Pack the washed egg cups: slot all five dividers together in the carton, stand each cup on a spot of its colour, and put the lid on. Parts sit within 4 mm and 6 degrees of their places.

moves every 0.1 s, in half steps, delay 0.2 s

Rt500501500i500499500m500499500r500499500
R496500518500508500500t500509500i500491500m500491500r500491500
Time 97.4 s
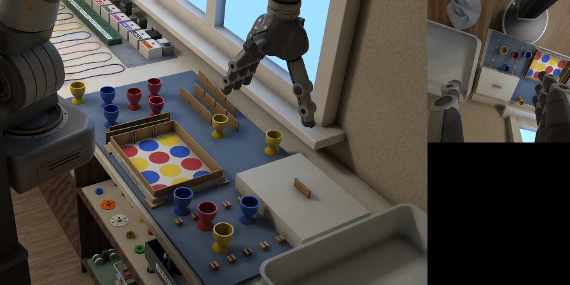C534 R541651505500600500428500570152t500408676i530590678m500590678r470590678e450548488

R492500545501520501500t500512500i500488500m500488500r500488500
R488508572501528501500t500511499i500489499m500489499r500489499
R485520591501530501500t500508499i500490499m500490499r500490499
R482530599501528501500t500507500i500489500m500489500r500489500
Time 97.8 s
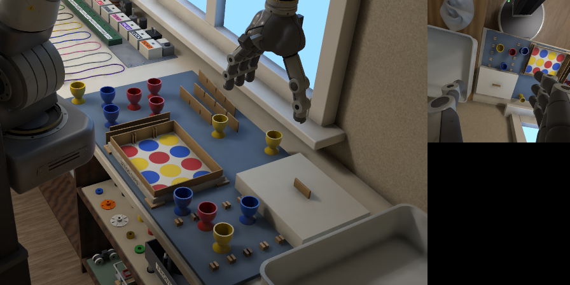C534 R540651511500600501436499577140t500417677i530580679m500580679r470580679e450547489

R482532602500528500500t500507500i500488500m500488500r500488500
R480534601503530500500t500507500i500488500m500488500r500488500
R482536599503530500500t500507500i500488500m500488500r500488500
R483536598503528500500t500508499i500488500m500488500r500488500
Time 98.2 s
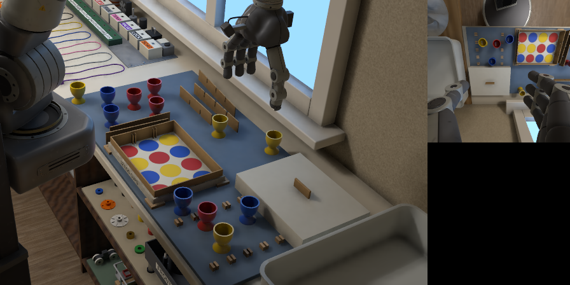C534 R536658533499600501455499589118t500425676i530567678m500567678r470567678e455549493

R485538599503528500500t500508499i500488500m500488500r500488500
R483538598503530500500t500509499i500488500m500488500r500488500
R482538596504530499500t500510500i500488500m500488500r500488500
R482540599504528499500t500511500i500488500m500488500r500488500e542524535
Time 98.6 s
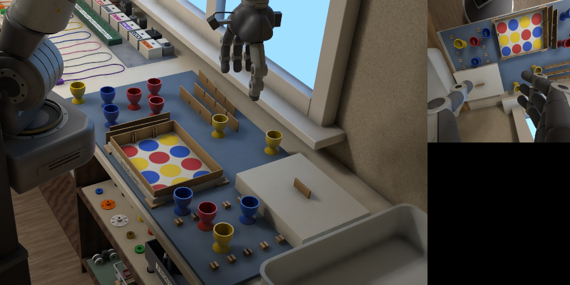C534 R532666556499600502476498597096t500434676i530553678m500553678r470553678e463552498

R483542598503528500500t500511500i500488500m500488500r500488500e545528540
R485542596503530500500t500511500i500488500m500488500r500488500e539528549
R485542596504530499500t500512500i500488500m500488500r500488500e533528555
R482542596504530499500t500512500i500488500m500488500r500488500e529530559
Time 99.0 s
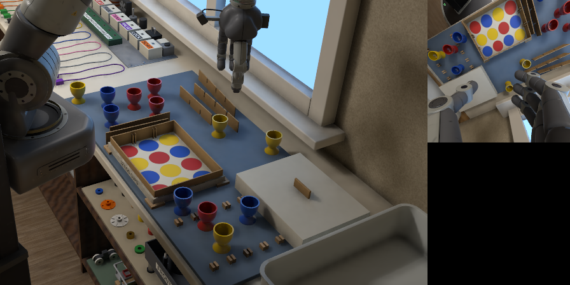C534 R528676577499600503499497600071t500445676i530539678m500539678r470539678e472557507

R483544595503530497500t500512500i500488500m500488500r500488500e527534565
R483546595501528499500t500512500i500494500m500494500r500494500
R483546595504528499500t500512500i500495500m500495500r500495500
R483546595504530499500t500512500i500496500m500496500r500496500
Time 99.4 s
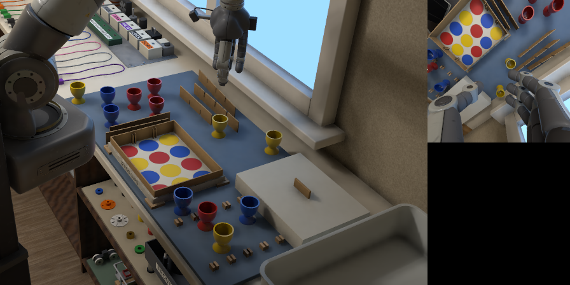C534 R524685599501600504522495597044t500458676i530525678m500525678r470525678e480564521

R485548594503530497500t500512500
R485550594503530497500t500508500i500499500m500499500r500499500
R485552591503530497500t500506498i500496499m500496499r500496499
R486554589503528497500t500503500i500499500m500499500r500499500
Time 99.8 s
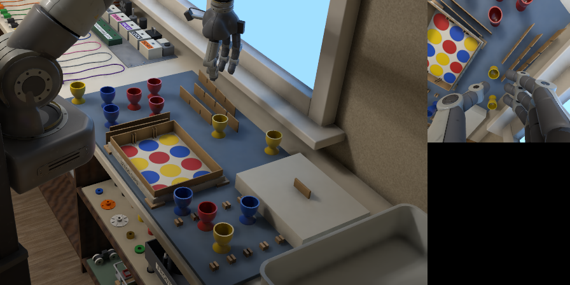C534 R520696620503600505543494590027t500471676i530521678m500521678r470521678e483574538

R486556589504528499500t500505499i500497499m500497499r500497499
R487560588504530499500t500512496i500494498m500494498r500494498
R487562585503530497500t500501500i500500499m500500499r500500499
R487564577503530497500t500506498i500497499m500497499r500497499
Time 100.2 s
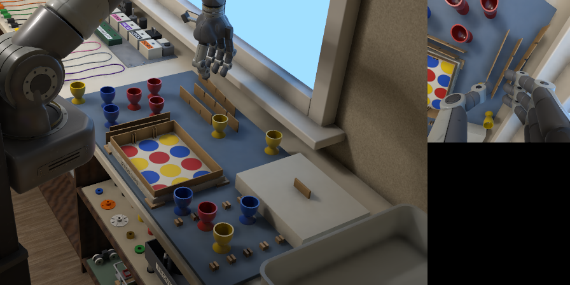C534 R516709641504600506562493578020t500476675i530519678m500519678r470519678e482588555

R488566567503530497500t500496503i500504502m500504502r500504502
R495562548503528497500t500497502
R499552527503528497500
R503534511503522497500i500502500m500502500r500502500
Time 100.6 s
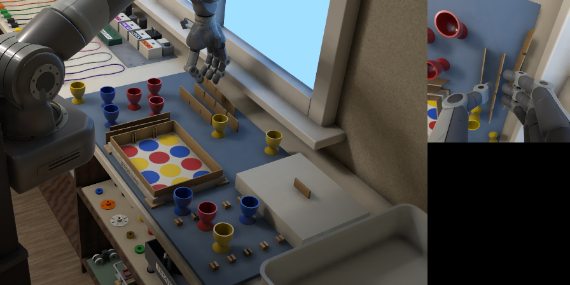C534 R513723657507600505578492561015t500480675i530518677m500518677r470518677e478605571

hold
hold
R501498499
Rt500501500i500499500m500499500r500499500
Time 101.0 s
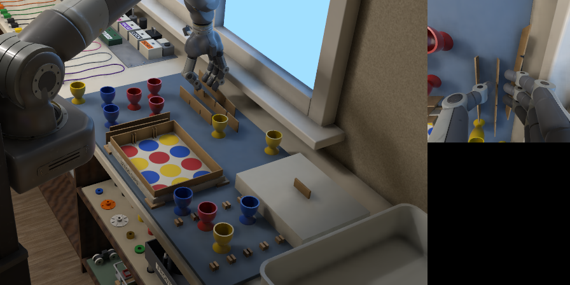C534 R513730659509600505585490551019t500477676i530520678m500520678r470520678e476613575

R500510500t500505500i500495500m500495500r500495500
R500526500e508518500
R500532500i500495500m500495500r500495500
R501524501t500505500i500495500m500495500r500495500
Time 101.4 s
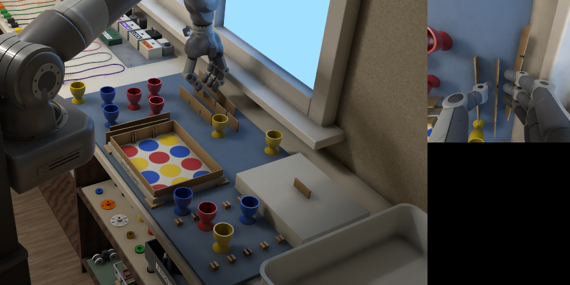C534 R513731659509600505585490551016t500479676i530518678m500518678r470518678e476613575

R500514500t500505500i500495500m500495500r500495500
Ri500495500m500495500r500495500
Rt500505500i500495500m500495500r500495500
Rt500505500i500495500m500495500r500495500
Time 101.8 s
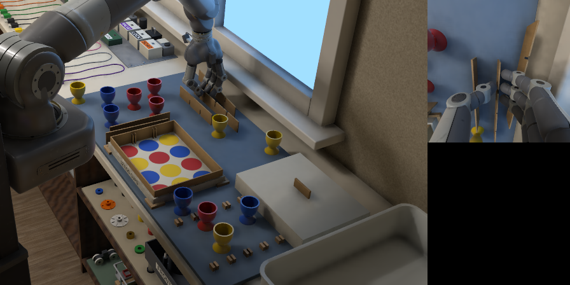C534 R513736659509600505585490551005t500485676i530513678m500513678r470513678e477617576

Rt500501500i500499500m500499500r500499500
Rt500505498i500498499m500498499r500498499
Rt500509495i500496497m500496497r500496497
R501484499t500512494i500494497m500494497r500494497
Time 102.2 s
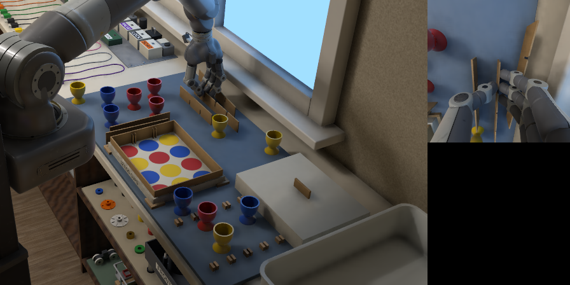C534 R513736659509599505585490551000t500486676i530510679m500510679r470510679e477617576

R500456497
R494434489t500511495i500494498m500494498r500494498
R484428473
R472440451
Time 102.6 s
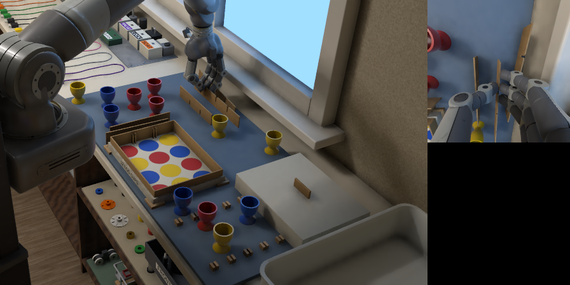C534 R513729659509599505585490551000t500488675i530509678m500509678r470509678e477614575

R459464427
R452482415
R452490412
R450494410
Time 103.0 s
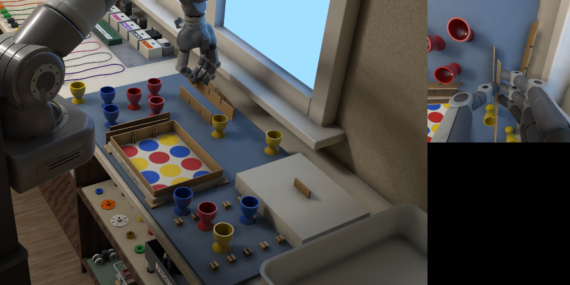C534 R505719646509599506585489551000t500488675i530509678m500509678r470509678e475595567

R450496410e485442455
R450498410
R449500412
R449502412
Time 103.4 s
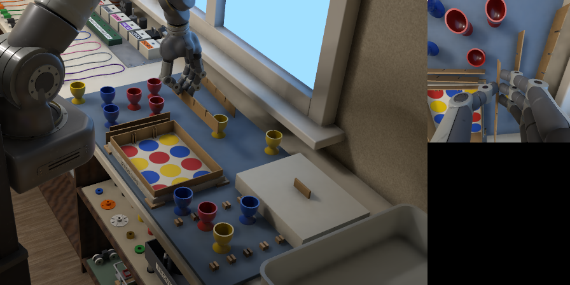C534 R495717626509599506585489551000t500488675i530509678m500509678r470509678e471579557

R449504412
R450506410
R452506412
R453510416
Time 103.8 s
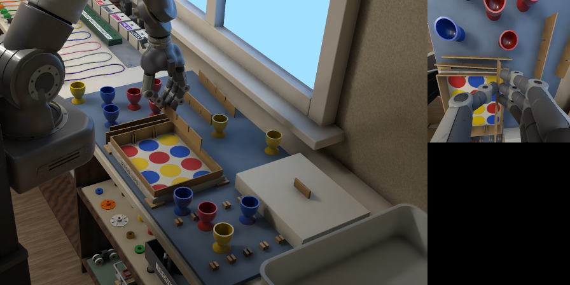C534 R483718606509599506585489551000t500488675i530509678m500509678r470509678e464569549

R456514424
R465518441
R477520458
R488516475
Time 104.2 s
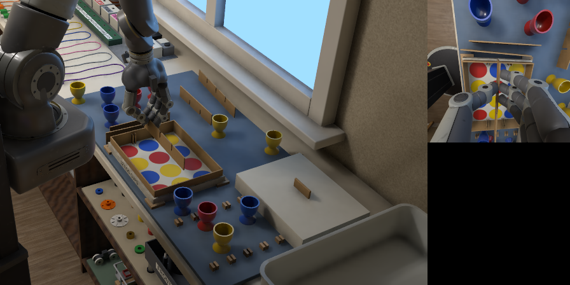C534 R474720588509599505585490551000t500488675i530509678m500509678r470509678e457562545

R496508490
R499502499
hold
hold
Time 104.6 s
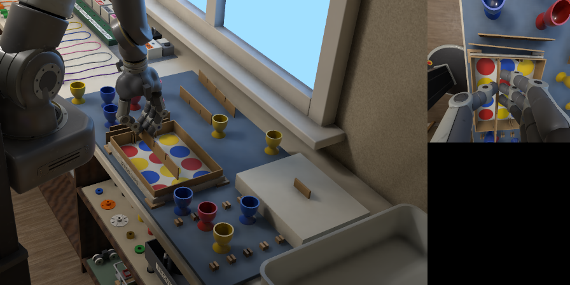C534 R471723584509599505585490551000t500488675i530509678m500509678r470509678e454562547

R500500500501500501500
R500500500504500501500
R501502499506500500500
R500508500
R500508497
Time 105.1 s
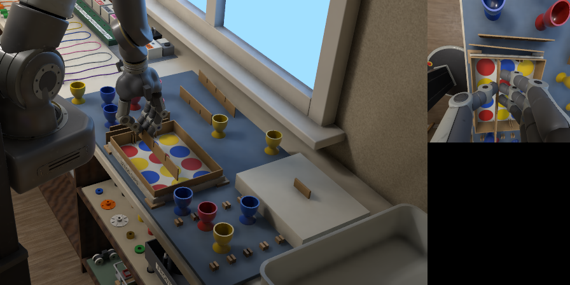C534 R471723584508599508585489551000t500488675i530509678m500509678r470509678e455562546

R504506496
R501506496
R500510500499500499500
R499514501496500499500
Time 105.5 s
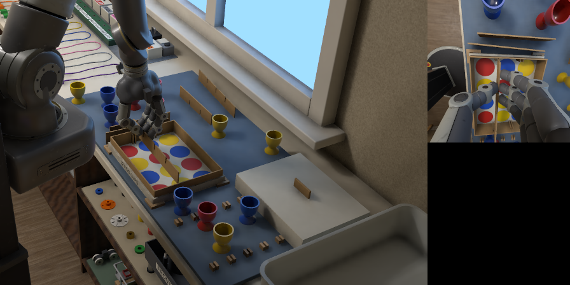C534 R471725583508599508585489551000t500488675i530509678m500509678r470509678e455563548

R499516501496500499500
R500510500
R500504500
hold
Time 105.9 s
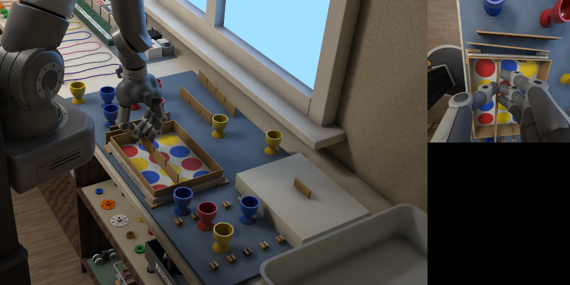C534 R471728584509599506585489551000t500488675i530509678m500509678r470509678e454565551

hold
hold
R500508500499500499500
R500516503
R500524503
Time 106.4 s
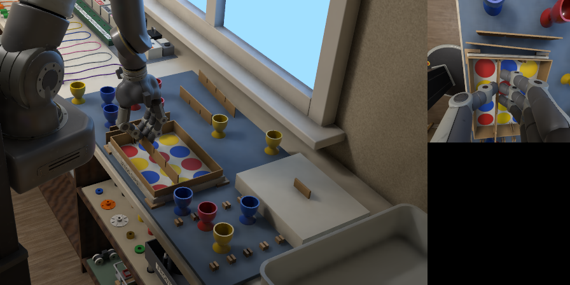C534 R471728584509599506585489551000t500488675i530509678m500509678r470509678e453566553

R500526500
R500522497
R500516500
R500508500
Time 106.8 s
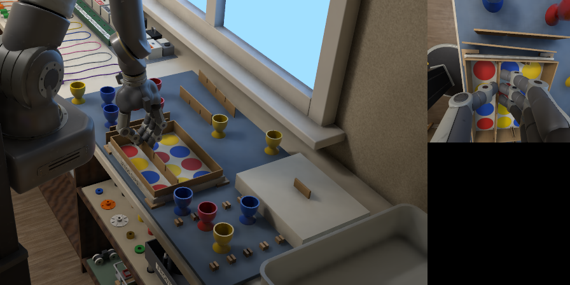C534 R471733584510599505585489551000t500488675i530509678m500509678r470509678e452569557

hold
hold
Rt500508496i500495498m500495498r500495498
R500500500t500503499i500498499m500498499r500498499
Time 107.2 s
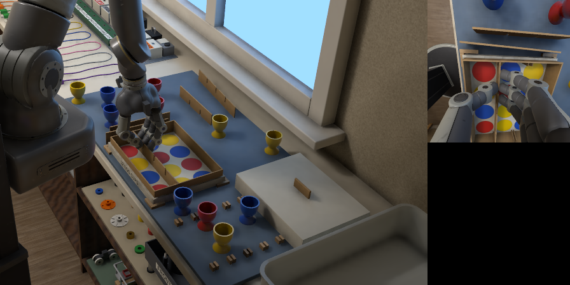C534 R471735584510599505585489551000t500488675i530509678m500509678r470509678e452571559

Rt500499500i500501500m500501500r500501500
Rt500498500i500502500m500502500r500502500
R500496500t500497500i500504500m500504500r500504500
R500486500t500496500i500505500m500505500r500505500
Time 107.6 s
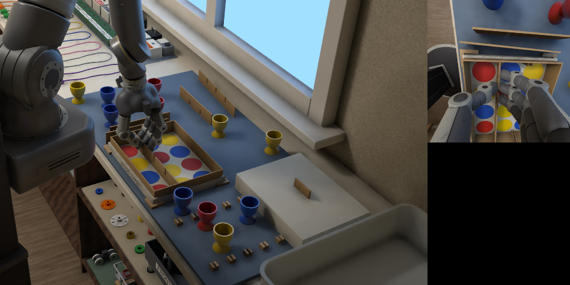C534 R471735584510599505585489551000t500487675i530510678m500510678r470510678e452570559

R503462503t500495500i500505500m500505500r500505500
R510444510503500497500t500497500i500504500m500504500r500504500
R536448535504502493500t500498500e509474459
R560462564506502491500e519494480
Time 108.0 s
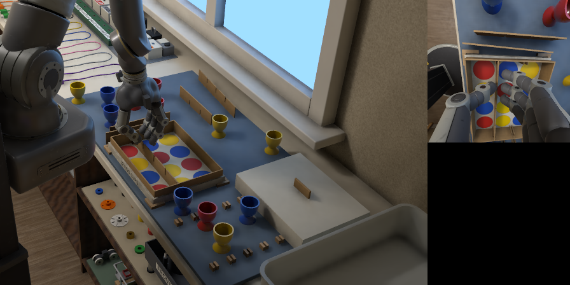C534 R472729585510599505585488551009t500482675i530515678m500515678r470515678e452567555

R573474579506504491500e521508501
R575484581505504489500e517518517
R575488578505502489500e513524524
R575492578507502490500e512528528
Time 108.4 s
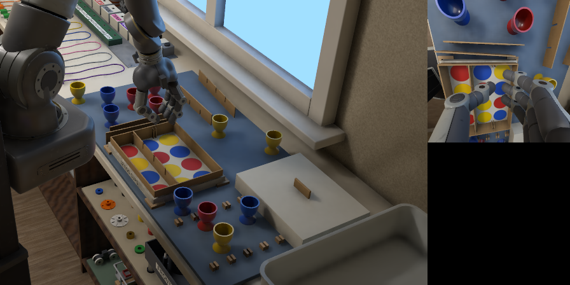C534 R485721599517598509585481549012t500481676i530517678m500517678r470517678e455565550

R576496579508504489500e513532532
R575498581507504487500e513536535
R575500581507502487500
R575502581507502487500
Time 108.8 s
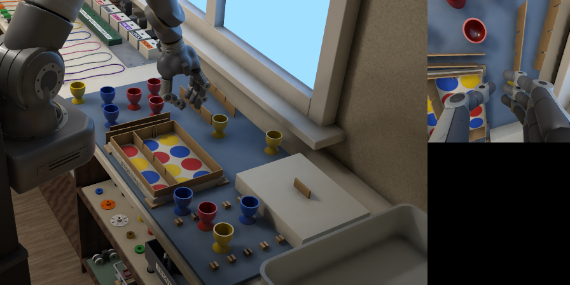C534 R502720616525596513585472545012t500481676i530517678m500517678r470517678e459571556

R576506579507502487500
R573508579508502486500
R569514575508504489500
R561520567508502489500
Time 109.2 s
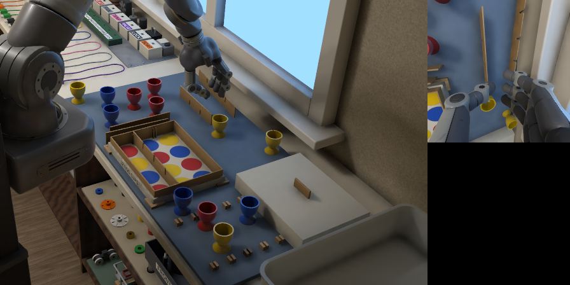C534 R519721634533593516583463543012t500481676i530517678m500517678r470517678e463581564

R543530545505502489500
R520534522506502491500
R506522508
R501508501
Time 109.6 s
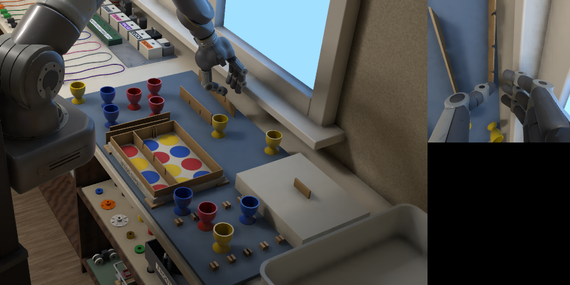C534 R530726647540590519581456539012t500481676i530517678m500517678r470517678e466594572

hold
hold
R497524500
R500546500
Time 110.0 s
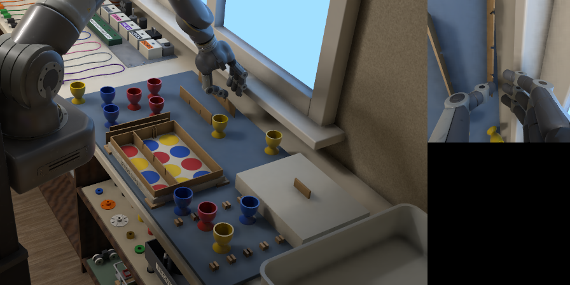C534 R531728647541589520580454538012t500481676i530517678m500517678r470517678e465596574

R500546500
R500530500
R499512499
hold
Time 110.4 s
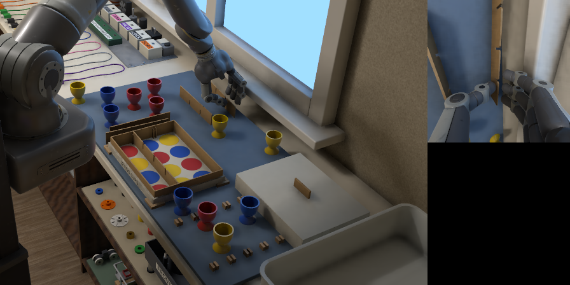C534 R531736648541589520580454538012t500481676i530517678m500517678r470517678e464602577

R500500500
hold
Rt500503500i500497500m500496500r500496500
Rt500504500i500496500
Ri500496500m500496500r500495500
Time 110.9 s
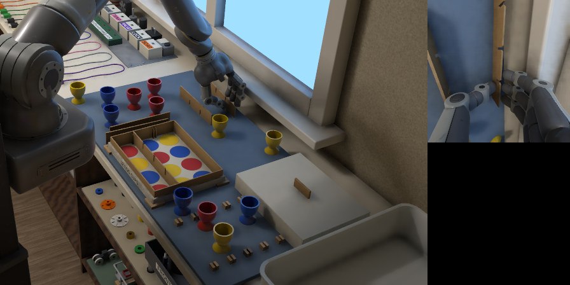C534 R531737647542589520580454538012t500481676i530517678m500517678r470517678e464603578

Rt500504500i500496500m500495500r500495500
Rt500504500i500496500r500495500
Rt500504500i500496500m500495500r500495500
Rt500499500i500495500m500495500r500496500
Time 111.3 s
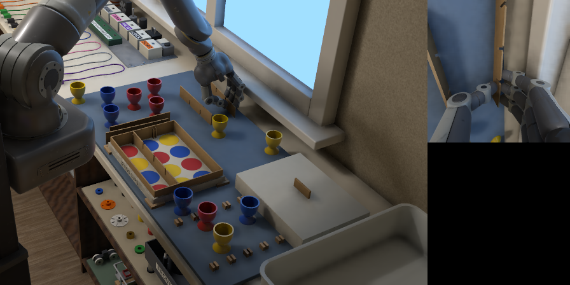C534 R531737647542589520580454538003t500485676i530512678m500512678r470511678e464603578

Rt500502499i500499499m500499499r500499499
Rt500507497i500498499m500498499r500498499
Rt500513495i500497498m500497498r500496498
Rt500513494i500496498m500495498r500495498
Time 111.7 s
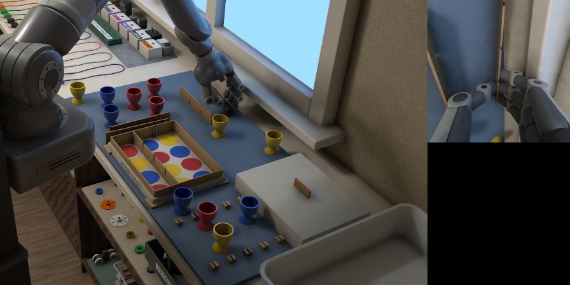C534 R531737647542589520580454538000t500485676i530510678m500509678r470509678e464603578

Rt500512495i500495498m500494498r500494498
Ri500494498
hold
hold
R499472499499498501500
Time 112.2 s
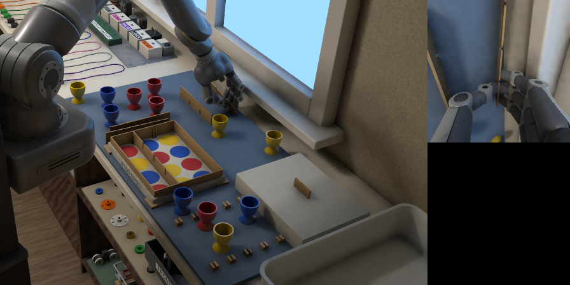C534 R531737647542589520580454538000t500488675i530510678m500509678r470509678e464603578

R497444492e512456470
R489434462497498506500e512434456
R480440431494498509500e512424445
R476452416494498509500
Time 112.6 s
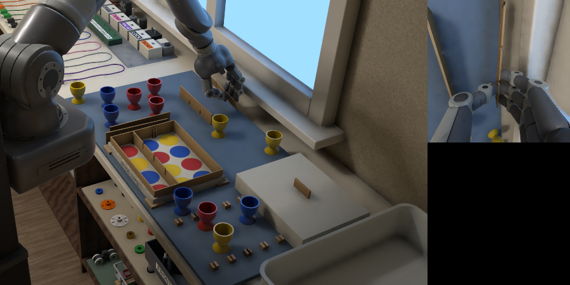C534 R530729646540589520580455539000t500488675i530510678m500509678r470509678e465598575

R472468406495498511500
R470478401495498511500
R471482400495498511500
R470488399495498511500
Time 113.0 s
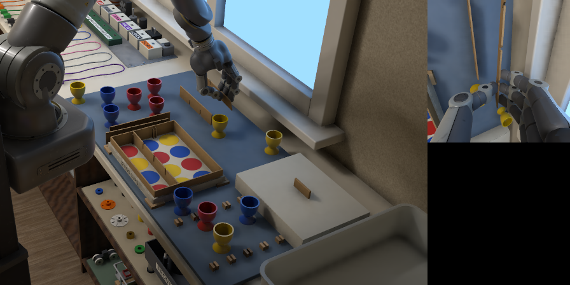C534 R524720627534592518582462542000t500488675i530510678m500509678r470509678e466582563

R470492399493498510500
R470494399493498510500
R470496399495498511500
R470500399495498511500
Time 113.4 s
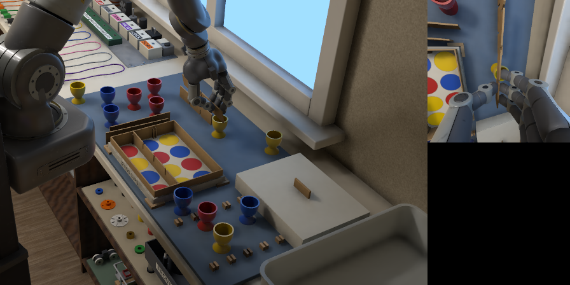C534 R517717602526595514584470545000t500488675i530510678m500509678r470509678e467568547

R470504399492498511500
R469508400492498511500
R472512403495498511500
R473516410495498511500
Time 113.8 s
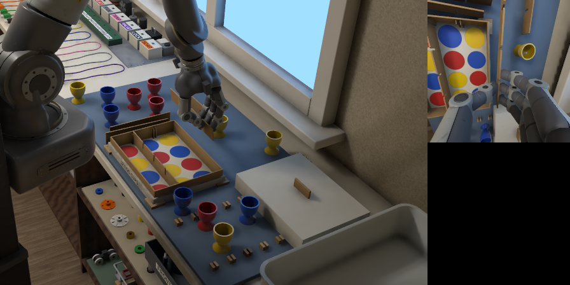C534 R511717582520597511585478548000t500488675i530510678m500509678r470509678e468564537

R477520420493498510500
R482528444493498510500
R490530465494498509500
R497518483497498506500
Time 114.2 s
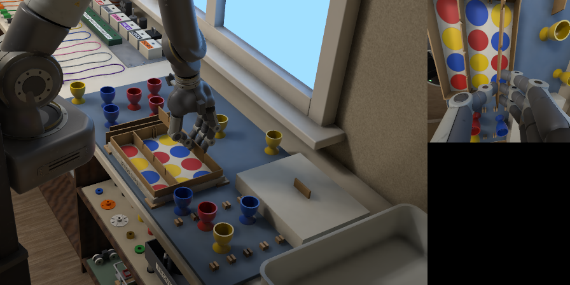C534 R505721563512599507585486550000t500488675i530510678m500509678r470509678e471561528

hold
R497500500
hold
R500500500
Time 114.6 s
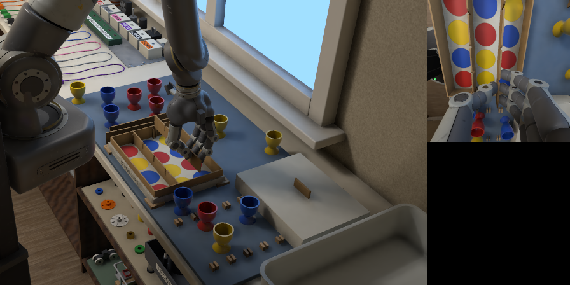C534 R504724560509599506585490551000t500488675i530510678m500509678r470509678e476564526

R501498499501498499500
R503496497504496499500
R500502497m500493497r500493497
R499508499
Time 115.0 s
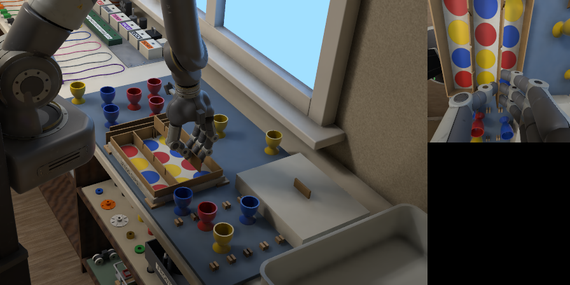C534 R504724560509599506584489552000t500488675i530510678m500509678r470509678e475563527

R499508504
R499504507
R499506501503500500500
R500512497
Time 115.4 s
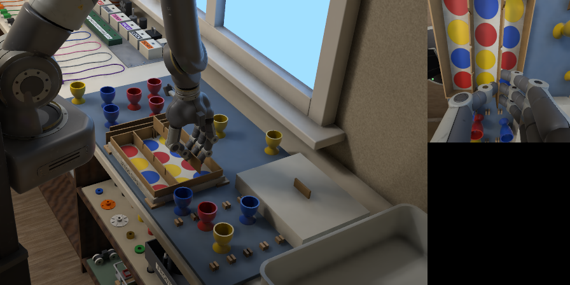C534 R504725560509599507584488553000t500488675i530510678m500509678r470509678e476564527

R500516497501500501500
R501516499503500503500
hold
hold
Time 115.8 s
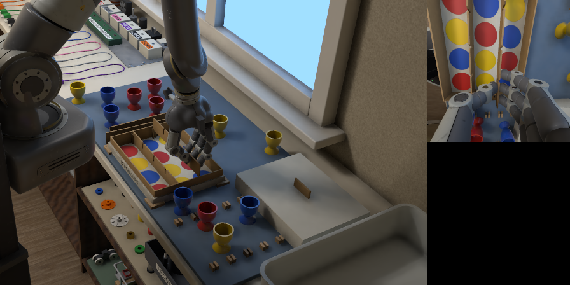C534 R504728560508599509584488553000t500488675i530510678m500509678r470509678e478566528

hold
hold
R500510500
R500518500501500501500
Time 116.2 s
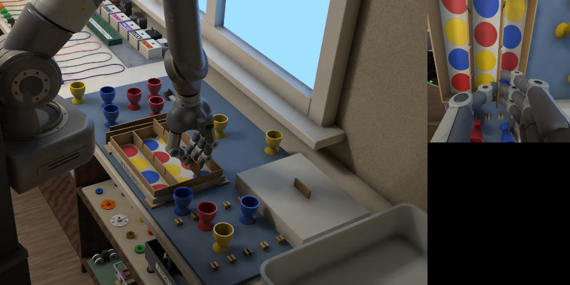C534 R504729560508599510584488552000t500488675i530510678m500509678r470509678e479566527

R500524500
R501526499
R500524500
R500518500
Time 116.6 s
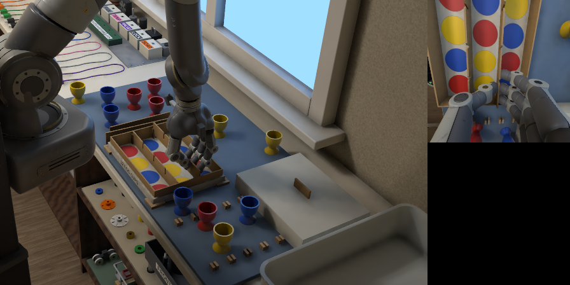C534 R504733560507599510584488552000t500488675i530510678m500509678r470509678e481569529

R500508500
hold
hold
hold
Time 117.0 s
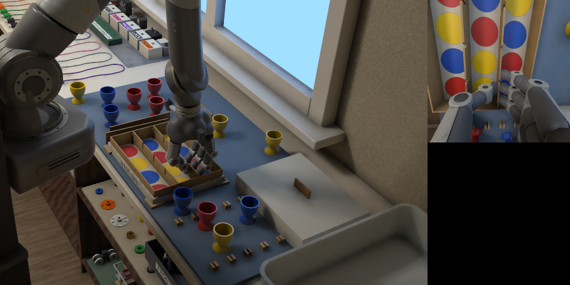C534 R504736560507599511584488552000t500488675i530510678m500509678r470509678e483572533

Rt500505498i500497499m500497499r500497499
R500500500t500501500i500499500m500499500r500499500
Rt500498500i500502500m500502500r500502500
R500500500t500497500i500503500m500503500r500503500
R500494500t500496500i500504500m500504500r500504500
R501486501t500492500i500508500m500509500r500509500
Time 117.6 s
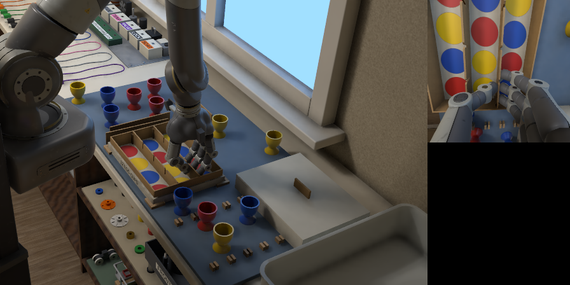C534 R504736560507599511584488552001t500486676i530511678m500511678r470510678e483572533

R500464506i500508500r500509500
R502444516t500494500e486466448
R506448551m500503500e488478469
R511464589e494500509
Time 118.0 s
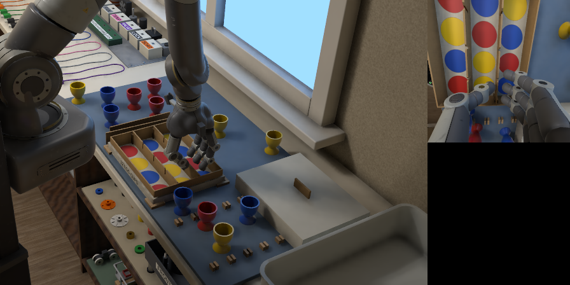C534 R504730561508599510584488552015t500480676i530519678m500518678r470518678e481569530

R513480610497500500500e502514532
R513488613
R512492609497502500500
R513494610
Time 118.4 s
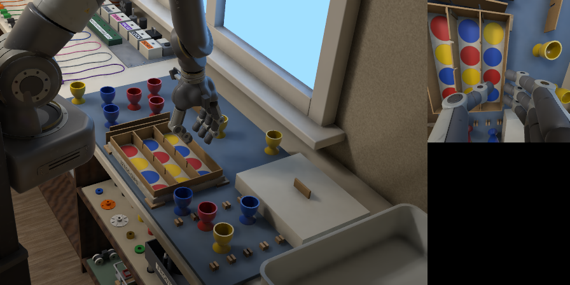C534 R507722583508599509584489552019t500478676i530520678m500520678r470520678e480569532

R513498613499500499500
R513500610
R513504610499500499500
R512508609
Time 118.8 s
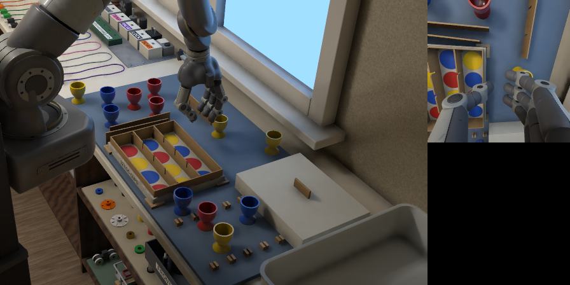C534 R509722605508599507585490552019t500478676i530520678m500520678r470520678e481575541

R512514603
R510518590500500497500
R508528561
R505534530
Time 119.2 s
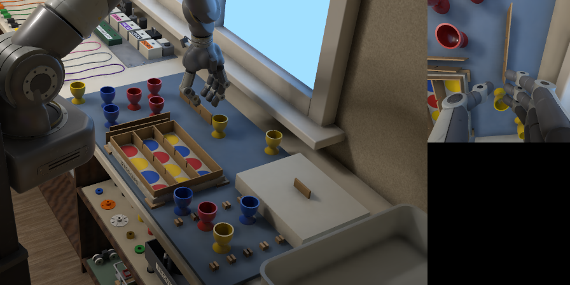C534 R512724628508600505585491552019t500478676i530520678m500520678r470520678e482587554

R503522508500502500500
hold
R500500500501500499500
hold
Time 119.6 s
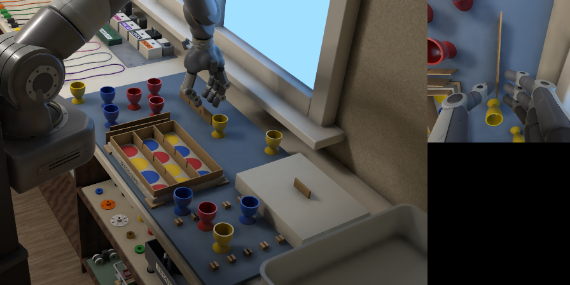C534 R513729635508600504585491551019t500478676i530520678m500520678r470520678e482595562

hold
R501518499t500504500i500496500m500495500r500495500
R501536499i500495500r500494500e513526504
R500536500t500504500i500495500m500495500e513526504
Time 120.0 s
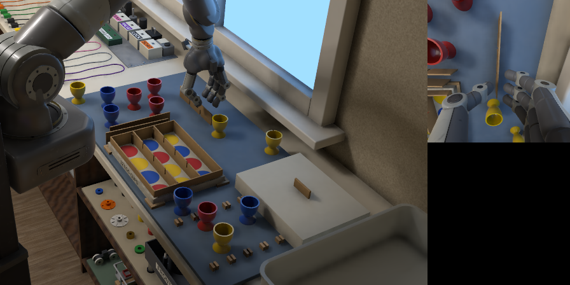C534 R513730635509599505585490551019t500478676i530520678m500520678r470520678e482595562

R500524500t500504500i500495500m500494500r500494500e506516506
R499510499t500504500i500495500m500494500r500494500e501506504
Rt500504500i500495500m500494500r500494500
R501500499t500504501i500495500m500494500r500494500
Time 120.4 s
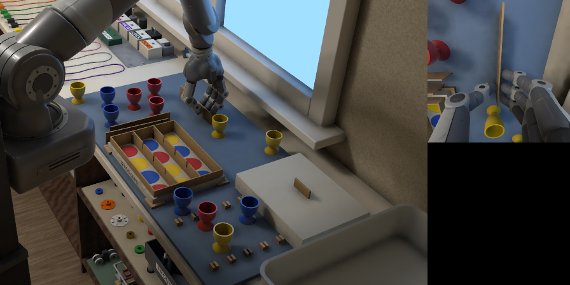C534 R513737635509600505585490551008t500482676i530515678m500514678r470514678e484600563

Rt500504501i500495500
Rt500502500i500495500
Rt500504498i500498499m500497499r500497499
R500498500t500509495i500497497m500495497r500495497
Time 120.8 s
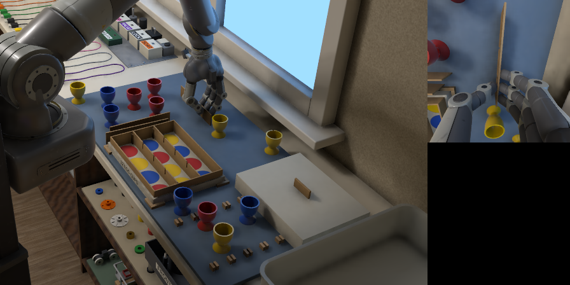C534 R513737635509599505585490551000t500485677i530510679m500509679r470508679e484600563

R500478500500496500500t500513494i500495497m500493497r500494497
R499454499500490500500m500494497r500494497
R497444492500480500500i500493498m500493497r500494497
R493448485500468500500
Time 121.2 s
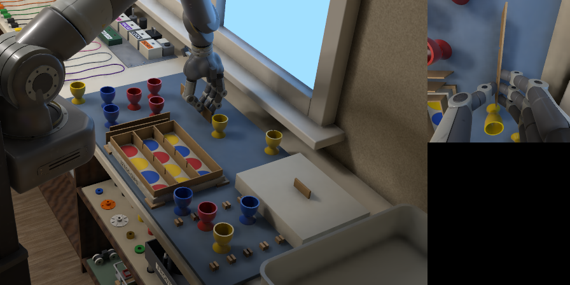C534 R513733635509599505584490553000t500487676i530509678m500508678r470507678e483599562

R487456476499464501500
R481460468499464501500
R478466462500464500500
R475472459500464500500
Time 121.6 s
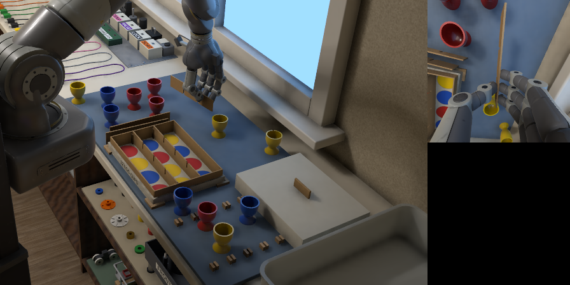C534 R511722630507599507569490571000t500487676i530509678m500508678r470507678e484590555

R475478457499464501500
R475484454499464501500
R474488452499464501500
R472490454499464501500
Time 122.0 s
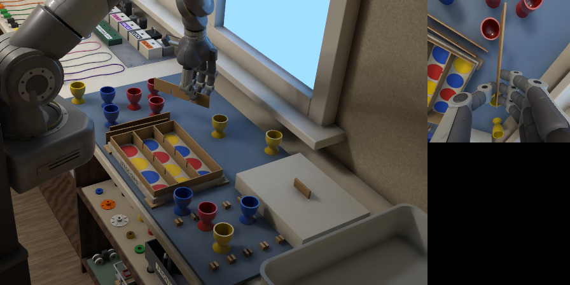C534 R505716621505599509546490588000t500487676i530509678m500508678r470507678e484581546

R474494452499464501500
R474498452499464501500
R474502452499464501500
R472506454500462500500
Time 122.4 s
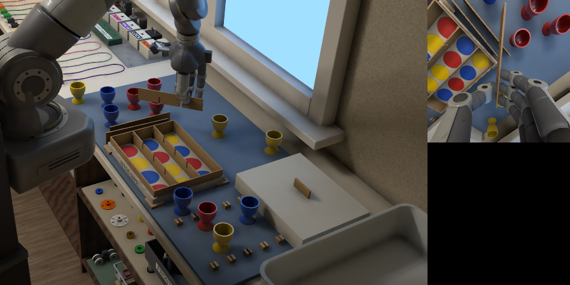C534 R499715610503599510520490598000t500487676i530509678m500508678r470507678e484575538

R474508455500464500500e511494466
R475512457499464501500e515500470
R480518461499464501500
R481522468499464501500
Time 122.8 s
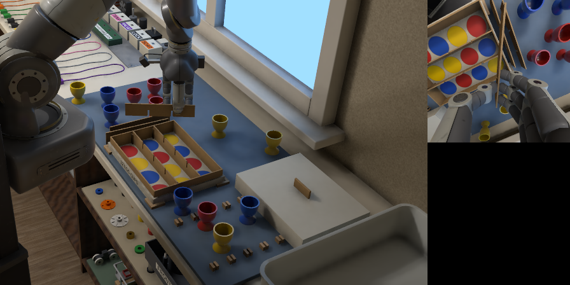C534 R493716600500599510491490599000t500487676i530509678m500508678r470507678e485572530

R484524476499464501500
R491524483500464500500
R496522490500464500500
R499518496500466500500
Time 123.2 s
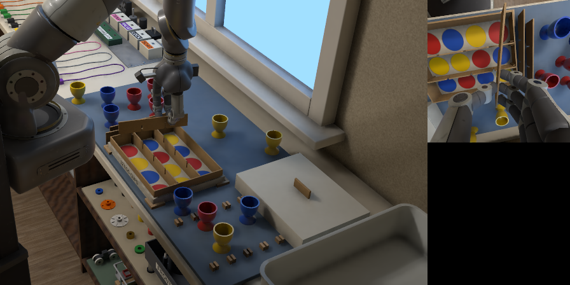C534 R490721594497600509464490593000t500487676i530509678m500508678r470507678e488574527

R501510499500480500500
hold
hold
hold
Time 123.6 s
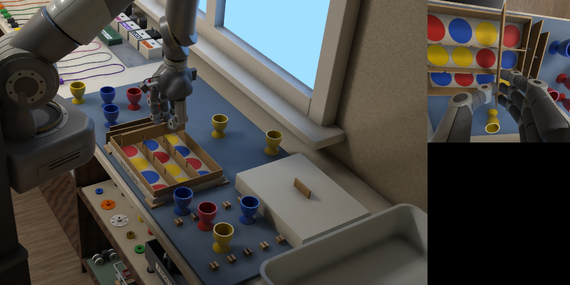C534 R489724593495600508446490584000t500487676i530509678m500508678r470507678e492577526

R500500500503500497500
R500500500506500494500r500495498
R499504499
R499508499
R499508499
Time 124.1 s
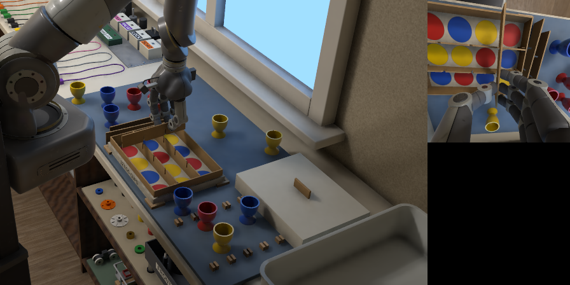C534 R489724593497599510446490584000t500487676i530509678m500508678r470507678e490576527

R496504499
R496508499497500503500
R501514501496500507500
R504522501
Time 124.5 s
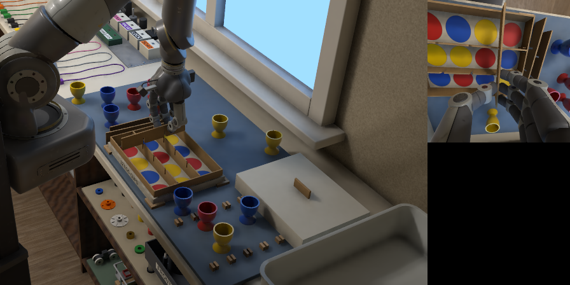C534 R489726592498599511446490584000t500487676i530509678m500508678r470507678e490576528

R504526501499500501500
R500528500
R500530500500500500500
R501526501
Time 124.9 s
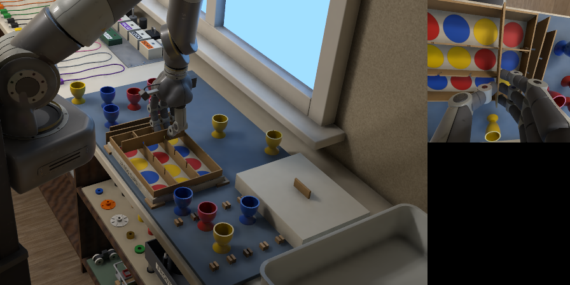C534 R489730593494599508446490584000t500487676i530509678m500508678r470507678e494581529

R500518500
hold
R500502500
hold
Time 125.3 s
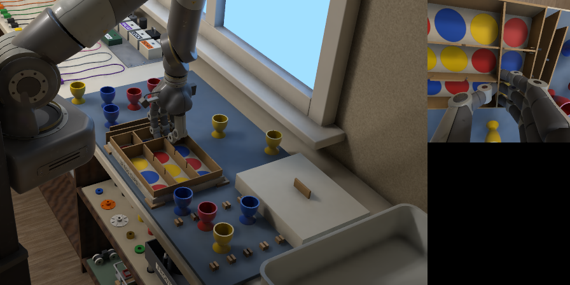C534 R489736593494599508446490584000t500487676i530509678m500508678r470507678e495585532

hold
R500500500t500506498i500497499m500496499r500497500
Rt500501500i500499500m500499500r500499500
Rt500498500i500502500m500502500r500501500
R500500500t500497500i500503500m500503500r500503500
R500494500t500496499i500504499m500504499r500504499
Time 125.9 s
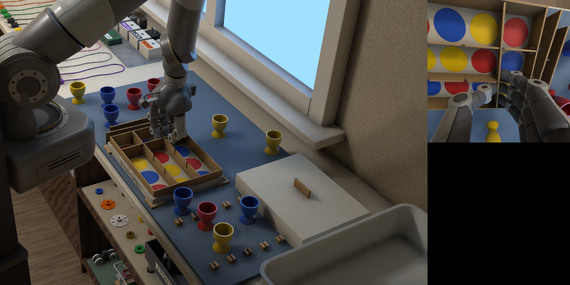C534 R489736593494599508446490584000t500486676i530509678m500508679r470508679e495585532

R500486500t500492500i500509500m500510500r500511500
R503468503496500499500t500484500i500517500m500517500r500517500
R509454511490502496500t500478500i500518500m500518500r500518500
R529450531484504490500t500473500i500520500m500524500r500520500e478486520
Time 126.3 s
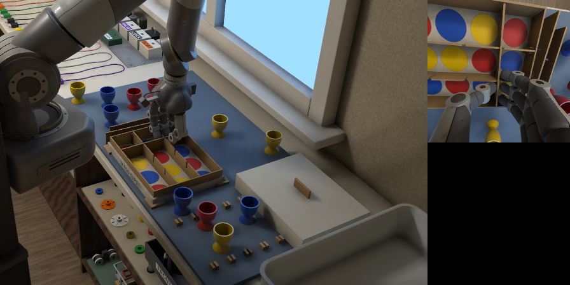C534 R489734593494599508446490584007t500482676i530513678m500513678r470512678e495584532

R546456550480506486500t500471500i500523501m500523501r500524501e478502543
R553476557477506486500t500470500i500528501m500527501r500527501e483520564
R550494554476506485500t500475500i500530500m500528500r500529500e486536575
R537510542476506485500t500484500m500521499r500522499e481542577
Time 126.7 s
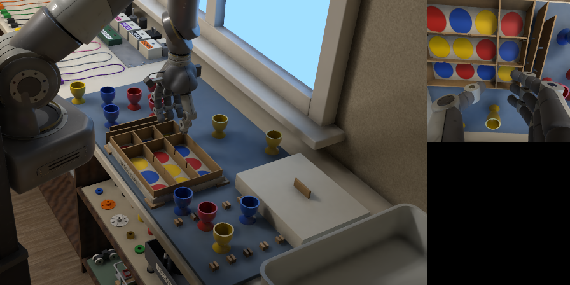C534 R495724599501600498449502586058t500456676i530536678m500537679r470535678e490581535

R523520528477504486500
R512516514487502490500
hold
hold
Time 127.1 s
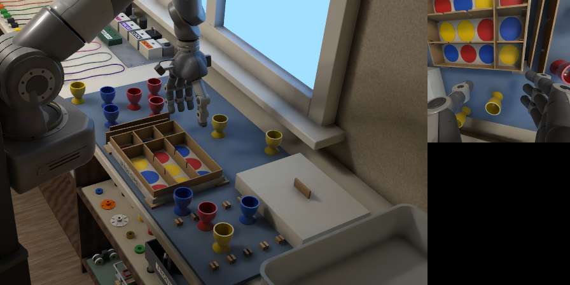C534 R504725608510597480453523586108t500433676i530564678m500564679r470564679e487589551

hold
R499522501
R499540501
R501536501
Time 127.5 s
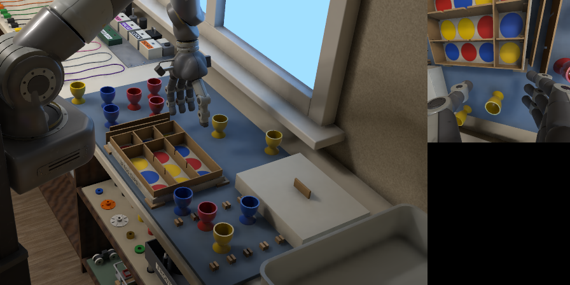C534 R504726608512597478454525585110t500432676i530565678m500565678r470565678e486590553

R500522503
R496510499
R493504496
R493500496
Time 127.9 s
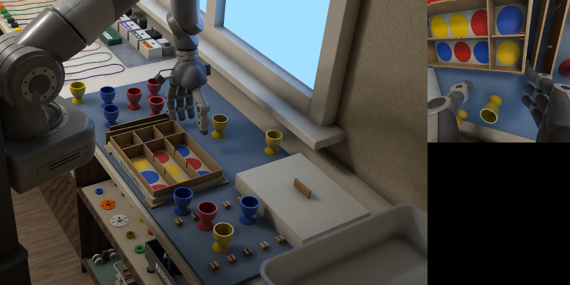C534 R504733609512597478454525585110t500432676i530565678m500565678r470565678e487595555

R493500496
R489500495
R484500490
R474500486
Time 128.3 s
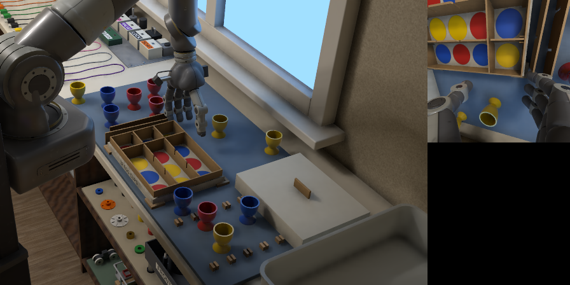C534 R503734608512597478454525585110t500432676i530565678m500565678r470565678e487594556

R467498482
R464498479
R464500479
R463500481
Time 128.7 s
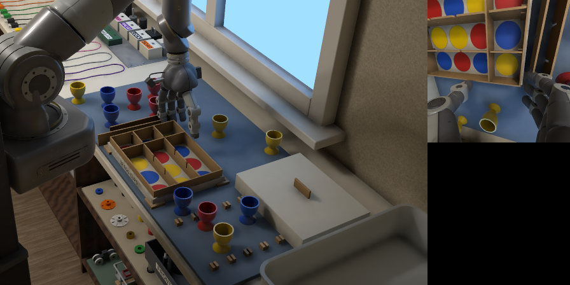C534 R497733605512597479454525585110t500432676i530565678m500565678r470565678e485592555

R464500482
R470500485e499494496
R480500489e501496496
R493498496
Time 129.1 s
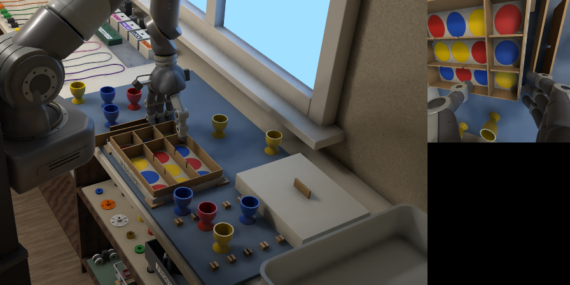C534 R489734600512597478454525585110t500432676i530565678m500565678r470565678e482588555

R501492501
R506478503
R506466503
R503476500
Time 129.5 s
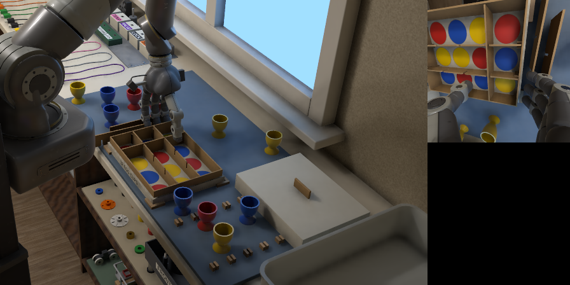C534 R487733599512597478454525585110t500432676i530565678m500565678r470565678e482587554

hold
R500500500
hold
R499496499t500505500i500496500m500496500r500496500
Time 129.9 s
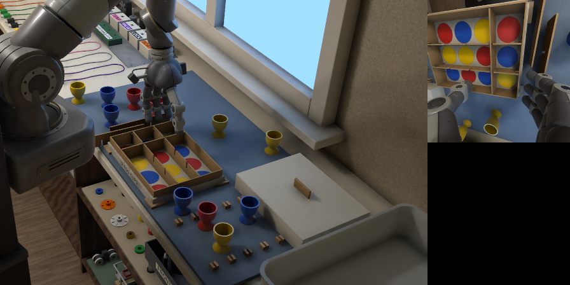C534 R488728599512597479454525585110t500432676i530565678m500565678r470565678e482584552

R499486499t500513500i500489500m500488500r500488500
R494474500501500501500i500488500
R474472495504500504500i500488500m500488500r500488500
R455476489509500506500t500505499i500488500m500488500r500488500
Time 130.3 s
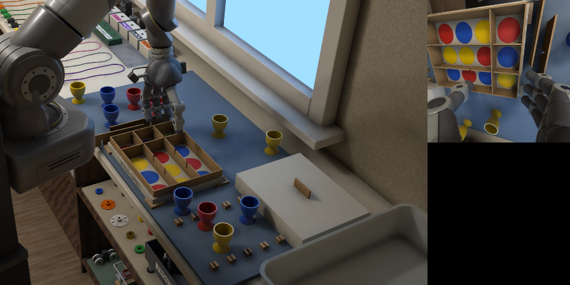C534 R488727599512597478454525585102t500436676i530562678m500562678r470562678e481583552

R440484487510498504500t500503499i500488500m500488500r500488500
R435492487509500506500t500505500i500488500m500488500r500488500
R433498488509500506500t500508500i500488500m500488500r500488500
R435500487510500507500t500512500i500488500m500488500r500488500
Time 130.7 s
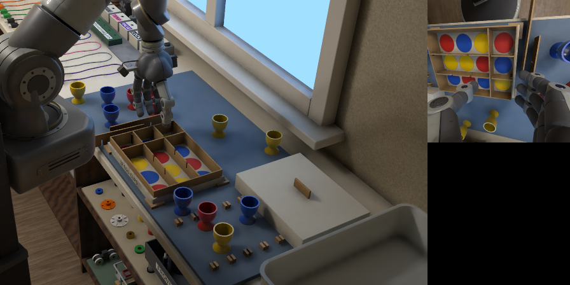C534 R479722598509598484453518586078t500445676i530547678m500547678r470547678e478577547

R433502486510500507500t500512500i500488500m500488500r500488500
R433504486510500507500t500512500i500487500m500487500r500488500e489488495
R435506487510500507500t500512500i500487500m500488500r500488500e487490499
R436510485509500506500t500512500i500494500m500494500r500494500e483490506
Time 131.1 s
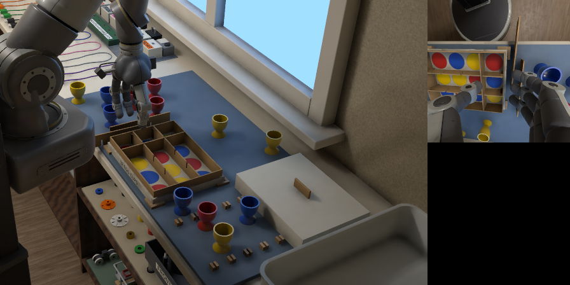C534 R464722595505599491452510587055t500455676i530533678m500533678r470533678e474572545

R438512487509500506500t500513500i500495500m500495500r500494500e480494509
R443514490510500507500t500513500e479494510
R453516491511500505500t500502499i500497499m500497499r500497499e478496515
R462520491511500505500t500505498i500495499m500495499r500496499e478498517
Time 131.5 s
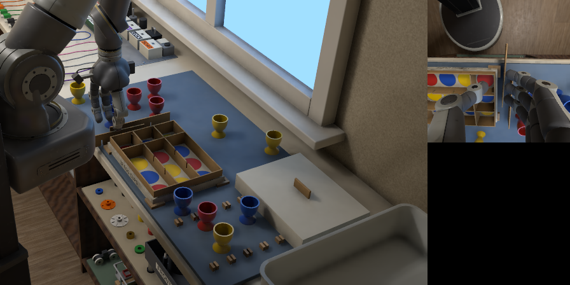C534 R449724592501600498452502588032t500468676i530523678m500523678r470523678e470570546

R473522493510498507500t500502500i500499500m500499500r500499500e479500519
R484518496509498506500t500507498i500497499m500497499r500497499e482500516
R494510497t500511498i500496499m500496499r500496499e489500509
R499502499501500501500t500501500i500502500m500502500r500501500
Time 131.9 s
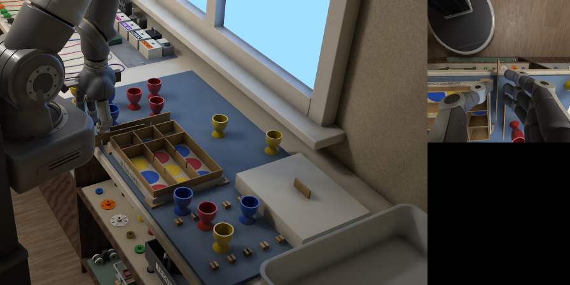C534 R440728590497600507452493587021t500474675i530519678m500519678r470519678e465569550

Ri500503501m500503501
Rt500496502
R501504499t500502502i500497501m500497501r500497501
R501520499t500503501i500495500m500495500
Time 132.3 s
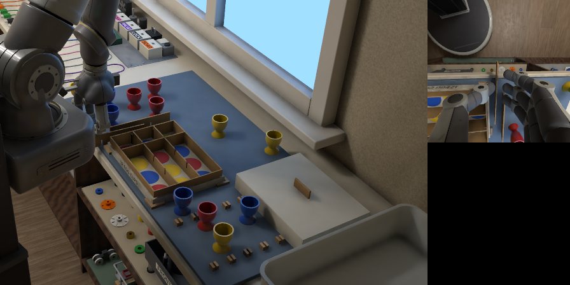C534 R439729590495600509452490587016t500479675i530519678m500519677r470518677e463569551

R500536500t500505500
R500534500t500506500i500494500m500494500r500494500
R500522500t500505500i500495500m500495500r500494500
R500510497t500505500i500495500m500495500r500494500
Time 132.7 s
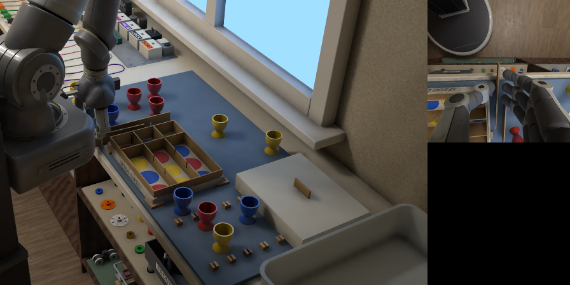C534 R439734590495600509452490587012t500480676i530516678m500516678r470516678e461572556

Rt500505500i500494500m500494500r500494500
Rt500505500i500495500m500495500
Rt500501499i500499499m500499499r500499499
Rt500505497i500498498m500498498r500497498
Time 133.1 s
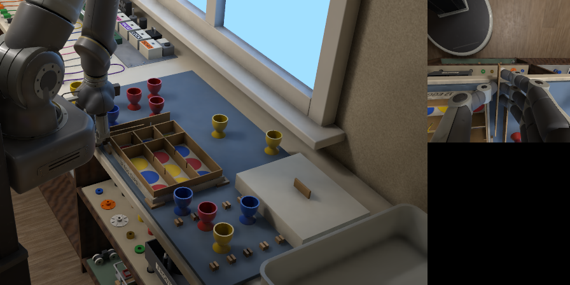C534 R439737590495600509452490587002t500486676i530511678m500511678r470510679e458573559

Rt500510495i500496497m500496497r500495497
R500496500t500513494i500494497m500495497r500493497
R500472503t500512495m500495498
R504446499
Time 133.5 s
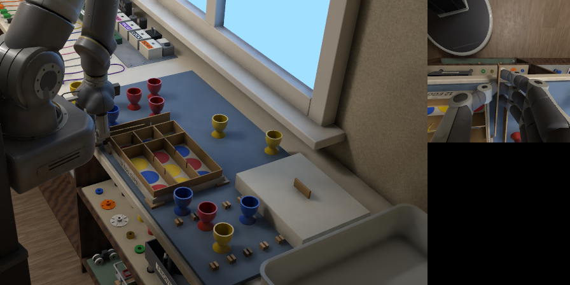C534 R439737590495600509452490587000t500487676i530510678m500509678r470509678e458573559

R521436484
R541442472
R564464459499498501500
R581486448
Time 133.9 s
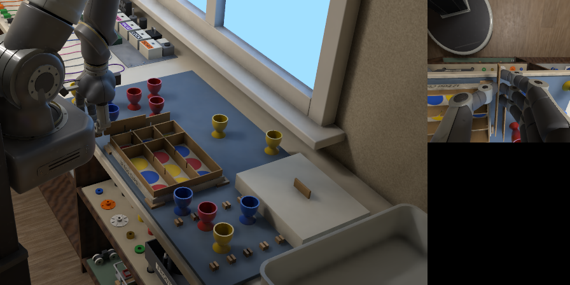C534 R441727589496600509452490587000t500488675i530509677m500509677r470509678e464567548

R590496442500498500500
R588500443499498499500
R583504446
R574508452499498499500e540510444
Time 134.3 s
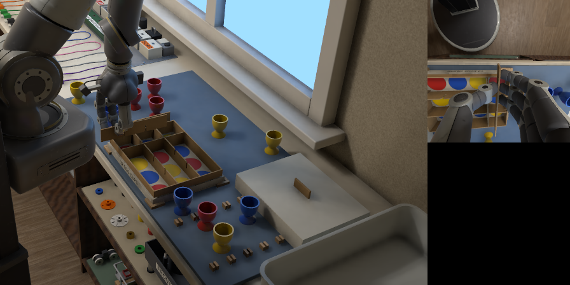C534 R458722578495600509450490586000t500488675i530509677m500509677r470509678e474564531

R557510464499496499500e533512460
R539512474e519510480
R520508488
hold
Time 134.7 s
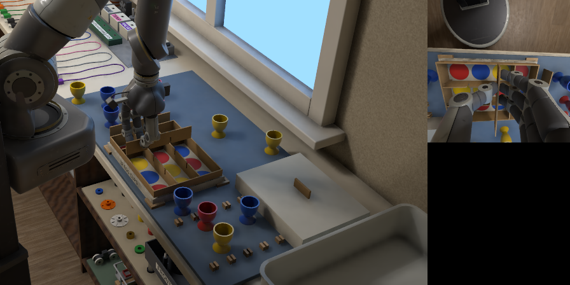C534 R474723568495600508449491585000t500488675i530509677m500509677r470509678e482566519

hold
hold
R501500499499500504500
R503502497497498509500
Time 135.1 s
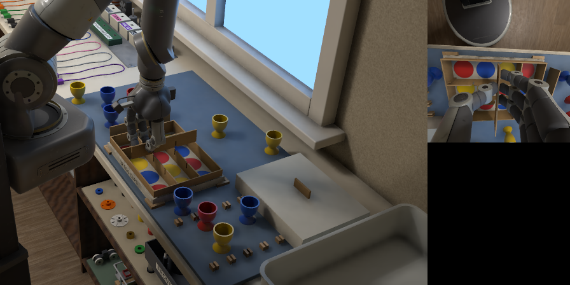C534 R477724566496600507449491585000t500488675i530509677m500509677r470509678e484567518

R501504499499498507500
R500508500
R500508503
R504506504
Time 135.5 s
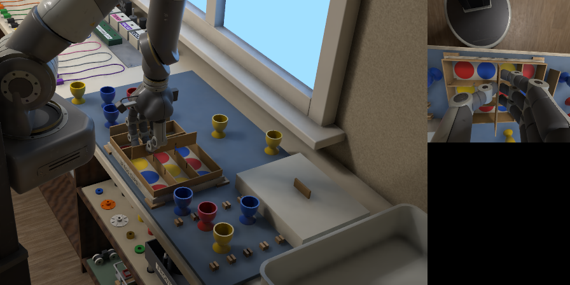C534 R477725566491599506448490585000t500488675i530509677m500509677r470509678e488569514

R504508501501500496500
R499514499504500493500
R493520499
R496524499501500496500
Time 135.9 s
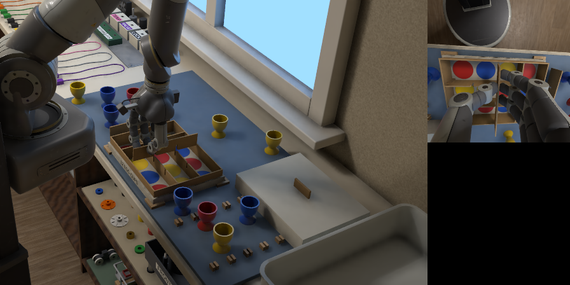C534 R478727566492600506448491585000t500488675i530509677m500509677r470509678e488570517

R500528497
R499528499500500500500
R500524500
R501518499
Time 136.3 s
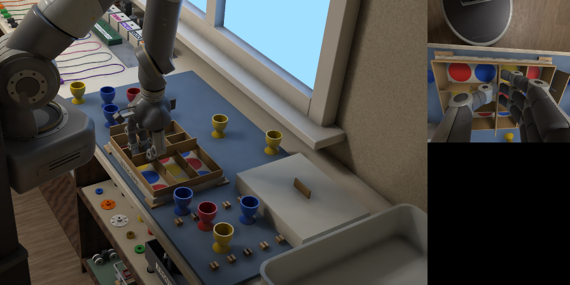C534 R477732566496600508448491585000t500488675i530509677m500509677r470509678e485570526

R500510500
hold
hold
hold
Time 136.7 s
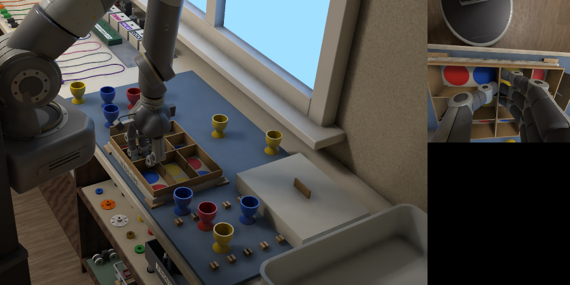C534 R477736566495600508448490585000t500488675i530509677m500509677r470509678e485573531

Rt500508497i500496499m500496499r500495498
R500498500t500503499i500499500m500499500r500498500
Rt500499500i500501500m500501500r500501500
Rt500498500i500502500m500502500r500502500
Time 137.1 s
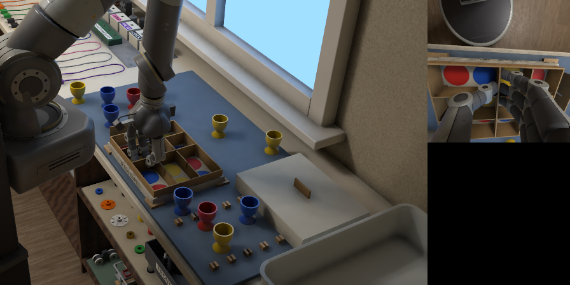C534 R477736566495600508448491585000t500488675i530509677m500509677r470509678e485573531

R500494500t500497500i500503500m500503500r500503500
R499486501t500496500i500504500m500504500r500504500
R500464503501500499500t500495500i500505500m500505500r500506500
R500444511t500497500
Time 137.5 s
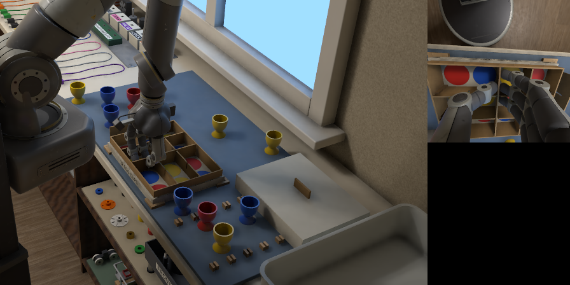C534 R477735566495600508448491585003t500485676i530512678m500511678r470511678e485572530

R494444544503500497500t500498500m500503500
R489458581504502493500
R485474605504502493500
R485486611504500493500
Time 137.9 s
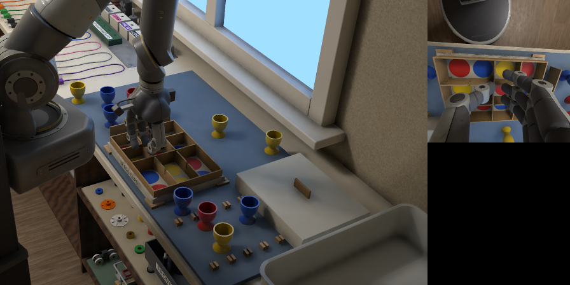C534 R476725570497599510448490585011t500482676i530516678m500516678r470516678e482567522

R489498606506500491500e488520564
R488506605506502491500e487524568
R486514601507502493500
R489522589507502493500
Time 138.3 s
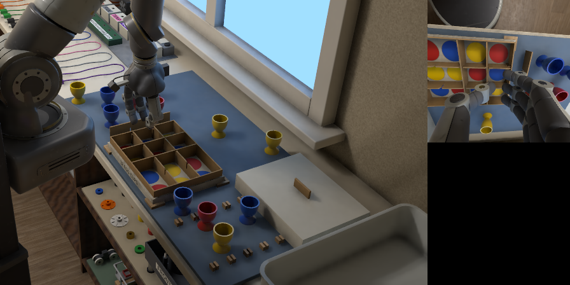C534 R474722594503599513448491585012t500481676i530517678m500517678r470517678e478569534

R493528562506500491500
R496530535506500491500
R499518516
R500504503
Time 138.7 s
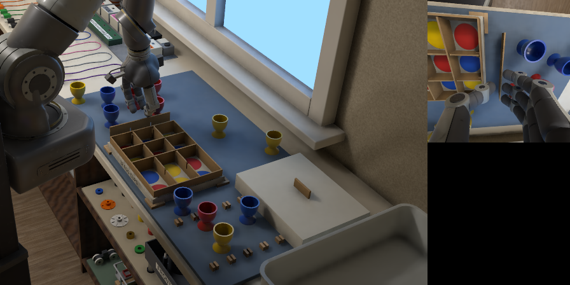C534 R471727613509598516449491585012t500481676i530517678m500517678r470517678e474575549

hold
hold
R500522500501500499500
R501544499
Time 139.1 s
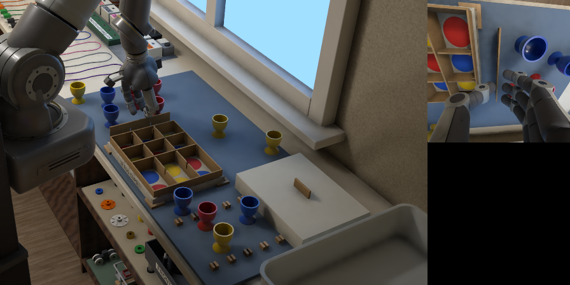C534 R471729615511598518449490585012t500481676i530517678m500517678r470517678e472576553

R500542500
R500524500
R500510497
hold
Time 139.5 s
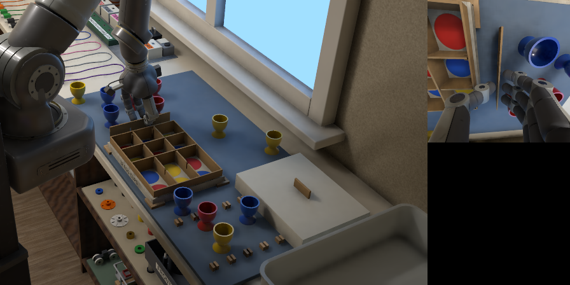C534 R471736615511598518449490585012t500481676i530517678m500517678r470517678e470580558

hold
hold
Rt500505500i500495500m500496500r500495500
hold
R501500501i500495500m500496500r500495500
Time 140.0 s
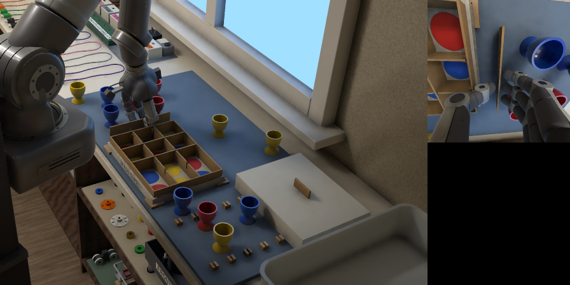C534 R471737615511598518449490585012t500481676i530517678m500517678r470517678e470581559

Rt500505500i500495500m500495500r500494500
R500500500t500505500i500495500r500495500
Rt500505500i500495500m500495500r500495500
Rt500501499i500499499m500500499r500498499
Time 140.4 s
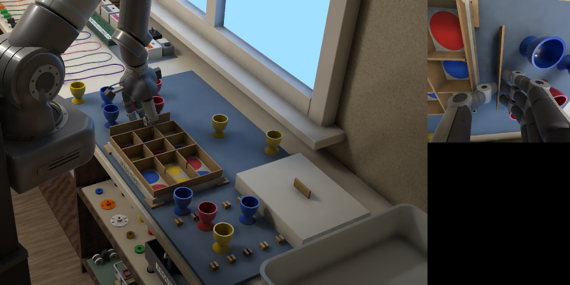C534 R471737615511598518449490585003t500486676i530511678m500512678r470511678e470581559

Rt500505497i500497498m500498499r500496498
Rt500510495i500495497m500496498r500494497
Rt500513494i500493497m500495498r500493497
hold
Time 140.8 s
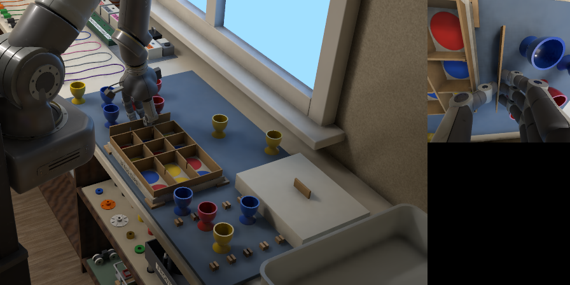C534 R471737615511598518449490585000t500487676i530510678m500510678r470509679e470581559

Rm500495498
hold
hold
R501472496
R505444489
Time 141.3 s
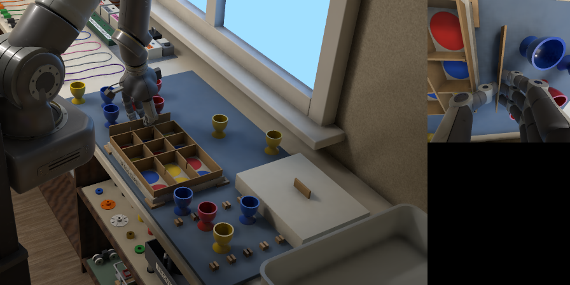C534 R471737615511598518449490585000t500488675i530510678m500510677r470509678e470581559

R519438460
R534448430
R545464413499498501500
R547476406
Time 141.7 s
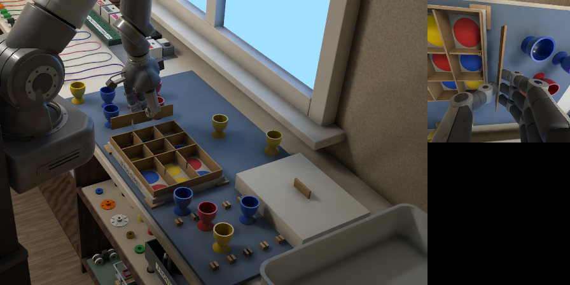C534 R474726609512598518449490585000t500488675i530510678m500510677r470509678e470574551

R548486404e510470435
R548490404500498500500e509476439
R548496404e506480445
R548500404e508486452
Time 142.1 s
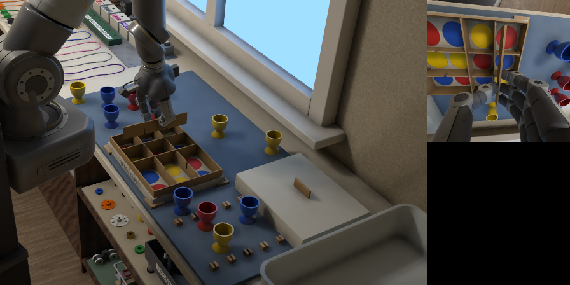C534 R485721588511598518448490585000t500488675i530510678m500510677r470509678e472565535

R544506412e508492463
R540512422e507496476
R527516443e524508473
R516516466499498499500e539514463
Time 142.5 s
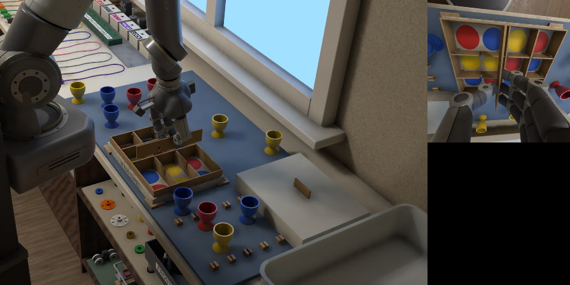C534 R495721568511598519447490584000t500488675i530510678m500510677r470509678e473561525

R512514479e535516467
hold
R501502499
hold
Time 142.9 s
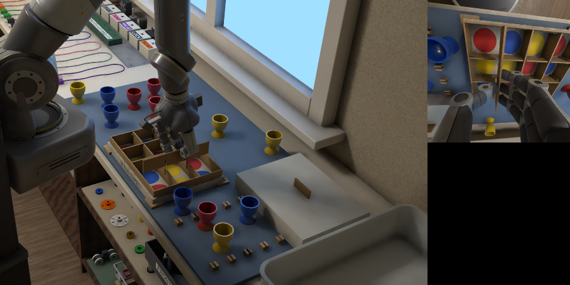C534 R499725560511598518446490584000t500488675i530510678m500510677r470509678e480564518

hold
R497504494501500496500
R499504499506500491500
R503504503
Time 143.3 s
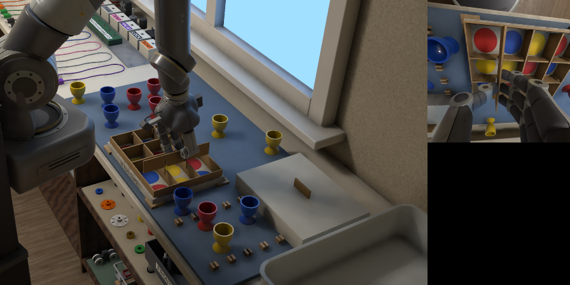C534 R499725561512598518446491584000t500488675i530510678m500510677r470509678e480564517

R501506504503500497500
R497506503
R496504496499500501500
R497508494497500506500
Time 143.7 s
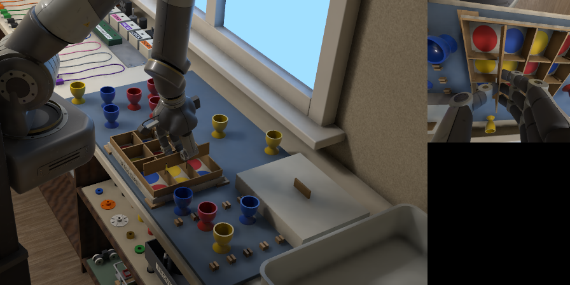C534 R499726561515597521446491583000t500488675i530510678m500510677r470509678e487568509

R501512501497500506500
R503520503497500506500
R501524501
R501528501
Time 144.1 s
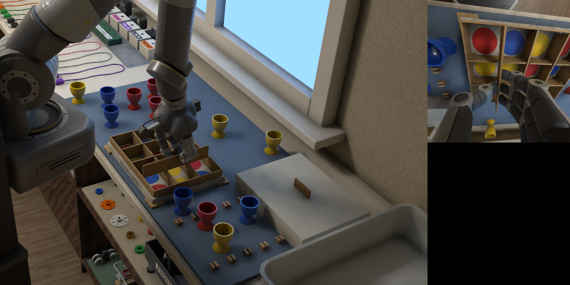C534 R498728561512597519446490584000t500488675i530510678m500510677r470509678e488569511

R501530501
R500524500
R500518500
R500510500
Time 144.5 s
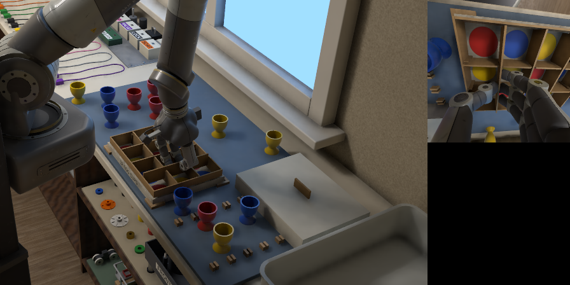C534 R499735561511598519446490584000t500488675i530510678m500510677r470509678e494575511

hold
hold
R500500500t500509496i500495498m500497499r500495498
Rt500503499i500498500m500499500r500498500
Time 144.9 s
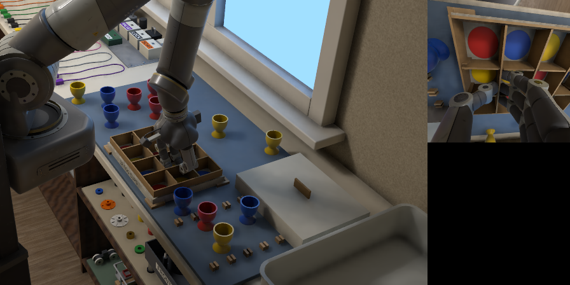C534 R499736561511598519446490584000t500488675i530510678m500510677r470509678e497578510

R500500500t500499500i500501500m500501500r500501500
R500498500t500498500i500502500m500502500r500502500
R500494500t500497500i500503500m500503500r500503500
R500486500t500496500i500504500m500504500r500504500
R501470496497506503500t500487500i500512500m500512500r500513500
R503456491496514504500t500480500i500518500m500518500r500521500
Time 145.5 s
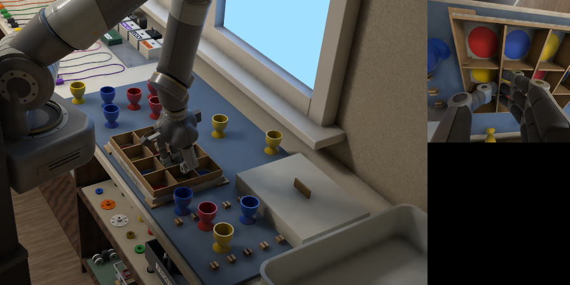C534 R499735561511598519446490584003t500485676i530512678m500512678r470512679e496577510

R503462489496514504500t500474500i500523500m500519501r500519500
R504476484497510503500i500520500m500521501r500520500
R508484483497508503500i500514500m500514500
R508486480497510503500e486486492
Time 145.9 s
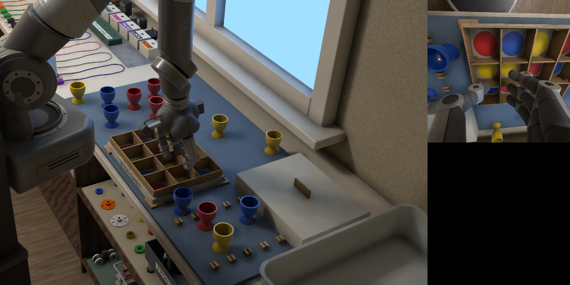C534 R499728559510598516454491588041t500465676i530531678m500530678r470531679e484567517

R507484482497510503500e497490472
R507484482497510503500e502494460
R509484473497512503500e502494455
R518480450496520507500e500492439
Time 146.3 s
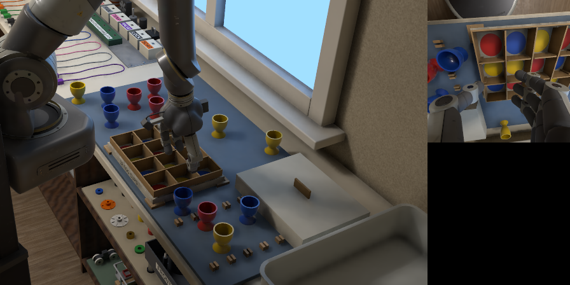C534 R501724554510599513460492591061t500457676i530541678m500541678r470541679e480563515

R526478427495528511500e496490432
R531484416495530511500e497494431
R530490415495530511500
R530498415496532513500
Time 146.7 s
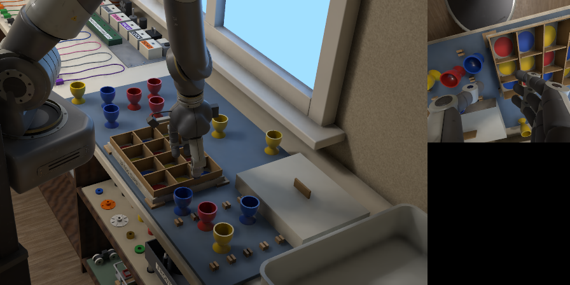C534 R506719542506599509477493597061t500457676i530542678m500541678r470541679e480561503

R531504416496532513500
R528514425497532511500
R523520439497532511500
R515526459497532511500
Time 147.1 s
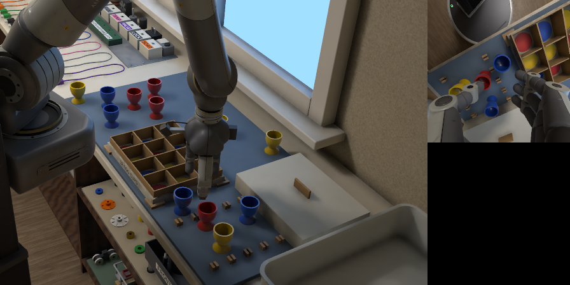C534 R512719523498600505502495600061t500457676i530542678m500541678r470541679e481563487

R510526476497528511500
R505516489499516507500
hold
hold
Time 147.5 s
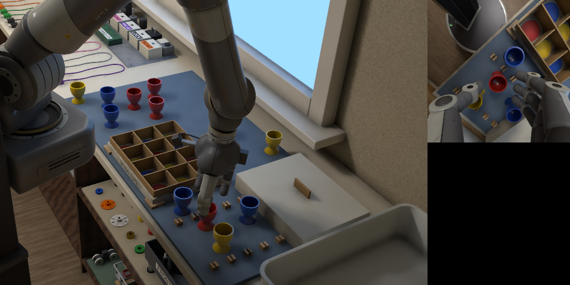C534 R515725515490599506524497597061t500457676i530542678m500541678r470541679e486569480

hold
R500516500t500505500i500495500m500495500r500494500
R500532500t500512500i500488500m500488500r500487500
R501532501t500512500i500488500m500488500
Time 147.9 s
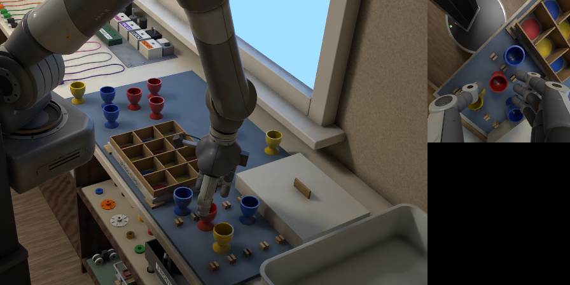C534 R515725515490599505524497597061t500457676i530542678m500541678r470541679e487569480

R501520501t500502500i500499500m500499500r500498499
R500508500t500505499i500498500m500498500r500497499
Rt500507498i500497499m500497499r500497499
Rt500511498i500493499m500493499r500494499
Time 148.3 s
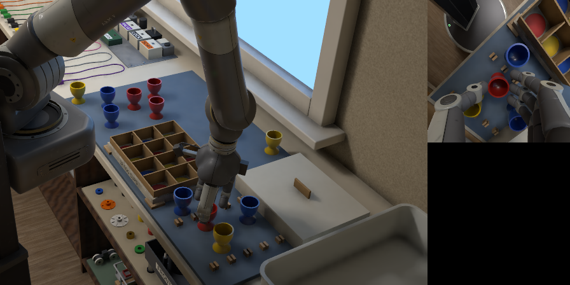C534 R515731515490599505524497597044t500465676i530533678m500533678r470531678e491573481

Rt500509498i500495499
Rt500508498i500496499m500492498r500496499
Ri500497499m500490498r500497499
R500496500r500497500
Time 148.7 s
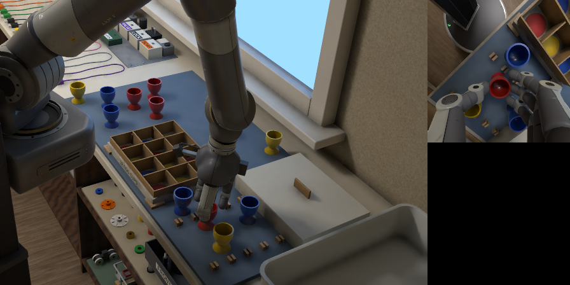C534 R515731515490599505524497597040t500470675i530527677m500533678r470526677e492573482

R499472501500498500500
R496446504500496500500i500499500
R482426516501490499500
R467420532501484499500
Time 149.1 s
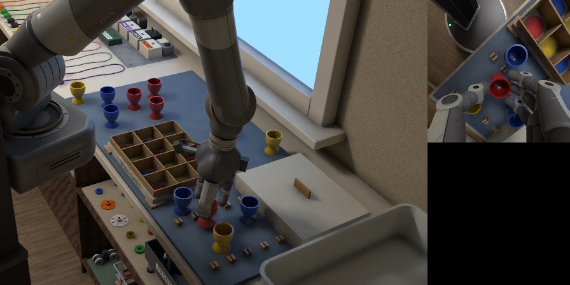C534 R515727515491599505523497597040t500470675i530525677m500533678r470523677e490571481

R450434549501480501500
R436456563501480501500
R429482570501480501500
R426502573501480501500e499494535
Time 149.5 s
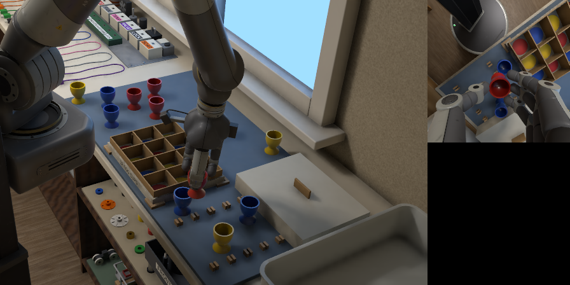C534 R507712523491599505511496599040t500470675i530525677m500533678r470523677e476560482

R430528569501480501500
R440548559504480501500
R458564540504482501500
R476568522501484501500
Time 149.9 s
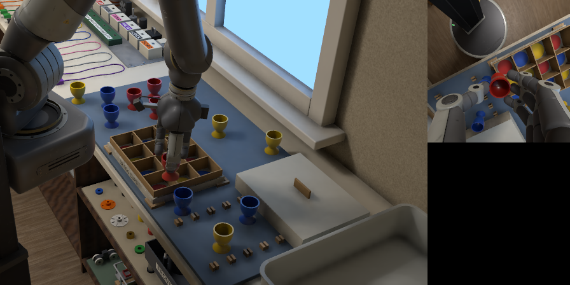C534 R491715538490599504495496600040t500470675i530525677m500533678r470523677e475558492

R490558510500490500500
R499542504501496499500
R500522500
hold
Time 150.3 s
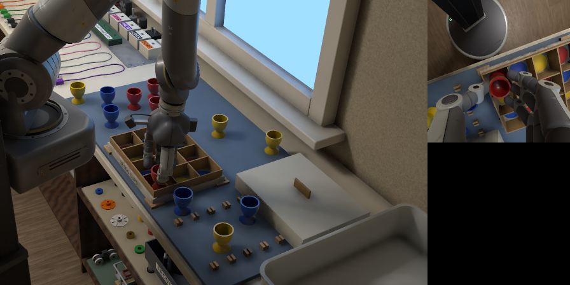C534 R486728543489599504486494599040t500470675i530525677m500533678r470523677e486566505

hold
hold
R497502500t500506499m500492498
Rt500502500m500497500
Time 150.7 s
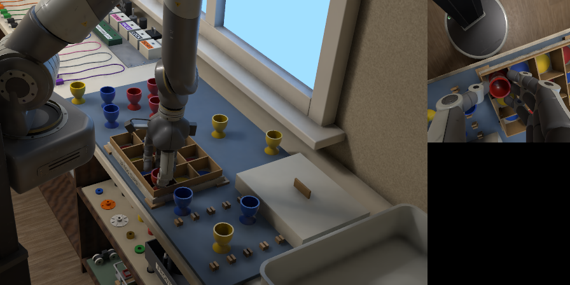C534 R486730543489599504485494599040t500470675i530525677m500533678r470523677e488568507

Rt500499500i500501500m500501500r500501500
Rt500498500i500502500m500502500r500503500
R500494500t500496500i500504500m500503500r500504500
R501486499t500495500i500505500m500504500r500505500
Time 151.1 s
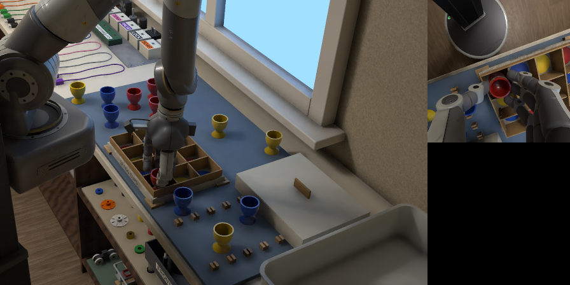C534 R486730543489599504485494599042t500469675i530525677m500535679r470523677e488568508

R504472493500494500500t500489501i500513501m500509500r500515501
R512462484500486497500t500490500i500513501m500506499r500514501
R532468467500478494500m500503499r500512501
R549480450500474492500t500496500
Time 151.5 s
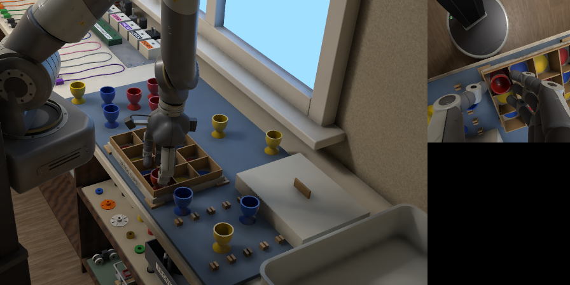C534 R487726542490599504482494598055t500462676i530533677m500541679r470533678e486566504

R551492447500472492500
R544504451498472493500
R531516466500472494500i500501500
R519520477501474493500
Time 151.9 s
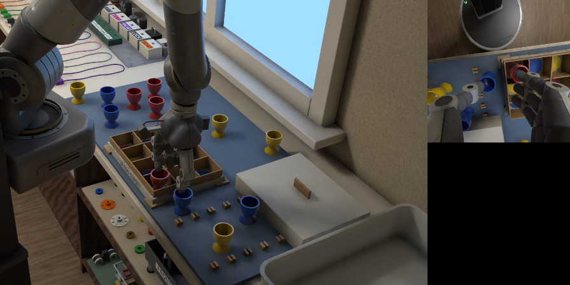C534 R497722532495600503462496592061t500457676i530540678m500542678r470541678e482563494

R508512489500484494500
R501504499
hold
hold
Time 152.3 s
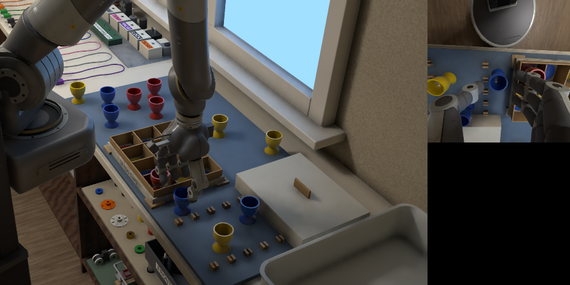C534 R500725527498600502448497585062t500457676i530541678m500542678r470541678e484565493

R500516500t500504500i500496500m500496500r500496500
R500530500t500512500i500489500m500488500r500488500
R500528500i500489500r500488500
R500518500t500501500i500500501m500499500r500499500
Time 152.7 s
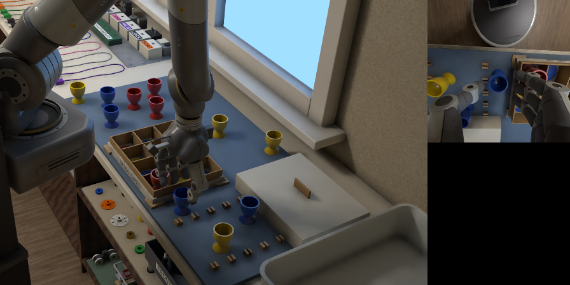C534 R500728527498600502448497586059t500458676i530540678m500540678r470539678e485565495

Rt500504499i500499500m500499500r500498499
R500502500t500507498i500497499m500497499r500497499
Rt500511498i500493499m500493499r500493499
Rt500509498
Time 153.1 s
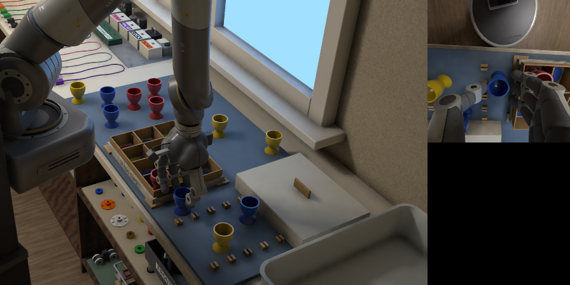C534 R501731527498600502448497586046t500465676i530534678m500534678r470532678e488568499

Rm500493499
Rt500507499i500497500m500491499r500497500
R500496500
R500470500500496500500
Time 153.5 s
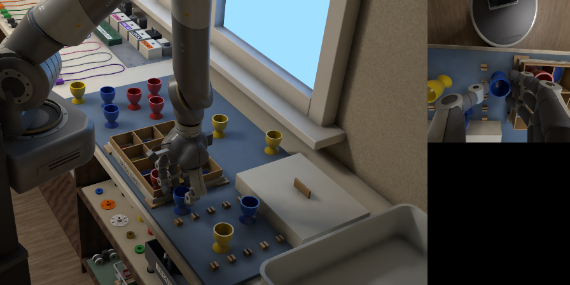C534 R501731527498600502448497586041t500470675i530528677m500534678r470526677e488568499

R497442503500490500500t500508499i500498500m500489498r500498500
R488420516503480500500
R475414532501470501500t500507498
R460426553501466501500t500505499m500491498e443466481
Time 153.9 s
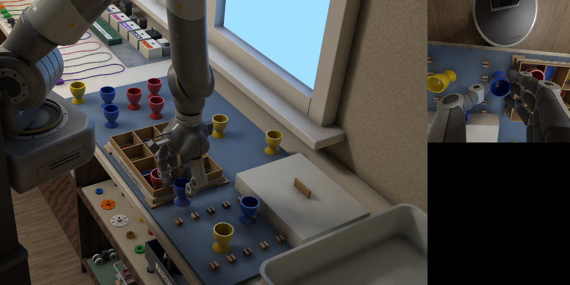C534 R500722528499600502444497583040t500470676i530525677m500534679r470524677e483564493

R447446572501464501500t500503499i500502500m500492498r500501500
R442474580500464503500t500502499r500502500
R439502583501464504500t500501500i500503501m500493499r500503501
R445532574501466504500e557534539
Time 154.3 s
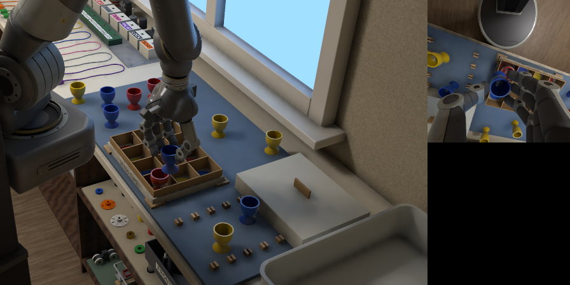C534 R491708540498600502424497565041t500470676i530525677m500534679r470524677e470556490

R454554562501468501500t500504499i500500501m500492498r500501500e578552543
R471568541503472503500t500506498r500499499
R485576521503478503500i500499499
R494566506501488501500t500505499m500493499
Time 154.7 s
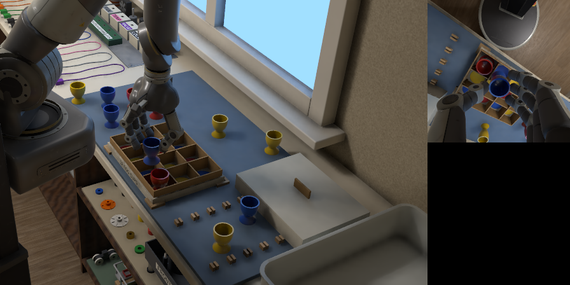C534 R479716556496600502410495544041t500468676i530527678m500533679r470526678e481562500

R497548500501496499500
R500526497t500506499i500499500m500491498
R499508499r500499500
hold
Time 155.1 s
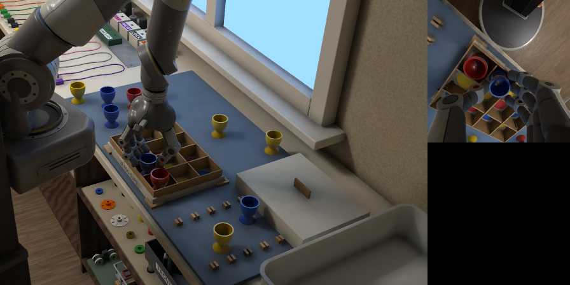C534 R478730557495600502407494536041t500469676i530526677m500533679r470525677e491572512

Rm500492498
Rt500504499i500501500m500494499r500501500
R501500501t500502499i500501500m500497499r500501500
R503502500t500499500m500501500
Rt500498500i500502500m500502500r500502500
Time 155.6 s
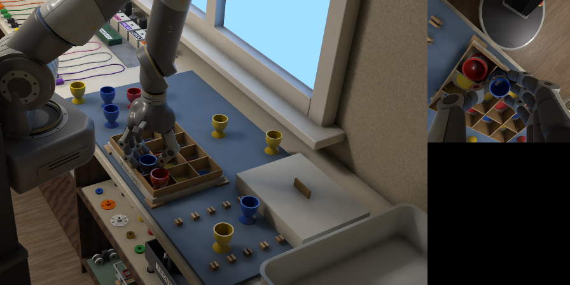C534 R478730557495600502407495537041t500469676i530526677m500533679r470524677e491572513

R500500500t500496500i500503500m500503500r500503500
R500494500t500495500i500505500m500503500r500505500
R500488500t500488500i500512501m500509500r500513501
R503472494500504500500i500512501m500507500r500513501
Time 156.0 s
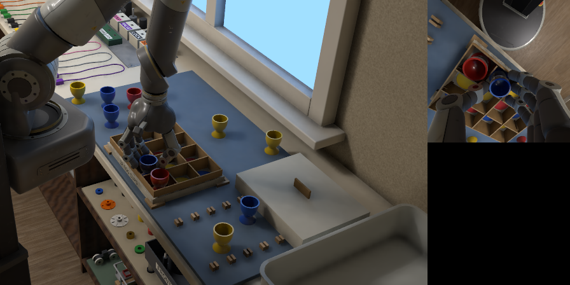C534 R478730557495600502407495537046t500467676i530528677m500536679r470527677e491572513

R511454486500508500500m500504500r500511501
R532458458500518500500i500505500m500500499
R553476428500528500500r500503500
R564488414500534500500e485488421
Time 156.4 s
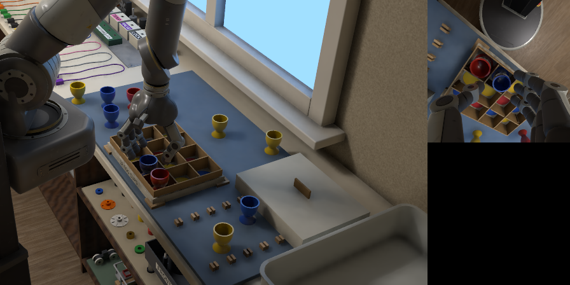C534 R480722555495600502409495541062t500457676i530539678m500543679r470539678e487568507

R565492413499536499500i500501500e487494424
R565494413499536499500e486496434
R566498414499536499500e485498441
R566500414499536499500
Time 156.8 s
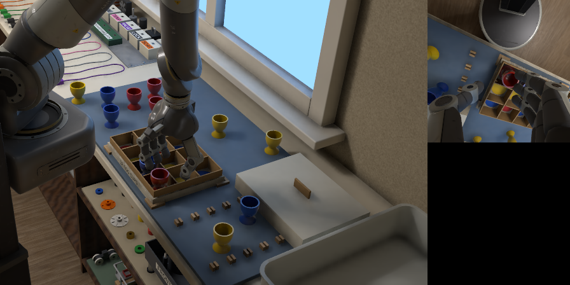C534 R494720536497600503423495563062t500456676i530541678m500542678r470541678e483564490

R565500413497534500500
R565500413497534500500
R565504415499536499500
R561508420499536499500
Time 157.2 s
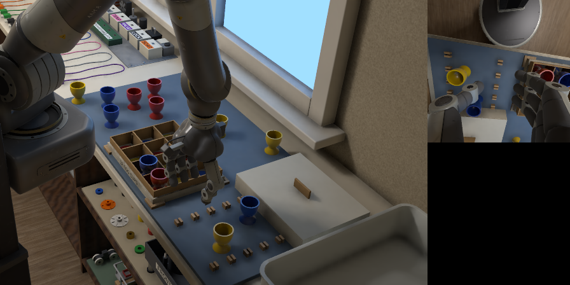C534 R509720517497600503443496582062t500456676i530541678m500542678r470541678e480565476

R555510426499534499500
R542518446499528499500
R522526471499518499500
R508522489499510499500
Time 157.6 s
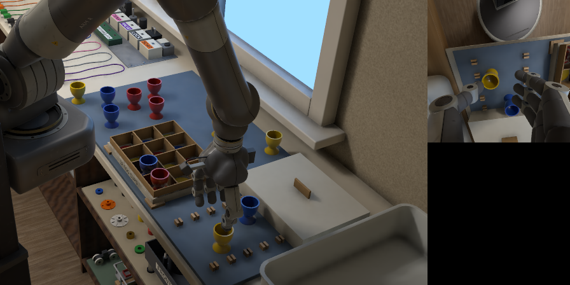C534 R522722500499600504466496594062t500456676i530541678m500542678r470541678e480568467

R503508497
hold
hold
R499516501t500503500i500497500m500498500r500498500
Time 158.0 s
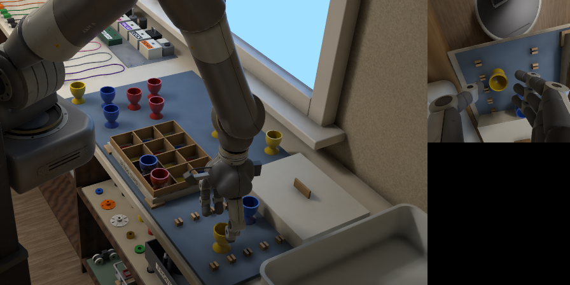C534 R524725497499600503473496596062t500456676i530541678m500542678r470541678e483571466

R500530500t500511500i500489500m500489500r500489500e523520502
R500528500t500512500i500488500m500488500r500488500e521520501
R500518500t500511500i500490500m500489500r500489500e516512504
R500508500t500504500i500498500m500499500r500499500e507506504
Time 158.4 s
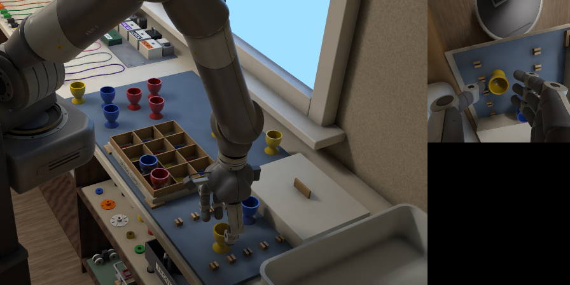C534 R524729497499600503472497596053t500461676i530536678m500537678r470536678e486573466

Rt500505498i500499499m500498499r500499499e501502501
R499502501t500508498i500497499m500496499r500498499
Rm500494499
Rt500508498i500496499m500492498r500496499
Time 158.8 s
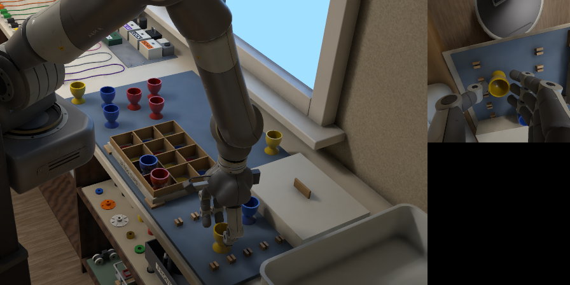C534 R524731497499600503472497596043t500467676i530530678m500533678r470530678e487575466

Rt500508498i500497499m500491498
R500496500r500497500
R499472504i500498500
R495448511
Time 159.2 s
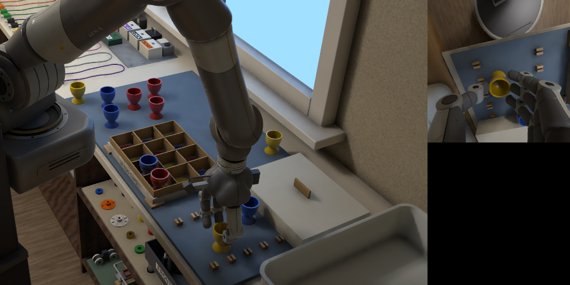C534 R524731497499600503472497596041t500469675i530526677m500533678r470527677e488575467

R481442540m500490498
R469450573
R460466590
R459476594e494480547
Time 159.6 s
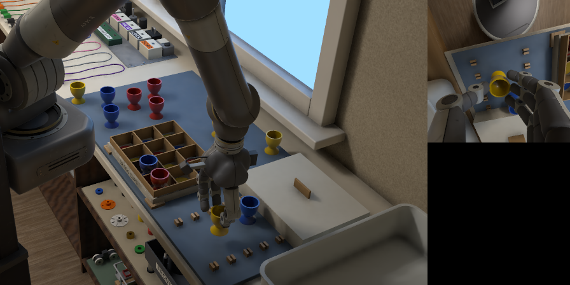C534 R521721503500600503472497596041t500469675i530524677m500533678r470525677e481568468

R458484595501500501500e499486547
R458490595
R458492598503500500500
R456496597
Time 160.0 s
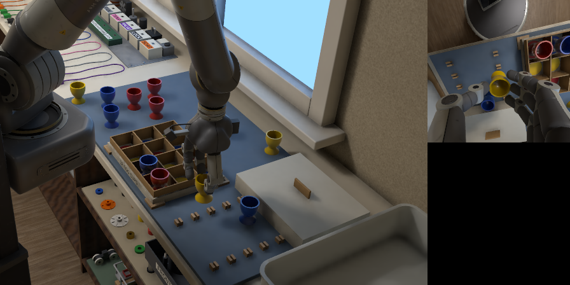C534 R512716524499600503472497596041t500469675i530524677m500534678r470525677e479563480

R456502597
R460512590
R475540557
R489564523
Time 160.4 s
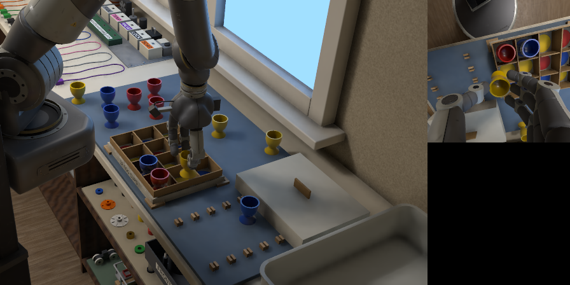C534 R502715546500600504473496596041t500469675i530524677m500533678r470525677e480562495

R499564504
R501546499503500500500
R499522499
hold
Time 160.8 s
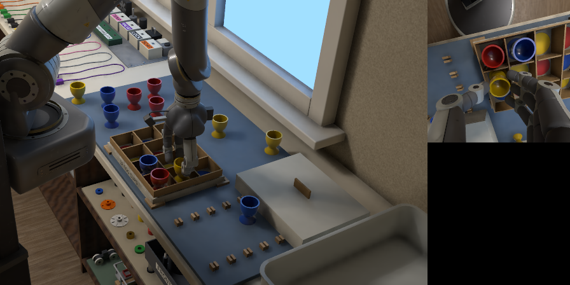C534 R500728551499600504473496596041t500469675i530524677m500533678r470525677e488568508

R501500499
hold
hold
hold
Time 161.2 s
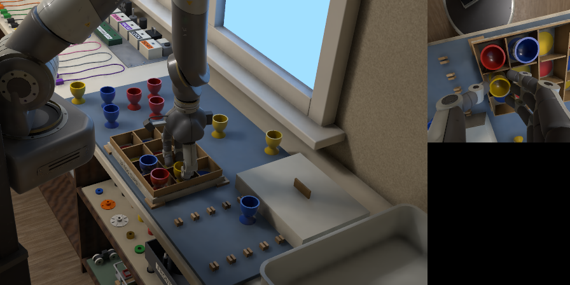C534 R500730551499600505473495596041t500469675i530524677m500533678r470525677e489570510

R500500500t500504499m500494499
R500502500t500501500m500499500
Rt500498500i500502500m500501500r500502500
Rt500497500i500503500m500503500r500503500
R500494500t500496500i500505500m500504500r500505500
R501486499t500491500i500511501m500508500r500511501
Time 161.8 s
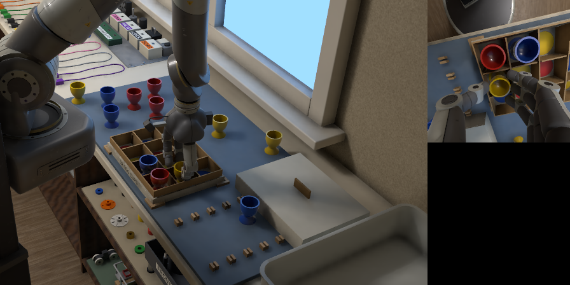C534 R500730551499600505472495596043t500468675i530525677m500535678r470526677e489570511

R511472491500496500500t500490500i500514501r500513501
R524462481500490500500m500503500
R549466464499486501500e502498424
R571478449499484501500i500503500r500503500e511510416
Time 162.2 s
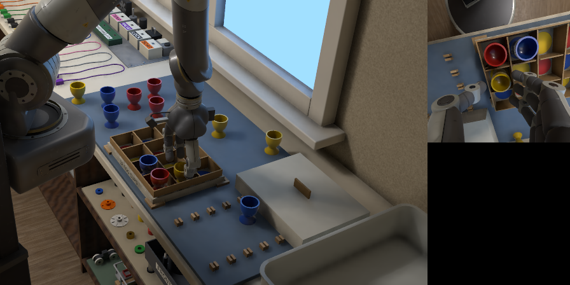C534 R502725550500600505470495595058t500460675i530536678m500542678r470537678e488568507

R582488441499482501500e516518423
R582494441500482500500e516522435
R582498441499482499500e516524440
R580502441499482499500e516528449
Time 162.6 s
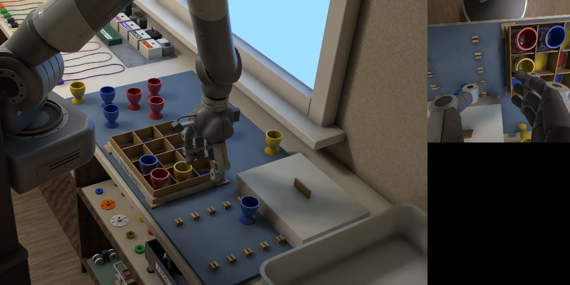C534 R517721539498600504458496591061t500457675i530541678m500541678r470541678e489569490

R575508445499482499500
R566514452499482499500
R548518465499482499500
R531520477499484499500
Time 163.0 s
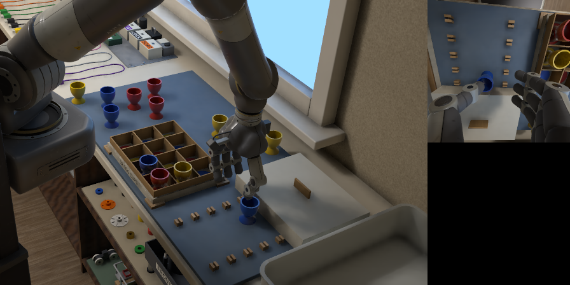C534 R534722526498600503446496584061t500457675i530541678m500541678r470541678e493576478

R515514490499490499500
hold
hold
hold
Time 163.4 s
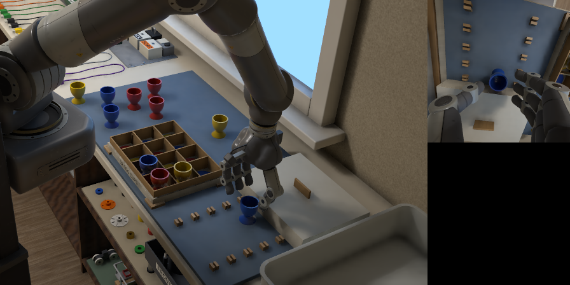C534 R540725522498600503438497578061t500457675i530541678m500541678r470541678e497581474

R500516500t500504500i500496500m500495499r500496500
R500530500t500511500i500488500m500488499r500488500
R500528500m500488499
R500518500t500501500i500500501m500499500r500499500
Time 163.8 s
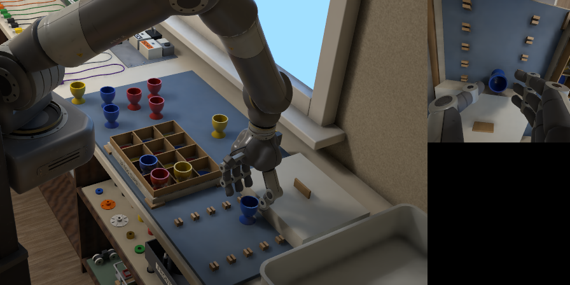C534 R540728522498600502438497578058t500458675i530539678m500539678r470540678e497582475

R500510500t500503500i500499500m500499500r500499500
R500504500t500506498i500499499m500497499r500499499
Rt500510498i500495499m500494499r500495499
hold
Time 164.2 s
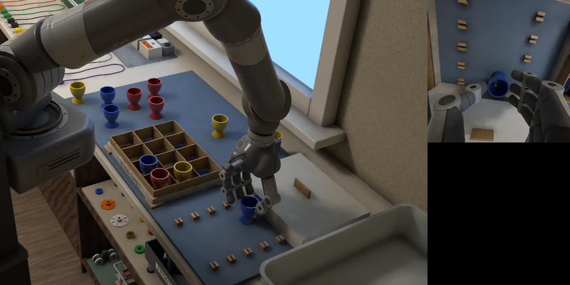C534 R540731522498600502438497578046t500464675i530533678m500533678r470533678e500584476

Ri500497500m500493499r500497500
Rt500507499i500497500m500492499r500497500
R500494500m500491499
R499472501t500507499m500490499r500498500
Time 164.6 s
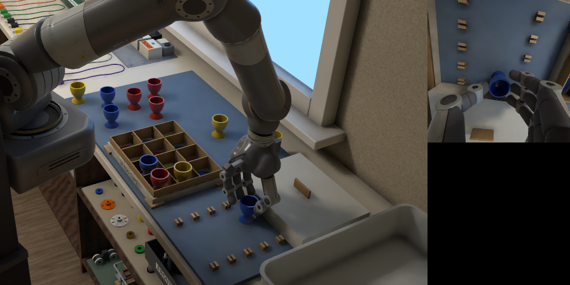C534 R540731522498600502438497578042t500468675i530529677m500534678r470529677e500584476

R496448507i500498500m500489498r500498500
R479438530t500507499m500488498
R460442556501500501500e471462516
R447458574e479470527
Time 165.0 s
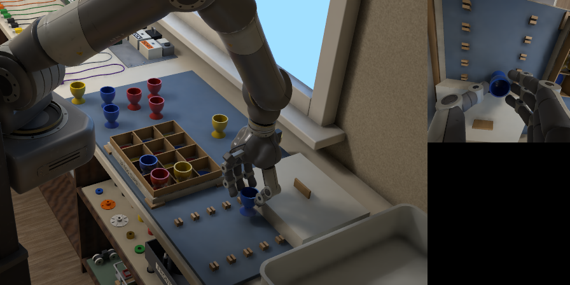C534 R540723523499600502438497578042t500469675i530526677m500534679r470526677e496580476

R442474580t500509498i500498500m500488497r500498500
R441488584501500501500
R441498584
R442508583503500503500
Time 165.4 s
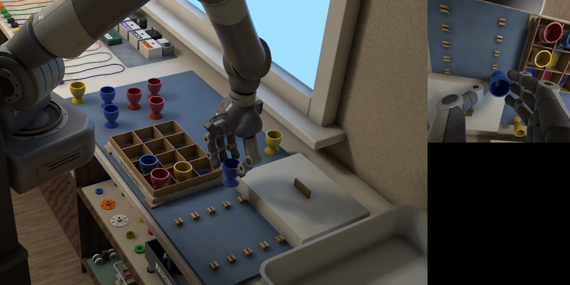C534 R526715542498600503438496578042t500469676i530524677m500534679r470524677e491572485

R445522577t500507499i500501500m500489498r500501500
R461544554t500506499m500490498
R479558530t500505499
R492556511i500501500m500491498r500501500e531536522
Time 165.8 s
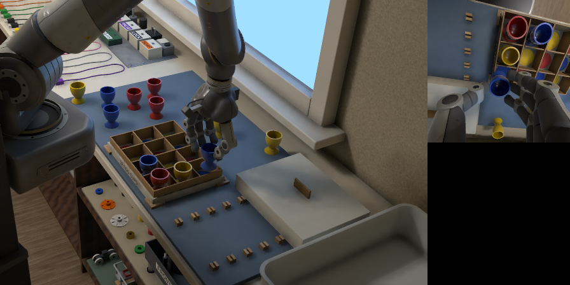C534 R515719557497600504438495578042t500469676i530524677m500534679r470524677e493572495

R499542501t500504499i500501500r500501500e524528512
R500522500
Ri500501500
Rt500505498m500489497
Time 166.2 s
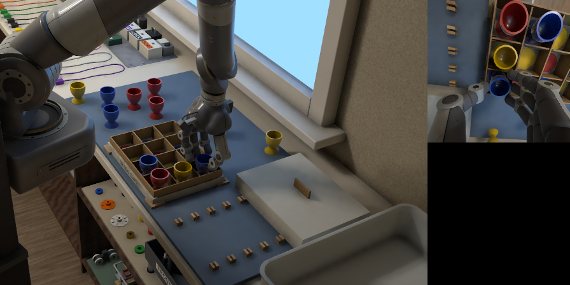C534 R514730560497600504438495579042t500469676i530525677m500534679r470525677e499579502

Rt500507498i500499500
Rt500505499i500499500m500491498r500499500
R501500499t500502500m500498500r500499500
R501502499t500499500i500501500m500501500r500501500
Rt500498500i500503500m500503500r500503500
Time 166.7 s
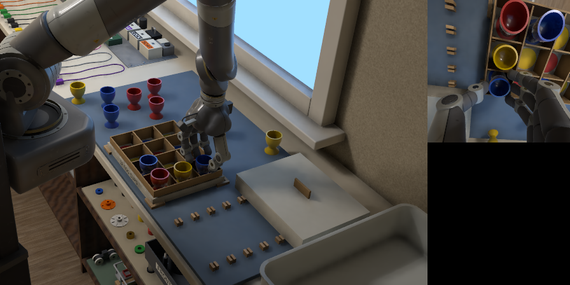C534 R514730560497600504438495578042t500468676i530525677m500533679r470526677e499580503

R500498500t500497500i500505500m500504500r500505500
R500492500t500496500i500506500m500504500r500505500
R501486501t500490500i500513501m500509500r500513501
R510474507500502500500i500512501m500505500r500512501
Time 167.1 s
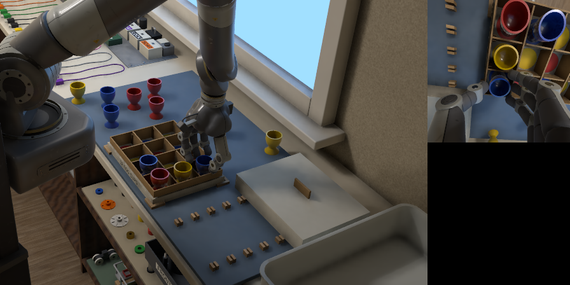C534 R514730560497600504438495578047t500466676i530527677m500536679r470527677e499580502

R524464518500504500500
R547466535500504500500m500499499
R569476550500504500500m500499499r500502500
R579488560499504501500
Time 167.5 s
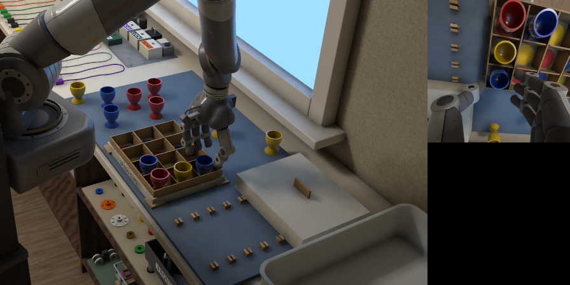C534 R516724562497600504439495579061t500458676i530540678m500543679r470539678e498578501

R580492561499504499500
R579494560499506499500
R579498560499506499500e529550536
R580504558500504497500
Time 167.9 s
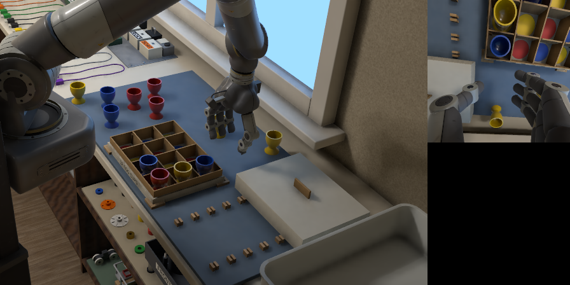C534 R533721574497600504442495581061t500457676i530541678m500541678r470541678e503585506

R579506557500504497500
R573508554500506497500
R563514547500506497500
R547520535500504497500
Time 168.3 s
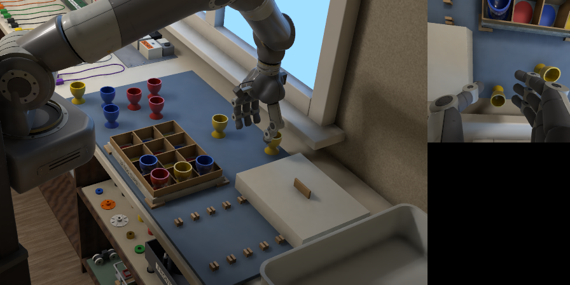C534 R550721587497600503445496583061t500457676i530541678m500541678r470541678e508597515

R531520522500504497500
R514512511
R506502503
hold
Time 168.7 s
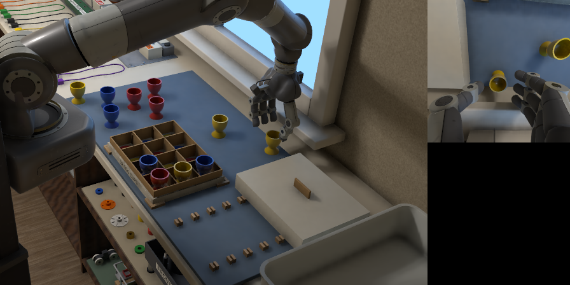C534 R561725595498600502448497585061t500457676i530541678m500541678r470541678e511607524

R500500500500500500500
hold
hold
R500516500t500504500i500496500m500496500r500496500
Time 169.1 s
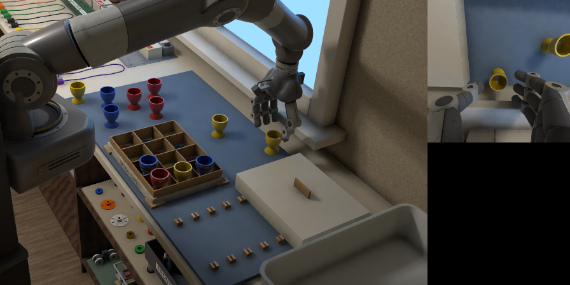C534 R562725595498600503448497586061t500457676i530541678m500541678r470541678e511608525

R500530500t500512500i500488500m500488500r500488500
R500530500t500512500i500488500r500488500
R500518500t500502500i500499500m500499500r500499500
R499508499t500505498i500498499m500498499r500498499
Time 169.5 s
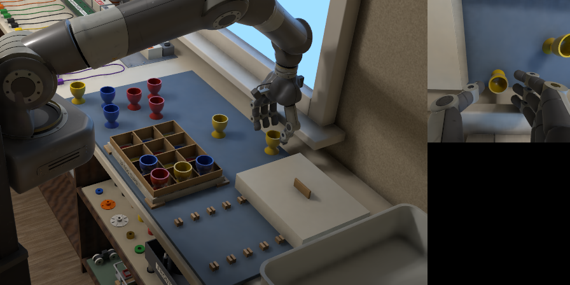C534 R562729596498600502448497586055t500459676i530537678m500538678r470538678e512610526

Rt500508498i500497499m500496499r500498499
Rt500511497i500494499m500494499r500494499
Rm500494499
Ri500497500m500492499r500496500
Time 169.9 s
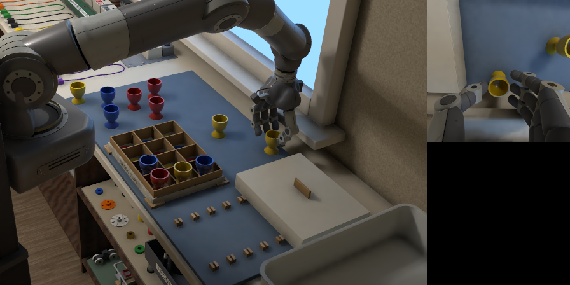C534 R562731596498600502448497586044t500466675i530531678m500534678r470532678e512612526

Rt500507499i500497500m500490499
R500496500m500490498
R500472500m500489498r500498500
R496448499500502500500t500508499i500498500m500488498e491468486
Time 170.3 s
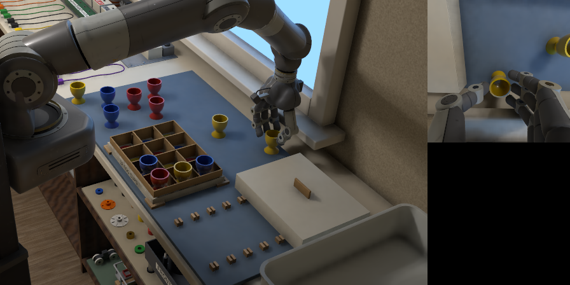C534 R562731596498600503448497586042t500469675i530527677m500535678r470527677e512611526

R470438488500510500500e485444472
R442444474500520500500
R420460465501528501500
R409476462501530501500t500506498m500490498
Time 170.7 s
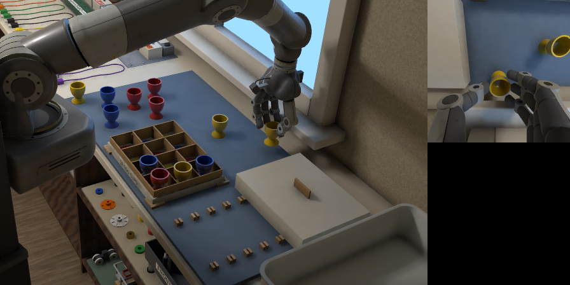C534 R559722594499600503451497587042t500469676i530524677m500535679r470525677e510604523

R406486459501530501500t500505499i500501500
R406490459500530503500t500504499m500491498r500501500
R406492459500528503500t500503499i500502500
R406494459500528503500e459446482
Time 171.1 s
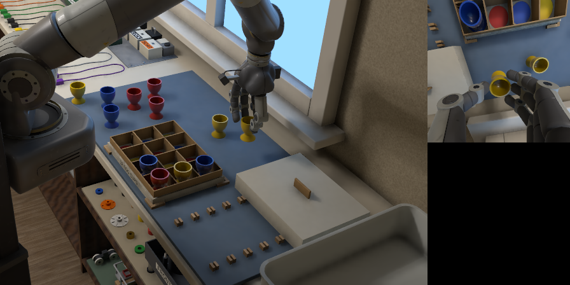C534 R540716586500600504472496596042t500469676i530524677m500535679r470525677e502586515

R405496458501530501500r500501500e455448487
R403498459501530501500t500506499i500499500m500489498r500499500e452450495
R405500461499528501500t500509498i500498500r500498500e449454501
R406502462499528501500m500488497e448458508
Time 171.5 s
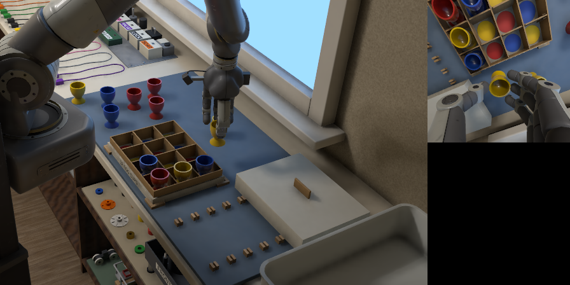C534 R519714577501600505494495600043t500468676i530526677m500534679r470526677e492573511

R405508461501530501500e449462515
R415518462501528501500t500507498m500490498
R447544477500518500500t500505499i500501500m500491498r500501500
R482566493499506501500t500504499i500502500m500492498r500502500
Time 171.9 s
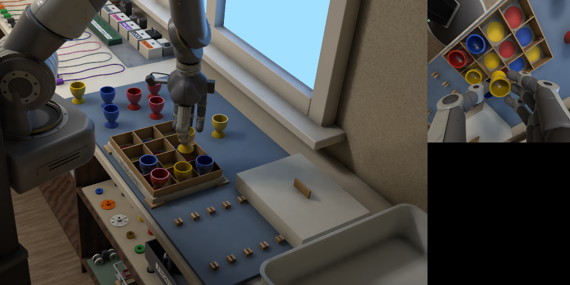C534 R498715568502600506517494598042t500469676i530524677m500534679r470524677e480563513

R499562501t500503499
R503544500r500502500
R500522497t500504499m500491498
Rt500507498i500499500m500490498r500499500
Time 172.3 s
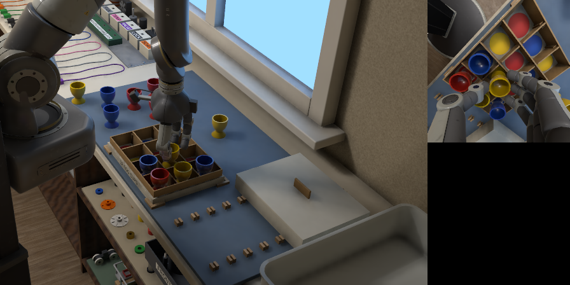C534 R491727565501600506524494597042t500468676i530525677m500534679r470525677e481566524

Rt500510498i500498500m500489498r500497500
Rt500510497i500497499
Rt500508498i500498499m500491498
R500500503t500502499i500501500m500496499r500501500
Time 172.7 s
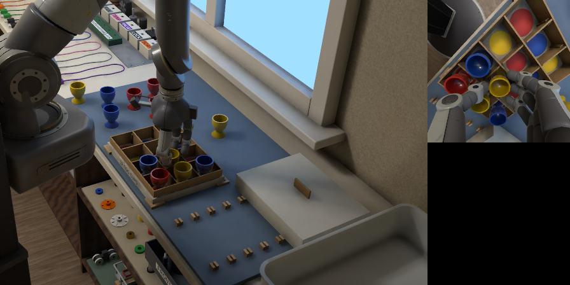C534 R491730565502600505524494597042t500468676i530525677m500534679r470525677e482568527

R500502503t500498500i500503501m500500499r500503500
Rt500496500i500505501m500501500r500505500
R500498500t500496500i500505500m500503500r500505500
R500492500t500495500i500505500m500504500r500506500
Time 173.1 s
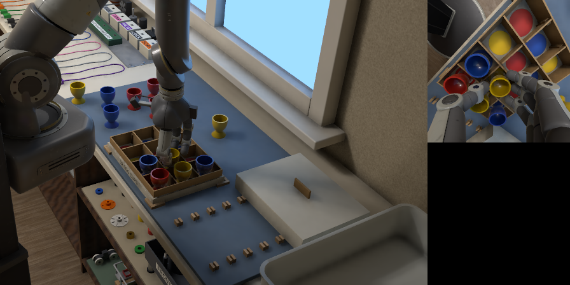C534 R491730565502600505524494597044t500468676i530524677m500535679r470525677e482568528

R499486501t500490500i500513500m500510499r500513500
R489474511i500512501m500506500r500512501
R476462527i500510501m500502500
R457466550m500499500
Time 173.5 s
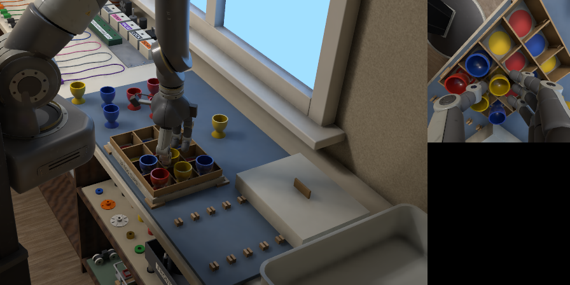C534 R491728565502600505524494597053t500463676i530531677m500540679r470532677e481567526

R439476569r500502500
R432484579
R431488580e475504546
R431490580499500501500
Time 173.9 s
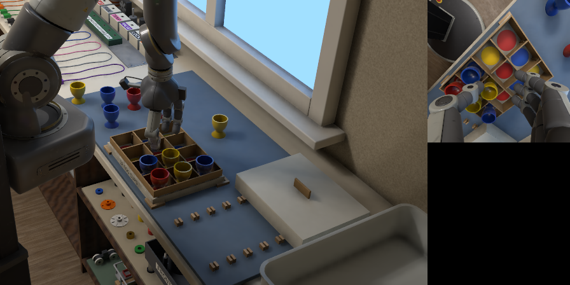C534 R482722575502600506524494597062t500457676i530541678m500542678r470541678e475564529

R431494580
R429496579
R431496578
R431498578
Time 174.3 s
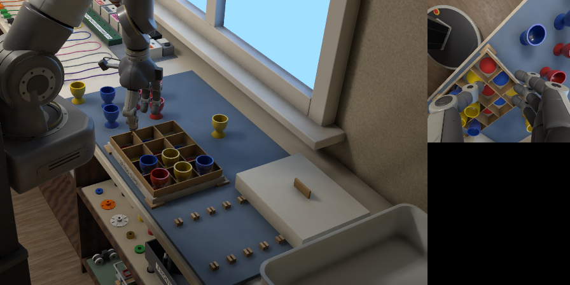C534 R466719593501600504524495597062t500457676i530541678m500542678r470541678e469565540

R432500579
R431500580e478528551
R431500580500500500500
R432502579
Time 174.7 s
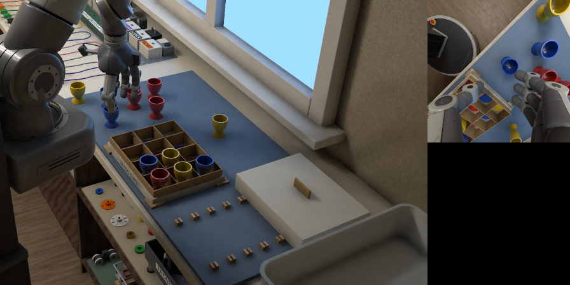C534 R451719611501600504524496597062t500457676i530541678m500542678r470542678e462569552

R432506579
R429508579500498500500
R431508578
R438512573501500501500
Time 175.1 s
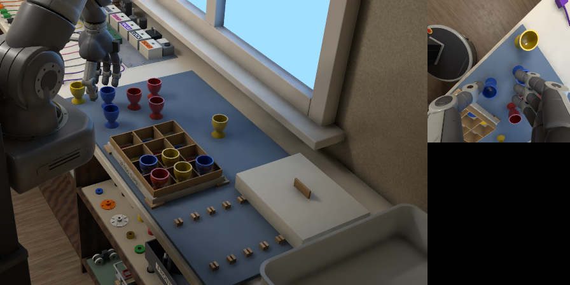C534 R435720629501600503525496597062t500457676i530541678m500542678r470542678e456577564

R445516566
R458520549e482542536
R472520532500500500500e489534526
R486512514
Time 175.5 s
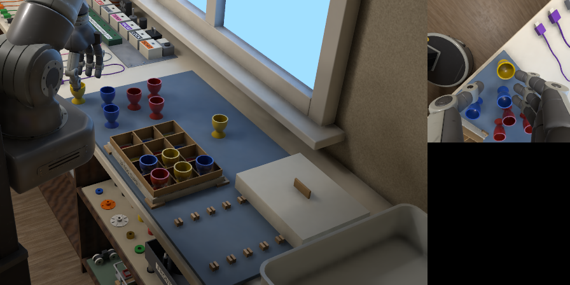C534 R421722645501600503524497597062t500457676i530541678m500542678r470542678e448587575

hold
hold
hold
R501516501t500504500i500495500m500495500r500496500
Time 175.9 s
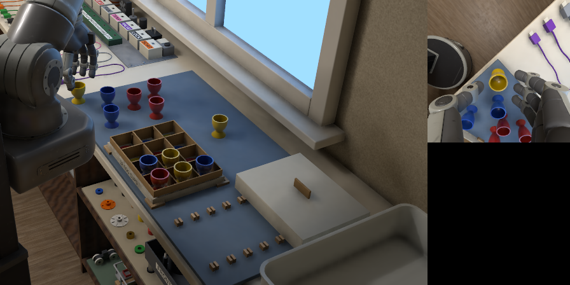C534 R417725649501600502524498597062t500457676i530541678m500542678r470542678e446591579

R500530500t500512500i500488500m500488500r500488500
R500530500i500488500m500488500r500488500
R501518501t500502500i500499500m500499500r500499500
R501508499t500505499i500497499m500497499r500498499
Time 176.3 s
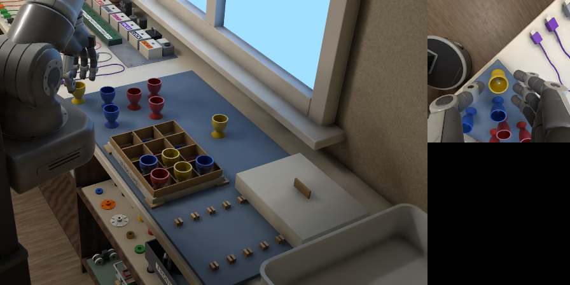C534 R417729649501600502524497597055t500459676i530537678m500538678r470538678e446593580

Rt500507498i500497499m500496499r500497499
Rt500511498i500493499m500493499r500493499
Rt500509498i500495499
Rt500508498i500496499m500492498
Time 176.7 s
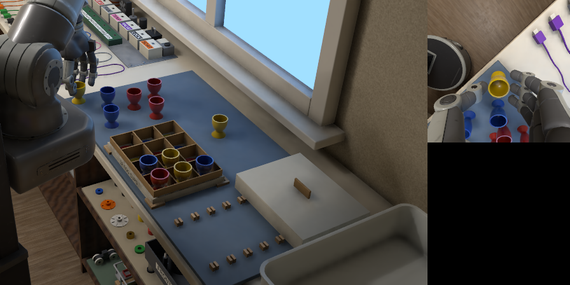C534 R417731649501600503524497597043t500466675i530531678m500533678r470532678e446595581

Ri500497500m500490498r500497500
R500496500m500489498
R501472499i500498500
R507446490t500507499
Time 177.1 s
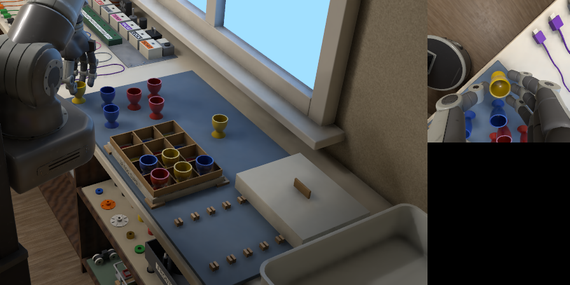C534 R417731649501600503524497597041t500470675i530525677m500534679r470527677e446595581

R525438463r500499500
R541446434
R554458418500500500500
R557470413500500500500i500499500m500490498
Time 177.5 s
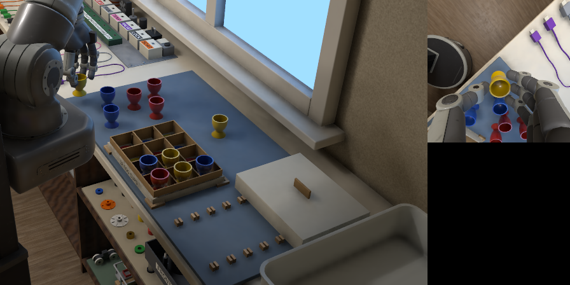C534 R419722645501600503524497597040t500470675i530524677m500534679r470525677e448587576

R558480411500500500500t500505499m500491498e533450434
R558484411t500504499i500501500r500501500e531456436
R558488411t500503499m500492498
R558490411r500502500
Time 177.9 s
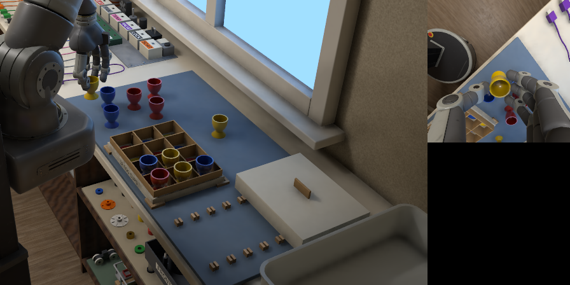C534 R432715627501600504524495597041t500470676i530523677m500534679r470525677e454573561

R558494411500500500500
R559496410t500505499m500491498
R559498410t500508498i500499500m500490498r500499500
R558498411t500509498i500498500m500489498r500498500
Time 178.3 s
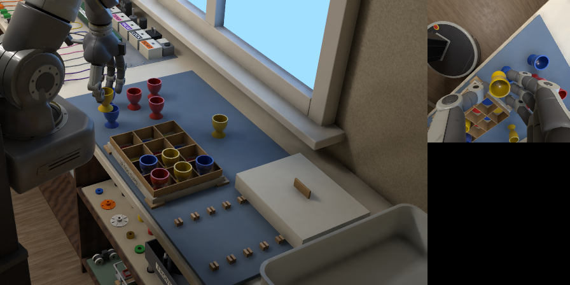C534 R445712607501600505524495597041t500469676i530524677m500533679r470526677e459564547

R557502410499502499500
R559506410t500508498
R558516411500500500500t500505499i500501500m500490498e520492456
R552528420t500503499m500491498r500501500e525502471
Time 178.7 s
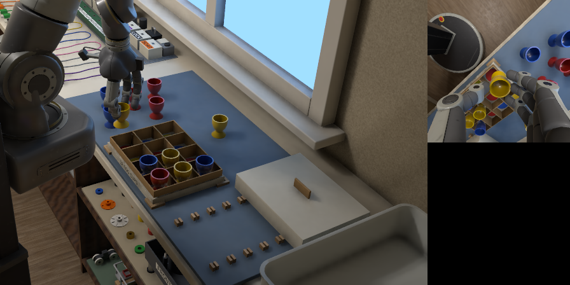C534 R458712587501600505524495597040t500470676i530523677m500534679r470525677e461558534

R535550450t500502499i500502500m500492498r500502500e522518521
R512568481499500499500t500501500i500502501r500503501e515534568
R500564500m500493499e503536578
R499546501t500506499i500500501m500491498r500499500e488528567
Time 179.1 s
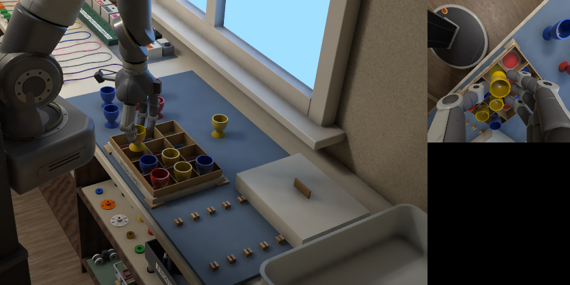C534 R469719571501600506524494597041t500469676i530524677m500533679r470525677e466559529

R499522499t500508498i500498499m500491498e487514540
R500506500i500498499e490504516
Rt500506499i500499500m500492499e494500503
Rt500504499i500501500m500493499r500501500
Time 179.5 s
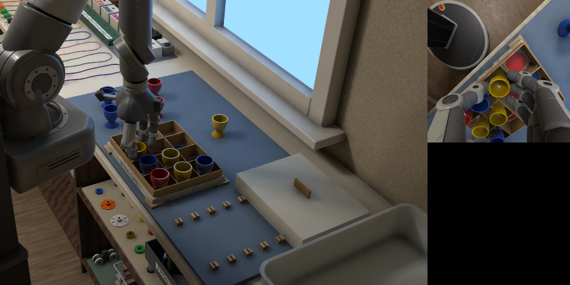C534 R469730570501600505524495597041t500468676i530525678m500532679r470526678e466565542

Rt500503499m500495499
R500502500t500501500i500500499m500498499r500501500
Rt500499500m500500499
R500502503t500498500i500502500m500502500r500502500
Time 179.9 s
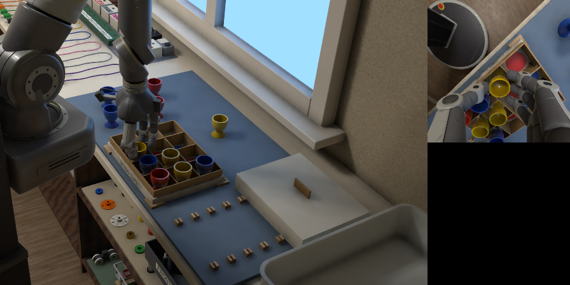C534 R469730570502600505524494597041t500469676i530524677m500533679r470526677e465565543

R500500503t500496500i500504501m500503500r500503500
R500494500t500495500i500505501m500504500r500505500
R500484500t500487500i500515501m500510500r500513501
R497468511500502500500t500490500m500507500
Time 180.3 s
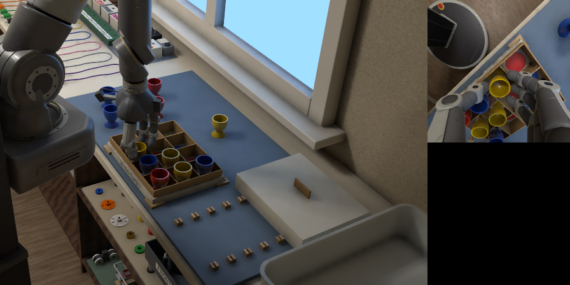C534 R469730571502600505524495597045t500467676i530525677m500535679r470528678e465565543

R496456530500504500500i500512500m500503499r500510500
R494458561500508500500t500497500
R492466589500508500500e514508500
R489478603499508501500i500501500r500501500e516520521
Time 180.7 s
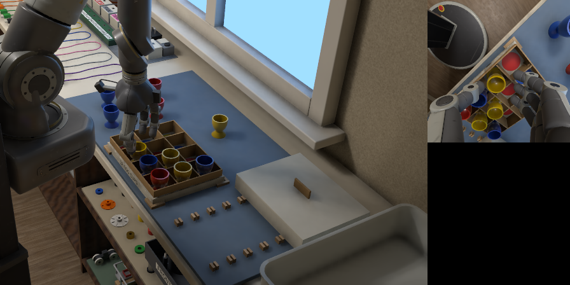C534 R469724574502600505526495596062t500457676i530539678m500543679r470539678e466562536

R489486603499508501500e511526538
R488490605500508500500
R488494605500508500500
R488500605501510501500
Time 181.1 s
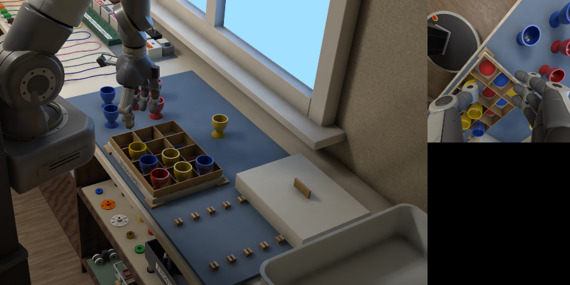C534 R466718595502600504532496595062t500456676i530541678m500541678r470541678e469565540

R488504605501510501500
R489506603500508500500
R489510603500508500500
R490516596501508499500
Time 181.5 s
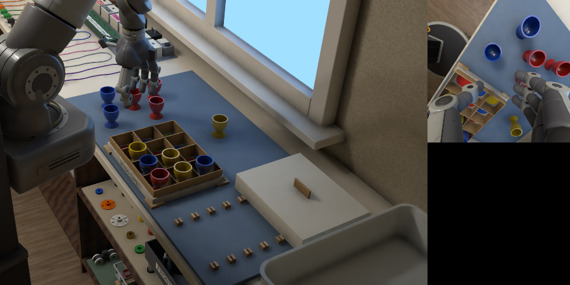C534 R463718619501600503539497592062t500456676i530541678m500541678r470542678e469574552

R490522582501508499500
R492528560503508500500
R496530538501508501500
R500518517
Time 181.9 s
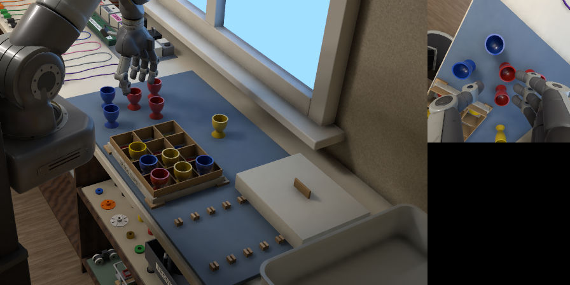C534 R461721640502600502545497589062t500456676i530541678m500541678r470542678e467585565

R500504503
hold
R501498499501500499500
hold
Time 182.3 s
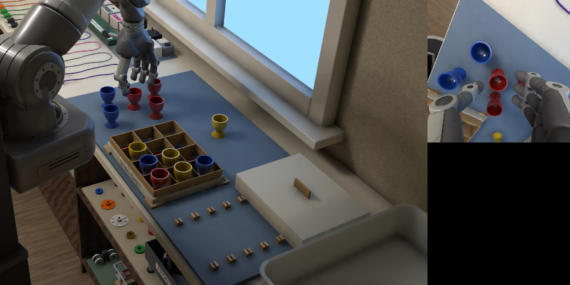C534 R460725645501600502548498588062t500456676i530541678m500541678r470542678e467591570

R500502500t500504500i500496500m500496500r500496500e507504498
R499516499t500512500i500488500m500488500r500488500
R500530500t500512500
R500528500t500501500i500500501m500499500r500499500
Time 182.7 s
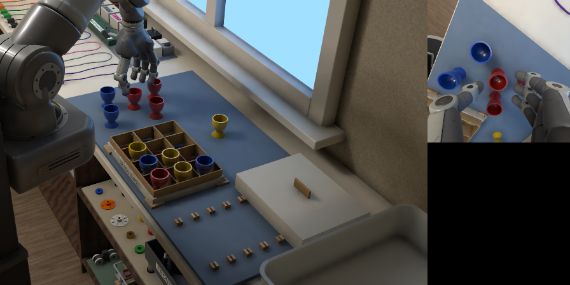C534 R460725645502600503548497588061t500457676i530541678m500541678r470541678e467591569

R500518500t500505499i500498500m500498500r500498500
R501508499t500508498i500497499m500496499r500497499
Rt500512497i500493499m500493499r500494499
Ri500495499r500495499
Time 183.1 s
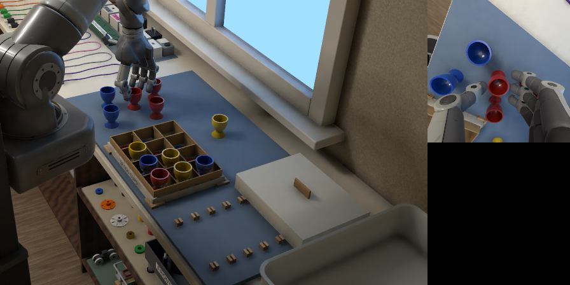C534 R460731645502600502548497588047t500464676i530534678m500534678r470534678e467594571

Ri500497500m500492499r500496500
Ri500498499m500490498
R500502500i500498500r500498500
hold
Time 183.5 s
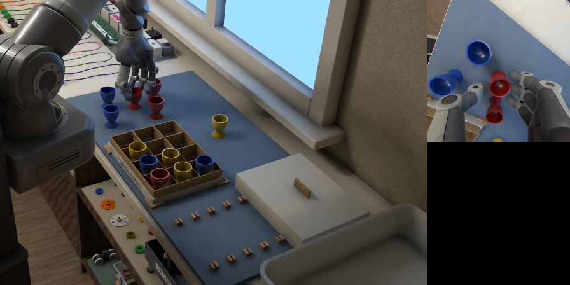C534 R460731645502600503548497588042t500469675i530528677m500534678r470528677e467594571

hold
R501472499
R504444490500498500500
R513434460500494500500
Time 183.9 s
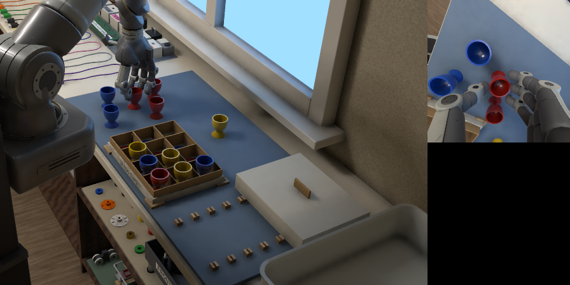C534 R460731645502600503548497588042t500469675i530526677m500534678r470526677e467594571

R523442427500490500500
R531456410501490499500
R532470403501490499500
R532480400500490500500e519452426
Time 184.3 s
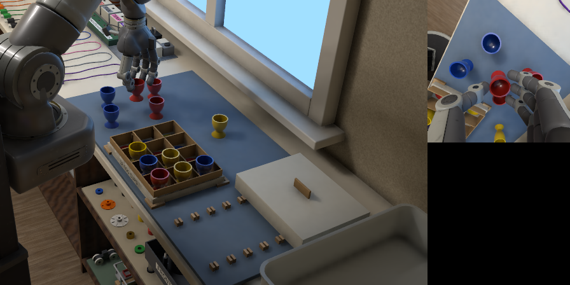C534 R463719636502600503544496590042t500469675i530526677m500534678r470526677e468582562

R534486399500490500500
R535490398500490500500
R534494399500490500500
R534498399500490500500
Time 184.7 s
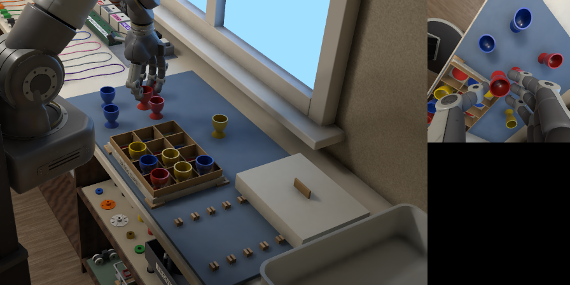C534 R471713614503600505537494593042t500469675i530526677m500534678r470526677e471570545

R534504399500490500500
R534512399500490500500
R531524408500490500500
R520550442499494499500
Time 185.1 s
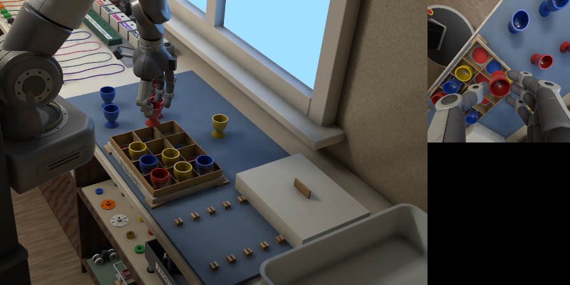C534 R478713592503600507529493595042t500469675i530526677m500534678r470526677e472563531

R508570480
R500566500497498500500
R499548501
R500522500
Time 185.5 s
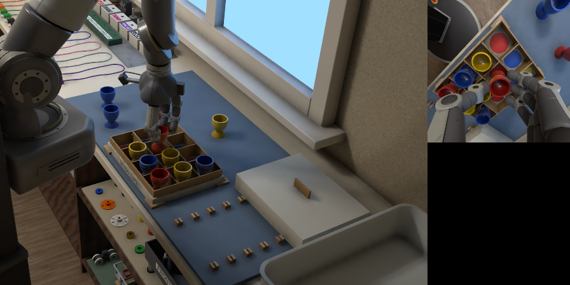C534 R483723578502600507525492597042t500469675i530526677m500534678r470526677e476565531

R500506500t500507499i500499500m500489498r500499500e503504506
hold
hold
R500500500t500506499m500491498
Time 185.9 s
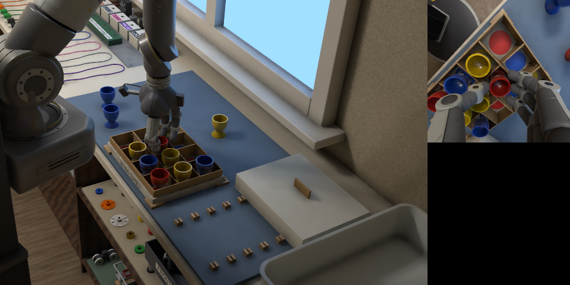C534 R483730579502600506524493597042t500469675i530526677m500534678r470526677e477569537

R499502501t500502499m500497499
Rt500499500i500501500m500501500r500501500
R500498500t500498500i500503500m500502500r500503500
R500494500t500496500i500505500m500503500r500505500
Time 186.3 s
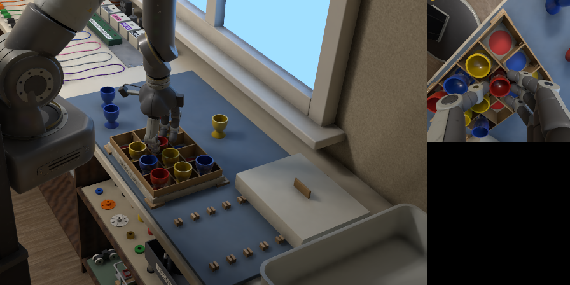C534 R483730579503600506524493597042t500469676i530525677m500535678r470525677e477570537

R500486503t500495500i500506500m500504500r500506500
R499470516t500489500i500513501m500509500r500513501
R496460535t500491500i500512501m500505500
R494466567m500502499r500509500
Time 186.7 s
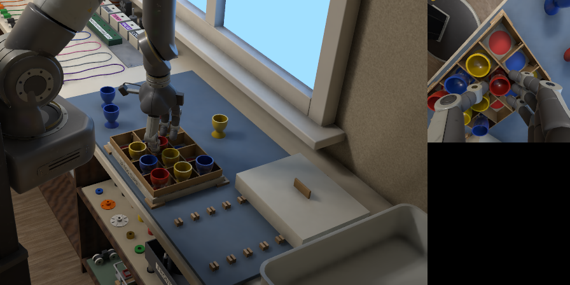C534 R483728579503600506524493597051t500465676i530530677m500539679r470530677e477568534

R492478595499500501500r500504500
R491488610i500502500m500499500r500502500
R491494610499500501500
R490498608499500501500
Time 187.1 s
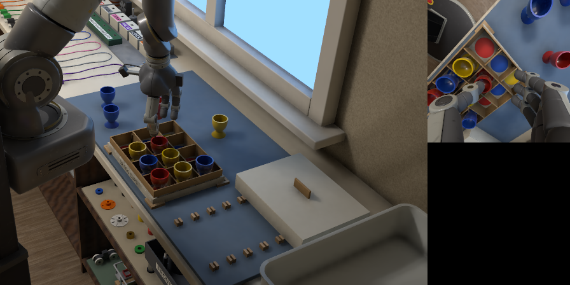C534 R482721593502600506524494597061t500457676i530540678m500542678r470540678e477569536

R492502606r500501500e508546555
R492508601500500500500e505550555
R492512589500500500500
R493518568500500500500
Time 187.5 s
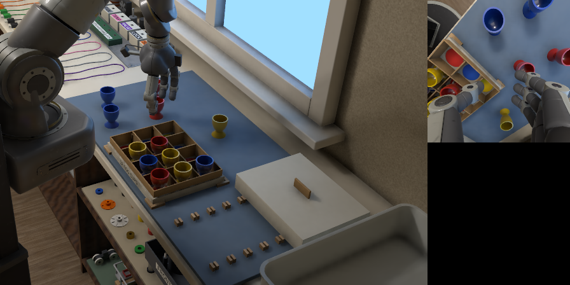C534 R479721617501600504524496597062t500457676i530541678m500542678r470541678e479578548

R496520544500500500500
R499514521500500500500
hold
hold
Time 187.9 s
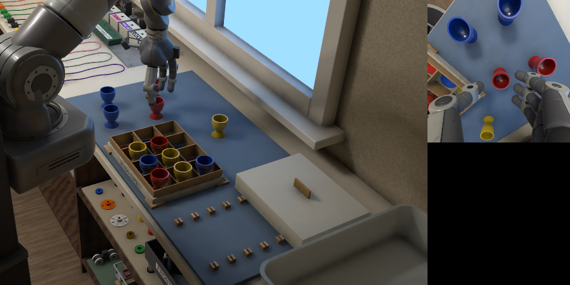C534 R478725632501600503524497597062t500457676i530541678m500542678r470541678e478588558

hold
hold
hold
R500516500t500508500i500492500m500491500r500492500
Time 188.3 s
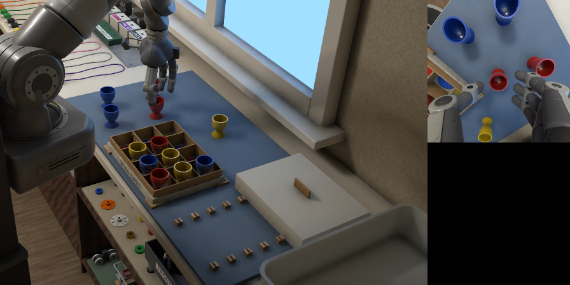C534 R478725633501600503524497597062t500457676i530541678m500542678r470541678e478588559

R500530500t500512500i500488500m500488500r500488500
R500530500i500488500m500487500r500488500
R501518501t500502500i500499500m500499500r500499500
R500508500t500504499i500499499m500498499r500500499
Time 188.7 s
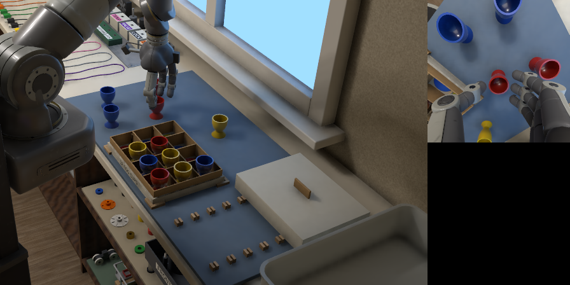C534 R478729633501600503524497597046t500464676i530533678m500534678r470534678e479590560

Rt500507498i500498499m500496498r500499499
Rt500509498r500496499
Rt500509498i500496499m500494499r500496500
Rm500493499r500497500
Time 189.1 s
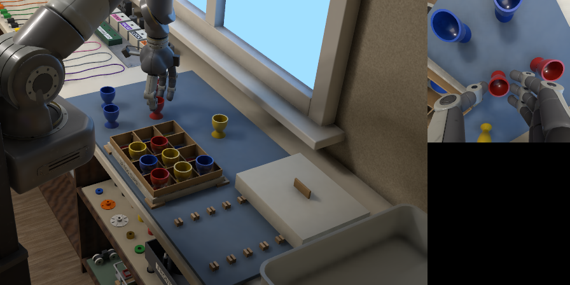C534 R478731633501600503524497597043t500467675i530530677m500533678r470531677e479592561

Ri500497500m500491499r500497500
R500496500m500490498
R501474499
R504450490t500507499i500499500m500489498r500499500
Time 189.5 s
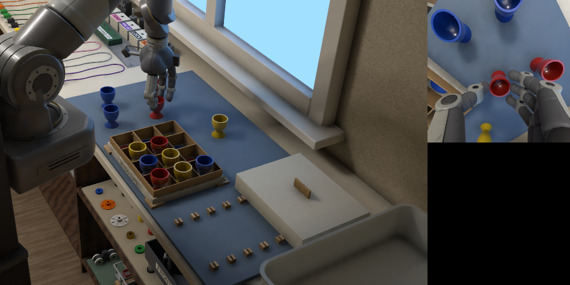C534 R478731633501600503524497597042t500469675i530527677m500534678r470527677e479592561

R516444463i500499500
R530452432
R540464416500500500500e516452429
R540474410e517458428
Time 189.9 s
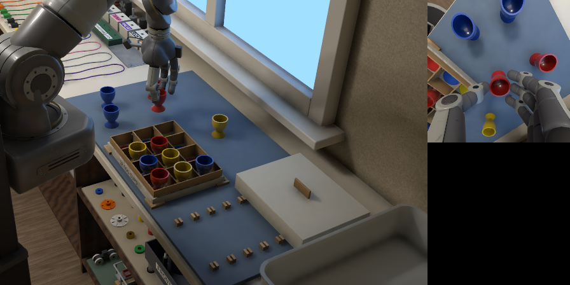C534 R480721628501600503524497597042t500469675i530526677m500534679r470526677e478585556

R539482407
R541486409
R541490409
R542494407500500500500
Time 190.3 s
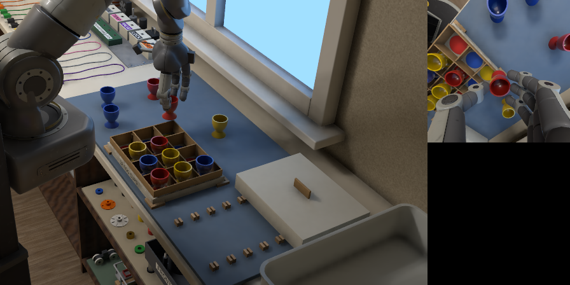C534 R489716608501600504524496597042t500469675i530525677m500534679r470526677e481575540

R542498407
R541500409
R540506410
R537518416e518500450
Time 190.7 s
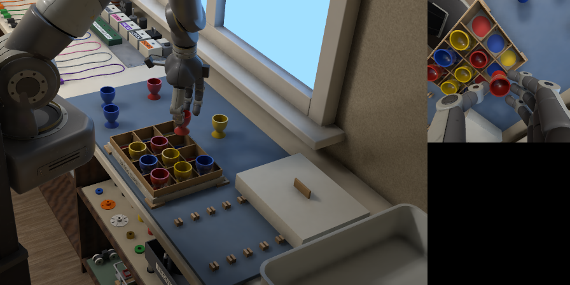C534 R499715587501600504524495597042t500469675i530525677m500534679r470526677e482569526

R523542450e528518485
R507564484
R499562501
R499544504
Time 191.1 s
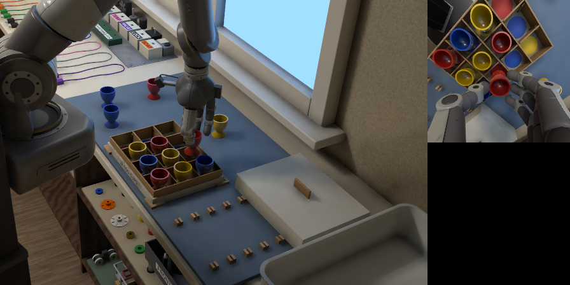C534 R505721573501600504524495597042t500469675i530525677m500534679r470526677e486569517

R500520500
Rt500508498i500499500m500488497r500499500
hold
hold
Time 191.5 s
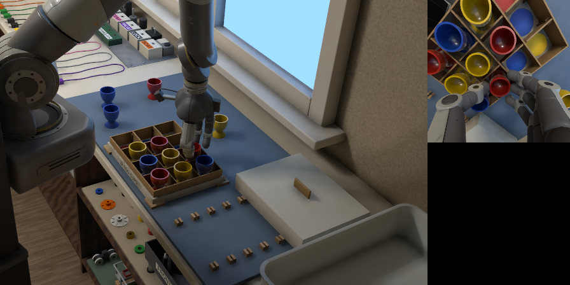C534 R505730573501600504524496597042t500469675i530525677m500534679r470526677e490575523

R499502499t500506499m500491498
R499504499t500502500m500497500
Rt500499500i500501500m500501500r500501500
R500498500t500498500i500503500m500502500r500503500
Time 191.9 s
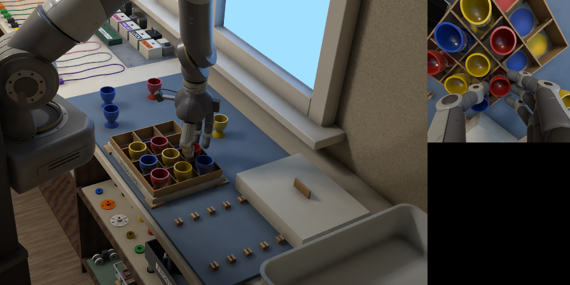C534 R505730573501600504524496597042t500469676i530524677m500534679r470525677e490575524

R500494500t500497500i500505500m500503500r500505500
R499486504t500496500i500506500m500504500r500506500
R493472518t500490500i500514501m500509500r500513501
R486460537m500505499
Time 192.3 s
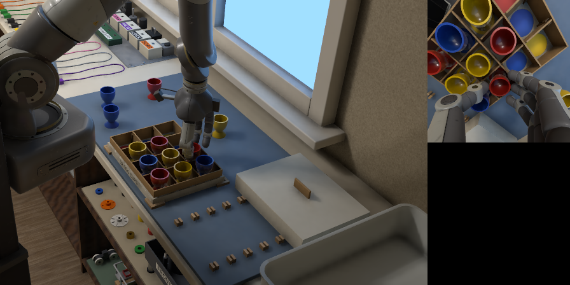C534 R505729573501600504524496597047t500466676i530528677m500536679r470528677e490574524

R477464567i500510501r500509501
R469476592t500496500
R466486604r500502500
R465490605
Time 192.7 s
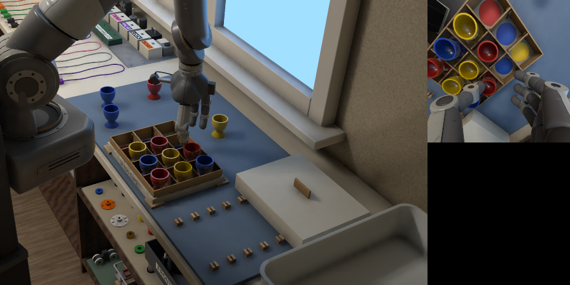C534 R501722584501600504524496597060t500458676i530540678m500542678r470540678e487572525

R464492604r500501500e494526558
R464494604
R465498605
R465500605
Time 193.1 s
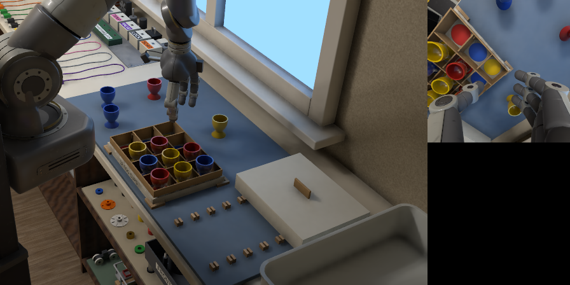C534 R493719608501600503524496597062t500457676i530541678m500542678r470541678e484576538

R464500604
R464502604
R466504604500500500500
R466508604
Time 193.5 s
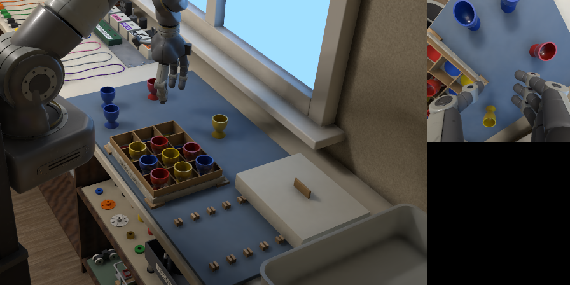C534 R485719631501600503524497597062t500457676i530541678m500542678r470541678e481584553

R468512597e478558560
R470516585
R478520565
R485522544
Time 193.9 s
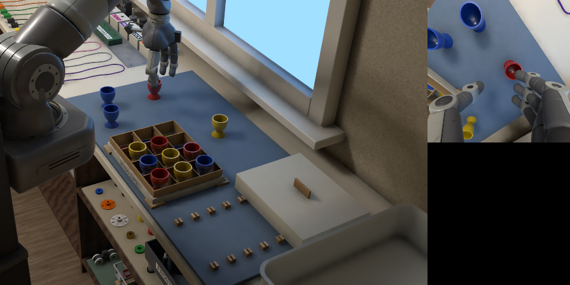C534 R477722653501600502524498597062t500457676i530541678m500542678r470541678e475596568

R493514521
hold
hold
hold
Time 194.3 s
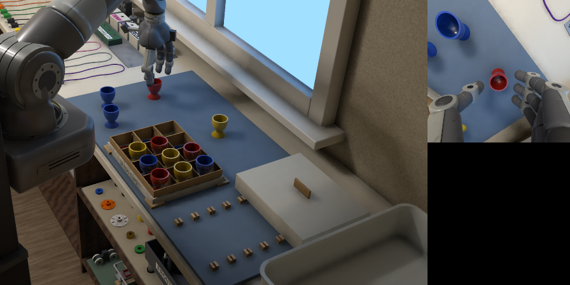C534 R474725662501600502524497597062t500457676i530541678m500542678r470541678e471605575

R500516500t500504500i500496500m500496500r500496500
R500530500t500512500i500488500m500488500r500488500
R500530500i500488500
R501518501t500503500i500499500m500498500r500499500
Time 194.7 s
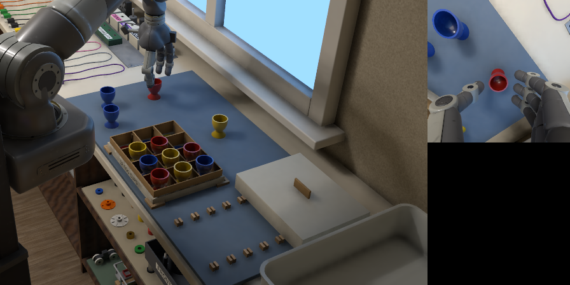C534 R474728661501600503524497597059t500458676i530539678m500541678r470540678e472606575

Rt500504500i500498500m500498500r500498500
Rt500506498i500497499m500497499r500497499
Rt500511498i500493499m500494499r500494499
Rr500495499
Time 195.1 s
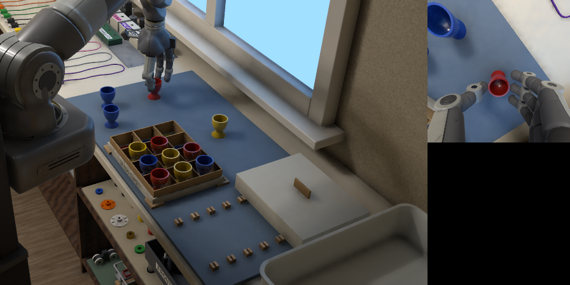C534 R474731662501600503524497597044t500466676i530533678m500533678r470533678e472608576

Rt500508498i500496499m500493499r500496499
Rt500507498i500497499m500491498
R499496499m500489498r500497500
R499474496i500498500
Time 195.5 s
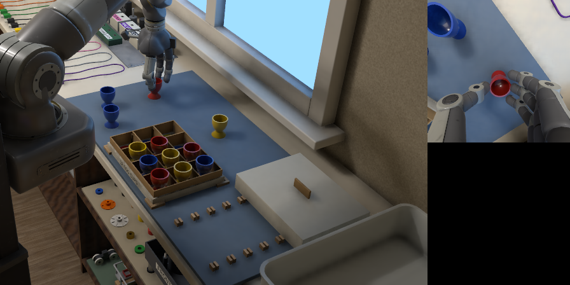C534 R474731662501600503524497597040t500470675i530526677m500534678r470527677e472608576

R498450490
R492444459
R486452425
R486464405500500500500e513420438
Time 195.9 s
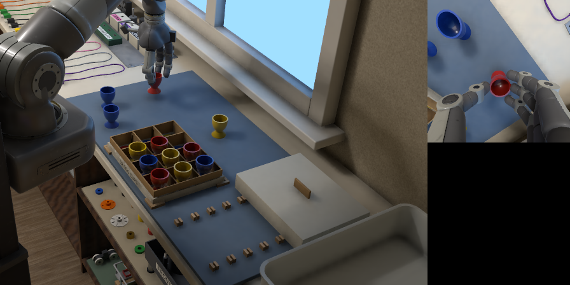C534 R474724660501600503524496597040t500471675i530524677m500534678r470525677e472604574

R484474401500500500500e510428438
R483484400e502434441
R481486398e498440442
R481490398500500500500
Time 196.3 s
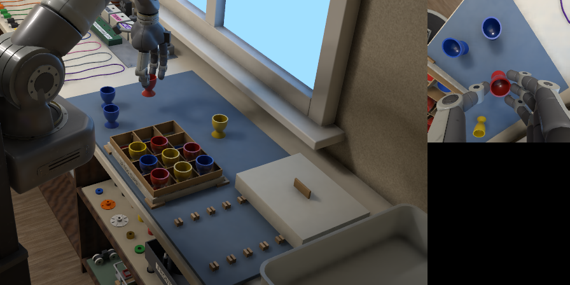C534 R470717639502600505524495597040t500471675i530524677m500534678r470525677e473586562

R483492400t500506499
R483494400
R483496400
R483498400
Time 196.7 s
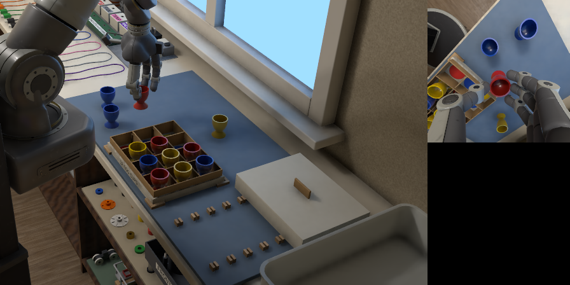C534 R467715616502600505524494597040t500470675i530524677m500534678r470525677e471573549

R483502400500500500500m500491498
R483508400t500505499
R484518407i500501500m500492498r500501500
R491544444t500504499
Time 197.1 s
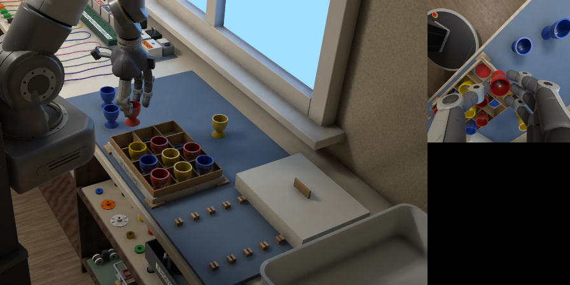C534 R463715594502600506524494597040t500470676i530524677m500534678r470525677e466563538

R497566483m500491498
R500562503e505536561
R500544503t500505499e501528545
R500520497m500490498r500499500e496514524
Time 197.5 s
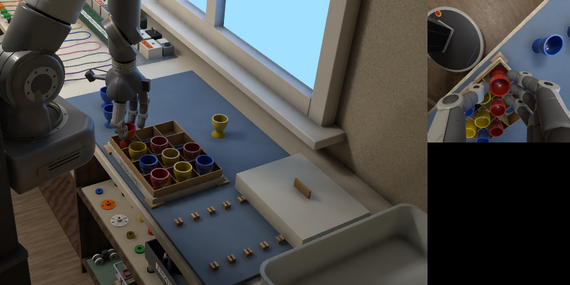C534 R461726584502600505524494597040t500470676i530525677m500533678r470525677e464564542

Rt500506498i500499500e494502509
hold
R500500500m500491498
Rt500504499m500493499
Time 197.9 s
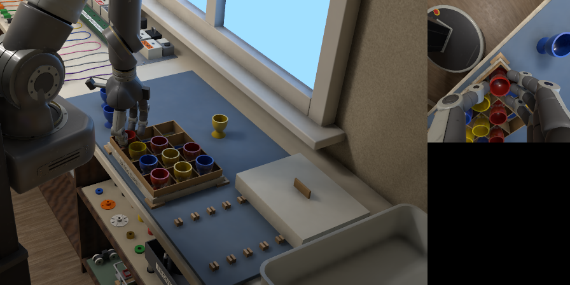C534 R461730584502600505524494597040t500470676i530525677m500533678r470525677e464567548

R499502501t500501500m500498500
R500502503t500499500i500501500m500501500r500501500
Rt500498500i500503500m500502500r500503500
R499500501t500496500i500505500m500503500r500504500
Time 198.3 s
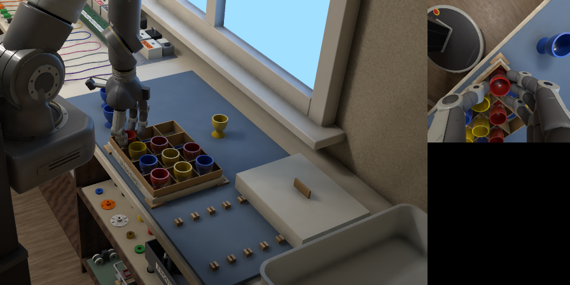C534 R461730584502600505524494597042t500469676i530524677m500534679r470525677e463567548

R500494500t500495500i500506500m500504500r500505500
R499486501t500488500i500514501m500510500r500513501
R495472511t500490500i500513501m500507500r500513501
R489462526m500503500
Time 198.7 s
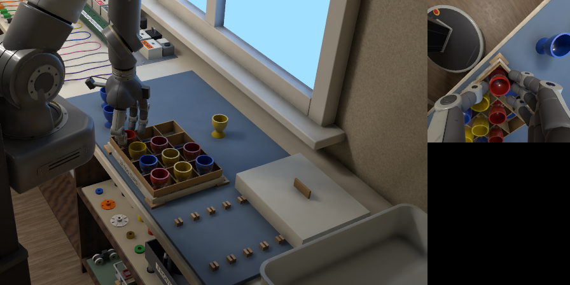C534 R461729584502600505524494597049t500465676i530529677m500537679r470529677e464567548

R478468554
R467480577499500501500i500502500
R460490590e506526534
R462496591499500501500r500501500
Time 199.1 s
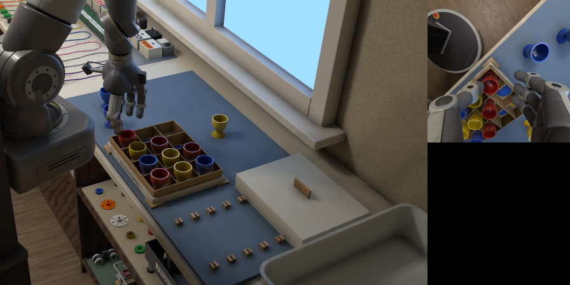C534 R457722593502600505524494597062t500457676i530540678m500542679r470540678e464565544

R466504581499500501500
R470512571
R477518553500500500500
R486520534
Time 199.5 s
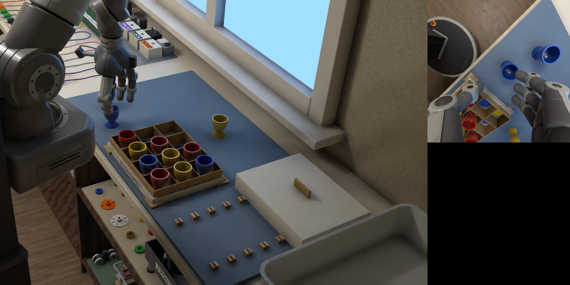C534 R449722612501600503524497597062t500457676i530541678m500542679r470541678e464571553

R493512516
R499504504
hold
hold
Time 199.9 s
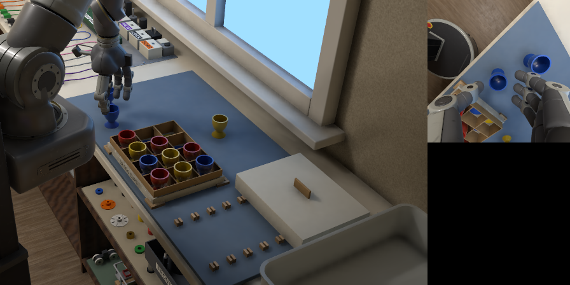C534 R446725619501600503524497597062t500457676i530541678m500542679r470541678e463577560

R501516499t500504500i500496500m500495499r500496500
R500530500t500512500i500488500m500487499r500488500
R500528500
R500518500t500501500i500500501m500499500r500499500
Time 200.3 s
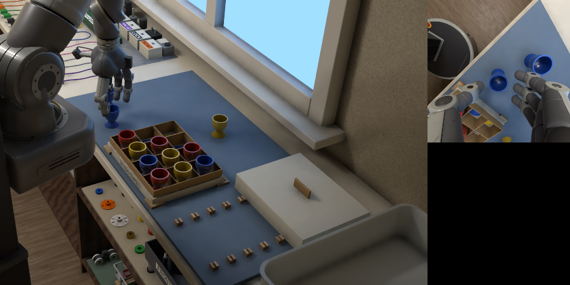C534 R446728618501600503524497597059t500458676i530540678m500540678r470540678e463577561

Rt500505499i500498500m500498500r500498500
R500502500t500507498i500498499m500496499r500498499
Rt500511498i500494499m500493499r500494499
hold
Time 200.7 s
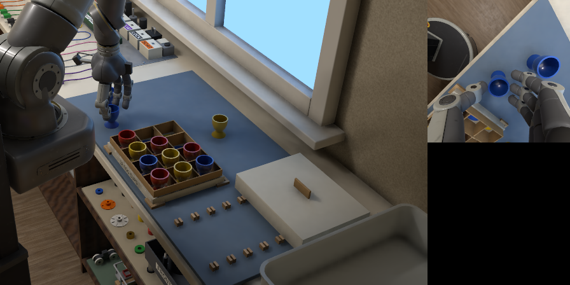C534 R446731618501600503524497597043t500466675i530532678m500533678r470532678e463580563

Ri500496500m500493499r500496500
Rt500507499m500491499r500497500
R501496499i500497500m500490498
R503470497t500507499m500489498r500498500
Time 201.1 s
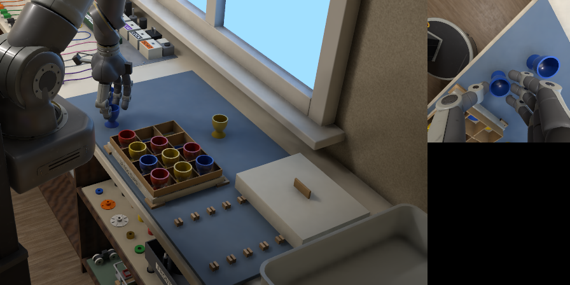C534 R446731618501600503524496597041t500469675i530527677m500534678r470527677e463580563

R510444490t500508498i500498499m500488497
R535438467
R560448444
R575464431501500501500
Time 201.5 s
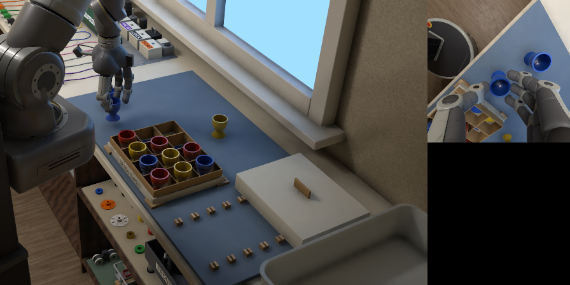C534 R448723616501600504524496597041t500470675i530525677m500534679r470525677e463576559

R582478427t500507499m500488498r500499500e534472424
R581490425503500500500i500500501e534480430
R577504429
R553534451t500506498m500491498
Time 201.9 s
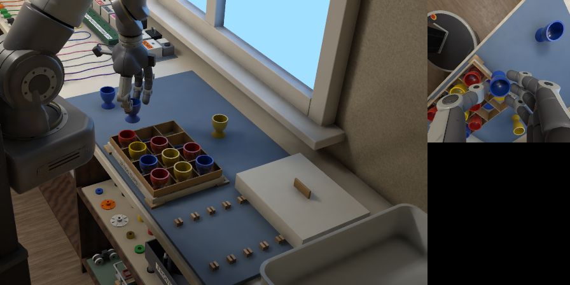C534 R465716601501600505524495597040t500470676i530524676m500533679r470525677e469567543

R525562477t500504498i500501500m500492498r500501500
R507566496t500503499i500502500m500493498r500502500
R500550500t500502500r500503501
R499524499m500492498
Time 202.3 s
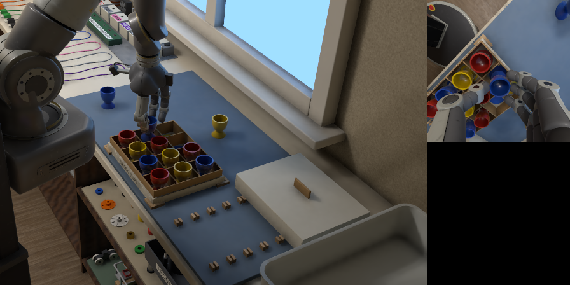C534 R475727593501600506524494597041t500469676i530525677m500533679r470525677e476571541

Rt500506499i500499500m500491498r500499500
Rt500508498
R500500500
Rt500505499m500493499
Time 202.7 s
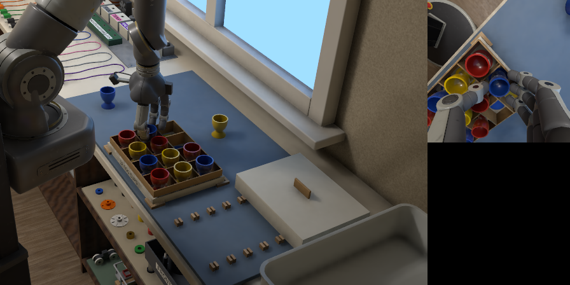C534 R475730592501600506524494597041t500468676i530526677m500532678r470526678e476572544

Rt500501500m500497500r500501500
R499502501t500499500i500502500m500501500r500502500
Rt500497500i500503500m500502499r500503500
R500500500t500496500i500505500m500503499r500504500
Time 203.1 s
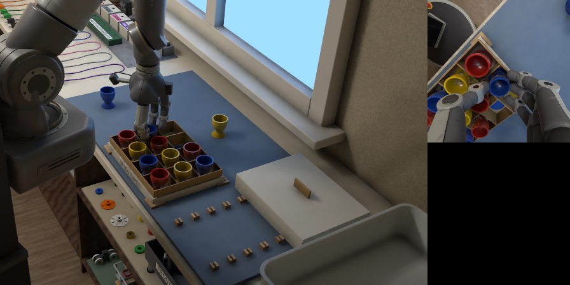C534 R475730592501600506524494597041t500469676i530525677m500533679r470525677e476572544

R500494500t500495500i500505500m500504499r500505500
R499486501t500488500i500513501m500510500r500513501
R492472511t500490500m500507500r500512501
R482462527i500510500m500503500
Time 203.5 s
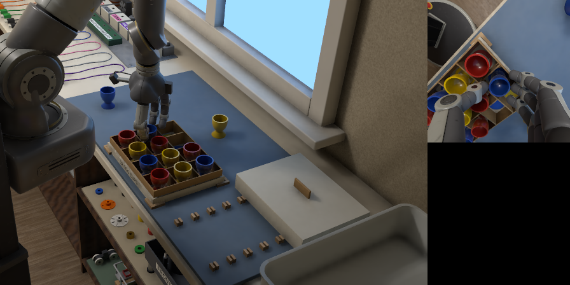C534 R475729593501600506524494597049t500465676i530530677m500537678r470530677e475572544

R467466551t500497500i500505500
R452476573r500502500
R445486586497500500500e485518544
R443492587e487526548
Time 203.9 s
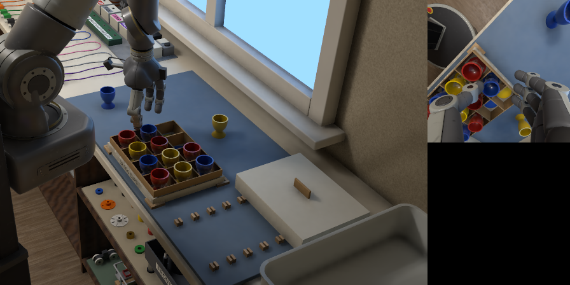C534 R469722601501600506524494597062t500456676i530541678m500542678r470540678e473570543

R445496586
R443498584
R443500584500500500500
R446504584
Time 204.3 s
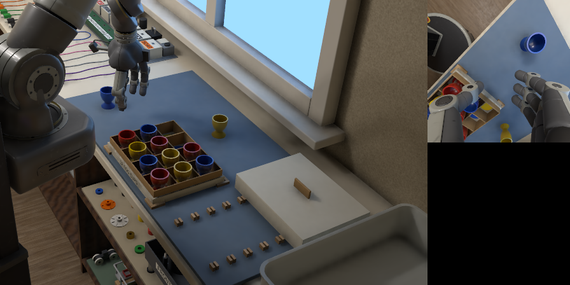C534 R456720620501600504524496597062t500456676i530541678m500542678r470541678e469575554

R450510577
R454514567500500500500
R467518551
R479520533
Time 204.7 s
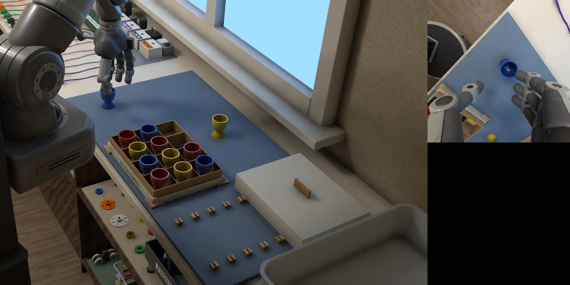C534 R444722638501600503524497597062t500456676i530541678m500542678r470541678e462583566

R492514514501500501500
hold
R500498500
hold
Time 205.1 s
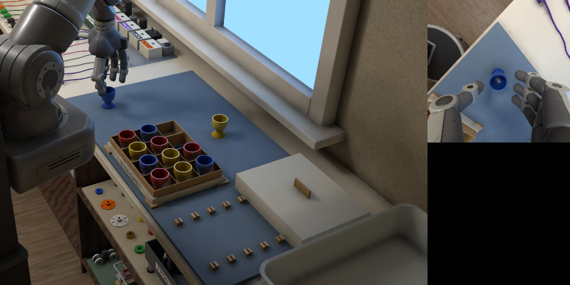C534 R440725644501600503525497597062t500456676i530541678m500542678r470541678e459589572

R500500500
hold
R501508499t500509500i500492500m500492500r500491500
R500524500t500512500i500488500m500488500r500488500
R499530501t500512500i500488500m500488500r500488500
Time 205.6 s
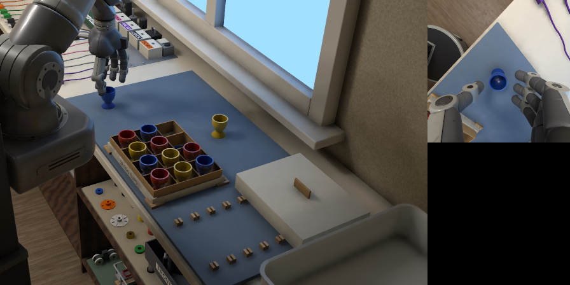C534 R440725644501600503524497597062t500456676i530541678m500542678r470541678e459589572

R500524500t500504499i500499500m500498500r500498500e506518508
R501512499t500507498i500497499m500497499r500497499
R501506499t500509497i500497499m500495499r500496499
Rt500510498i500495499
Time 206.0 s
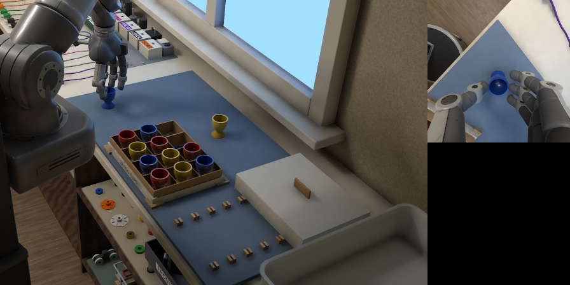C534 R440730644501600503524497597042t500466676i530531678m500532678r470530678e460592574

Ri500496499m500493498r500496499
Rm500491498r500497499
Ri500497500m500490498
hold
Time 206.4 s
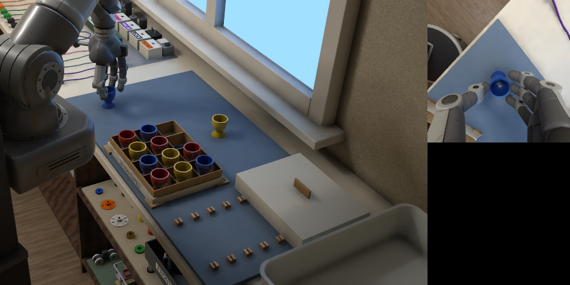C534 R440731644501600503525497597040t500470675i530528677m500533678r470527677e460593574

R501486499r500499500
R503460497
R518446481
R543448455t500508498m500488498r500499500
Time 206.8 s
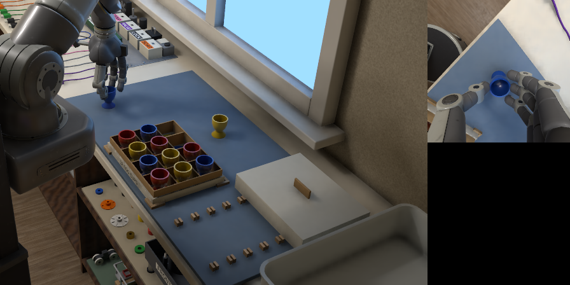C534 R441729644501600503524497597040t500470675i530525677m500533678r470525677e460590573

R563458435
R570470428500500500500
R571480427t500506499m500491498
R571486427t500505499e537470439
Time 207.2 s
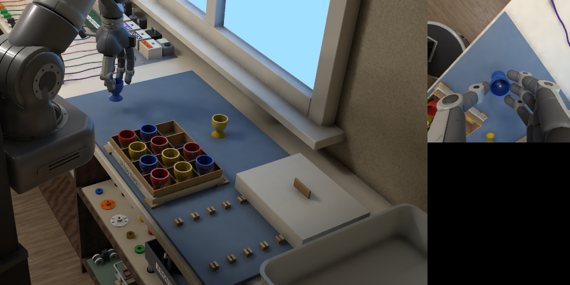C534 R449719636501600504525496597040t500470675i530525677m500533679r470524677e464581564

R572488425500500500500i500501500r500501500
R572490425t500504499m500492498
R572492425
R571496427t500503499
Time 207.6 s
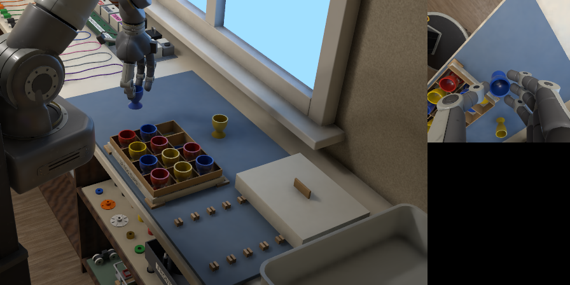C534 R465715619501600505524495597040t500470676i530525677m500533679r470524677e471573550

R572498425500502500500t500504499m500490497
R572500425t500505499m500490498
R572504425t500507499i500499500m500490498e529494444
R571510427t500508498m500490498r500499500e532500447
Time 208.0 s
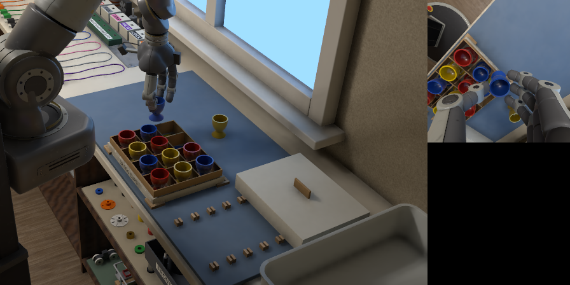C534 R481714603501600505525495597040t500469676i530526677m500533678r470525677e476569537

R554530444
R526558473t500507498m500491498
R506566494t500505498m500492498
R499554504t500504499i500501500r500501500
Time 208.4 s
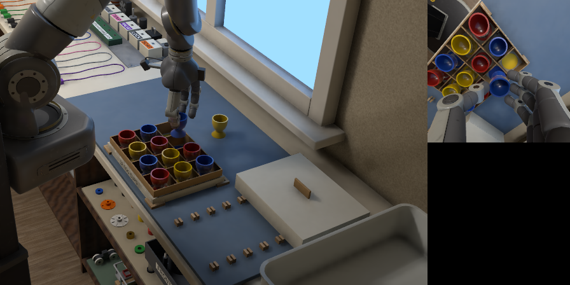C534 R496718587501600505525495597040t500470676i530525677m500533679r470524677e483569526

R499532501
R499512499m500491498r500501501
Rt500505499m500490498
Rt500506499
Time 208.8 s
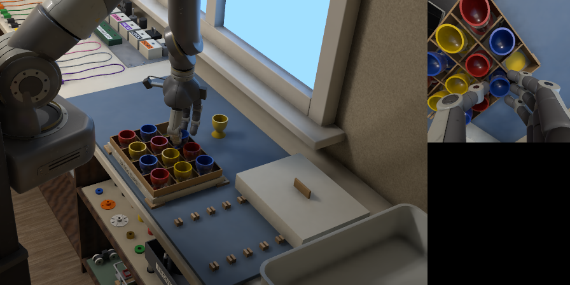C534 R497729587501600505525495597040t500469676i530525677m500533679r470524677e487576533

R500500500
Rt500503499m500495499
R499502501t500500499m500501500
Rt500498500i500502500m500502500r500502500
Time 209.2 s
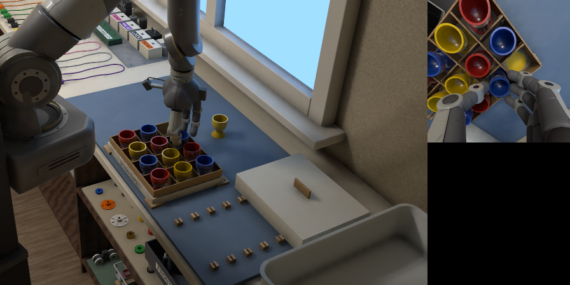C534 R497730587501600505525495597040t500469676i530526677m500533679r470525678e487576533

Rt500497500i500503500m500503500r500503500
R500496500t500496500i500505500m500504500r500505500
R500490500t500492500i500509500m500507499r500511500
R506478506t500490500i500512500m500508499r500513500
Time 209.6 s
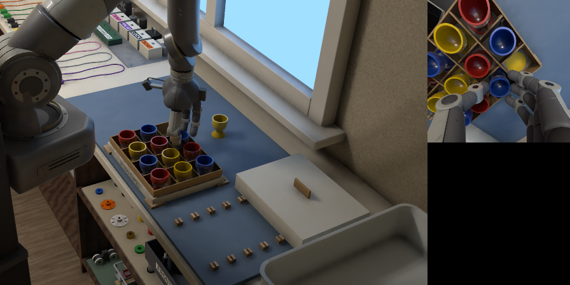C534 R496730587501600505525495597044t500468676i530527677m500535679r470526678e487576534

R514466514i500511501m500504500r500511500
R533464529
R555472550t500497500r500503500
R570484562
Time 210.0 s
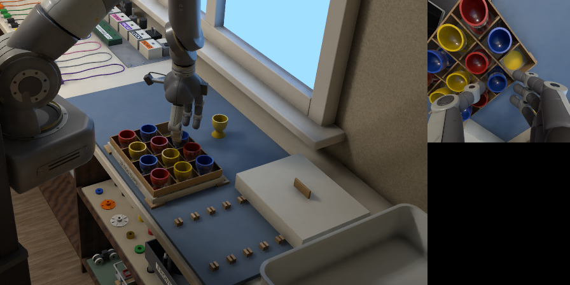C534 R498725588501600505525495597059t500459676i530538677m500542678r470538678e486574531

R575494567499498501500e536548518
R570502565e534554525
R563508558499500499500e527552529
R552514547
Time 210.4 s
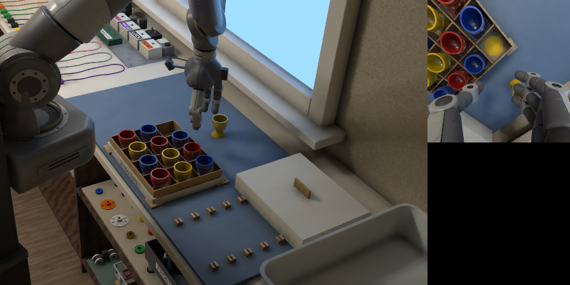C534 R512721601500600504524496597062t500457676i530541678m500542679r470541678e492581533

R534520533
R520518519
hold
hold
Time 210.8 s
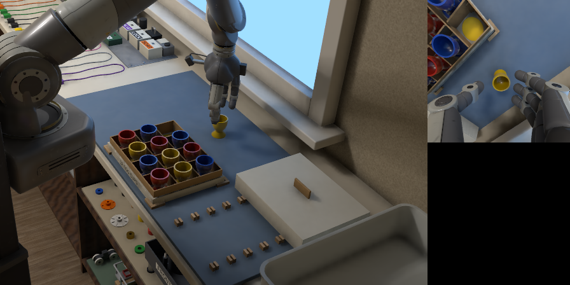C534 R523724612500600503524497597062t500457676i530541678m500542679r470541678e497591539

R500500497
hold
R500500500
R500502500t500504500i500496500m500495499r500496500
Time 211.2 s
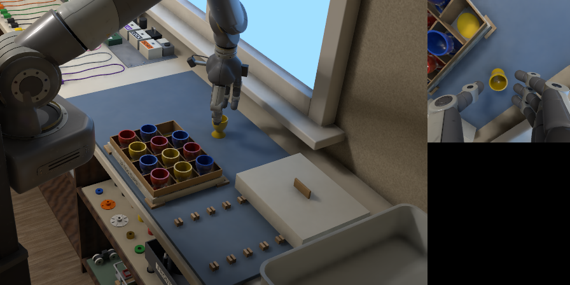C534 R524725613501600503524496597062t500457676i530541678m500542679r470541678e497593539

R499516501t500512500i500488500m500487499r500488500
R500530500i500488500
R500528500t500501500i500499500m500499500r500500501
R500518500t500505499i500498500m500498500r500499500
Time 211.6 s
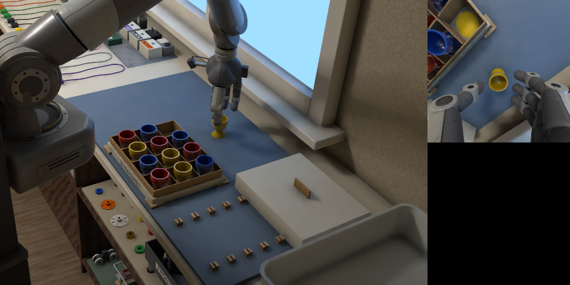C534 R524727613501600504524496597055t500460676i530538678m500538678r470538678e498593540

R500508500t500501500m500500501
Rt500506499i500495499m500497500r500496499
R500500500t500508498i500495499m500495499r500495499
Rt500510498i500495499m500494498r500494499
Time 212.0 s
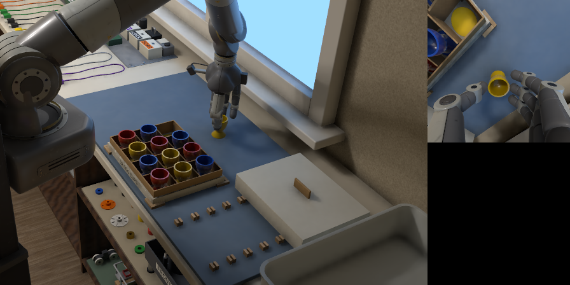C534 R524731613501600503524496597044t500466676i530532678m500533678r470533678e499596541

hold
Ri500497499m500492498
R497496500i500497500m500490498r500498500
R496470499m500489498r500498500
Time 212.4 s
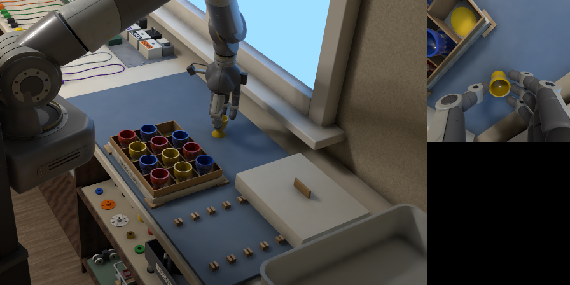C534 R524731613501600503524496597041t500469675i530527677m500534678r470527677e498596541

R487444496
R456438485t500507499i500499500
R422446474
R405462469500500500500
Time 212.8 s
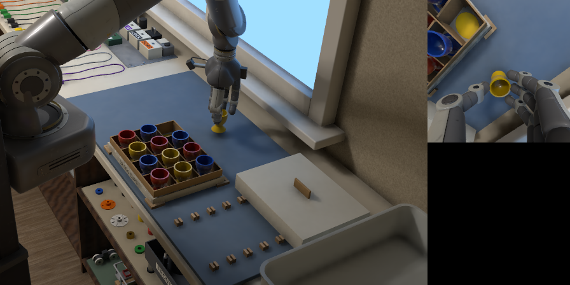C534 R523725612501600504524496597041t500470675i530524677m500534678r470525677e497591539

R398476468501500499500e457444484
R396490466i500499500r500499500e457452489
R402504466t500506498m500490498
R432534478m500491498r500500501
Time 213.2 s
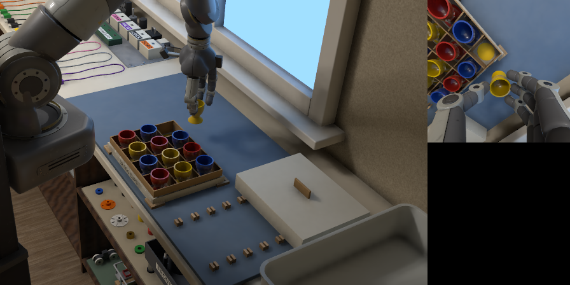C534 R503716606502600505524495597041t500470676i530524677m500534678r470525677e487577535

R470562491t500504499i500501500m500491499r500501500
R494566497
R500550500501500501500t500503499m500492499r500501500
R499524499i500501500
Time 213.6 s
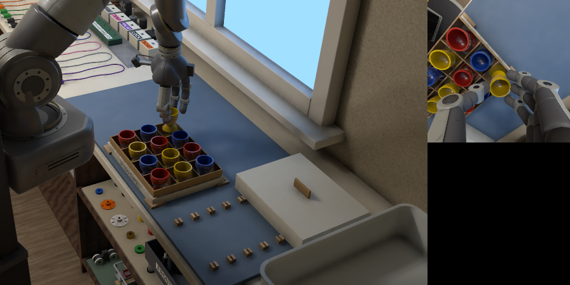C534 R488723601502600505524495597041t500470676i530523677m500534678r470525677e482574539

hold
Rt500505499m500490498
Rt500506499
R500500500t500505499m500493498
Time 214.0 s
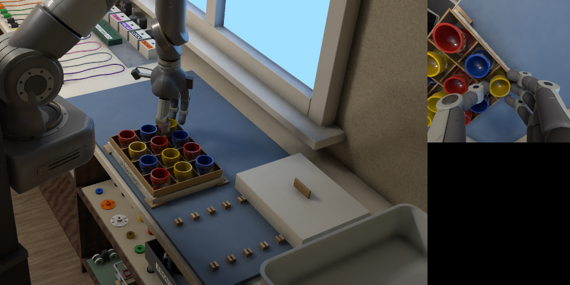C534 R488730601502600505524494597041t500469676i530525677m500534679r470525677e483578543

R500502500t500502500m500498500
R501502499t500499500i500501500m500501500r500501500
Rt500498500i500502500m500502500r500502500
Rt500496500i500504500m500503500r500504500
R500494500t500495500i500505500m500504500r500505500
R500484500t500491499i500512500m500508499r500511500
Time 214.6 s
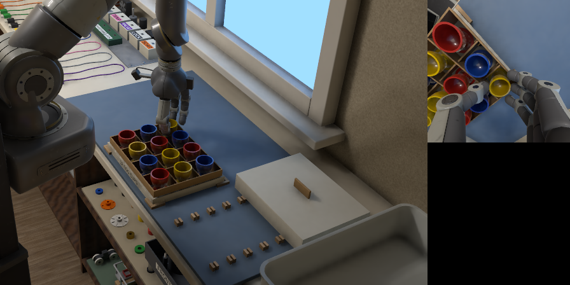C534 R488730601502600505524494597044t500468676i530525677m500535679r470526677e484578543

R500464500t500493500i500511501m500504499r500510501
R499452501m500501499r500508501
R499468501
R500490500i500502500r500502500
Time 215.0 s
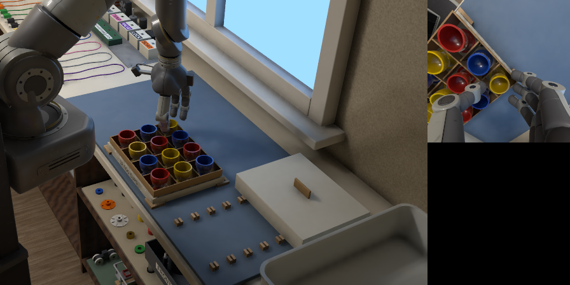C534 R488724601502600505524494597058t500460676i530537678m500541678r470537678e482574539

hold
hold
R520490483500510500500t500504500i500496500m500496500r500495500
R545482465500518500500t500512500i500488500m500488500r500488500
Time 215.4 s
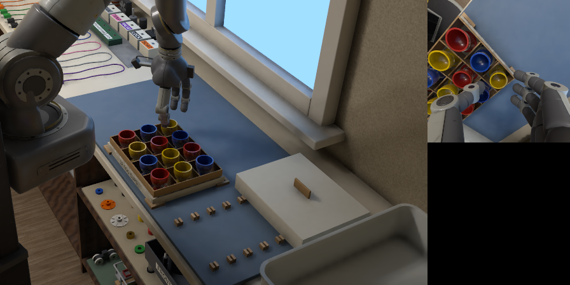C534 R488722601502600505524494597058t500459676i530539678m500540678r470539678e481573538

R567482448501520499500t500512500m500488500r500488500
R580488438503520500500t500512500i500488500m500488500r500488500
R585492435501520501500t500502500i500499500m500499500r500499500e527500440
R587494434500520500500t500505498i500498499m500498499r500497499e527504443
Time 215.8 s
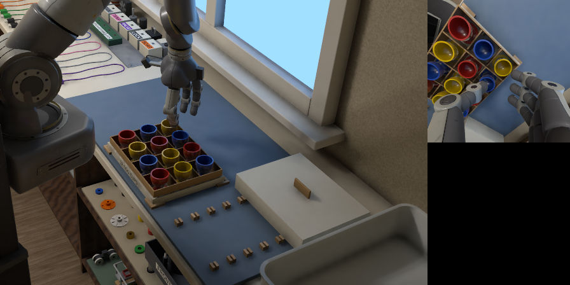C534 R497719594503600505535494594042t500467676i530531678m500532678r470530678e482571532

R585496435500520500500t500505500i500495500m500495500r500496500
R585498435501520499500i500495500m500495500
R587498434501520499500
R587498434501520499500t500501500i500499500m500499500r500499500
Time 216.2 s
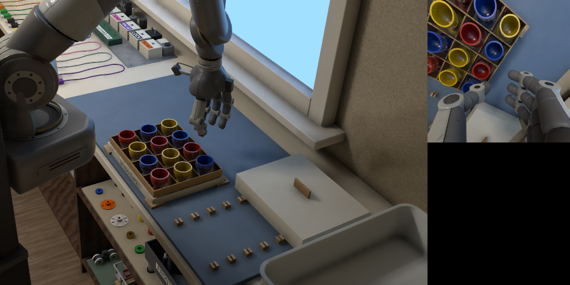C534 R519717578503600506550493586028t500474675i530525678m500526678r470524678e489571517

R585500435501520499500t500505498i500497499m500497499r500497499
R585502435500520500500t500501500i500499500m500498500r500499500
R585502435499520499500
R585502435500520497500t500498501e523522461
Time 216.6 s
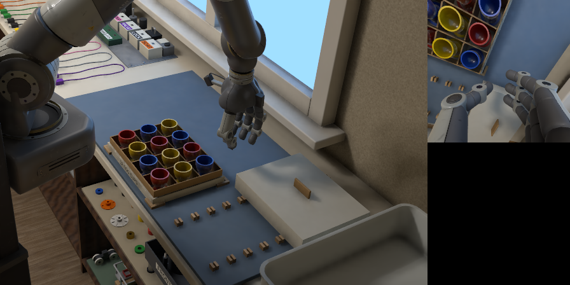C534 R536717565505600507562492578023t500476676i530523678m500523678r470522678e493573510

R585504435501520499500
R585506435501520499500
R580508441501520499500
R570510445500520497500
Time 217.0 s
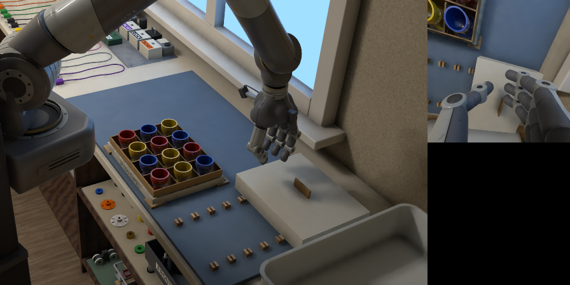C534 R555718550506600506573492568022t500477676i530522678m500522678r470521678e498579501

R556512457500520497500
R539514471500518497500
R520510486500512497500
hold
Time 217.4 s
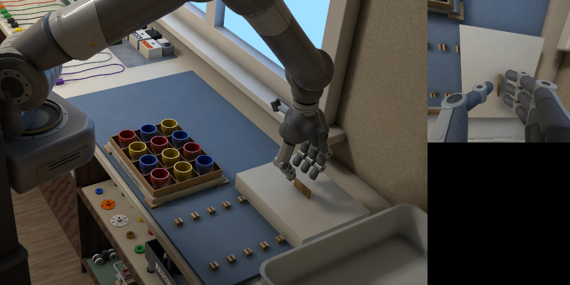C534 R571720538508600506583491556022t500476676i530522678m500522678r470521678e503585496

R500498500500500500500
hold
hold
R499520501t500504500i500496500m500496500r500496500
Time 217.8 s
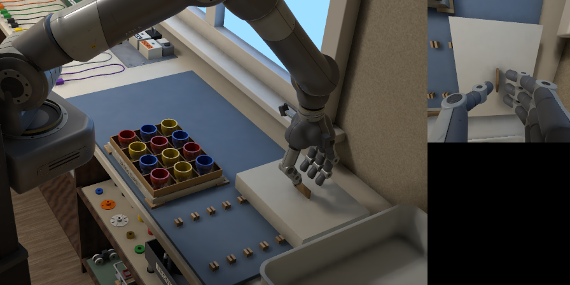C534 R573721537509599505585490551022t500476676i530522678m500522678r470521678e504586496

R499538501t500505500m500495500r500495500
R500538500t500505500i500495500r500495500
R500524500t500505500i500495500m500495500r500495500
R497510500t500505500i500495500m500495500r500495500
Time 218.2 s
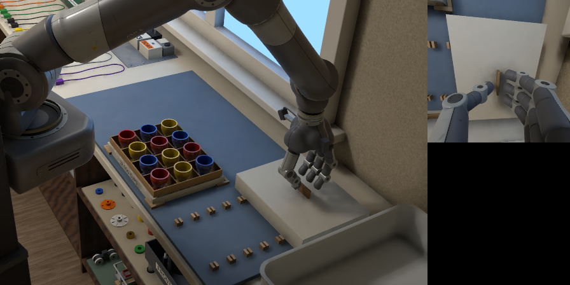C534 R573725537508600505585490551017t500478676i530520678m500519678r470519678e506589497

Rt500505500i500495500m500495500r500495500
Rt500505500i500495500m500495500r500495500
R500500500t500505500i500495500m500495500r500495500
Rt500500499i500495500m500495500r500499500
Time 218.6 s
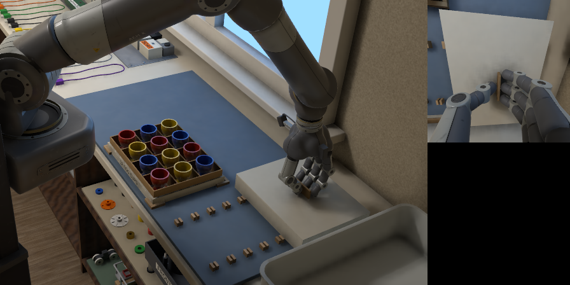C534 R573729537508600505585490551006t500484676i530514678m500514678r470513678e507591497

Rt500503498i500499499m500499499r500498499
R500496500t500509496i500497498m500497498r500496498
R499474501t500515494i500495497m500495497r500493497
R492446503t500516493i500494497m500493497r500493497
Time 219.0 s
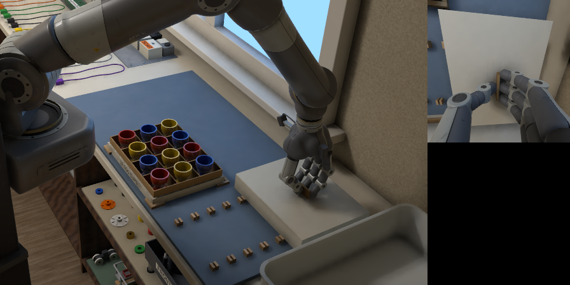C534 R573729537508600505585490551003t500484676i530511678m500511678r470511678e507590497

R469436512t500514494e467450493
R444438524i500493497r500492497e459442499
R427452529
R419464535
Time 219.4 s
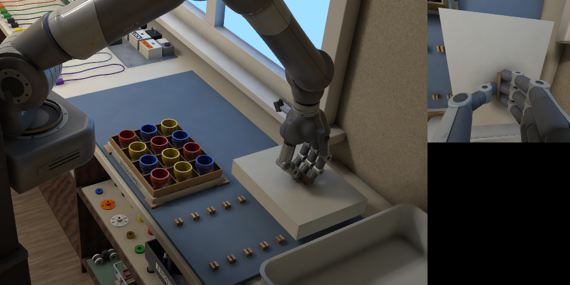C534 R569718539509599505585490551001t500487675i530511678m500511678r470511678e502583496

R414474537
R414480537
R414484537
R411488537
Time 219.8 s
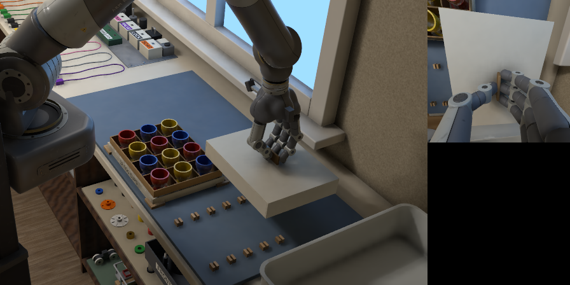C534 R548710547509599505585489551001t500487675i530511678m500511678r470510678e489569501

R411490537
R411492537
R413496538e462478522
R413498535e465482522
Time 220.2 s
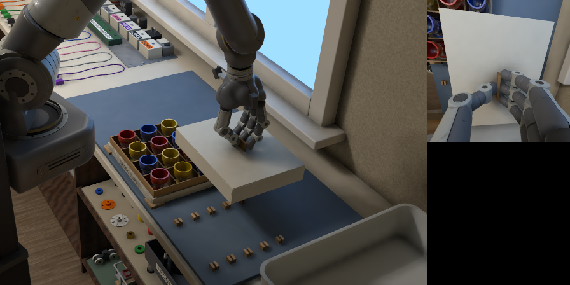C534 R531707554509599505585490551001t500487675i530511678m500511678r470510678e481563506

R413500535e465482527
R413502538e467484532
R412506540
R413510535
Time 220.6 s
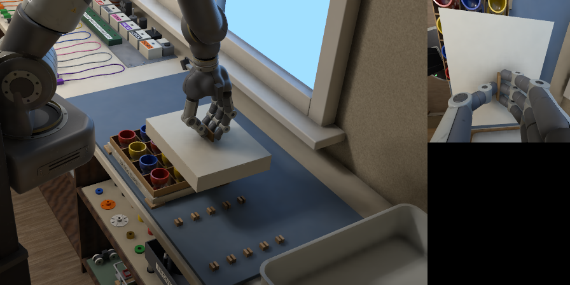C534 R511707562509599505585490551001t500487675i530511678m500511678r470510678e473558512

R418516532
R428524531
R451532522
R473534510
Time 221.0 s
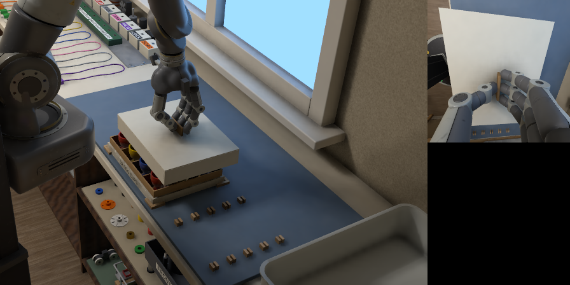C534 R492710570509599505585490551001t500487675i530511678m500511678r470510678e465556521

R489520503
R497506500
hold
hold
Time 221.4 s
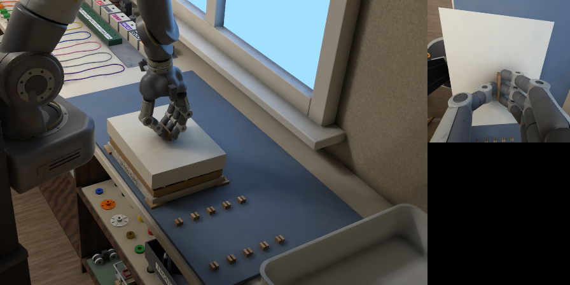C534 R487716573508600505585490551001t500487675i530511678m500511678r470510678e465558529

R501504501501498499500
R500510500500498497500
R497514500
R500514500
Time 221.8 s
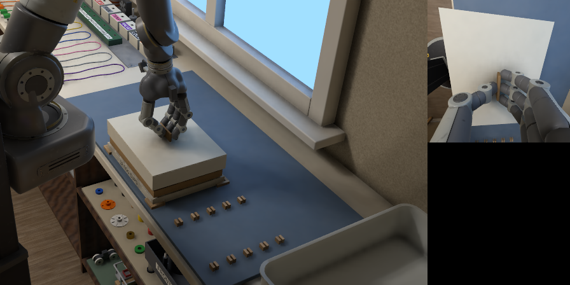C534 R487717572509599506585489552001t500487675i530511678m500511678r470510678e465558530

R501518499
R500522500
R500520500
R500516500
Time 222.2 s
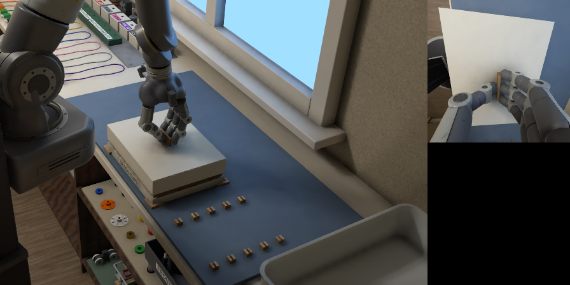C534 R487721572509599505585489552001t500487675i530511678m500511678r470510678e465560534

hold
hold
R500502500
hold
R500502500t500510496i500495498m500495498r500494498
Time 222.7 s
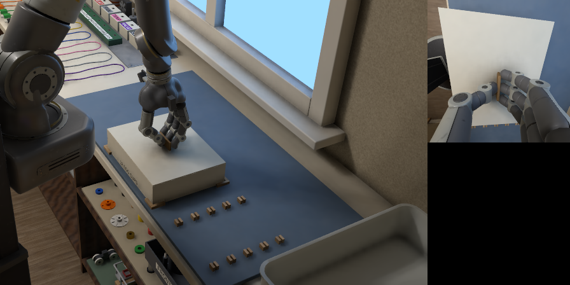C534 R487723572510599505585489552001t500487675i530511677m500511678r470510678e466562537

R500500500t500503498i500498499m500498499r500498499
Rt500499500i500501500m500501500r500501500
Rt500498500i500502500m500502500r500502500
R500500500t500497500i500503500m500503500r500503500
R500494500t500496500i500504500m500504500r500504500
R500486500t500487500i500512500m500512500r500513500
R499466499t500480500i500519500m500518500r500518500
R497446497t500474500i500524500m500524500r500526500
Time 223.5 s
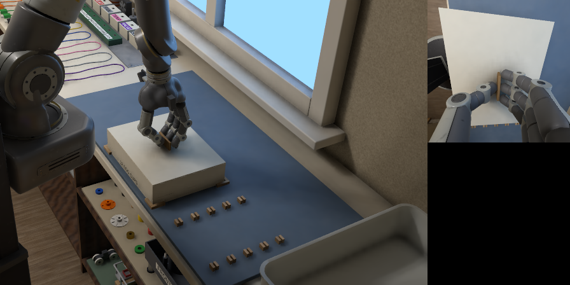C534 R487723572510599505585489552007t500483676i530514678m500514678r470514678e465562537

R491422494t500477500i500522500m500522500r500521500
R484408490i500515500m500516500r500516500
R473408485m500509500
R466416481
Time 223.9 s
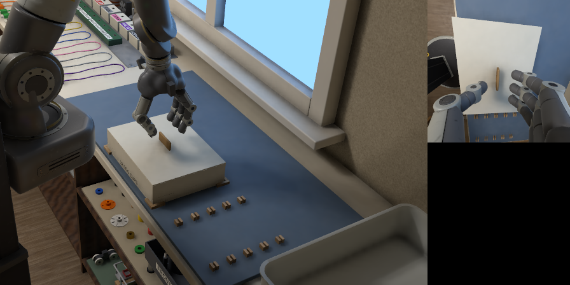C534 R486711572510599505585489552053t500461676i530537678m500537678r470537678e461555526

R469440481
R477464486
R489484495
hold
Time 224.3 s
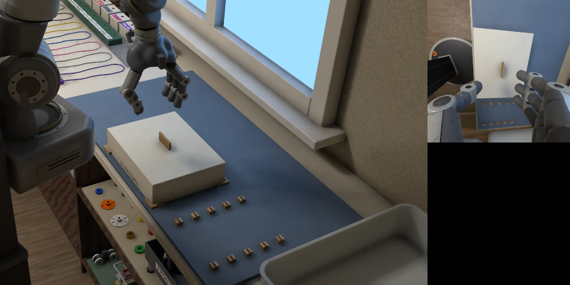C534 R480693568511599506585488552069t500453676i530545678m500545678r470545678e443546512

hold
hold
hold
hold
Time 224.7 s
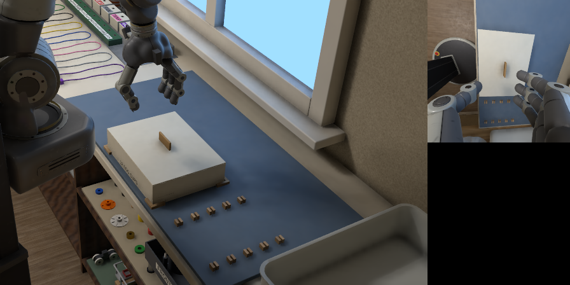C534 R478691567510599505585489552069t500453676i530545678m500545678r470545678e440545510

hold
hold
hold
hold
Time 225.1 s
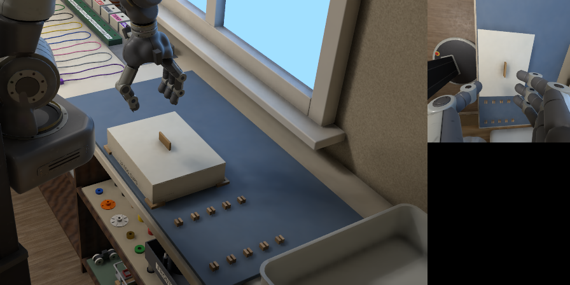C534 R478691567510599505585489552069t500453676i530545678m500545678r470545678e440545510

hold
hold
hold
hold
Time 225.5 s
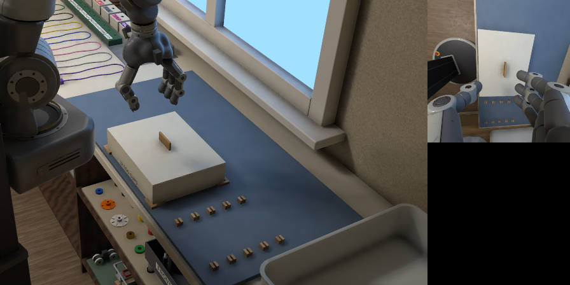C534 R478691567510599505585489552069t500453676i530545678m500545678r470545678e440545510

done
